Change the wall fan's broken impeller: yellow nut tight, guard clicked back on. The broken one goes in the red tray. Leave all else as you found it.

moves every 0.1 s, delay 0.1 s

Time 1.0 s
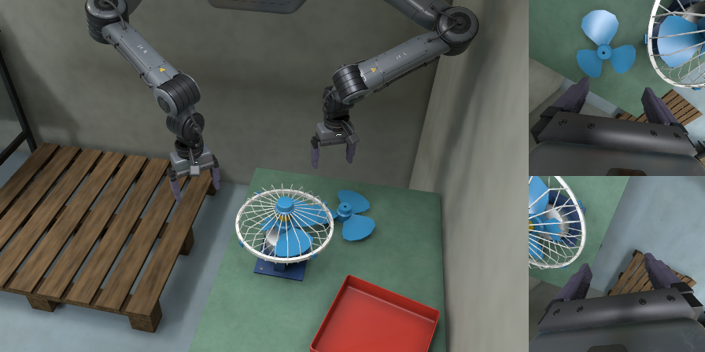C542 R458735489503600499409502459094e409638539 L550745530499600498402499478094e620649540

hold
B502498505
B508495516
B515490532
B522485547
B528482558
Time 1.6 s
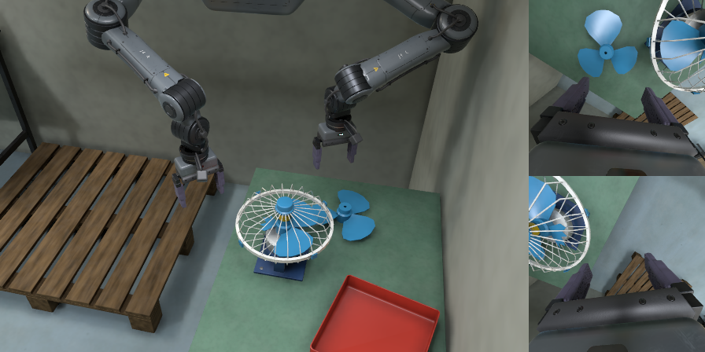C542 R463735483503600499412502453094e410638532 L552745530499600498404499472094e620649544

B532480565
B533480569
B532480568
B529481562
B525484552
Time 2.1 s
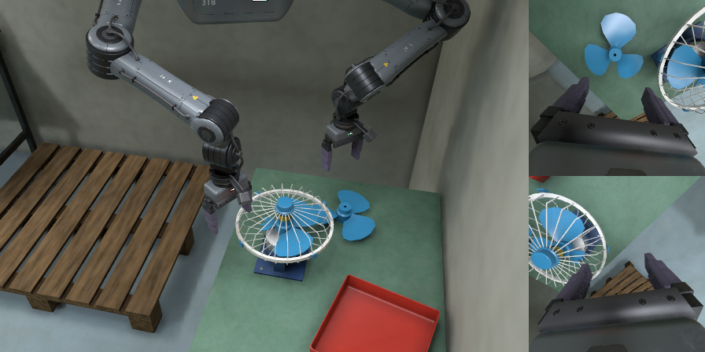C542 R483735463503600500427502432094e420638498 L557745531499600498414499449094e620649561

B519488540
B512492526
B505497511
hold
hold
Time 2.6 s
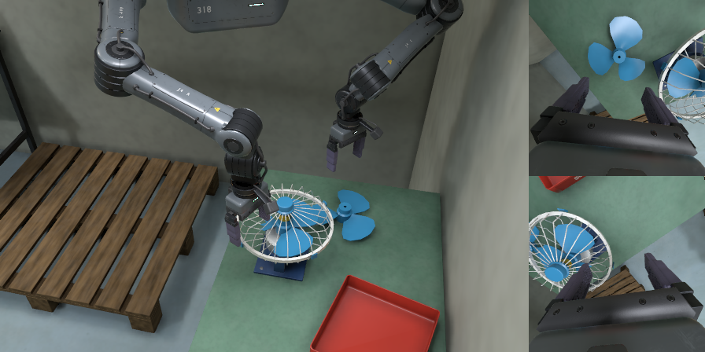C542 R493735456503600500434502425094e428638480 L560745531500600498420498440094e618649570

hold
hold
hold
R503496505498512498474 L502493487497498499460
R505492510497526496500 L504486473493495498460
R507489514496538494500 L506480462491494497460
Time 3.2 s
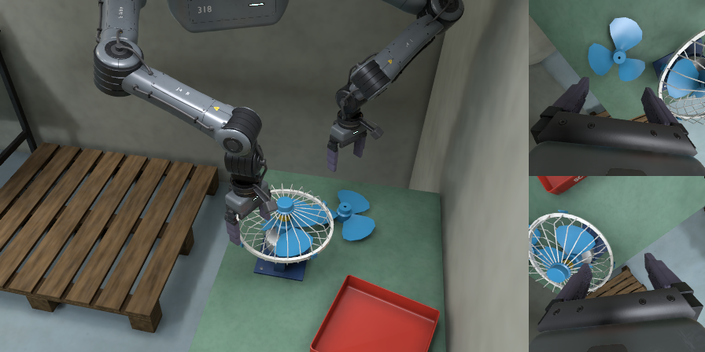C542 R493734457504600499429502430094e426638481 L560744529500600496421498439094e618649569

R509487518496545491500 L507477455489493497500
R510486519497548488500 L508475451488492498465
R510486519499549486500 L508475451487492498500
R511486520502549485500 L508474451487492498500
R510486520503547483500 L508474452487492499500
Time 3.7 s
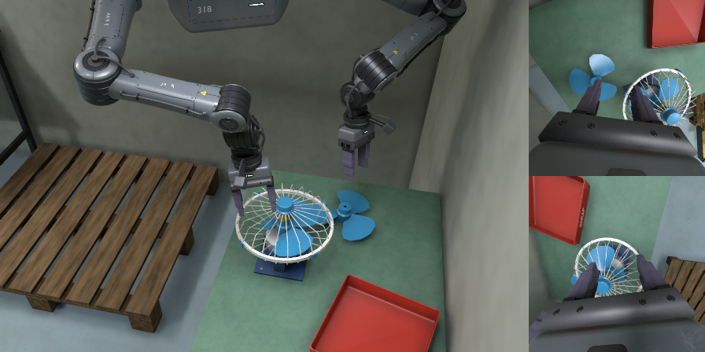C542 R498727466516597484402517505068e416645483 L564731504506597476430487430052e618647563

R511485520505547481500 L508474451486492500500
R510485520507546480500e488514507 L507474452486492500500e498494489
R511485519509545479500 L507473451487493501500
R511485519511544477500 L508473451486493501500
R510486521513542476500 L508474453486493501500
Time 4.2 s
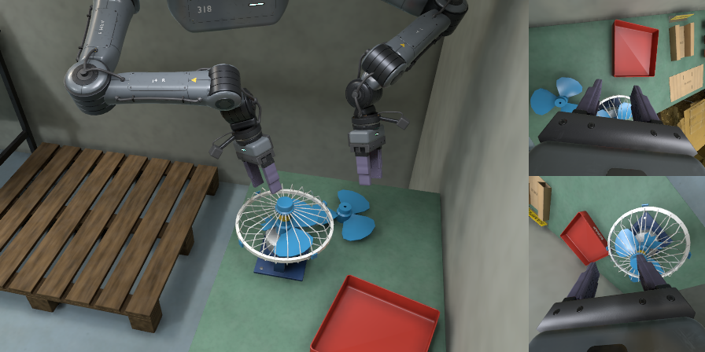C542 R504718477532591472454540579068e409654487 L568717477512588454441468426052e616644557

R510486521515541475500 L506475455487494502500
R511485519517540475500 L505480463489496502500
R510486519518536476500 L504486475492497501500
R508489515515528480500e491516512 L502493488
R505492510511519486500
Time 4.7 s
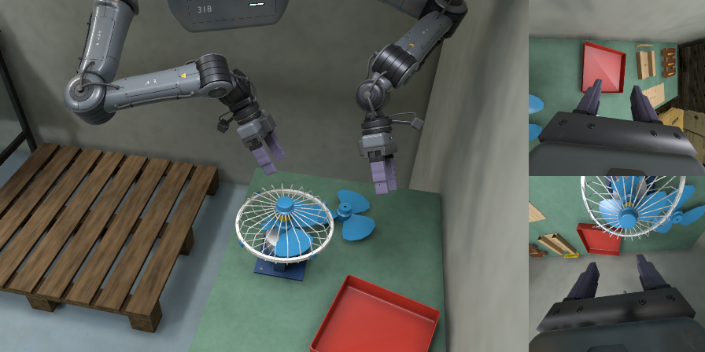C542 R510710488549581466538515591068e404666495 L571705456515576437450451429052e615644553

R503495505506510493500
hold
L500500500
hold
R500501500
R500505500e497505501 L500504500e501502500
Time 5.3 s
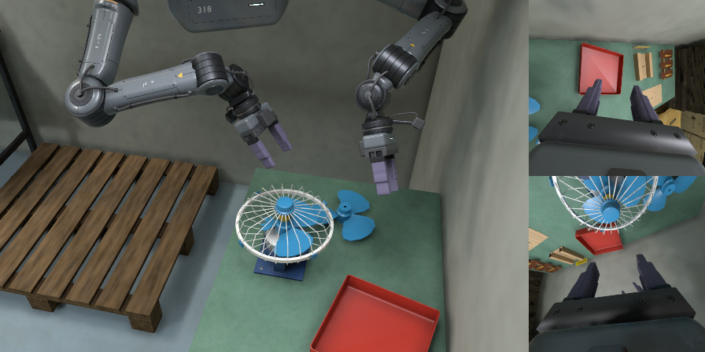C542 R512708491553578465555500583068e403669497 L571704455515576437450451429052e615644553

R500512500e497512501 L500512500e501509500
R499519500e497518501 L500519501e501516501
R500524500e496522503 L500524500e500521502
R500521500e497520502 L500521500e500519501
R500516500e499517499 L500517500e501516500
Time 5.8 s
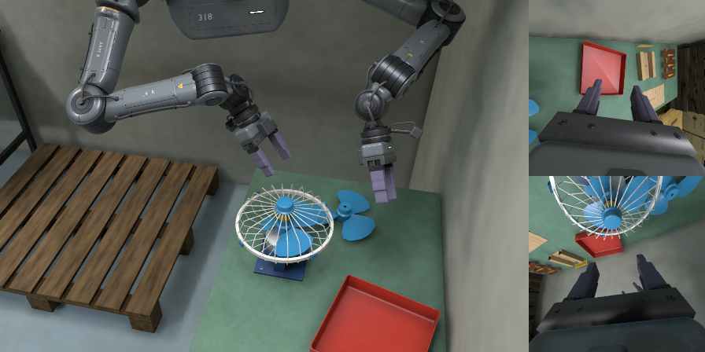C542 R511716491553578465555500583068e401676498 L571712455515576437450451429052e615651553

R500515500e499516499 L501516500e501516500
R500516500e499517499 L500516500e501517501
R500518500e499518500 L500517500e501518500
R500517500e500518499 L500517500e501518500
R500518500e499518499 L500518500e501518500
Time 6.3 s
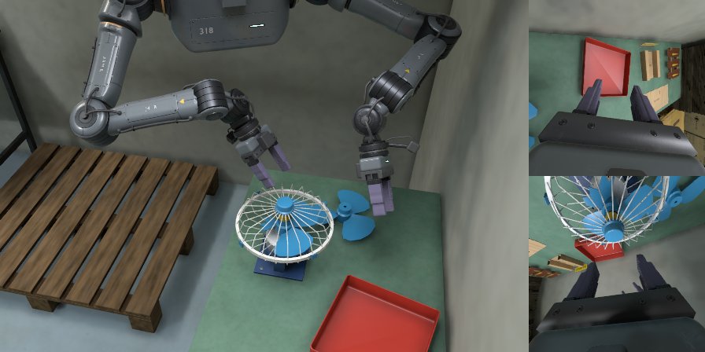C542 R511725491553577465555500583068e401686498 L571722455515576437450450429052e615660553

R501516500e500518499 L500517500e501517500
R500512500e502515497 L500512500e501515499
Re502508497 Le501508498
hold
hold
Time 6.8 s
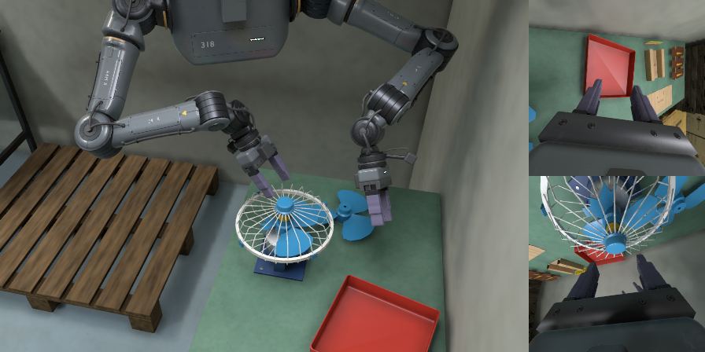C542 R511732491553578465555500583068e402694497 L571729455515576437450451429052e615668553

R500501500500500500500
hold
R502503499
R507512496
R512520493 L500500500
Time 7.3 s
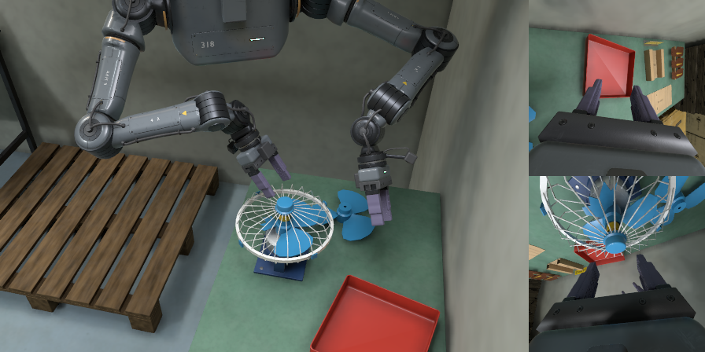C542 R512733490553577465555500583068e402694497 L571729455515576437450451429052e615668553

R513523493500500499500
R512521493
R508517495
R505512497
hold
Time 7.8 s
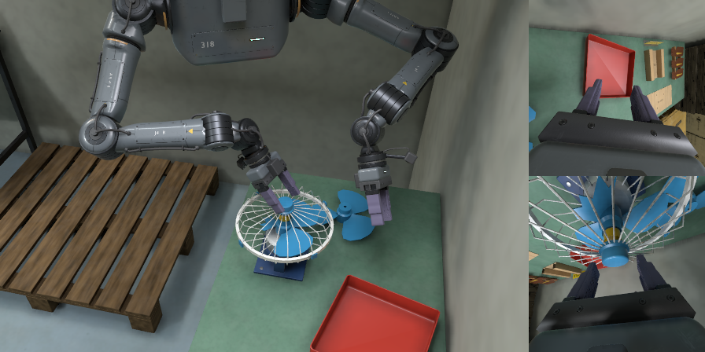C542 R518744487553577465555500583068e403697500 L571729455515576437450451429052e615668553

hold
R500500500
R500500500499500500460
R500500500499500500460
R500500500500500500460
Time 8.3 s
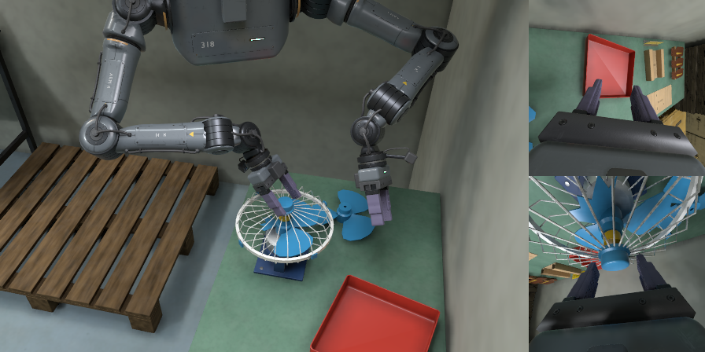C542 R518745487553577465555500583068e403698500 L571729455515576437450451429052e615668553

hold
R500500500500500500460
R500500500500500500460
R500500500500500500490
R500500500500500500490
R500500500500500500490
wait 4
R500496500
R500492500
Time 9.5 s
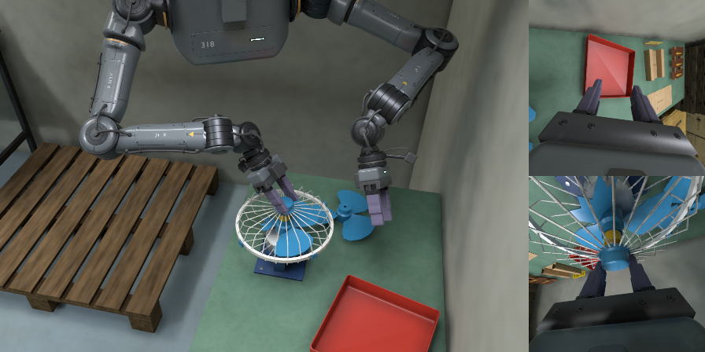C542 R518745486553577465555500583042e403698500 L571729455515576437450451429052e615668553

R500487500e504496495
R500482500
R500480500
R500473500
R497466495500501500500e512488488
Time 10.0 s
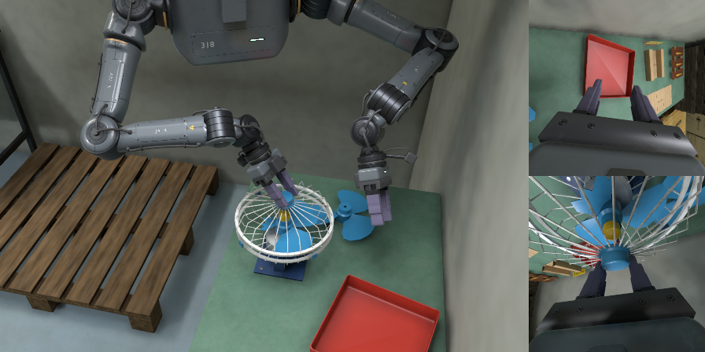C542 R518739487553577465555500583042e405696498 L571729455515576437450451429052e615668553

R494464488500502500500
R486476476500505500500
R478490464500509500500 L498500501501502499500
R473497456500510500500 L491503505505512494500
R472498454500510500500 L482505509510523487500
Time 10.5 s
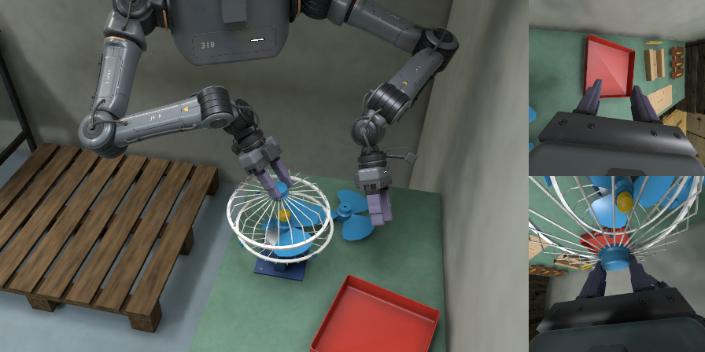C542 R512725477551577461561500579042e405690494 L571729455515576437449451429052e615668553

R472500453500511500500 L475506513513534481500
R471500453499511500500 L469508517516543478500
R471499454500511500500 L468509519517547478500
R471499454500511500500e486489499 L468509518516548479500
R472499454499510500500 L468508518514549481500e487483474
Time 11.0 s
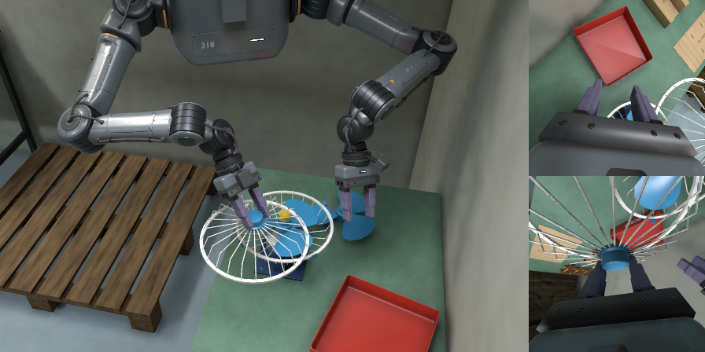C542 R496725451542577452576500565042e394686494 L557732463505587451404491475052e611666544

R472500454500510500500 L467508519514550483500e485471470
R472500455500511500500 L469508519513551484500e481469469
R473499457500510500500 L469507518513552486500e480472471
R478499466500508500500 L469507519512552488500e475477472
R484499476499506500500 L470508519511552490500e474485475
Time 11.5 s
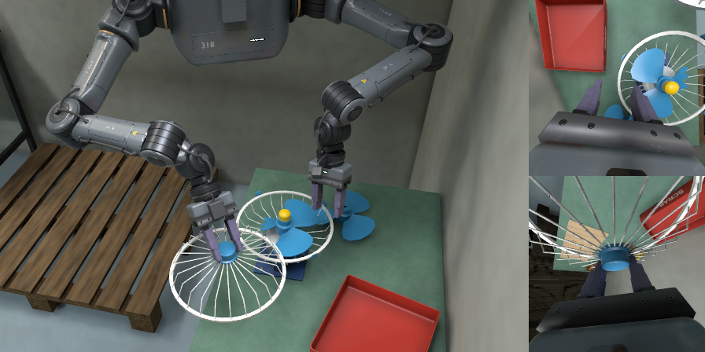C542 R481725426531577445587500549042e389681494 L539737474499597474428517567052e601653528

R492500489 L470510519511553491500e472492476
R498500497 L469512518509553493500e473496479
L469513517508553495500
L471514517507552496500
L477512514505541498500
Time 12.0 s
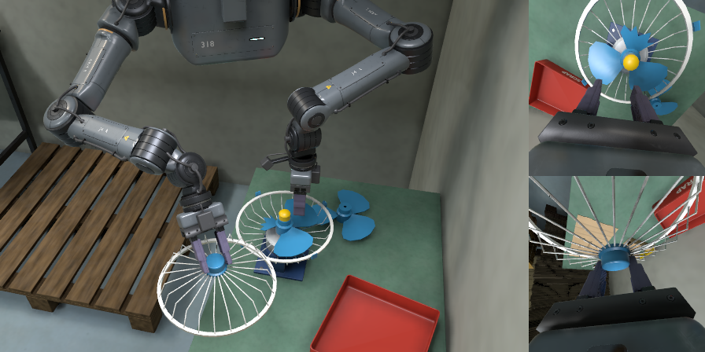C542 R476725419528577442590500544042e389680493 L523743484499600494522506597052e586648515

L485507509503528499500
L493504504502515499500
L497501501501505500500
L499500500500501500500
hold
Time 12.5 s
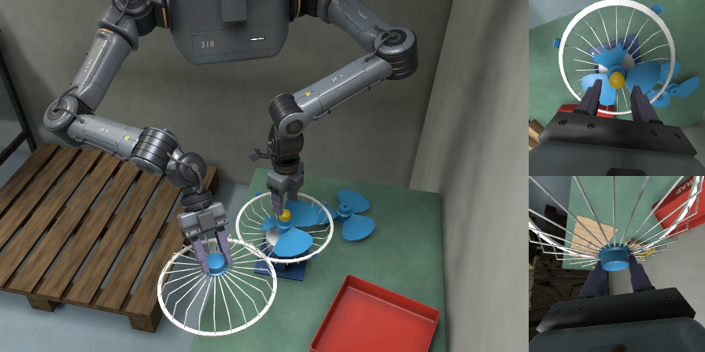C542 R476725420528577442590500544042e389680493 L515747488500600500564500577052e578648511

hold
L501509500500493500500
L501518500500487501500
L500519501500488501500
L500516500500491500500
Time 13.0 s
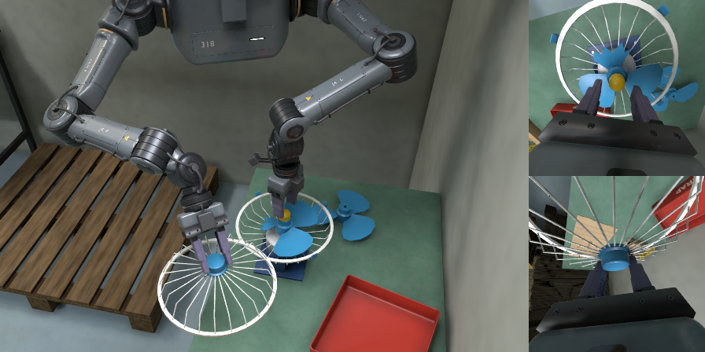C542 R476725420528577442590500544042e389680493 L515751488500600500556500583052e578651511

R500499500 L500513500500494500500
L499510500
L500506500
hold
hold
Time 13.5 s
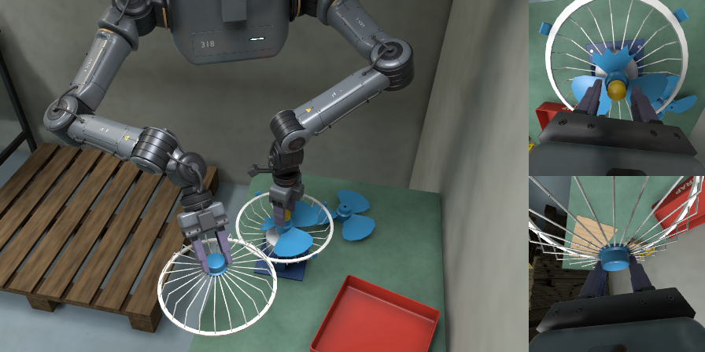C542 R476725420528577442590500544042e389680493 L515757488500600500548500588052e577656512

L500499499500500500460
L500499499500500500460
L500500500500500500460
hold
L500500500500500500460
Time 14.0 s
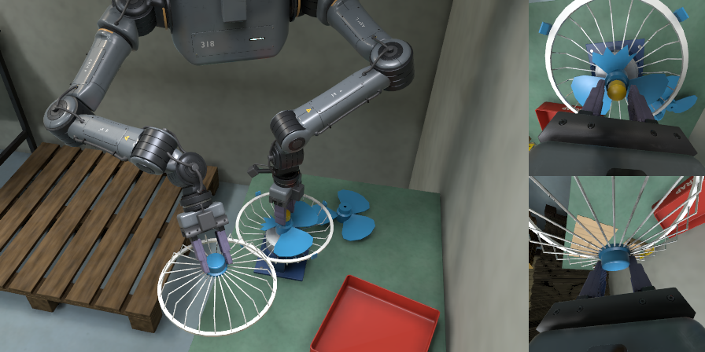C542 R476725420528577442590500544042e389680493 L515757488500600500548500588035e577656512

L500500500500500500469
hold
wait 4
L500500500500475500500
L500500500500450500500
L500500501500442500500e502507502
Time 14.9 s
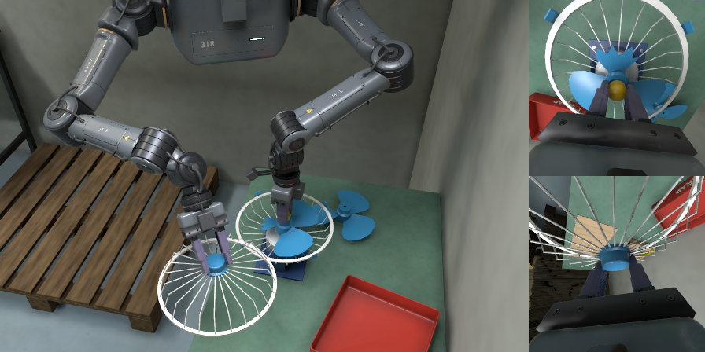C542 R476725420528577442590500544042e389680493 L515757488500600500524500597030e577657512

L500500501500442500500e501500500
L500500501500442500500
L500500501501442500500e500500500
L499500501501442500500e499497499
L499500501501442500500e499497499
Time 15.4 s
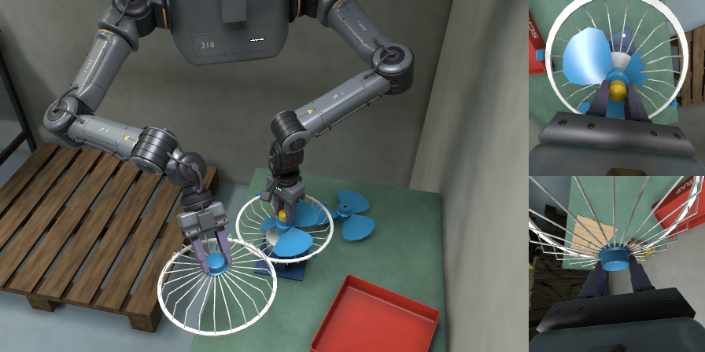C542 R476724420528577442590500544042e389680493 L515757489500600500424500565030e578659513

L499500501501441500500
L499500501501441500500e500500500
L499500500501441501500e500500500
L499500500501442501500e499497499
L499500500501442501500
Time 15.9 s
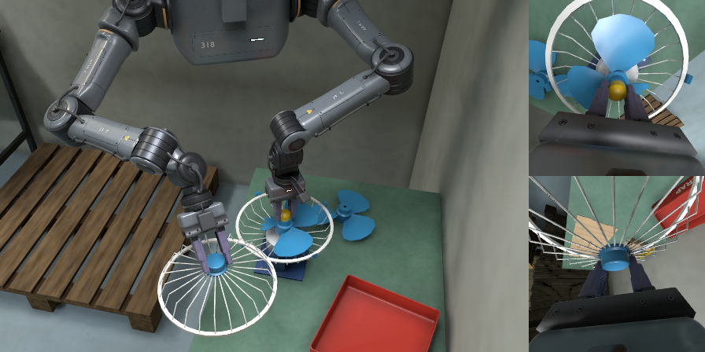C542 R476725420528577442590500544042e389680493 L515757489500600500408500460030e578659512

L499500500500441500500e502501501
L499500500500441500500e501499500
L499500500500442500500e502501501
L499500500500442500500e500500500
L499500500500442500500e500499500
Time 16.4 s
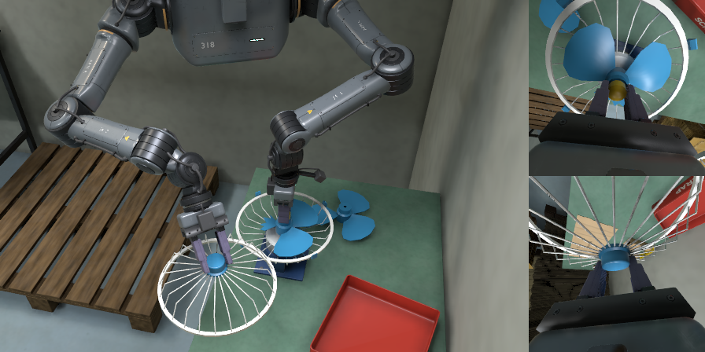C542 R476725420528577442590500544042e389680493 L515757488500600500496500400030e578659513

L499500500500442500500e501497500
L500500500500441500500
L500500500500441500500e500501500
L500500500500446501511e501498500
L500500500500467501500
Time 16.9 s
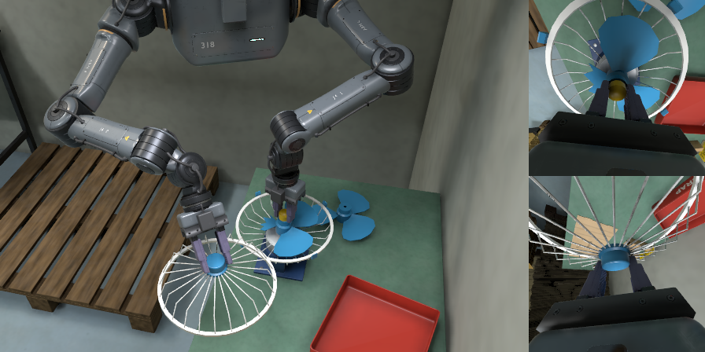C542 R476725420528577442590500544042e389680493 L515757488500600500587500451030e578659513

L499500500500488500500
hold
hold
hold
L501500500500504500500
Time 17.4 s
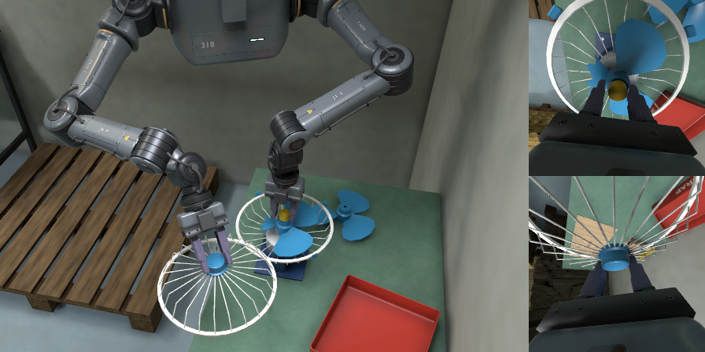C542 R476725420528577442590500544042e389680493 L515757488500600500595500470041e578660513

L501500500500524500500
L500500499500545500500
L500499499500554500500e497486496
L500500500500556500500
L500500500500556500500e496484496
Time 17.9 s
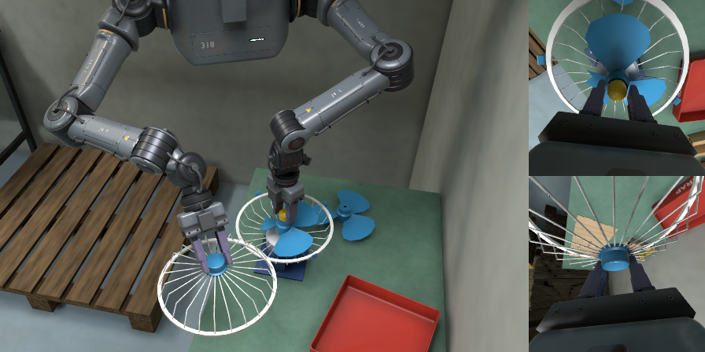C542 R476725420528577442590500544042e389680493 L515757488500600500555500417041e577656512

L500500500500556500500
L500499500500555500500
L500500500500555500500e493483496
L500500500499556500500
L500500500500556500500
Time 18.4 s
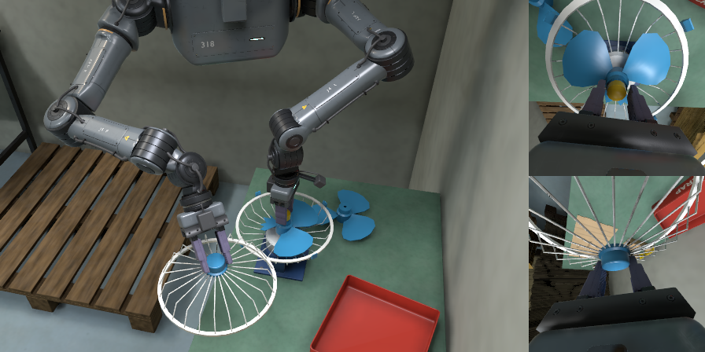C542 R476725420528577442590500544042e389680493 L515757488500600500454500411041e574648509

L500500500500556500500
L500499500500556501500
L500500500500556500500e496491498
L500500500499556500500e500500500
L500500500500556500500
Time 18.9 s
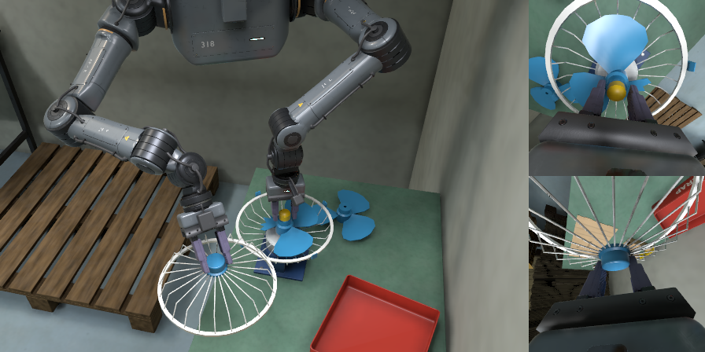C542 R476725420528577442590500544042e389680494 L515757488500600500400500498041e570641508

L501500500500556500500e501499500
L500499499500556500500e501500500
L500500500500556500500e502502500
L500500500500556500500e502501500
L500501500500555500500e502500500
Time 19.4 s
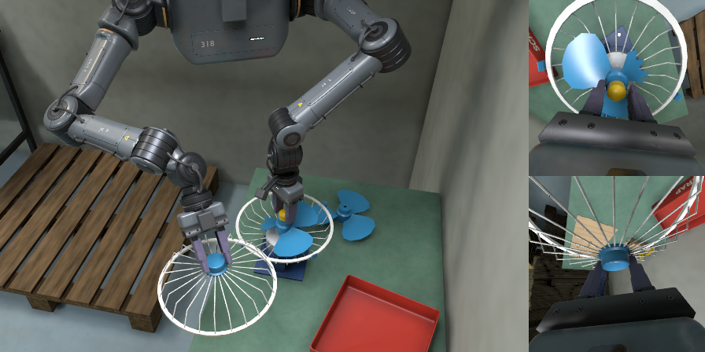C542 R476724420528577442590500544042e389680494 L515757489500600500451500587041e570641508

L500501500500556500500e501500500
L500499500500552500460e501498500
L500499499500532500500
L500500500500511500500
hold
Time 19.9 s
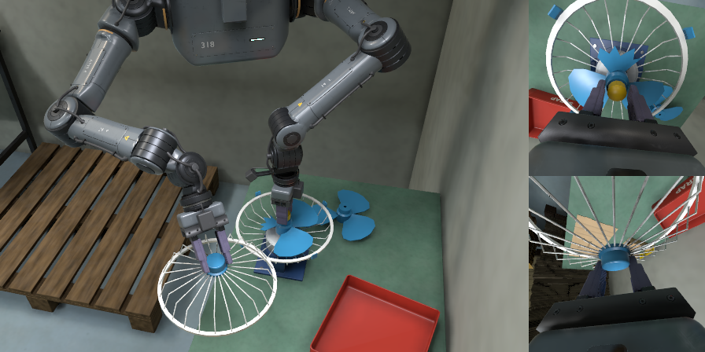C542 R476725420528577442590500544042e389680493 L515757488500600500530500595041e569641508

hold
hold
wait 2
L500500500500475500500
L500500500500450500500
L500500500500443500500
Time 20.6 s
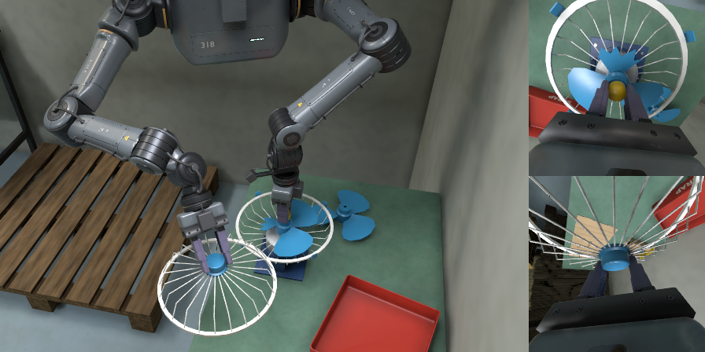C542 R476725420528577442590500544042e389680493 L515757488500600500515500599030e570642508

L500500500500442500500
L500500500500442500500
L500500501500442500500e507513504
L500500501500442500500
L500500501500442500500
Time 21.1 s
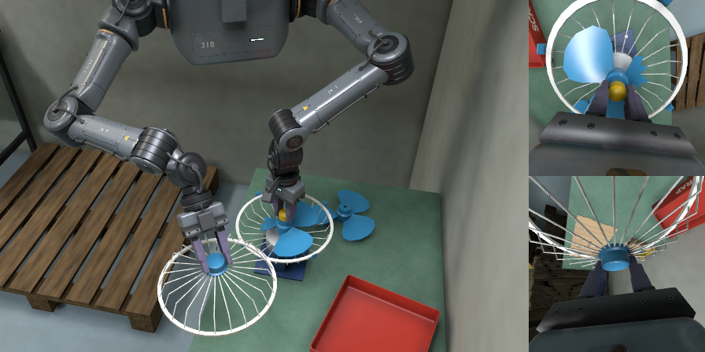C542 R476725420528577442590500544042e389681493 L515757488500600500419500558030e575651510

L500500501500441500500
L500500501501441500500
L499500501501442500500e504511504
L499500501501442500500e499502500
L499500501501442500500e500500500
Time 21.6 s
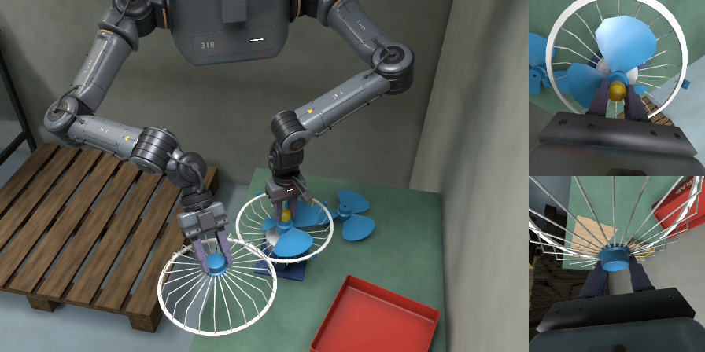C542 R476725420528577442590500544042e389681493 L515757488500600500412500452030e578659513

L499500501501442500500e499497499
L499500501501442500500e500500500
L499500501501441501500e500500500
L499500500501441501500e500500500
L499500500501442501500e500499500
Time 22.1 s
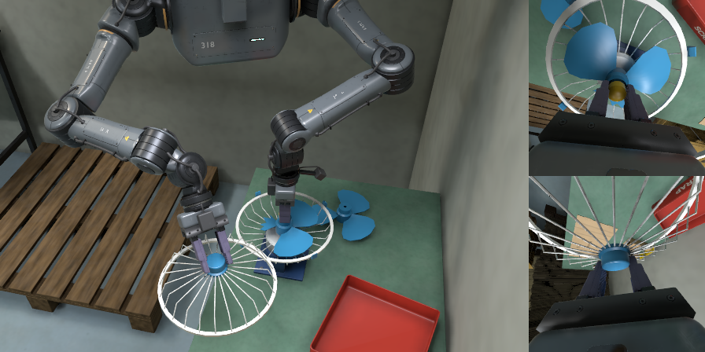C542 R476725420528577442590500544042e389681493 L515757488500600500504500400030e578659513

L499500500501441501500e500500500
L499500500501441501500e501503501
L499500500501442501500e502501501
L499500500500446501511
L499500499500466501500
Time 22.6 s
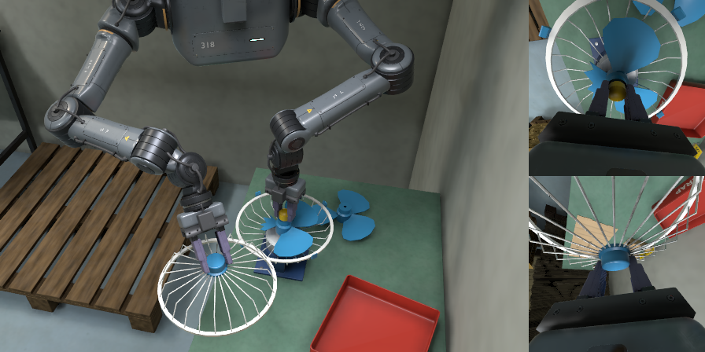C542 R476725420528577442590500544042e389681493 L515757489500600500591499459030e578659512

hold
L500500500500498501500
L500500501500504501500
L500500500500524500500e497492497
L500500500500545500500
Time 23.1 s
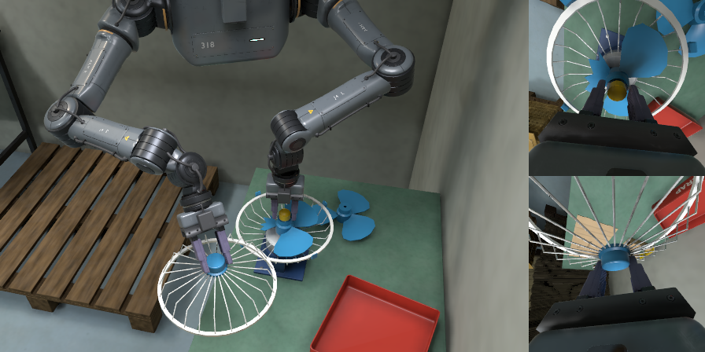C542 R476725420528577442590500544042e389681493 L515757489499600500599500486041e578661513

L500499499500554500500
L501500500500556500500e495484495
L500500500500556500500
L500500500500556500500
L500500500500556500500
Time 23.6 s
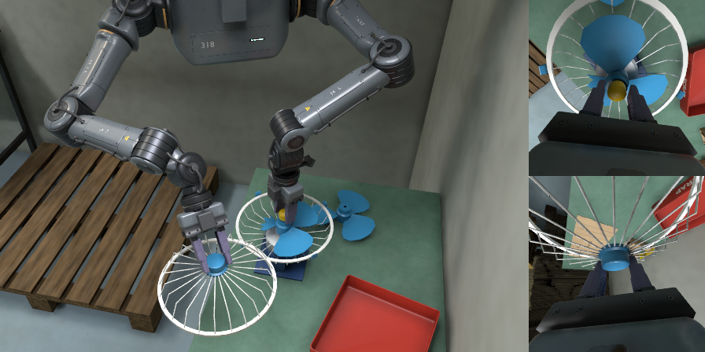C542 R476725420528577442590500544042e389681493 L515757489500600500544500410041e576653511

L500499500500556500500e493485496
L500499500499556500500
L500500499499556501500e493482496
L500501500500556500500
L500499500500556500500
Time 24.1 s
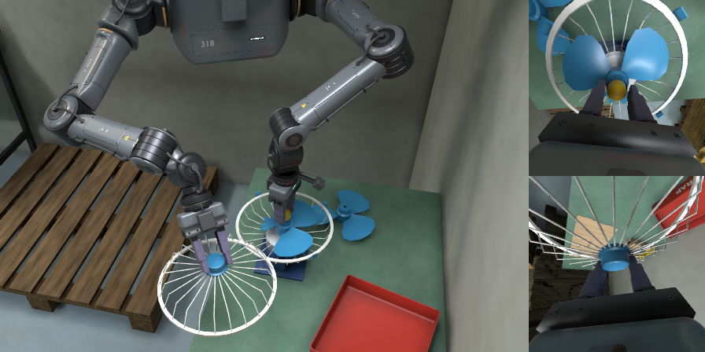C542 R476725420528577442590500544042e389680494 L515757489499600500442500418041e572645509

L499499500500556500500e496492498
L500500500500556500500e497498499
L500501500500556500500e501502500
L500500500500555500500e502501500
L501499500499555500500e499498500
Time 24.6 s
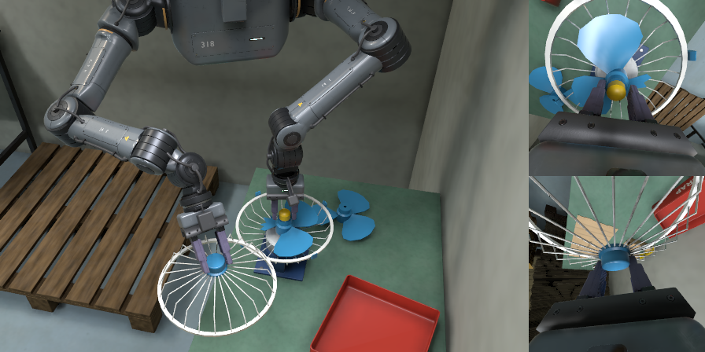C542 R476725420528577442590500544042e389681494 L515757489500600501401500512041e570641508

L500500499499556500500e500500500
L500501500500556500500e501500500
L500499500500556500500e500500500
L500499499500556500500e500499500
L500501500500552500460e501500500
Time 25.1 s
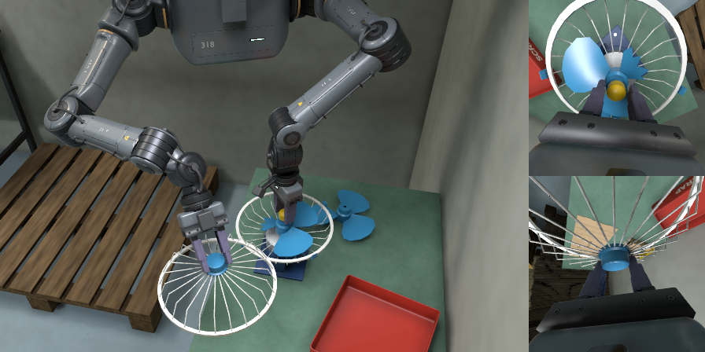C542 R476724420528577442590500544042e389680494 L515756489500600500462500593041e570641508

L500500500500533500500
hold
hold
hold
L500500500
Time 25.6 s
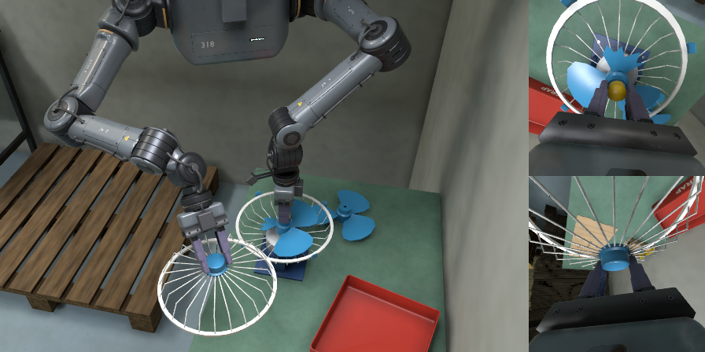C542 R476725420528577442590500544042e389680494 L515757488500600500512500599031e569641508

hold
hold
L500500500500476500500
L500500500500451500500
L500500500500442500500
L500500500500442500500
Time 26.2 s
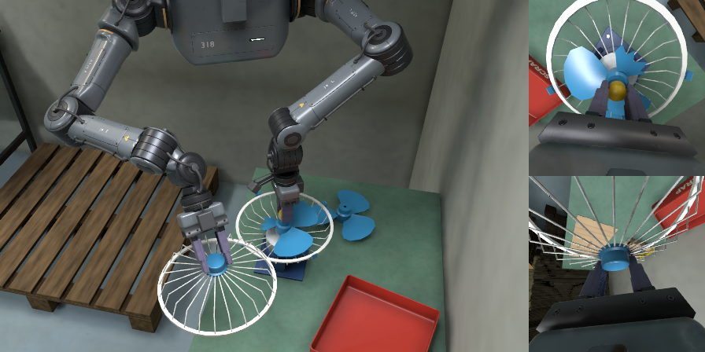C542 R476725420528577442590500544042e389681494 L515757488500600500465500594030e571644508

L500500501500442500500
L500500501500442500500
L500500501500442500500
L500500501501441500500
L500500501501442500500e505512504
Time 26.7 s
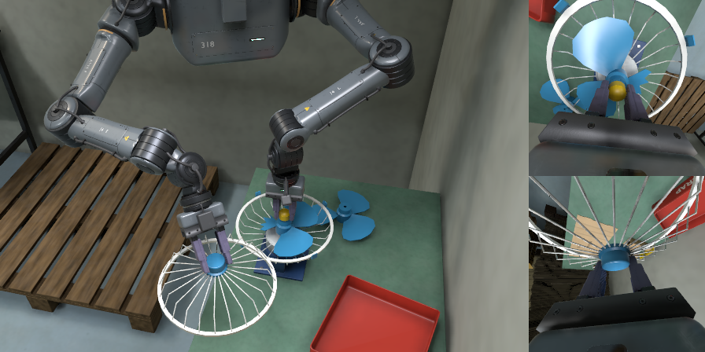C542 R476725420528577442590500544042e389680494 L515756488500600500400500509030e576654511

L499500501500442500500
L499500501500442500500e504511504
L499500501501442501500e501502501
L499500501501442501500
L499500501500442500500e501498500
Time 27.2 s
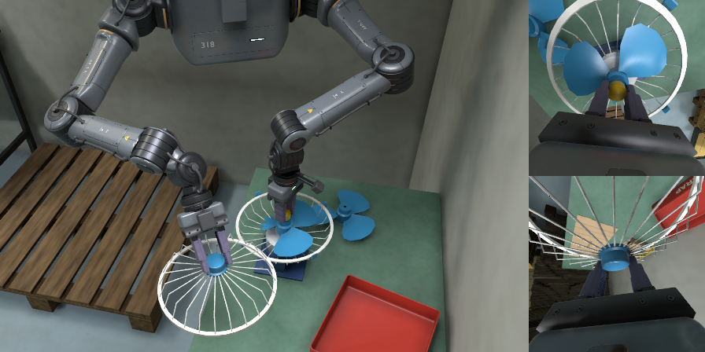C542 R476725420528577442590500544042e389681493 L515756488500600500447500415030e578659513

L499500500500442500500e499498499
L499500500500441500500e499497499
L499500500500441500500e500501500
L499500500500442500500e500500500
L499500500500442500500e500500500
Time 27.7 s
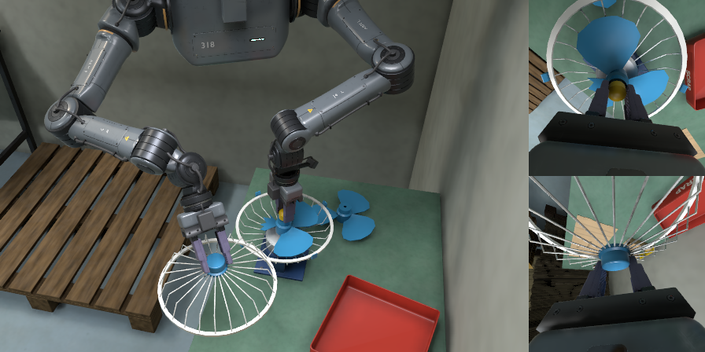C542 R476725420528577442590500544042e389681494 L515756489500600500553500415030e578659513

L499500500500442501500
L499500500500442501500e502509503
L499500500501446500511e499498499
L499500499500466500500
L499500499500488501500
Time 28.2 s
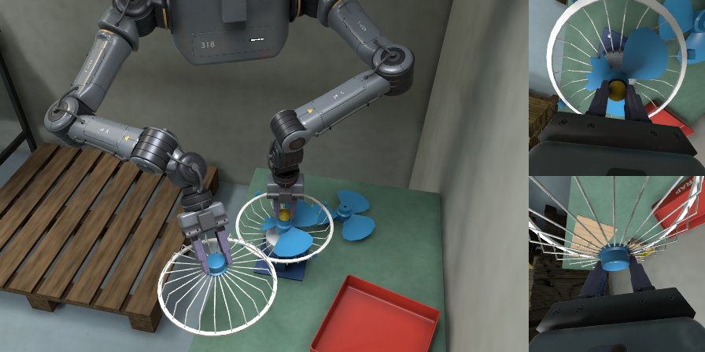C542 R476725420528577442590500544042e389681494 L515756489500600500600500502030e578660513

hold
L501500500500504500500
L501500500500524500500
L500500500500545500500e497487496
L500500500499554500500
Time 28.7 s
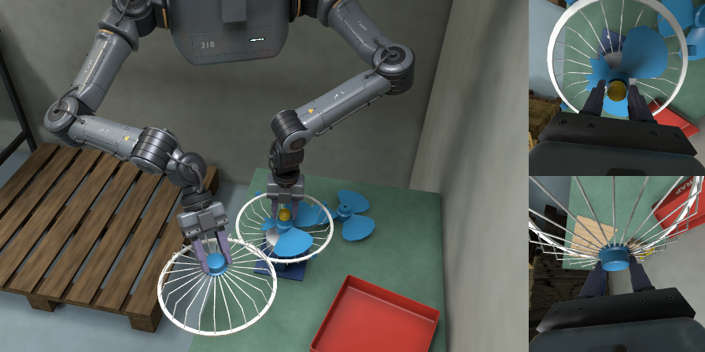C542 R476725420528577442590500544042e389681493 L515756489499600500598501482041e578659513

L500500500500556500500
L500500500500556500500e494485495
L500499499499556500500
L500500500499556500500
L500500501500556500500
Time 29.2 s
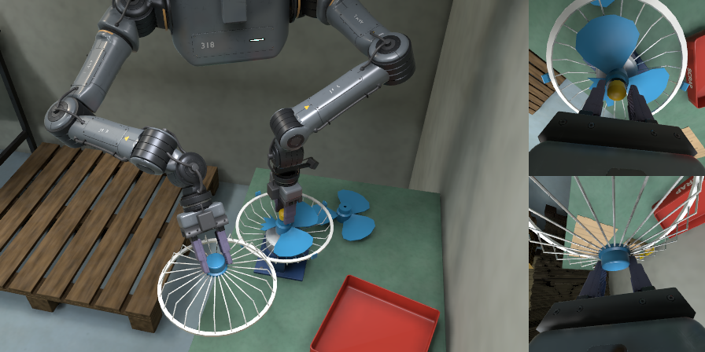C542 R476725420528577442590500544042e389681493 L515756488499600500531500405041e576651510

L500500500500555500500e492483496
L500500499500555500500
L500499499500556500500
L500500500500556500500
L500500500499556500500e494492498
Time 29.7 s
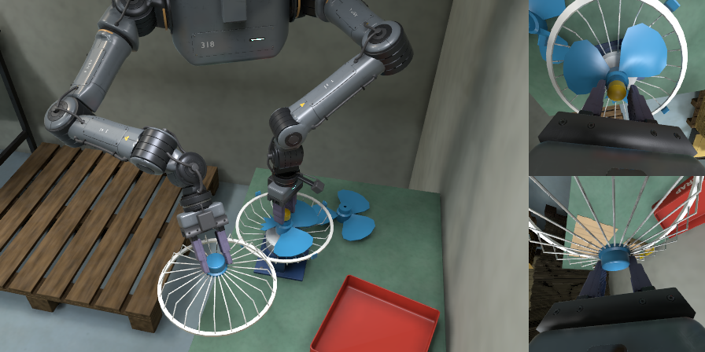C542 R476725420528577442590500544042e389681494 L515756488500600501432500427041e572643508

L500500500499556500500e498496499
L500500500500556500500e501500500
L500500500500556500500
L500500501500556500500e501498500
L500499499500556500500e502501500
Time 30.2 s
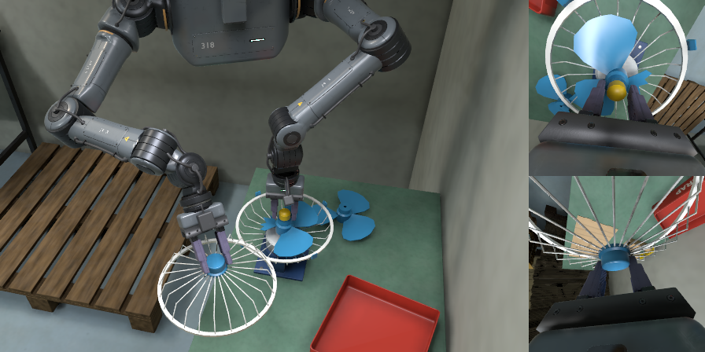C542 R476725420528577442590500544042e389681494 L515756489500600500403500525041e569641508

L500500500500556500500e500501500
L500500500500556500500e500501500
L500500500500556500500e500500500
L500499499500552501460e503502501
L500500500500532500500
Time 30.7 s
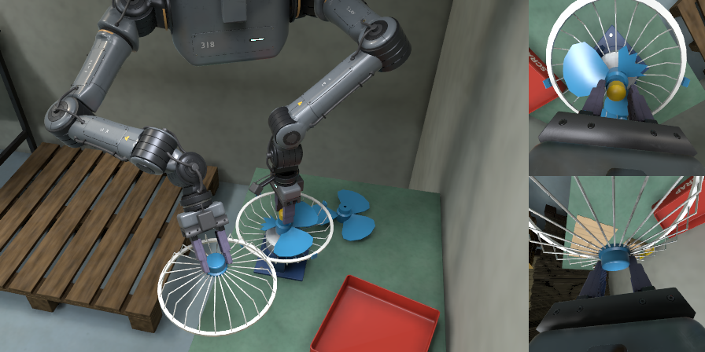C542 R476725420528577442590500544042e389681494 L515756488500600500475500597041e570641508

L501501500500511500500
hold
hold
hold
hold
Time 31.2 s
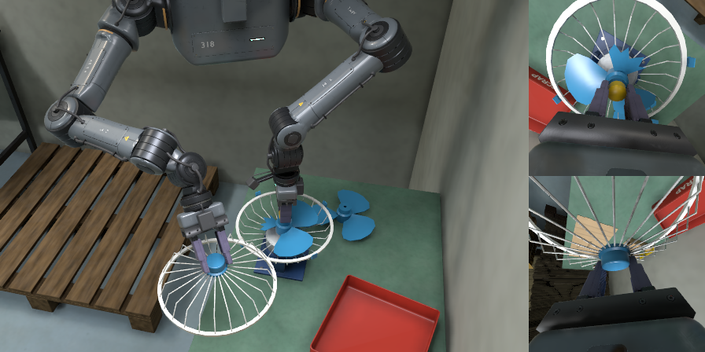C542 R476725420528577442590500544042e389681494 L515756488500600500493500600030e570641508

hold
L500499500500476500500
L500499500500453500500
L500499500500445500500
L500499500500445500500
L500499500500445500500
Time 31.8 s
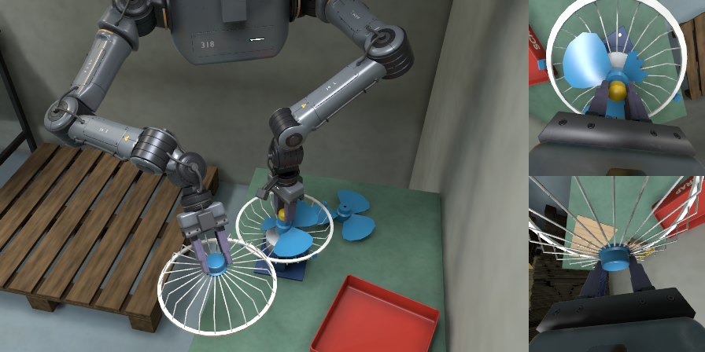C542 R476725420528577442590500544042e389681494 L515756488500600500433500574030e573646509

L500499500500445500500
L500499500501445500500e504512503
L500500500501445500500
L499500500500444500500
L499500501501444500500
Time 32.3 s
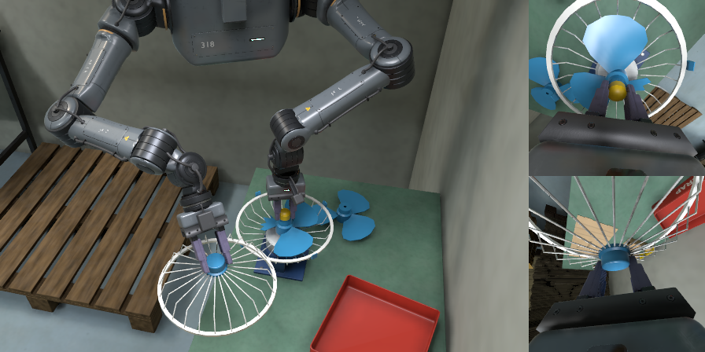C542 R476725420528577442590500544042e389681494 L515756488500600500402500478030e577654511

L499500501501445500500e502512503
L499499500501445500500e501503501
L499499500501445500500e500500500
L499499500501445500500e500500500
L499499500501444500500e501498500
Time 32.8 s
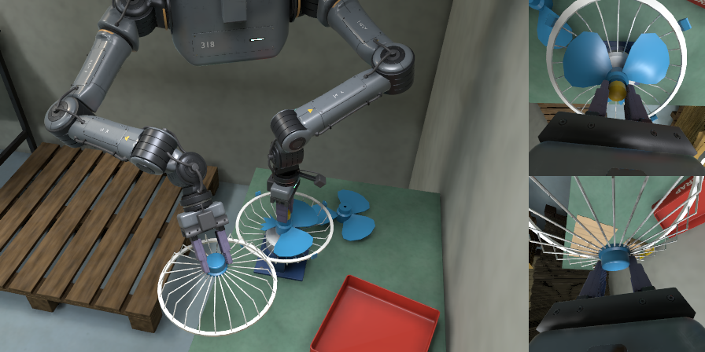C542 R476725420528577442590500544042e389681494 L515756488500600500471500404030e578659513

L499499500501444500500e500500500
L499499500501445501500e499497499
L499499500501445501500
L499499500501445501500e500500500
L499498500501444501500e501498500
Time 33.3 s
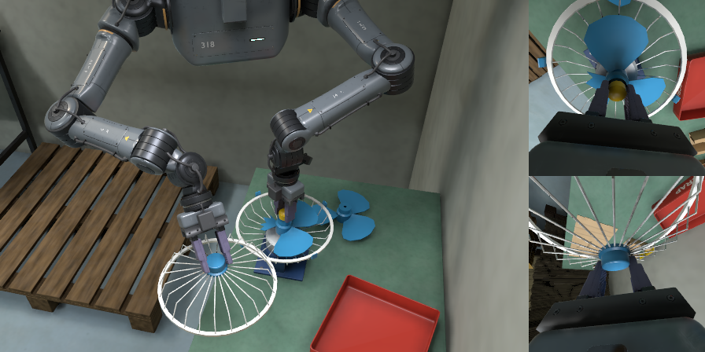C542 R476725420528577442590500544042e389681494 L515756488500600500570500428030e578659513

L499498500500444501500
L499497500500448501500e503507503
L500499500501468501500
hold
L500500500500498500500
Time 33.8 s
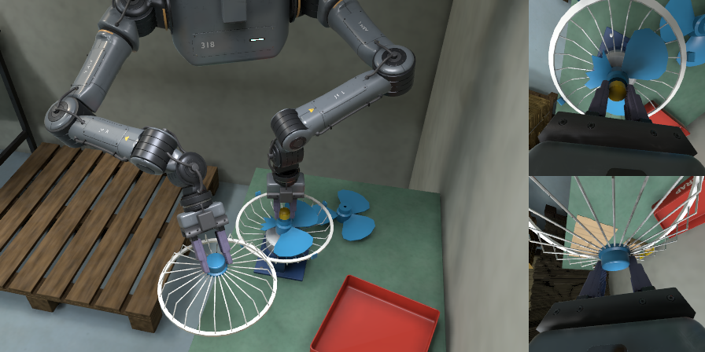C542 R476725420528577442590500544042e389681494 L515756488499600500600501501030e579661513

L500500500
hold
L500499500500501500500
L500490500500504500500e501488498
L502482500500508500500e500478496
L510483499500515500500e507477500
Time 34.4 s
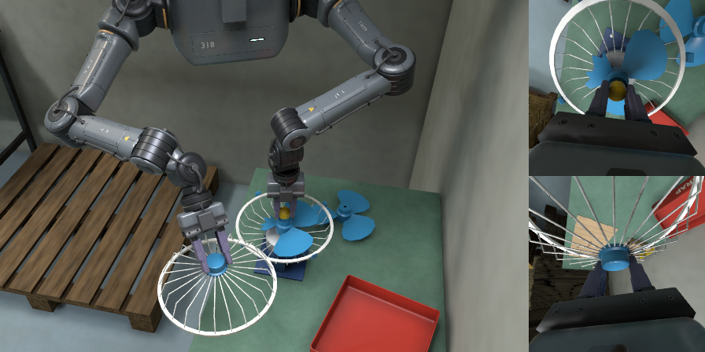C542 R476725420528577442590500544042e389681494 L515754489499600500600501500030e579659513

L521488499500524500500
L535494499500532500500
L545500497500537500500
L550502497500539499500
L551502497499539499500
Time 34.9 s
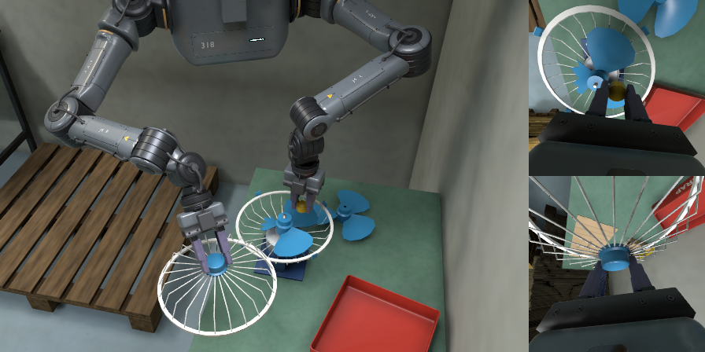C542 R476725420528577442590500544042e389681494 L529749488499600500588501452030e589650518

L551502498499540500500
L551502498500540500500
L550502497500540499500
L550502497500540499500
L550503497500541500500
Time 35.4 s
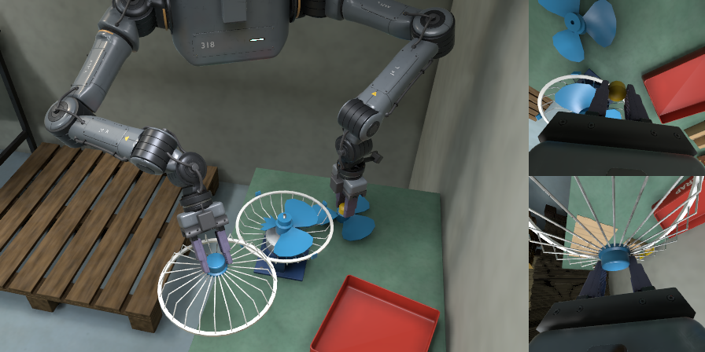C542 R476725420528577442590500544042e389681494 L558750486500600500530500405030e604645530

L549506498500542500500
L543514498499544500500
L535524498499546500500
L522537499500546499500e499524500
L510546499500544499500e494532494
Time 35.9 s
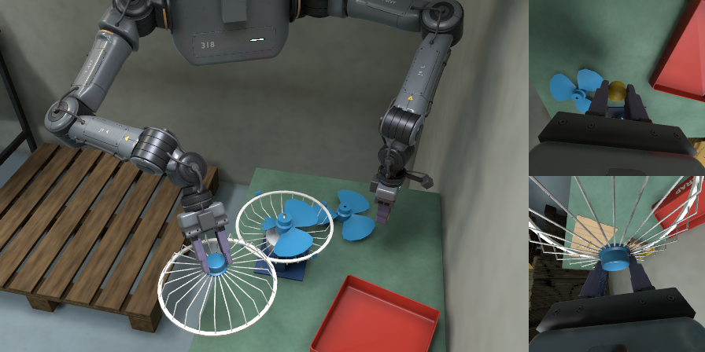C542 R476725420528577442590500544042e389681494 L582757485499600500451500413030e610644538

L503551501500540500500e491532493
L500550500499534500500e488531491
L499548500499520500500e486530491
L499545499
L500534500
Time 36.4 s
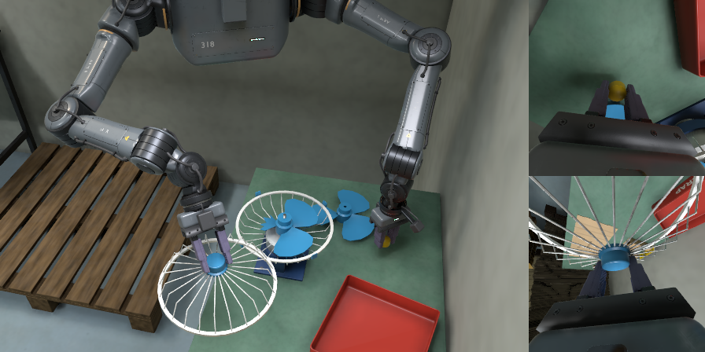C542 R476725420528577442590500544042e389681494 L585783485500600500408500461030e604661534

L500522500
L500514500
L500510500500501500522
L500505500
hold
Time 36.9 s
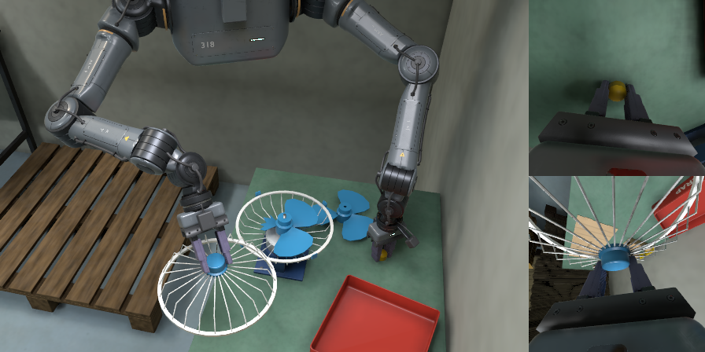C542 R476725420528577442590500544042e389681494 L585796485500600500408500462030e599670532

hold
hold
hold
hold
hold
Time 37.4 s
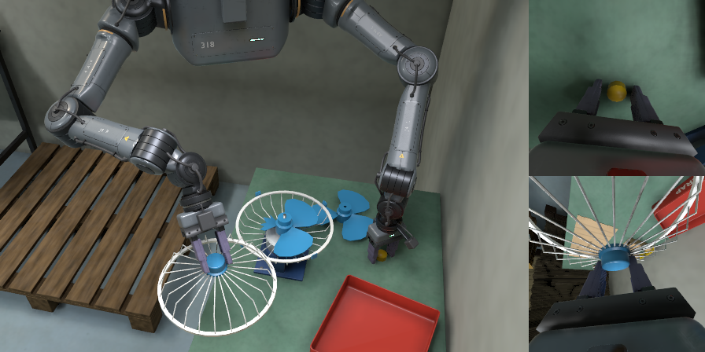C542 R476725420528577442590500544042e389681494 L585796485500600500408500462052e599670532

L500487499500499500508
L500473499
L500461499
L500454500499501500500
L501450500497504499500e519466514
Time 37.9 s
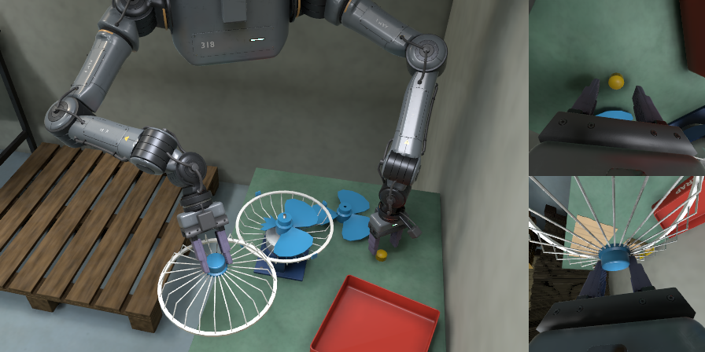C542 R476725420528577442590500544042e389681494 L585783484500600500408500461060e604663534

L501450499494507497500
L499450498491508497500
L495451498490510497500
L484457500488511496500
L471465502487512497500
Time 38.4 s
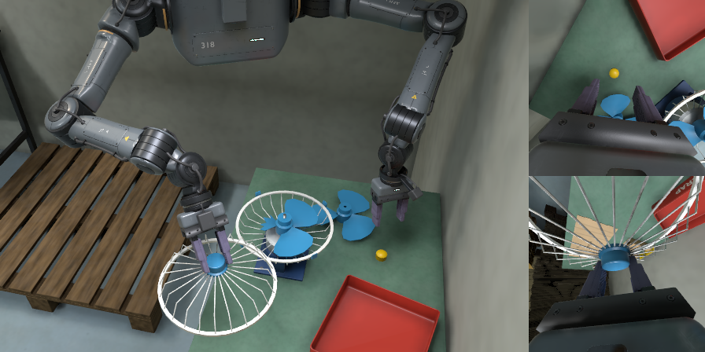C542 R476725420529577442590500544042e389681494 L583755484504599484403500476060e615647545

L460478504487512498500e504493509
L453489505488511498500e499499496
L450496506489510499500e496505490
L449500507489510500500e493508487
L449501508489510500500
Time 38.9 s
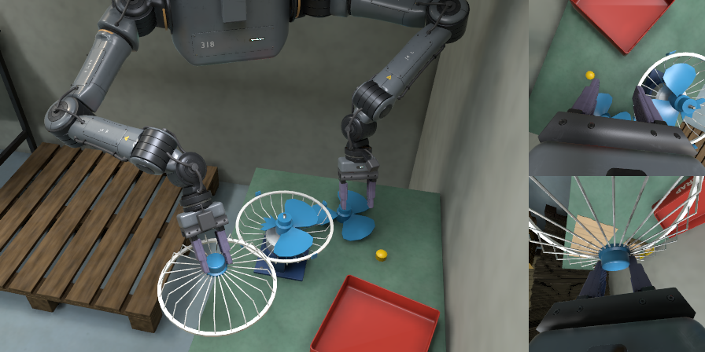C542 R476725420528577442590500544042e389681494 L560747487501592460400500497060e616644548

L449500507489509501500
L449499507489509501500
L450500508490510501500e486516481
L450500508490510502500e485516482
L452499507490509502500e484516482
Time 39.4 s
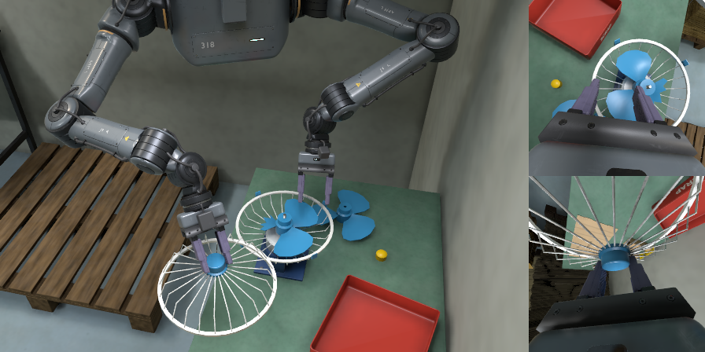C542 R476725420528577442590500544042e389681494 L531747491491582443401500515060e609652538

L463499506492507502500e486513487
L475499503494505502500e493512495
L487500502e498511501
Le501508504
L499499499
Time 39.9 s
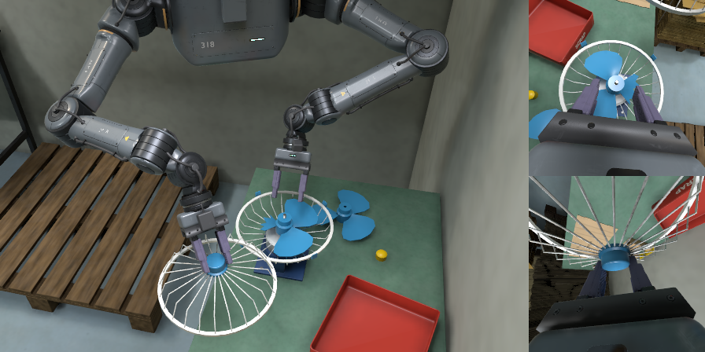C542 R476725420528577442590500544042e389681494 L516747494483575436403500525060e604660532

hold
hold
hold
L499511493
L497521487500501499500
L496523485e491515496
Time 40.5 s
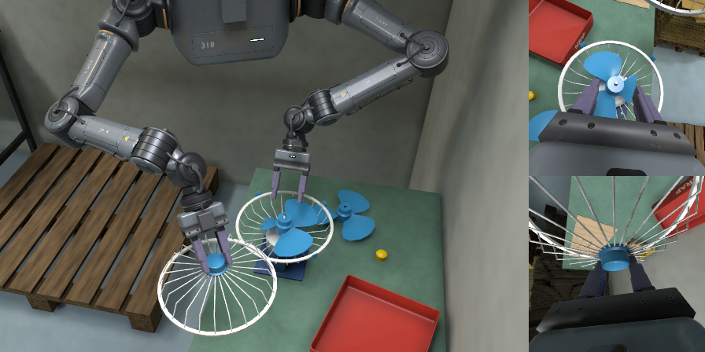C542 R476725420528577442590500544042e389681494 L516748493483575436403499524060e603661532

L496521486e495518501
L498518491e495514500
L499513494
L499506497
L500502499
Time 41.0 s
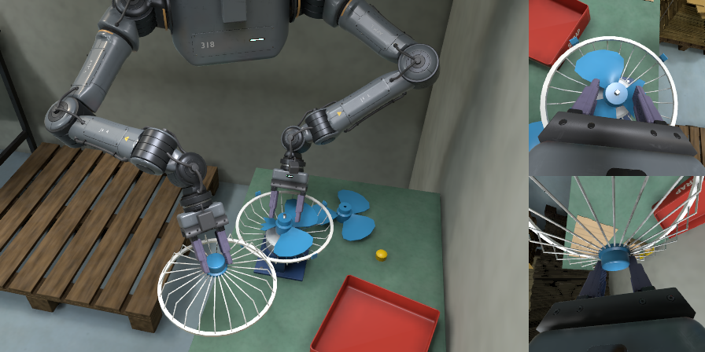C542 R476725420528577442590500544042e389681494 L515759486483575436403500525060e599668531

hold
L500500500500500500460
L500499500500500500460
L500499500500500500460
hold
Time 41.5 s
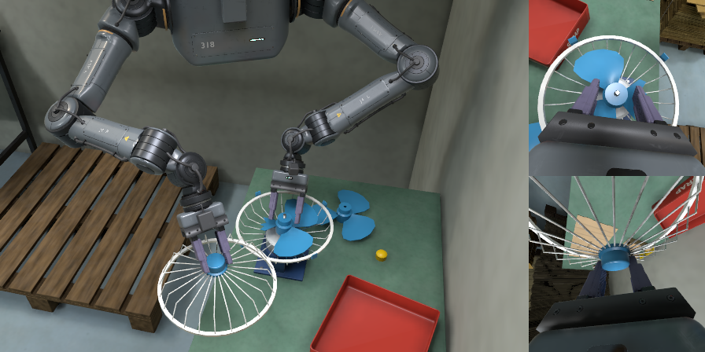C542 R476725420528577442590500544042e389681494 L514759486483575436403500525060e599669531

hold
L500500499500500500460
L500500499500500500462
hold
hold
L500500500
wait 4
L500490500
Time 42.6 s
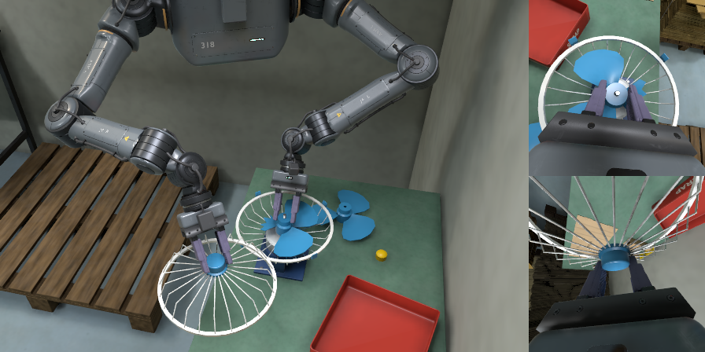C542 R476725420528577442590500544042e389681494 L514759486483575436403500525037e599669531

L500479500
L500469499
L500462499
L502459497
L506462492500499500500e504484499
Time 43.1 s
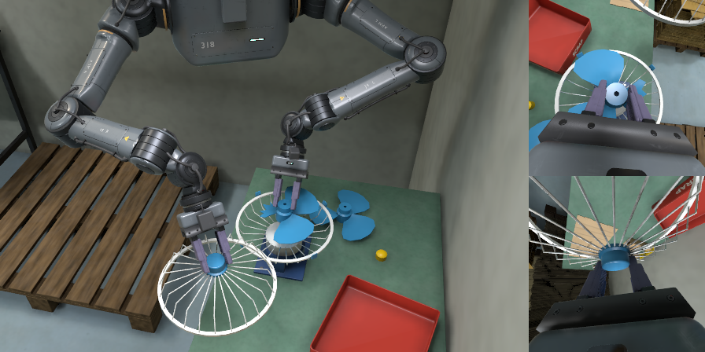C542 R476725420528577442590500544042e389681494 L514744486483575436403500526037e603665533

L515476480500496500500e504485499
L524489469500494500500e506488503
L529498463500494500500e506491506
L531501459500494500500e505493505
L531501458500493500500e503496502
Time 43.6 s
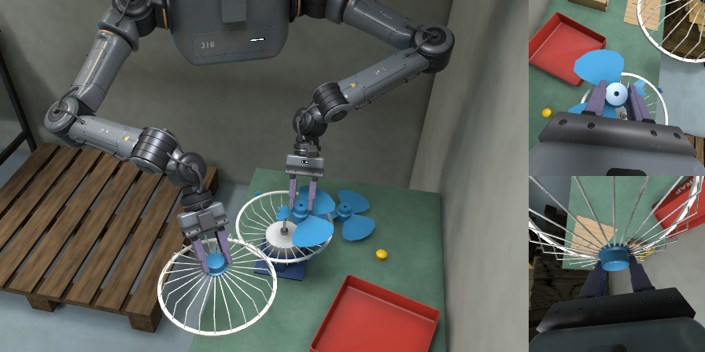C542 R476725420528577442590500544042e389681494 L526736471489575435401500517037e606658534

L532501458499493500500e501495500
L533502459499493500500e500497499
L532502459500493500500e497499496
L532502459500493500500e494498493
L532502459500493499500e493499491
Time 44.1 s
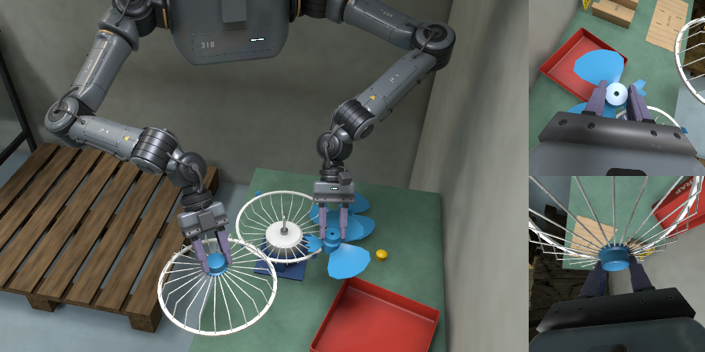C542 R476725420528577442590500544042e389681494 L543737448497575434400500504037e606656534

L532502459500493499500e491500489
L531503459500493500500
L531507460499493500500
L529515463499494500500
L525526469500495500500
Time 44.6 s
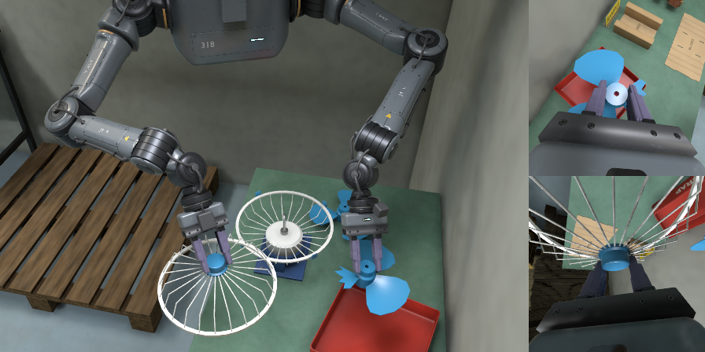C542 R476725420528577442590500544042e389681494 L561740425506575434400500491037e600657528

L520535475500495500500
L513543484
L506546492
L502539498499499499500
L500526500
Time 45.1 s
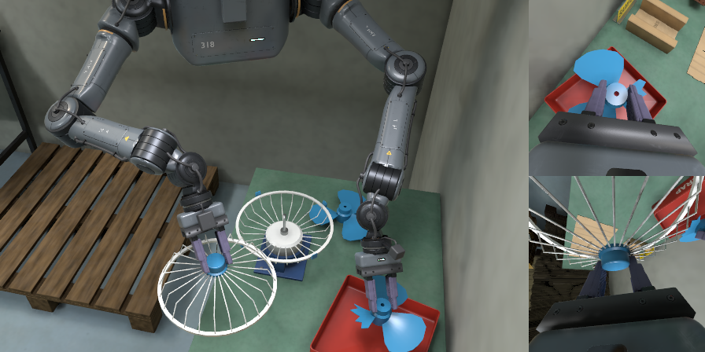C542 R476725420528577442590500544042e389681494 L569761415510575435401500485037e588668521

L499514501500500500500
L500505501
L500501500
hold
hold
hold
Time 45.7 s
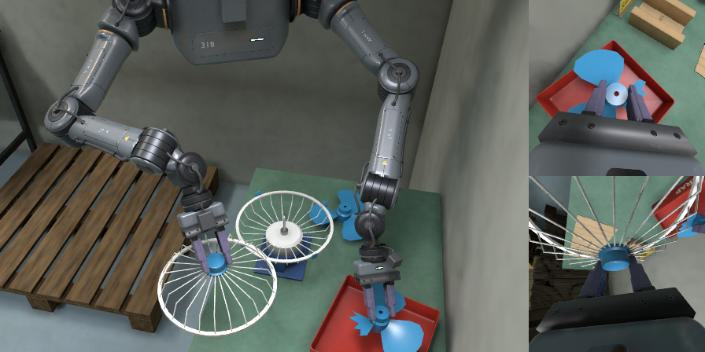C542 R476725420528577442590500544042e389681494 L569766415510575434401500485037e585673521

L500511501
L501523502
L501531504
L502531503
L501525502
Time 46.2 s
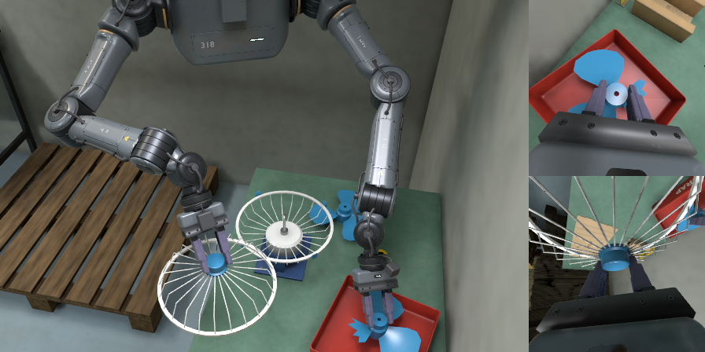C542 R476725420528577442590500544042e389681494 L569777416510575434401500485037e581678521

L500517501
L501511501
L501509500501500499523
L500505500
L499501500500500500500
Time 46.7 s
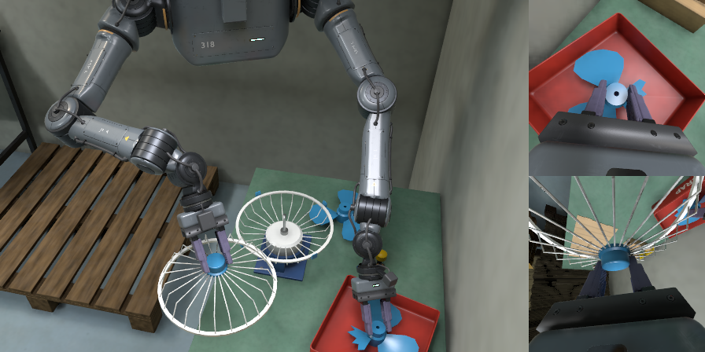C542 R476725420528577442590500544042e389681494 L569784416511575435401501485037e573685521

hold
L501500500
hold
hold
hold
L500488504
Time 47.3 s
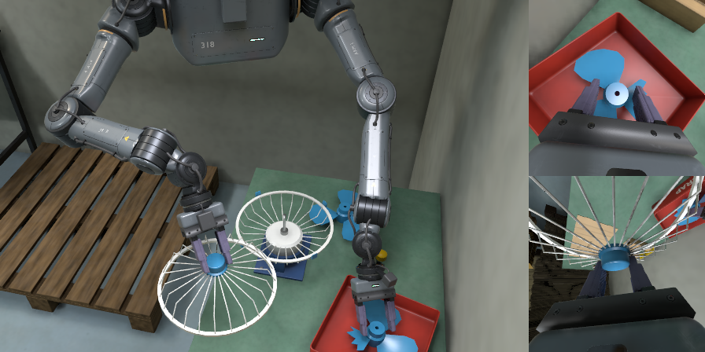C542 R476725420528577442590500544042e389681494 L569785416511575435401501485060e573685521

L499474509
L500464518500499500500e542470509
L497461527501499501500
L497461532502498501500
L497461533
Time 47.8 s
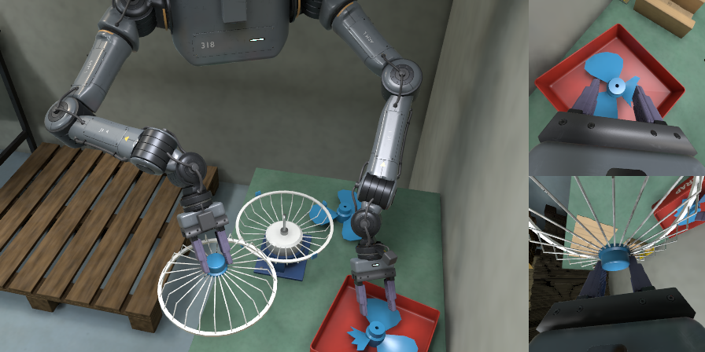C542 R476725420528577442590500544042e389681494 L569771424511575435401500484060e590674525

L496463535501498500500
L497466538502498500500
L497471542502498501500
L497477545501498501500
L496484548501498500500
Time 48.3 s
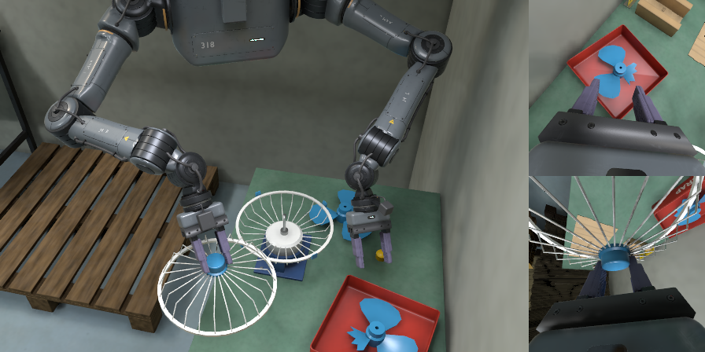C542 R476725420528577442590500544042e389681494 L567751445513577438402500480060e607662538

L496491550502497500500e517492523
L496496552
L496499552502498500500
L496502553502498501500
L496502552501498501500
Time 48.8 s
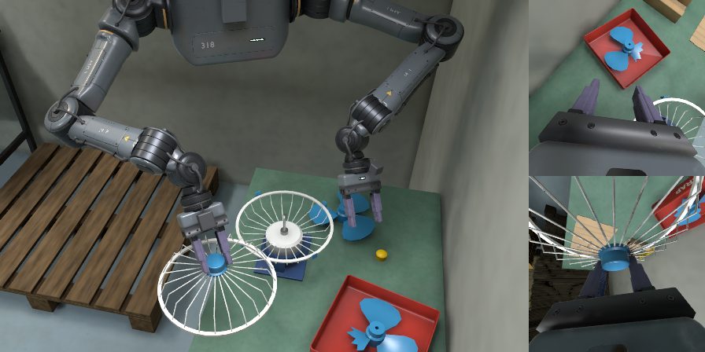C542 R476725420528577442590500544042e389681494 L565746473515578440403501476060e617659552

L497505552501497500500
L496508550502497500500e508501524
L496513545e507500525
L497516539501499501500e505501525
L497519535501498501500
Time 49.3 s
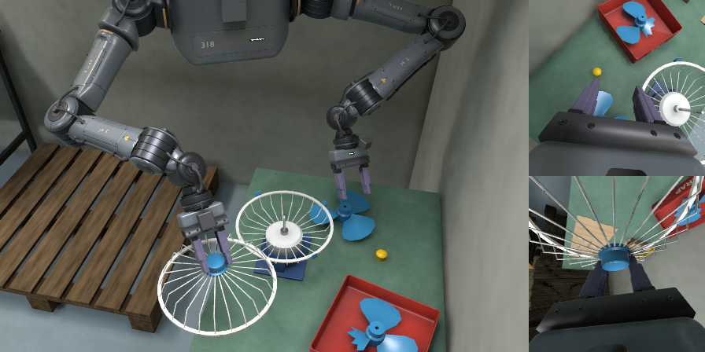C542 R476724420528577442590500544042e389681494 L563749500517580442404500472060e622660567

L497520530
L498522527500499500500e497515502
L499525527500498500500e494525500
L499531530501498500500e490534501
L499529527500498500500e490533504
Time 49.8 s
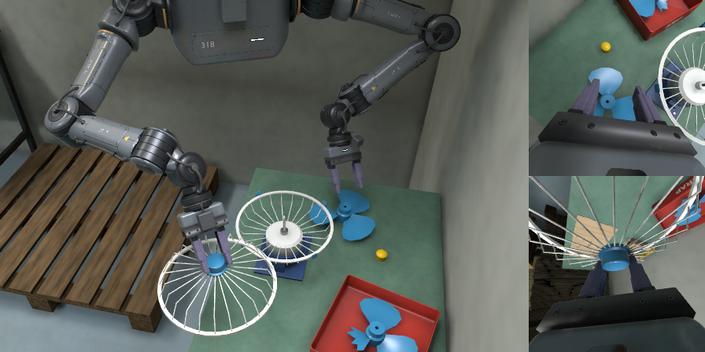C542 R476725420528577442590500544042e389681494 L562762518518581445405500469060e621667572

L499522520e492525506
L500513511500499500500e493516507
L500506504e498507506
Le499503504
L501500499
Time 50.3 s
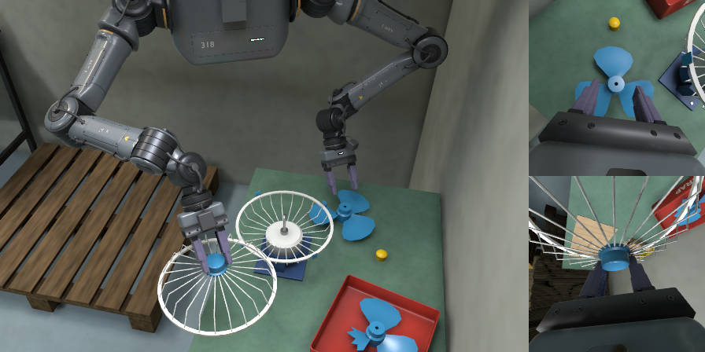C542 R476725420528577442590500544042e389681494 L562772528519582446406500467060e618678575

hold
L500500500
hold
hold
L502510494e499504504
L503521489e497507503
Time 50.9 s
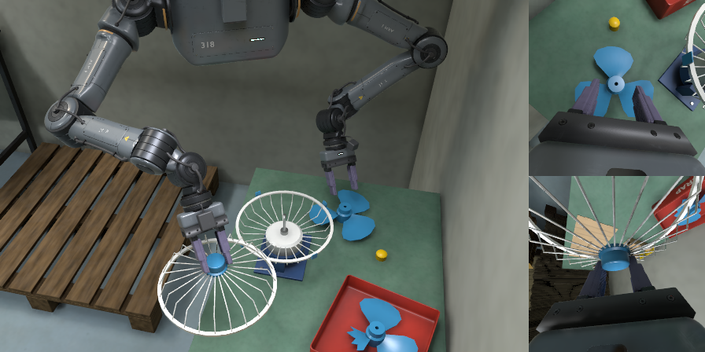C542 R476725420528577442590500544042e389681494 L562773528519582446406500467060e618679576

L504524488
L503522488
L503518492
L502513495
L501507497
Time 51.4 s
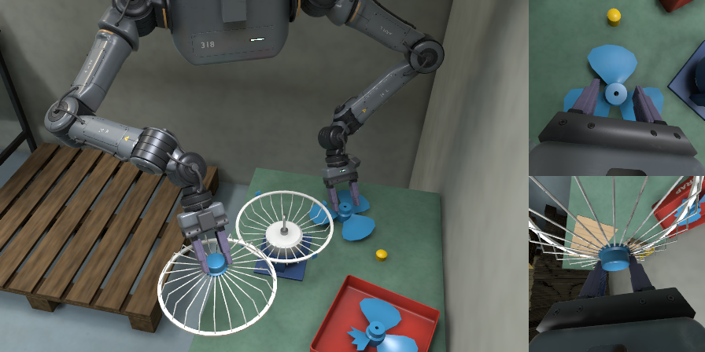C542 R476725420528577442590500544042e389681494 L564785522519582446406500467060e616682575

L500502499
hold
L500500501500500500460
L500500500500500500460
L500500500500500500460
L500499499500500500460
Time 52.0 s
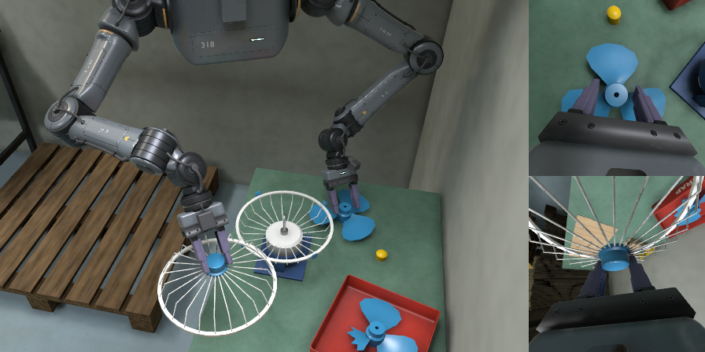C542 R476725420528577442590500544042e389681494 L564786522519582446406500467054e615683575

L500500500500500500460
hold
L500500500
hold
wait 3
L503488502
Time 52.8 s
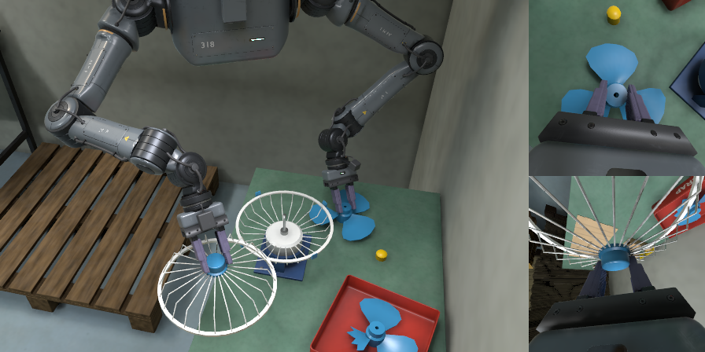C542 R476725420528577442590500544042e389681494 L564786522519582446406500467035e615683575

L508476504500501500500
L515467500500502500500
L518461492500504500500
L518457481499507500500
L515457474499508500500
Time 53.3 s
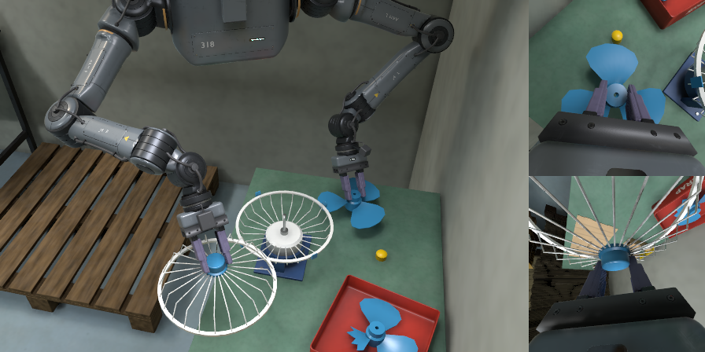C542 R476725420528577442590500544042e389681494 L570770520517582445404500471035e621671582

L512456475500508500500
L509453477501508500500
L505453479501509500500
L499457480500509500500
L484469481500509500500
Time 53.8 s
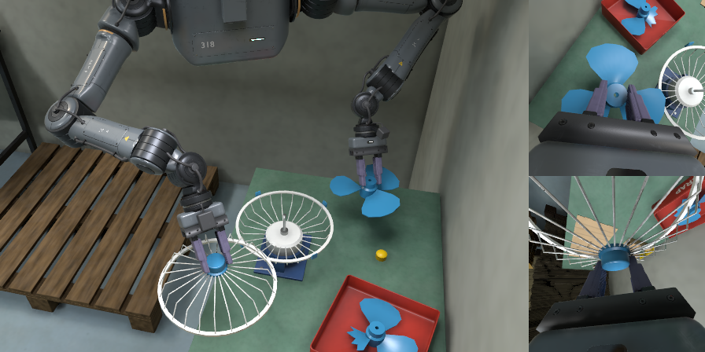C542 R476725420528577442590500544042e389681494 L575744507507581442401500487035e625653592

L467483482501509500500
L454493482500509500500e497513453
L450498483500508500500
L449499484500508500500
L448500484500508500500
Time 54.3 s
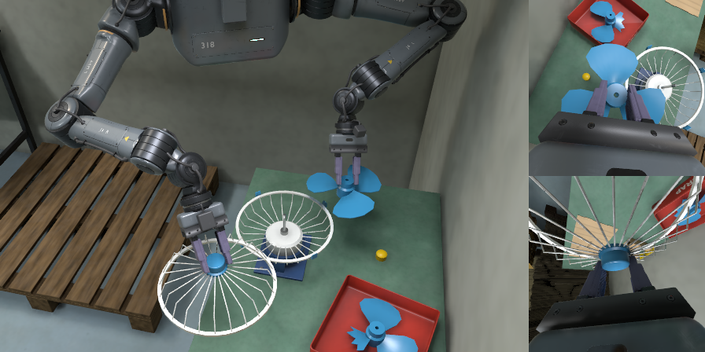C542 R476725420528577442590500544042e389681494 L554737498498582442400500504035e624657574

L447501484500509500500
L447500483500509500500e471512441
L449500484500508500500e467509445
L452501485500507500500e466509453
L461503488500506500500
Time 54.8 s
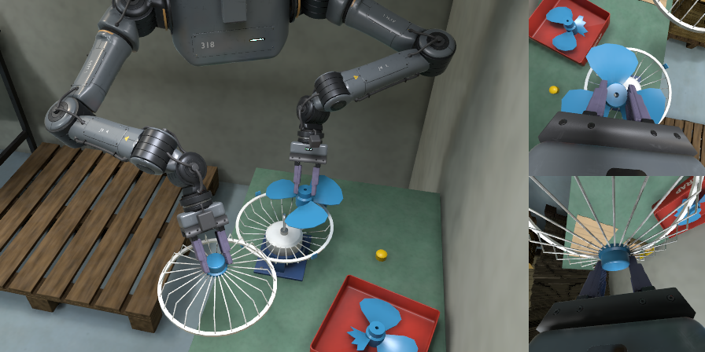C542 R476724420528577442590500544042e389681494 L525738489489581443402500520035e610665542

L473506492500505500500
L486509496
L494511499
L498508500
L499503500
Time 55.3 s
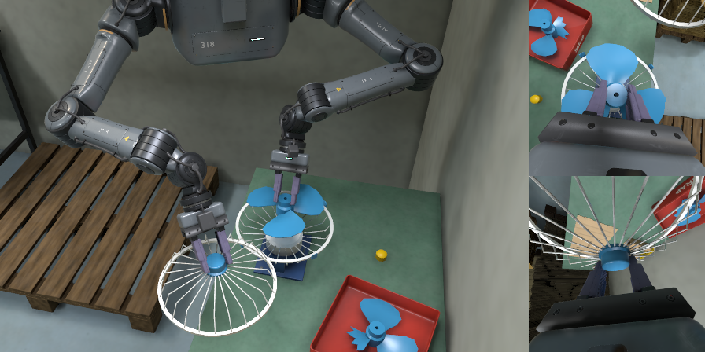C542 R476725420528577442590500544042e389681494 L514742486486582444403500525035e600669532

hold
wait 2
L501502500501501500500
L501503500
L501504500
L500504499
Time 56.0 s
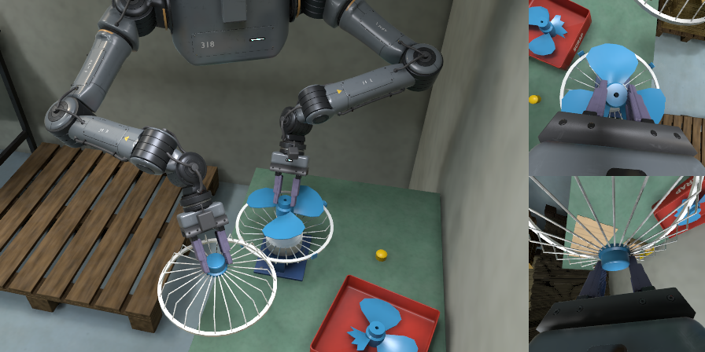C542 R476725420528577442590500544042e389681494 L515743486485582445403500526035e601670533

L500504499
L500504500
L500504500
L500503500
hold
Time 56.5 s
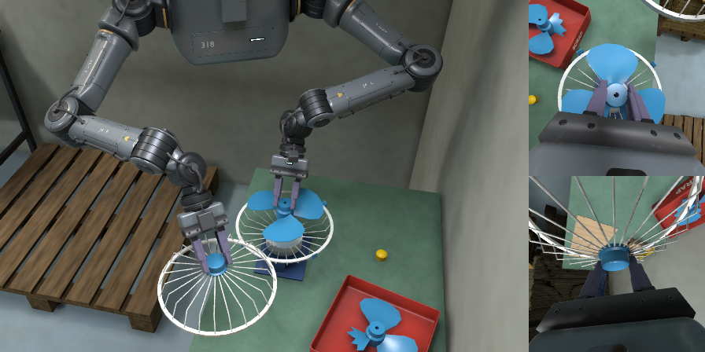C542 R476725420528577442590500544042e389681494 L514746486485582445403500526035e601671534

L500500500
hold
hold
L500510500
L500521500
L501526500
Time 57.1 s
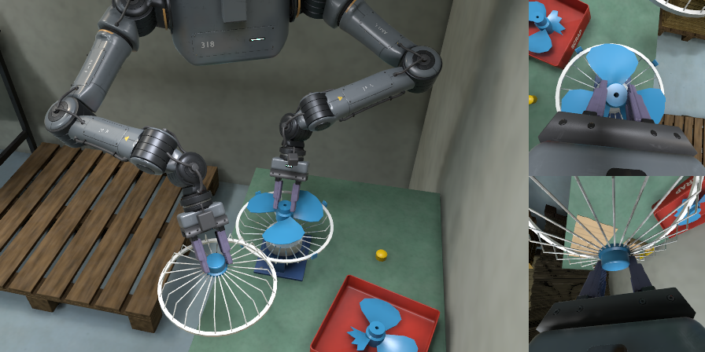C542 R476725420528577442590500544042e389681494 L514749486485582445403500526035e601672534

L501524500
L501519500
L501513500500500500525
L501507500
hold
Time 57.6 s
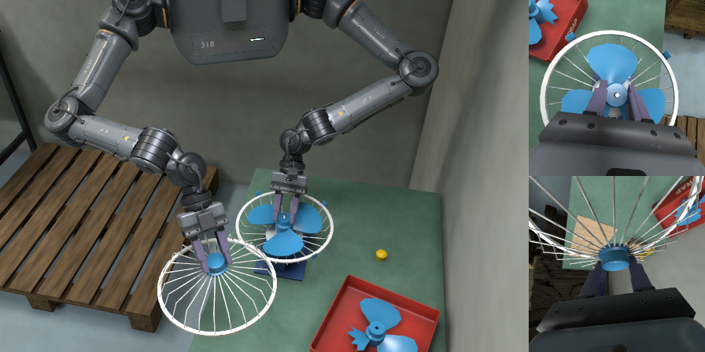C542 R476725420528577442590500544042e389681494 L514759486485582445403499526035e601676537

hold
hold
hold
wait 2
L500487503500500500497
L503475506e504490500
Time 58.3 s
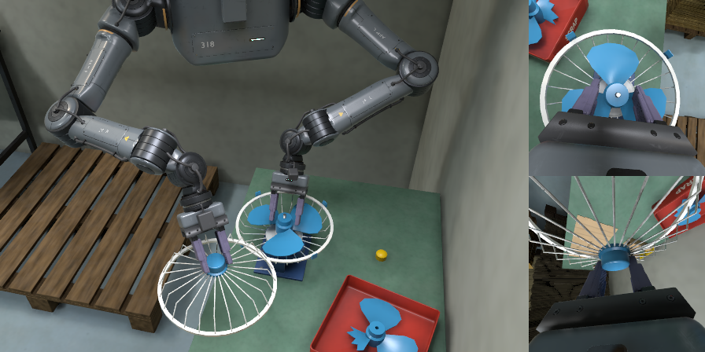C542 R476725420528577442590500544042e389681494 L515759486485582445403500526060e601677537

L512472506502498499500e507486500
L523476505504495499500e509485503
L536486501506492498500
L546498498508491498500
L550502495510490499500
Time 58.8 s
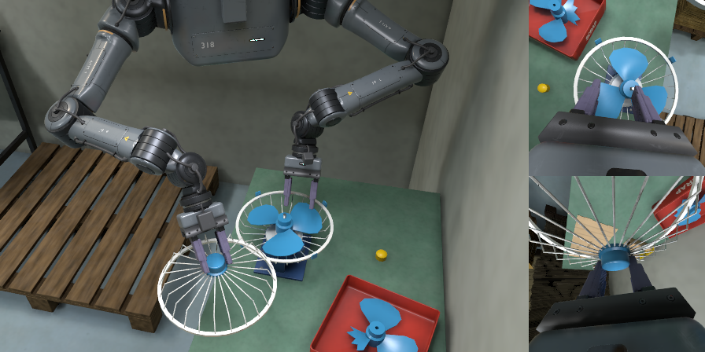C542 R476725420528577442590500544042e389681494 L527748488491586449402500518057e606670539

L552504496510489499500
L552503496510489499500
L551503496510490499500
L551503496510490500500e509487512
L550504496510489500500e508489510
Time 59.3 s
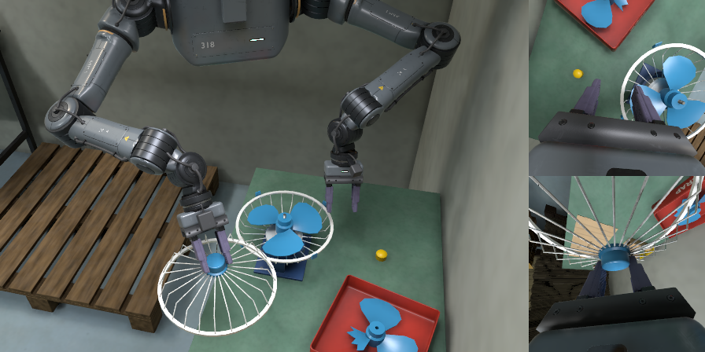C542 R476725420528577442590500544042e389681494 L555750486500594466400500498057e614663548

L550504496509489500500e506492509
L548506497510489501500e504495506
L543514498510489502500e500500500
L534523498510489502500e495505492
L520536500510489502500
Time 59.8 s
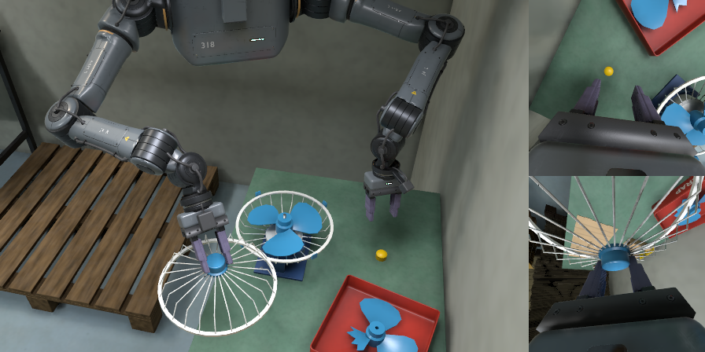C542 R476725420528577442590500544042e389681494 L581755484503599485403500477057e617659552

L508545501510489503500
L502549502508491503500
L500546501505494501500
L499536501502497500500
L499524501500499500500
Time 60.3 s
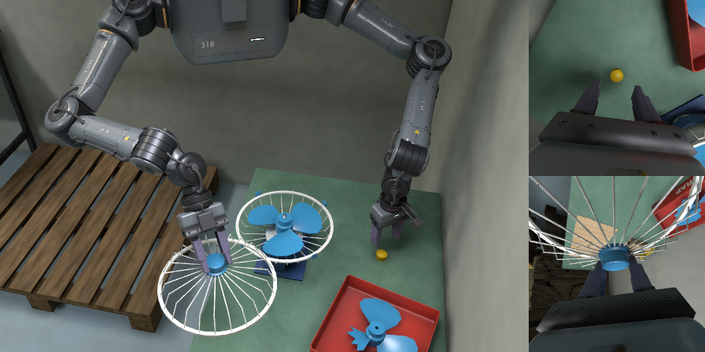C542 R476725420528577442590500544042e389681494 L585779484500600500408501461057e608670543

L501512500
L501504499
hold
hold
L500510500500501500500
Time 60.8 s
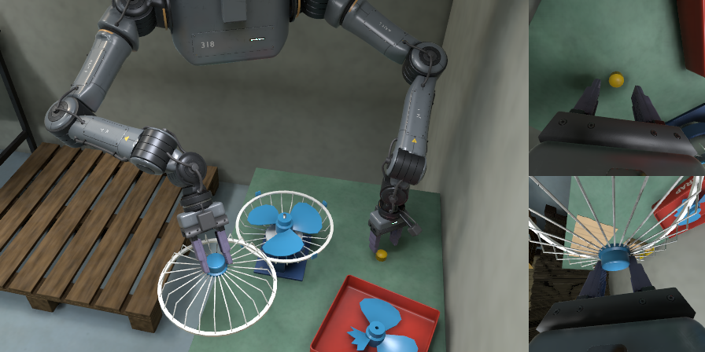C542 R476725420528577442590500544042e389681494 L585784484500600500408500461057e606673542

L501520500500502500500
L500522501500503500500
L501519500
L500516500500501501500
L500512500
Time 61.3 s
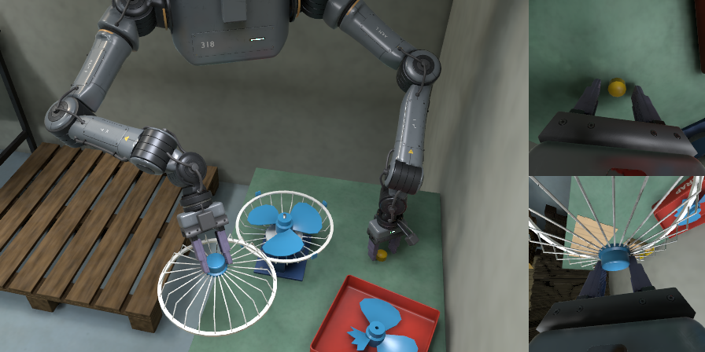C542 R476725420528577442590500544042e389681494 L585794485500600500407500464057e603678540

L500506500
L500502500
hold
L500500500500501499460
L500500500500501499460
L500499499500500500460
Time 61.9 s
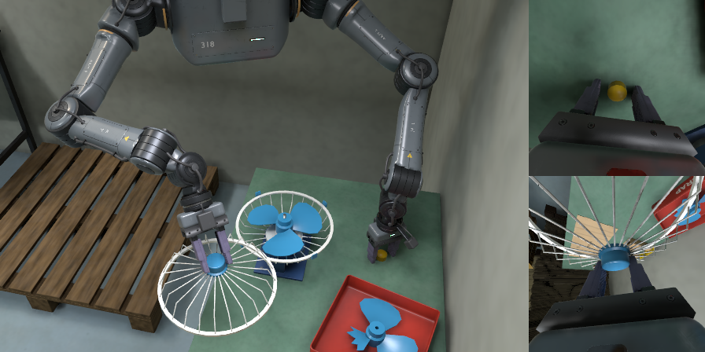C542 R476725420528577442590500544042e389681494 L585796485500600500406500465057e601680540

L500499499500499500460
L500500500500500500463
hold
hold
hold
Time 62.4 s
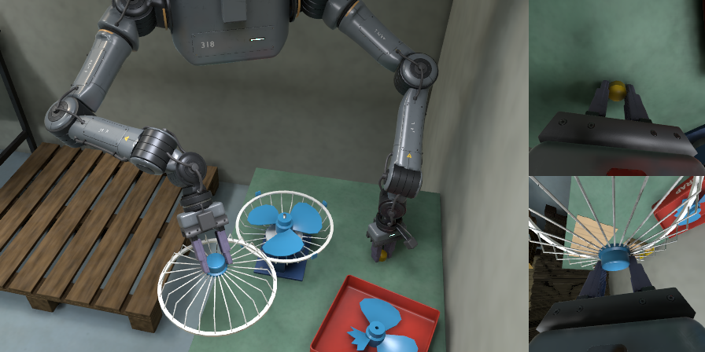C542 R476725420528577442590500544042e389681494 L585796485500600500406500465030e601679539

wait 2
L500489500
L500476500
L501463499
L501454499500497501500e517475508
L500450499500484501500e516476509
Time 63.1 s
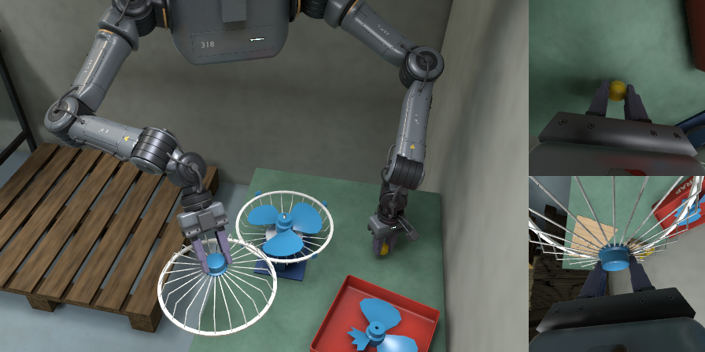C542 R476725420528577442590500544042e389681494 L585786485500600500406500465030e605674542

L500450500500469500500e514480510
L498451500500462500500
L495451500501460500500
L484457500501456500500
L471465500500452500500e498492493
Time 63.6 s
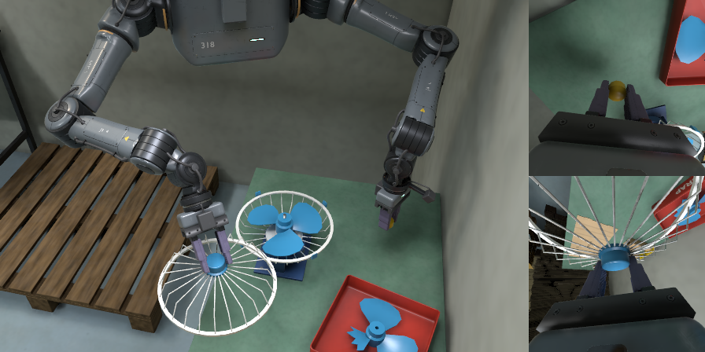C542 R476725420528577442590500544042e389681494 L584759485500600499438500421030e613664547

L459480502500454501500e493489484
L452491502501458501500e488485475
L449498502501460501500e483484470
L449500502500461500500e479482468
L449500502500461500500e476483468
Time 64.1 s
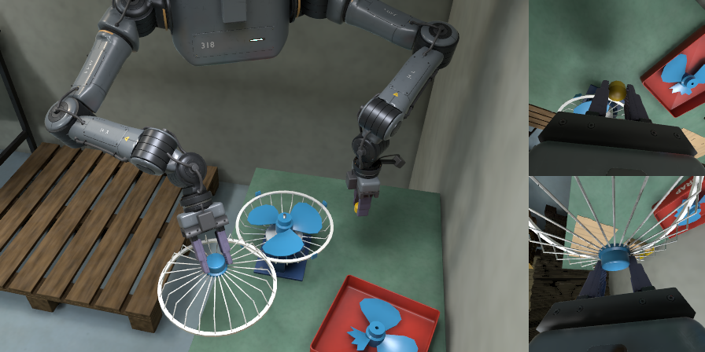C542 R476725420528577442590500544042e389681494 L562748486500600500517500401030e608657537

L450500502500462501500e473487469
L449500502500462501500e471494471
L449500502500462500500e468498472
L450500502500462500500e465500473
L453500502500464501500e467496477
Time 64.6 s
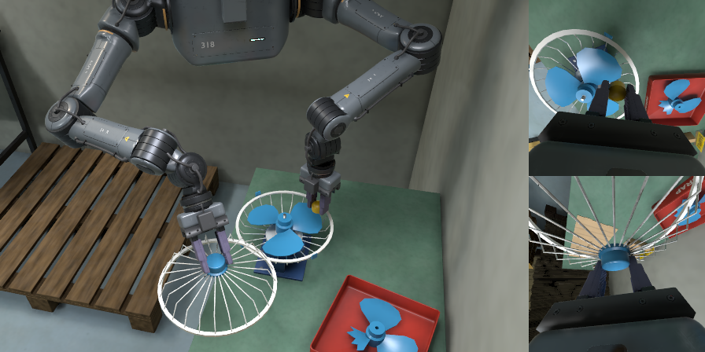C542 R476725420528577442590500544042e389681494 L534748487501600500578499438030e592651520

L462502502500471501500e471499482
L473505501500479501500e479507489
L485509501500487500500e487509494
L493511500500494500500
L498507500
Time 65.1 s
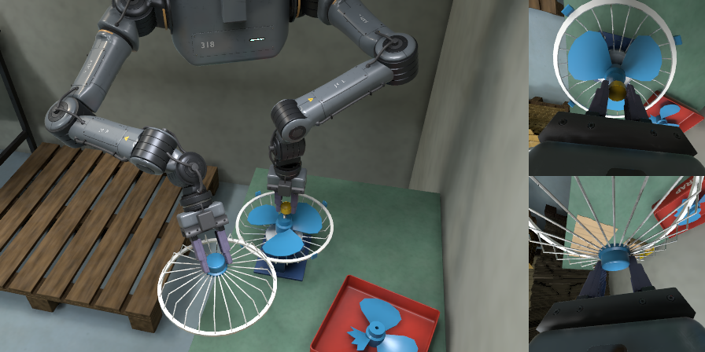C542 R476725420528577442590500544042e389681494 L516751488500600500598500481030e578653512

L500503500
hold
hold
hold
L500501500
L500502500
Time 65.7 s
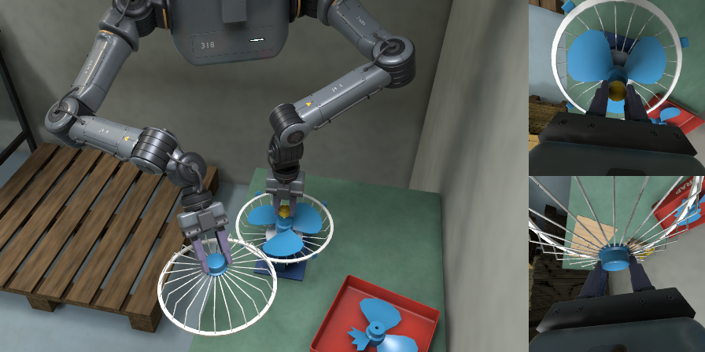C542 R476725420528577442590500544042e389681494 L515753488500600500598500483030e578654512

L499504500
L499505500
L500505500
L500504500
L500504499
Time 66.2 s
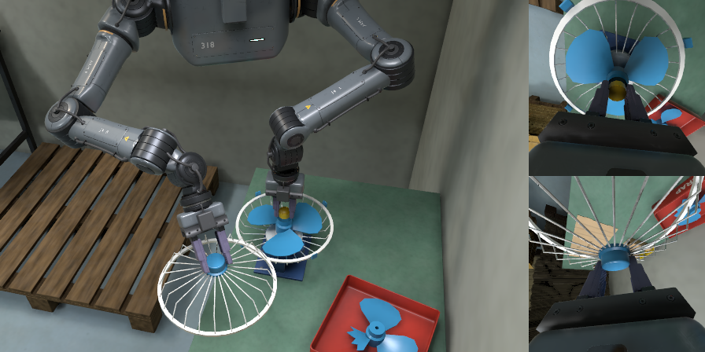C542 R476725420528577442590500544042e389681494 L515755489500600500598500483030e577655512

L500504499
L500505500
L500505500
L500506500
L500500500
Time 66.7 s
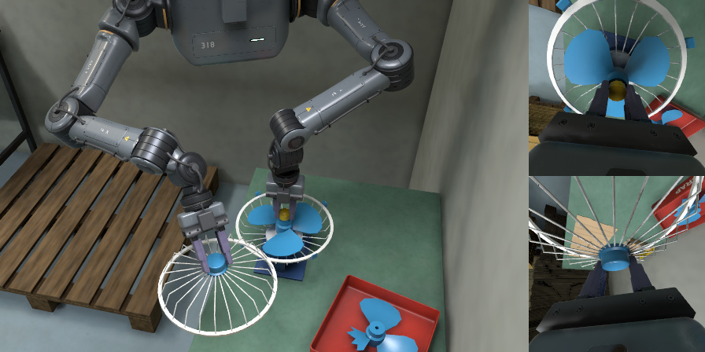C542 R476725420528577442590500544042e389681494 L515756489500600500598500482030e577656512

hold
hold
hold
hold
hold
L500501500500524500500
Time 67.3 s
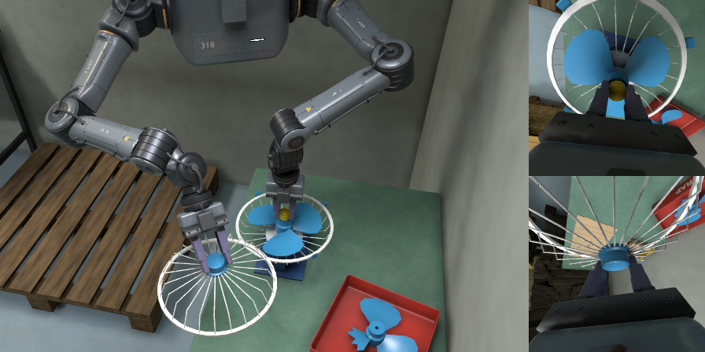C542 R476725420528577442590500544042e389681494 L515756489500600500598500482030e577656512

L500501500500549500500
L500501499500558500500e493486495
L499501499500559500500
L499501499500559500500e492484495
L499501499500559500500
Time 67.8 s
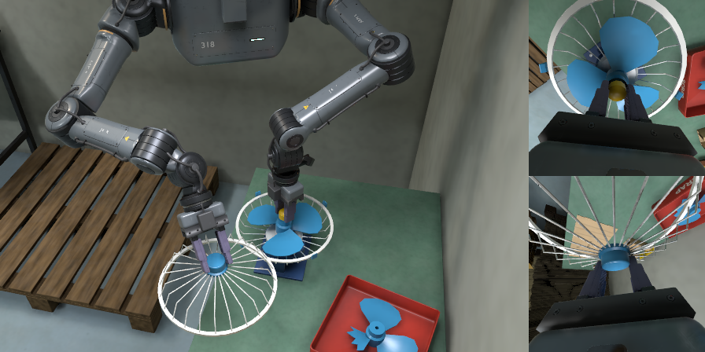C542 R476725420528577442590500544042e389681494 L515756488500600500546500411030e575651510

Re500500500 L499501499500559500500e491484496
L499501499500558500500
L499501499500558500500e490484496
L499501499500559500500
L499501499500559500500e494494498
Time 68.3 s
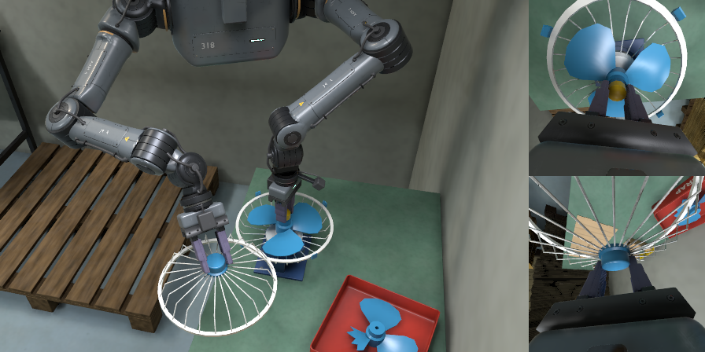C542 R476725420528577442590500544042e389682494 L515756488500600500441500419030e571642508

L499501499500559500500e498500499
L499501500500559500500e497498499
L499501500500559500500e501500500
L499501500500559500500e503505501
L499501500500558500500e501501500
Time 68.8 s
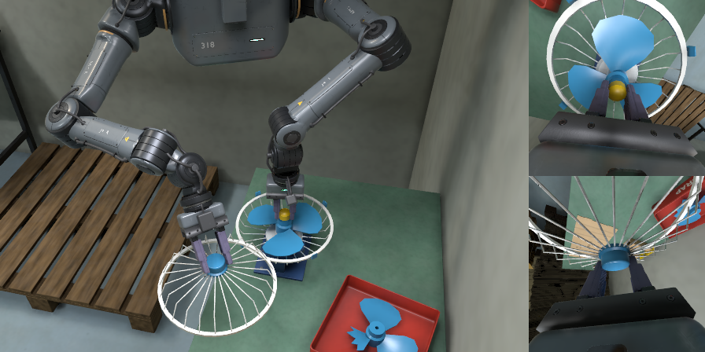C542 R476725420528577442590500544042e389681494 L515756488500600500402500519030e569640508

L499501500500558500500e497499499
L499501500500559500500e497498499
L499501500500559500500e501501500
L499501500500558500500e501501500
L499501500500558500500e501501500
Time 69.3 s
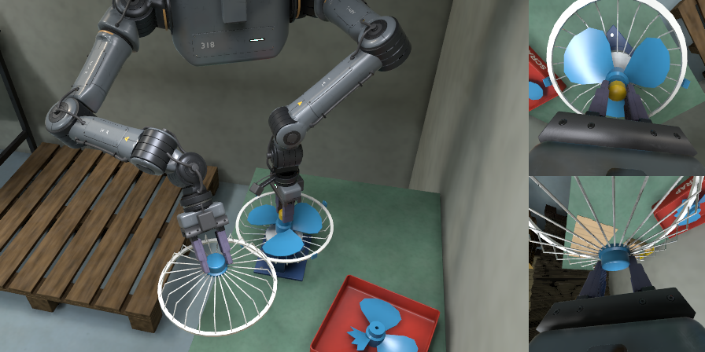C542 R476725420528577442590500544042e389681494 L515756488500600500473500596030e569640508

L499501500500554500511e500501500
L499501500500534500500
hold
hold
L500500500500500500500
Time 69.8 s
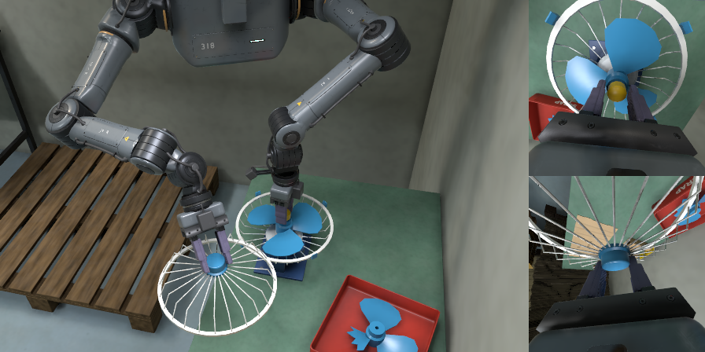C542 R476725420528577442590500544042e389682494 L515757488500600500536500593041e569640507

hold
L500500500500496500500
L500500500500476500500
L500500500500455500500
L501500500500446500500
L501500499500444500500
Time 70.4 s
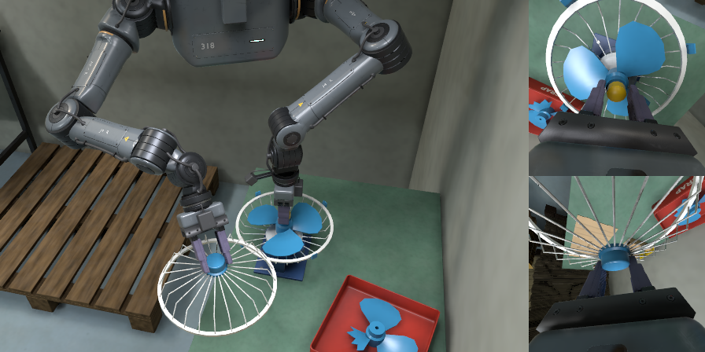C542 R476725420528577442590500544042e389682494 L515757489500600500501500600041e571643508

L500500499500444500500
L500500500500444500500
L500500501500444500500e504513503
L500500500500444500500
L500500499500444500500
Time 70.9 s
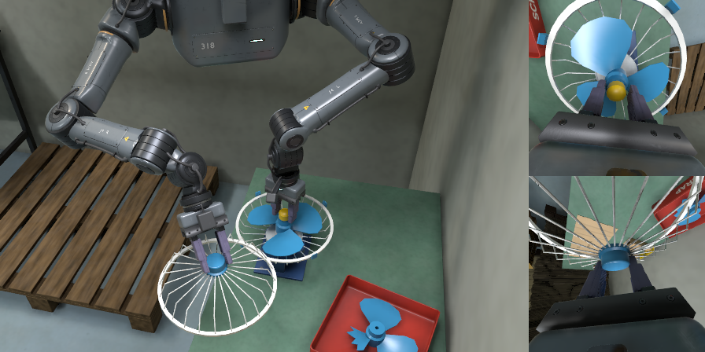C542 R476725420528577442590500544042e389682494 L515757489500600500413500549041e576652510

L501501500500444500500
L500500500500444500500
L500500500500444499500e499508501
L500500500500445500500e498499499
L500500499500444500500
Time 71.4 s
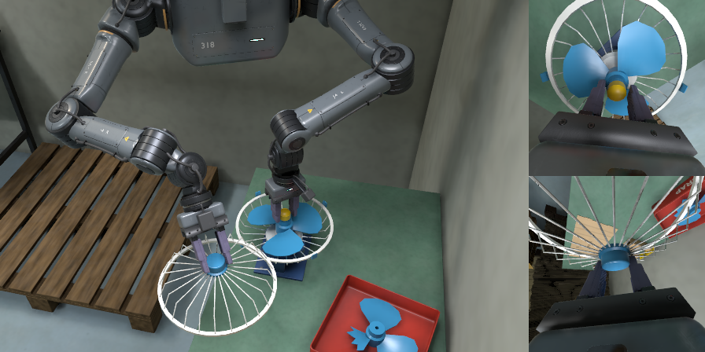C542 R476725420528577442590500544042e389681494 L515757489500600500415500447041e578659512

L501500500500444500500e499498499
L499500501500444500500
L499499499500444500500e499497499
L500500500500444500500e501497500
L500499499500444500500e500499500
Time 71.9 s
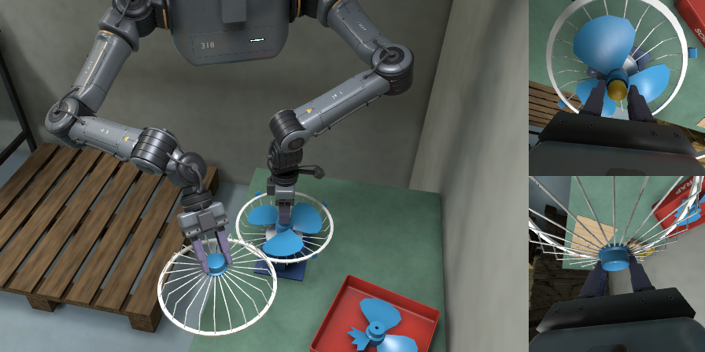C542 R476725420528577442590500544042e389681494 L515757489500600500506500400041e577659512

L500501501501444500500e500501500
L500500500500444500500e502501501
L500500500500448500460e501498500
L500500500500468500500
L500500499500489500500
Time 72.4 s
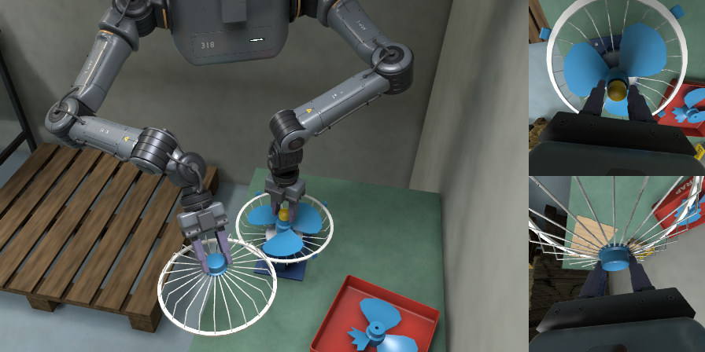C542 R476725420528577442590500544042e389681494 L515756489500600500590500455041e577658512

hold
hold
hold
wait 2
L500500500500525500500e497491497
L499500500500550500500
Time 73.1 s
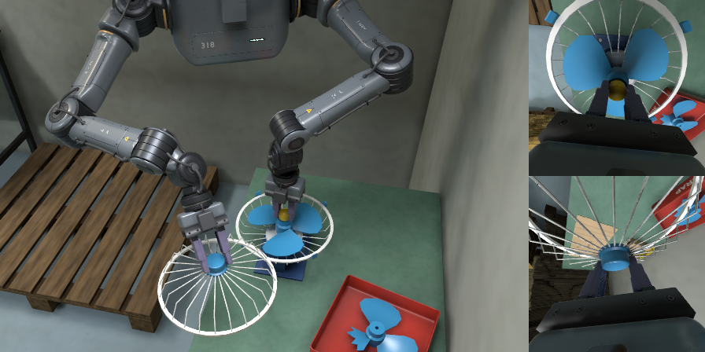C542 R476725420528577442590500544042e389682494 L515756488500600500593500464030e577658512

L500500500500558500500
L500500500500558500500e495486496
L500500500500558500500
L500500500500558500500e494484496
L500500500500558500500
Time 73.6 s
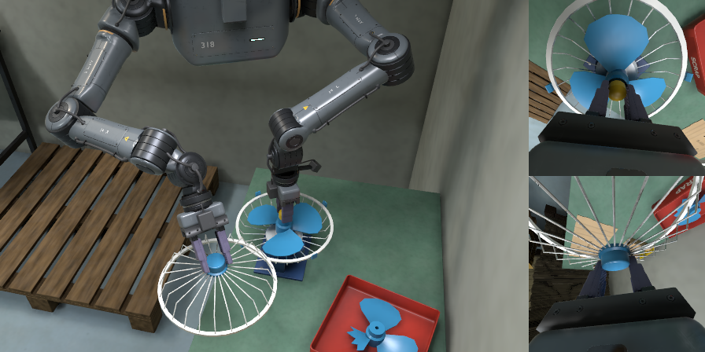C542 R476725420528577442590500544042e389681494 L515757488500600500517500401030e575651510

L500500500500558500500e491482495
L500500500500558500500
L500500499500558500500
L500500499500559500500
L500500499500559500500e494493498
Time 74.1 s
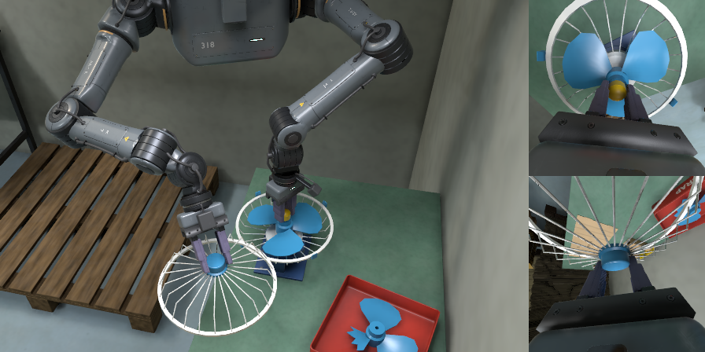C542 R476725420528577442590500544042e389681494 L515757489500600500419500441030e571642508

L500500499500558499500e499501500
Re500501499 L499500499500558499500
L499500499500558500500e500501500
L499500499500558500500e501504500
L499500499499559500500e501500500
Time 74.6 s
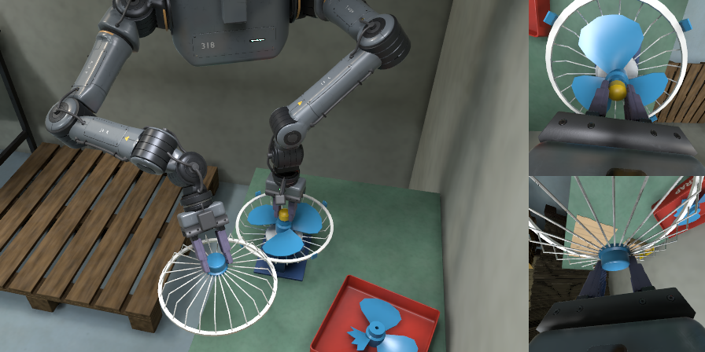C542 R476724420528576442590500544042e389682493 L515757489500600500412499547030e569640508

L499500499499559500500e500500500
L499500499499558500500e499500500
L499500499499558500500e501500500
L499500499499558500500e498498499
L499500500499555500511e501500500
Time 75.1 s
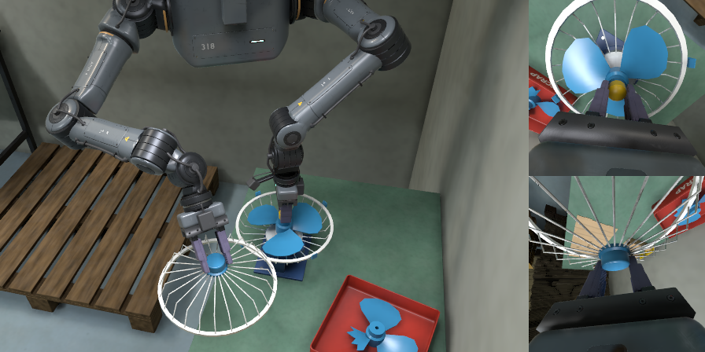C542 R476724420528577442590500544042e389682494 L515757488500600501503499600030e569640507

L499500500499534500500
hold
hold
hold
hold
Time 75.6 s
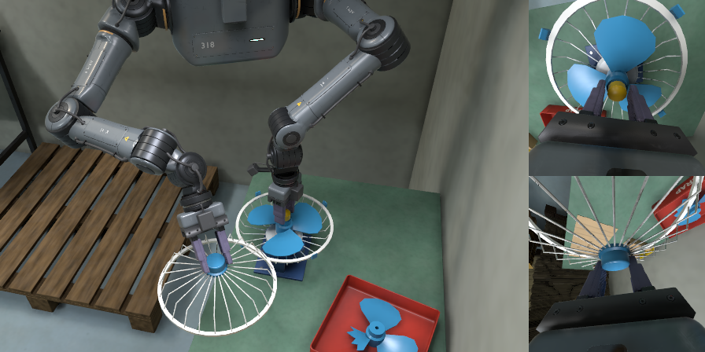C542 R476725420528577442590500544042e389681494 L515757488500600500553500585041e569640507

L500500500500496500500
L500500500500477500500
L500500499500455500500
L501500500500446500500
L500500500500444500500
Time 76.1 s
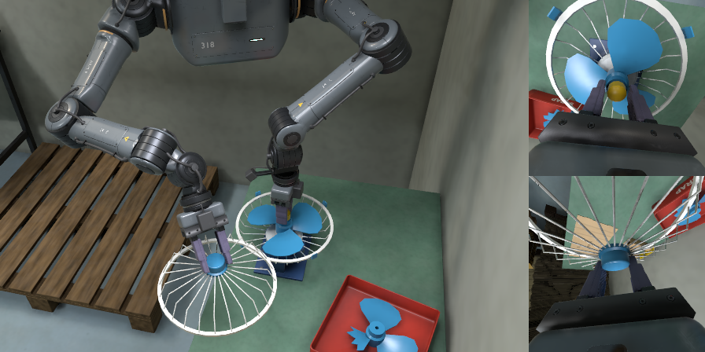C542 R476725420528577442590500544042e389681494 L515757488500600500520500598041e571643508

L500500500500444500500
L500500499500444500500
L500500500500445500500
L500500500500444500500
L500500500500444500500e503512503
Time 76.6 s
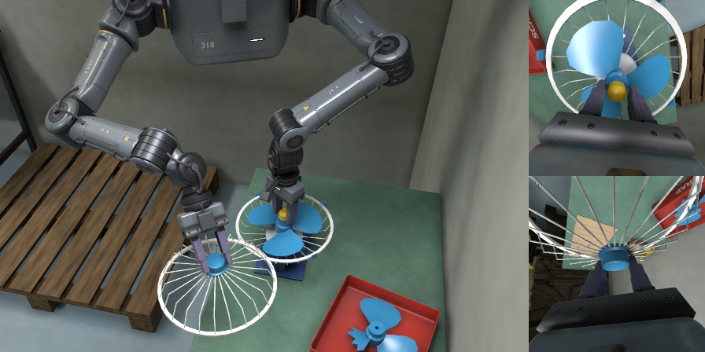C542 R476725420528577442590500544042e389681494 L515757488500600500424500565041e576652510

L500500500500444500500
L500500500500444500500
L501501500500444500500e503509503
L500500500500444500500e498500499
L500500500500444500500
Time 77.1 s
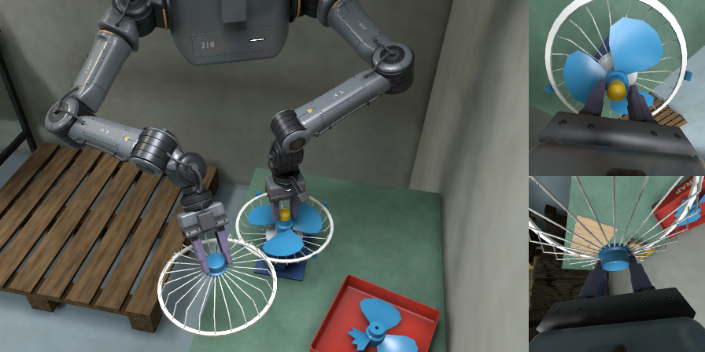C542 R476725420528577442590500544042e389681494 L515757488500600500407500464041e578659513

L500500500500444500500e498499499
L500500500501445500500
L499499499500445500500e499498499
L500501500500444500500e499499499
L500499500500444500500e498500499
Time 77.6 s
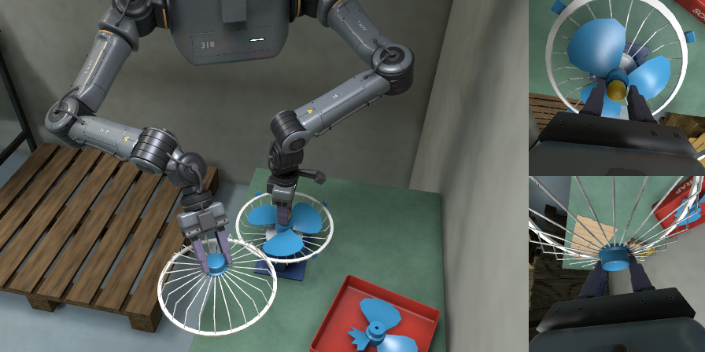C542 R476725420528577442590500544042e389681494 L515757488500600500487500401041e578659512

L501500500501444500500e500500500
L500500500500444500500e501502501
L500500500500447500460e499497499
L499500500500468500500
L500500499500489500500
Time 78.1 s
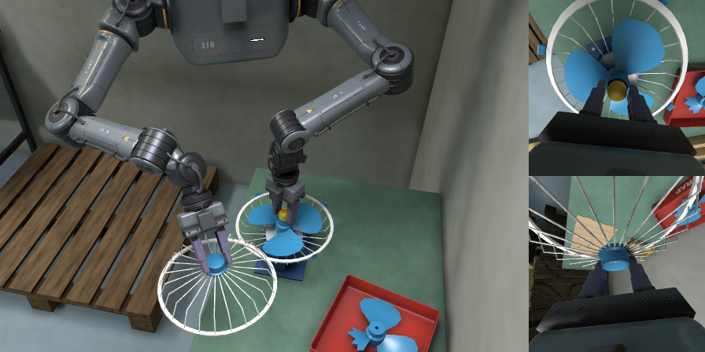C542 R476725420528577442590500544042e389681494 L515757489500600500580500439041e578658512

hold
hold
hold
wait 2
L500500501500525500500
L500500501500550500500e496487496
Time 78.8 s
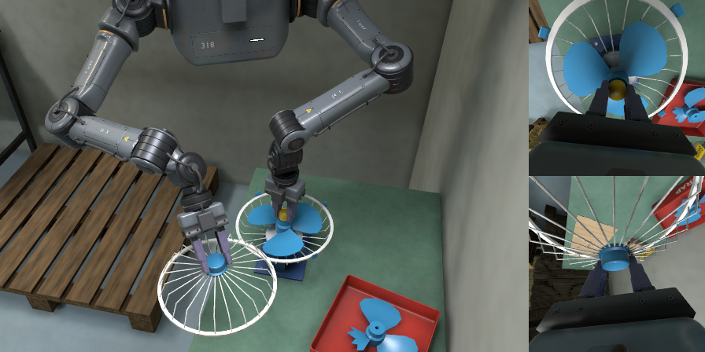C542 R476725420528577442590500544042e389681494 L515757488500600500582500443030e577658512

L500500501500558500500
L500500500500559500500
L500500500500558500500e495484496
L500500500500558500500
L500500500500558500500
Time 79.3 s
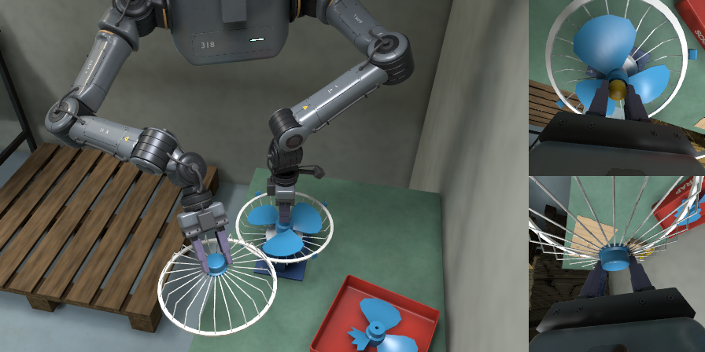C542 R476725420528577442590500544042e389681494 L515757488500600500487500401030e575651510

L500500499500558500500e491484495
L500500499500559499500
L500500499500558499500
L500500499500558499500
L500500499500559499500e494493498
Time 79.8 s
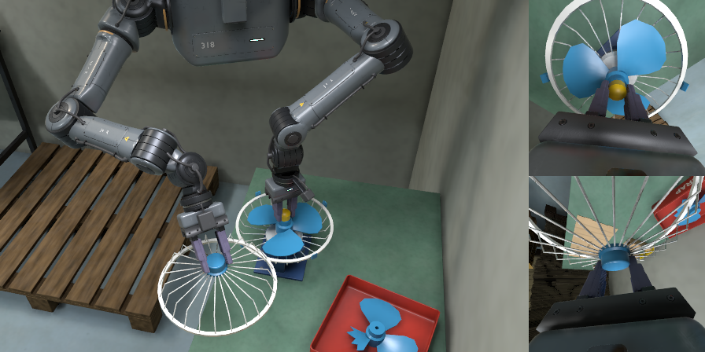C542 R476725420528577442590500544042e389681494 L515757489500600500405500468030e571642508

L500500499500559499500e497500499
L499500498500558499500
L499500498499558500500e497498499
L499500499499558500500e500502500
L499500499499558500500e500502500
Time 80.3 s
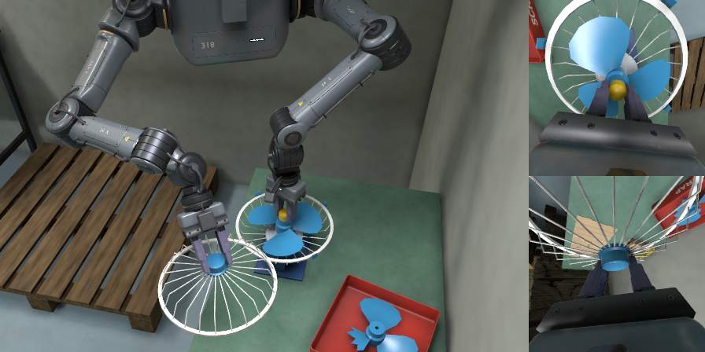C542 R476725420528577442590500544042e389682494 L515757489500600501430499571030e569640508

L498500499499559500500e500501500
L498500499499559500500e497498499
L498500499499558500500e500501500
Re500498500 L498500499499558500500
L498500500499555501511e492491498
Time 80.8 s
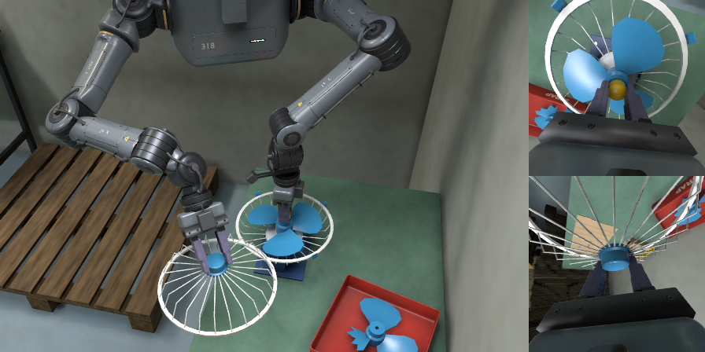C542 R476725420528577442590500544042e389682494 L515757488500600501532499595030e569640507

L498500500499534501500
L498500500499512501500
hold
hold
hold
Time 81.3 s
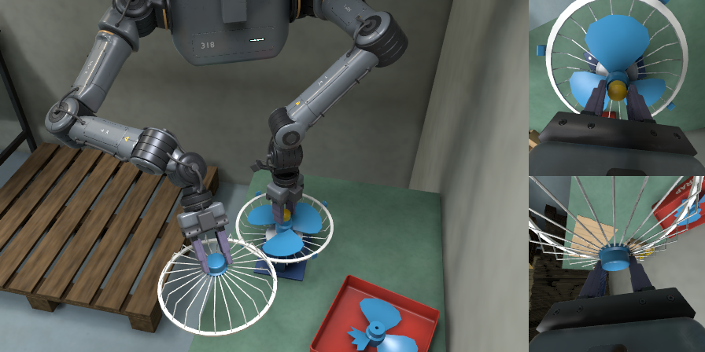C542 R476725420528577442590500544042e389681494 L515757488500600500569500573041e567637507

L501500500500495500500
L500500500500476500500e508511502
L499500500500455500500e517524504
L500500500500446500500
L501500500500444500500
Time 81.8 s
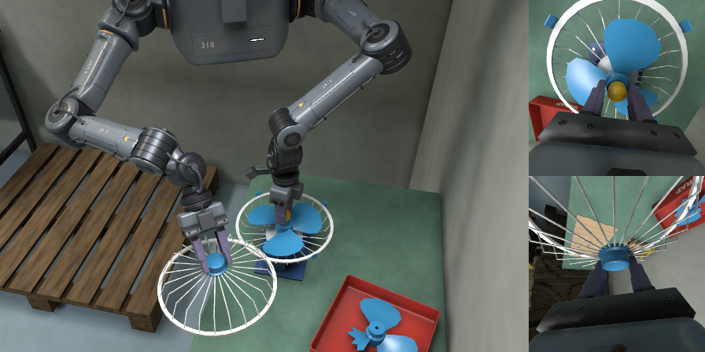C542 R476725420528577442590500544042e389681494 L515757488500600500528500596041e571643508

L500500499500444500500
L500500500500444500500
L500500500500444500500
L500501500500444500500
L500501500500444500500e502508502
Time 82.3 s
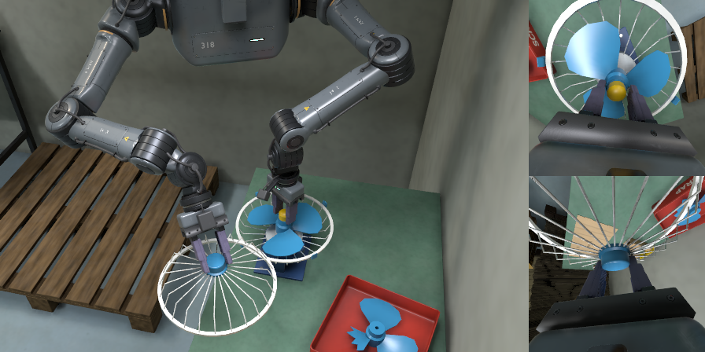C542 R476725420528577442590500544042e389681494 L515757488500600500429500571041e576652510

L500500500500444500500
L500499499500444500500
L501500500500444500500
L501500500501444500500e501509502
L500500500501445500500e499503500
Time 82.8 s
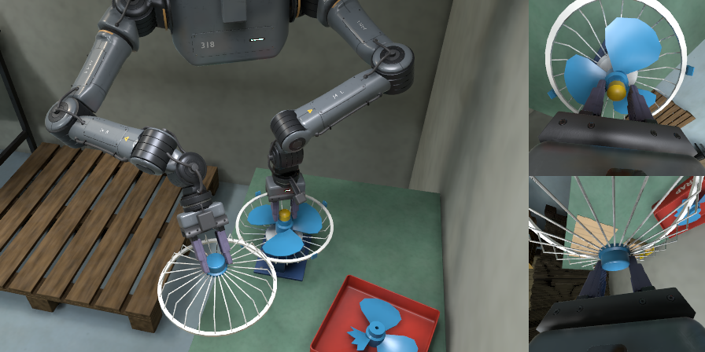C542 R476725420528577442590500544042e389681494 L515757488500600500404500472041e578659513

L499500500500444500500e498495498
L499500500500444500500
L500500500500444500500e499497499
L501501500500444500500
L500499499500444500500e498500499
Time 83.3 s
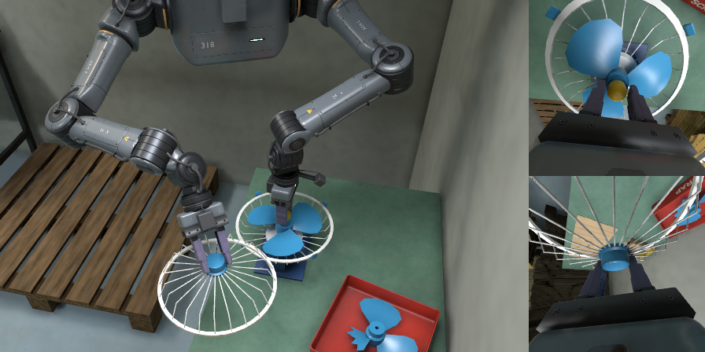C542 R476725420528577442590500544042e389681494 L515757488500600500479500402041e578659512

L500500501501444500500e498500499
L500499500500444500500e498499499
L500501500500448500460e499498499
L500500500500468500500
L500500500500489500500
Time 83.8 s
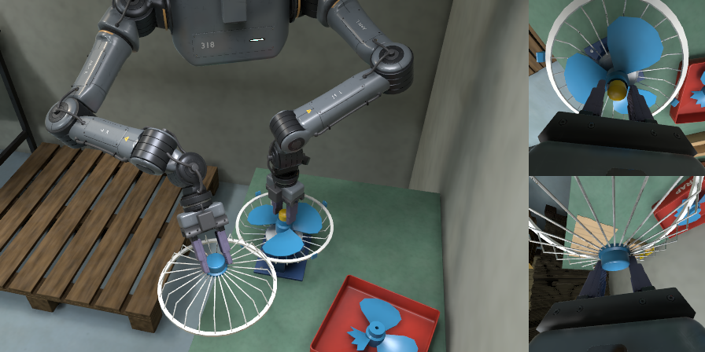C542 R476725420528577442590500544042e389681494 L515757488500600500571500429041e577658512

hold
hold
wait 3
L500500500500525500500
L500500500500549500500e496488496
L500500500500557500500
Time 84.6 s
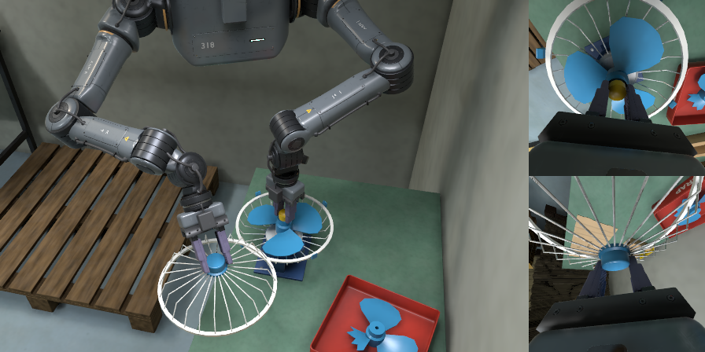C542 R476725420528577442590500544042e389682494 L515757488500600500562500422030e577658512

L500500500500557500500
L500500500500558500500e493483495
L500500500500558500500
L500500500500557500500
L500500499500557499500
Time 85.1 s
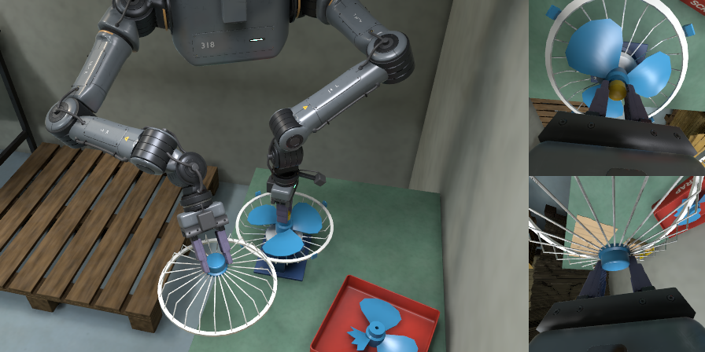C542 R476725420528577442590500544042e389681494 L515757489500600500459500409030e574649510

L500500499500558499500e489482494
L500500499500558500500
L500500499500558500500e495492498
L500500499500557500500
L499500499499557500500e497499499
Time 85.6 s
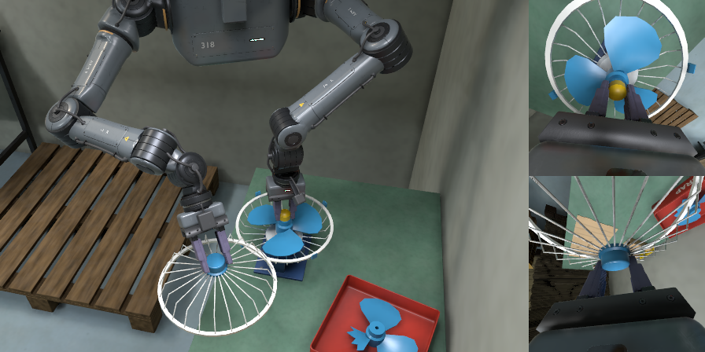C542 R476725420528577442590500544042e389682494 L515757489500600500400500496030e571642508

L499500499499558500500e500501500
L499500499499558500500e499502500
L499500499499557500500e499502500
L499500499499558500500e500500500
L499500499499556500500e500502500
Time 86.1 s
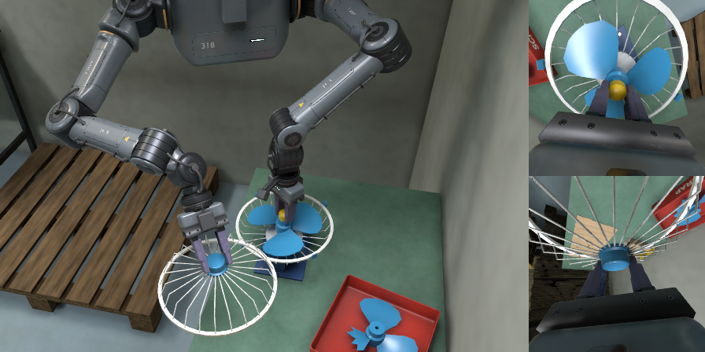C542 R476725420528577442590500544042e389682494 L515757489500600501450499587030e570642508

L499500499499549500500
L498500499499540500500e498497499
L498500500499534500500e502502500
L499500500500529501500
L499500500500524501500
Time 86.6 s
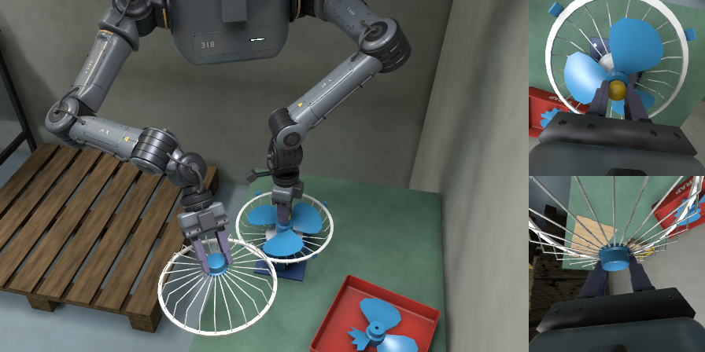C542 R476725420528577442590500544042e389681494 L515757488500600500532500595030e570642508

L499500500500518500500
L499500500500511500500
hold
hold
L500500499500502500512
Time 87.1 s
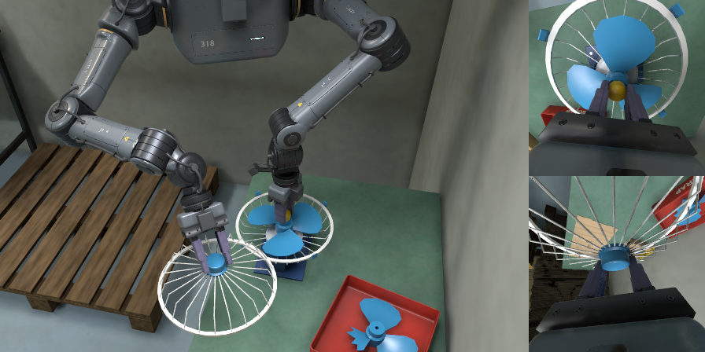C542 R476725420528577442590500544042e389681494 L515757489500600500554500584030e569640507

hold
hold
hold
L500498500500501500514
L500486500499498500500
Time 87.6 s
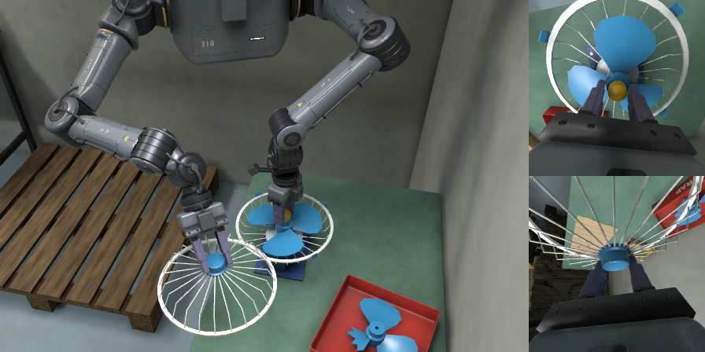C542 R476725420528577442590500544042e389681494 L515757488500600500555500583049e569640507

L501474499498492501500
L506470495494480502500
R501500502 L514471490490467503500
R508500512500497500500 L527479482488457506500
R516499524500494500500 L540488475487453508500
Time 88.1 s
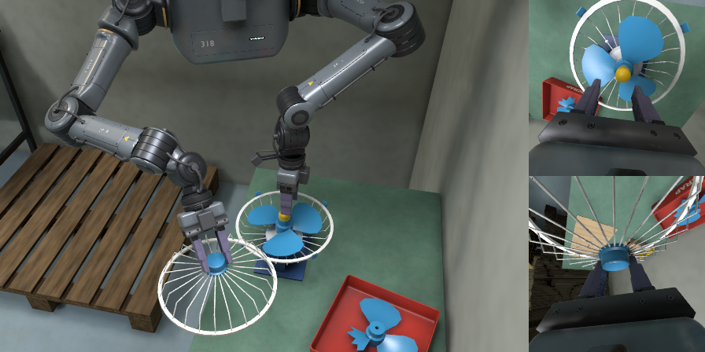C542 R477725421529577442589500545042e389681494 L519743485498599488520512597056e577634511

R523500536500492500500 L547493473487452509500
R527501543500491500500 L548493472486453511500e537507527
R528501546500490500500 L548493472486454512500e534506529
R529500546500489500500 L548492472485455514500e531510528
R529500546501489500500 L548492471484455515500e528513529
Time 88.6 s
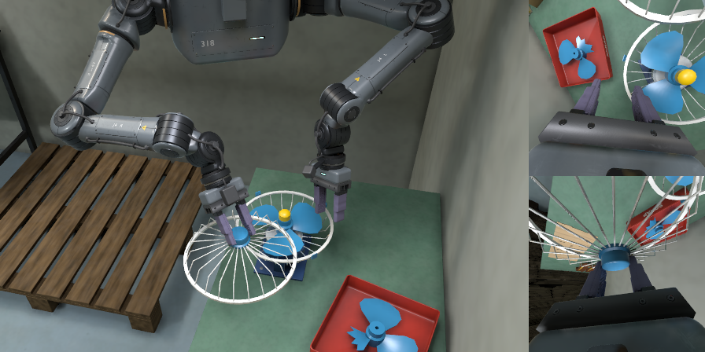C542 R491725442538576448581500559042e391684495 L545739469501592461433529569056e599637526

R529500546501489500500 L549492472484456516500e524513527
R529500546500489500500 L548491472483458517500e520513526
R528500546500490500500 L546492475483461517500e517513523
R528500546500490500500 L537494480485469515500e512510518
R528500545500489500500 L526495485489479511500
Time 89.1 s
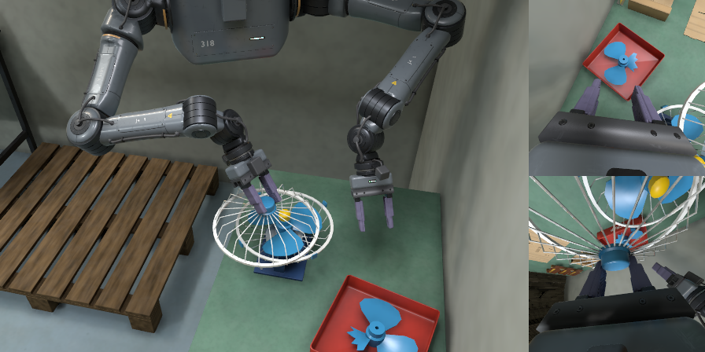C542 R507725468548577457567500574042e399689495 L571734454513579440401510491056e612644540

R525503541500490500500 L514497492494489505500
R521507534500492500500
R514516523501495500500
R507524511501497500500e496510508
R502528504e489509508
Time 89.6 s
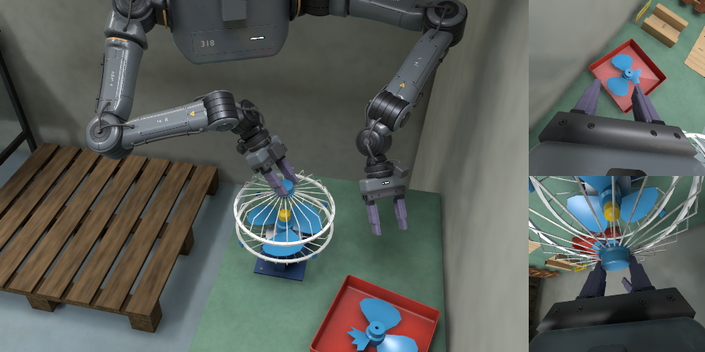C542 R518730486553577465556500583042e408694497 L576733451517575436403502476056e614645544

R500527501e488507508
R499522500
R499517499
R499510498
hold
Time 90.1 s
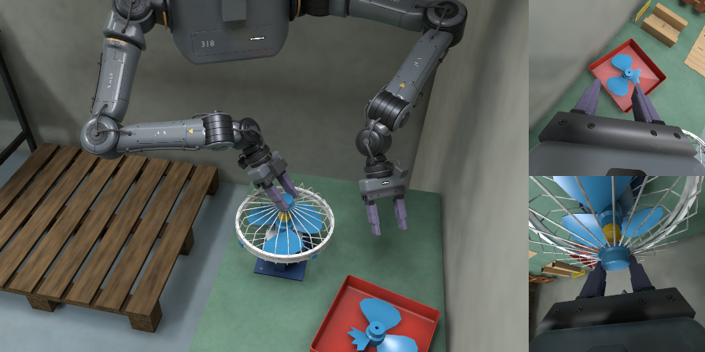C542 R518743486553577465555500584042e404698501 L576733451517575436403502477056e614646544

R500499500
hold
hold
R500502501
R500504501
R499505501
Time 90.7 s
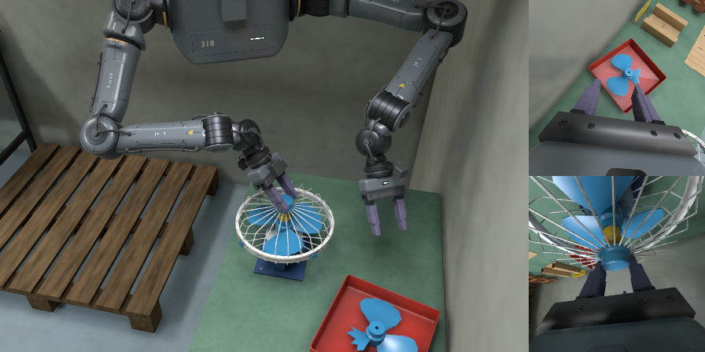C542 R518743486554577465555500584042e403698501 L576733451517575436403502477056e614646544

R499504500
R499505500
R499505501
R499507501500500500500
R498509501
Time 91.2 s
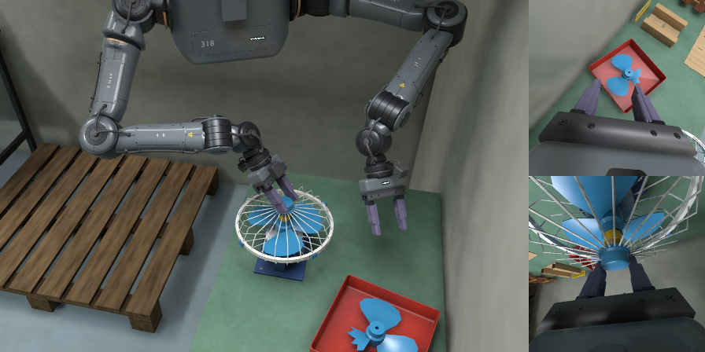C542 R518745486554576464555500583042e402698502 L576733451517575436403502477056e614646544

R498511502
R497513502
R497516502
R496518502
R496520502
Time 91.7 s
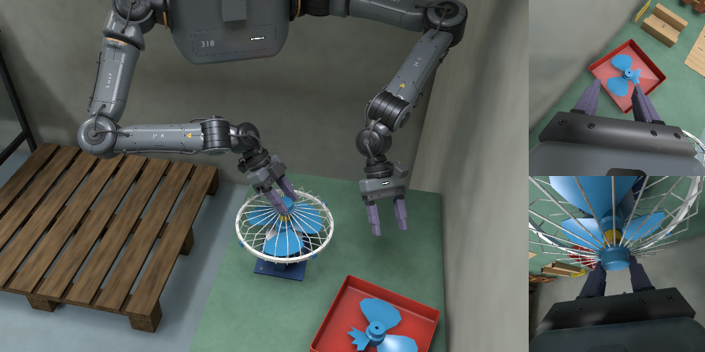C542 R518745486555575464555500583042e401699502 L576733451517575436403502477056e614646544

R500500501500500500500
R499500501501500502500
hold
hold
hold
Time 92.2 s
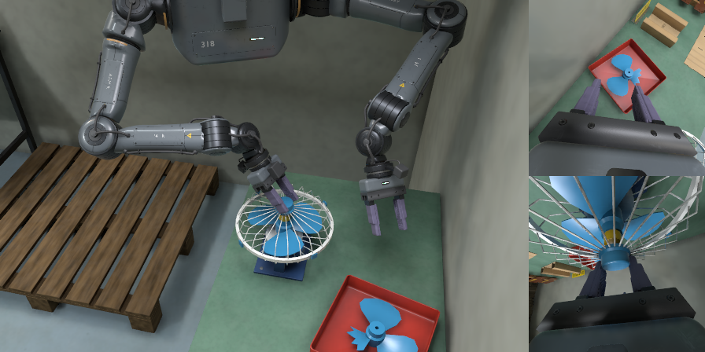C542 R518745486554576464555500584042e402699502 L576733451517575436403502477056e614646544

hold
hold
hold
R499499501
hold
R499499501500500501500
hold
hold
R500500500500500500500
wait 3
R500500500500500500513
hold
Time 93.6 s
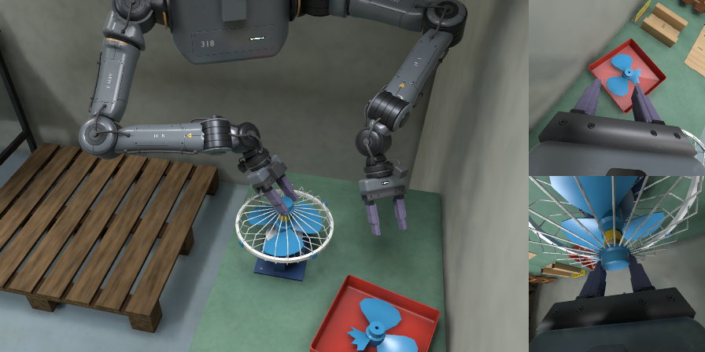C542 R518745486554576464555500584042e402699502 L576733451517575436403502477056e614646544

hold
hold
R499500500500500500520
R496493502500500501500
R493483505
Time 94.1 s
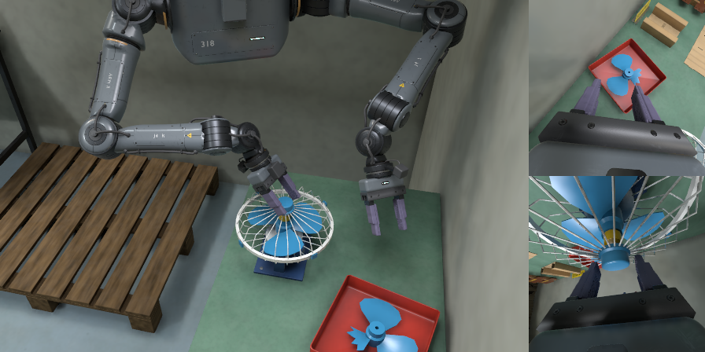C542 R518745486554576464555500584069e402699502 L576733451517575436403502477056e614646544

R489474508
R484469510
R482468511e503491491
R482468511e505482484
R486474508e505475480
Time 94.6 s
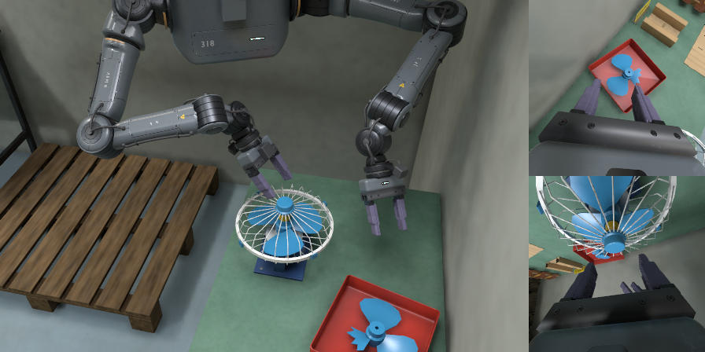C542 R511731491554576464555500584075e401697500 L576733452517575436403502477056e614646544

R490483505e503473481
R494491503e501482488
hold
hold
hold
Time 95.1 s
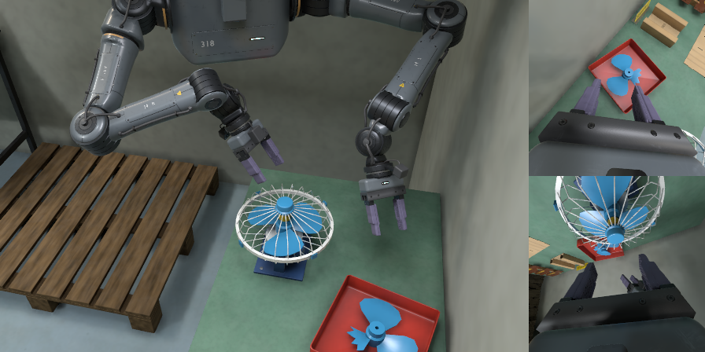C542 R506722494554576464555500583075e402687493 L576733451517575436403502477056e614646544

hold
hold
hold
hold
hold
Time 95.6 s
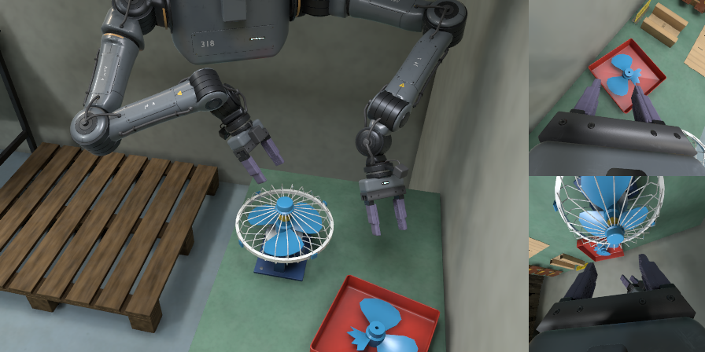C542 R507722494554577464555500584075e402687493 L576733451517575436403502477056e614646544

hold
hold
hold
hold
hold
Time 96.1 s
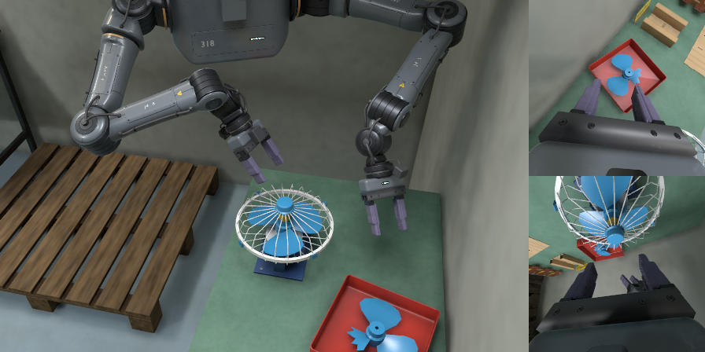C542 R507722494554577464555500584075e402687493 L576733451517575436403502477056e614646544

done
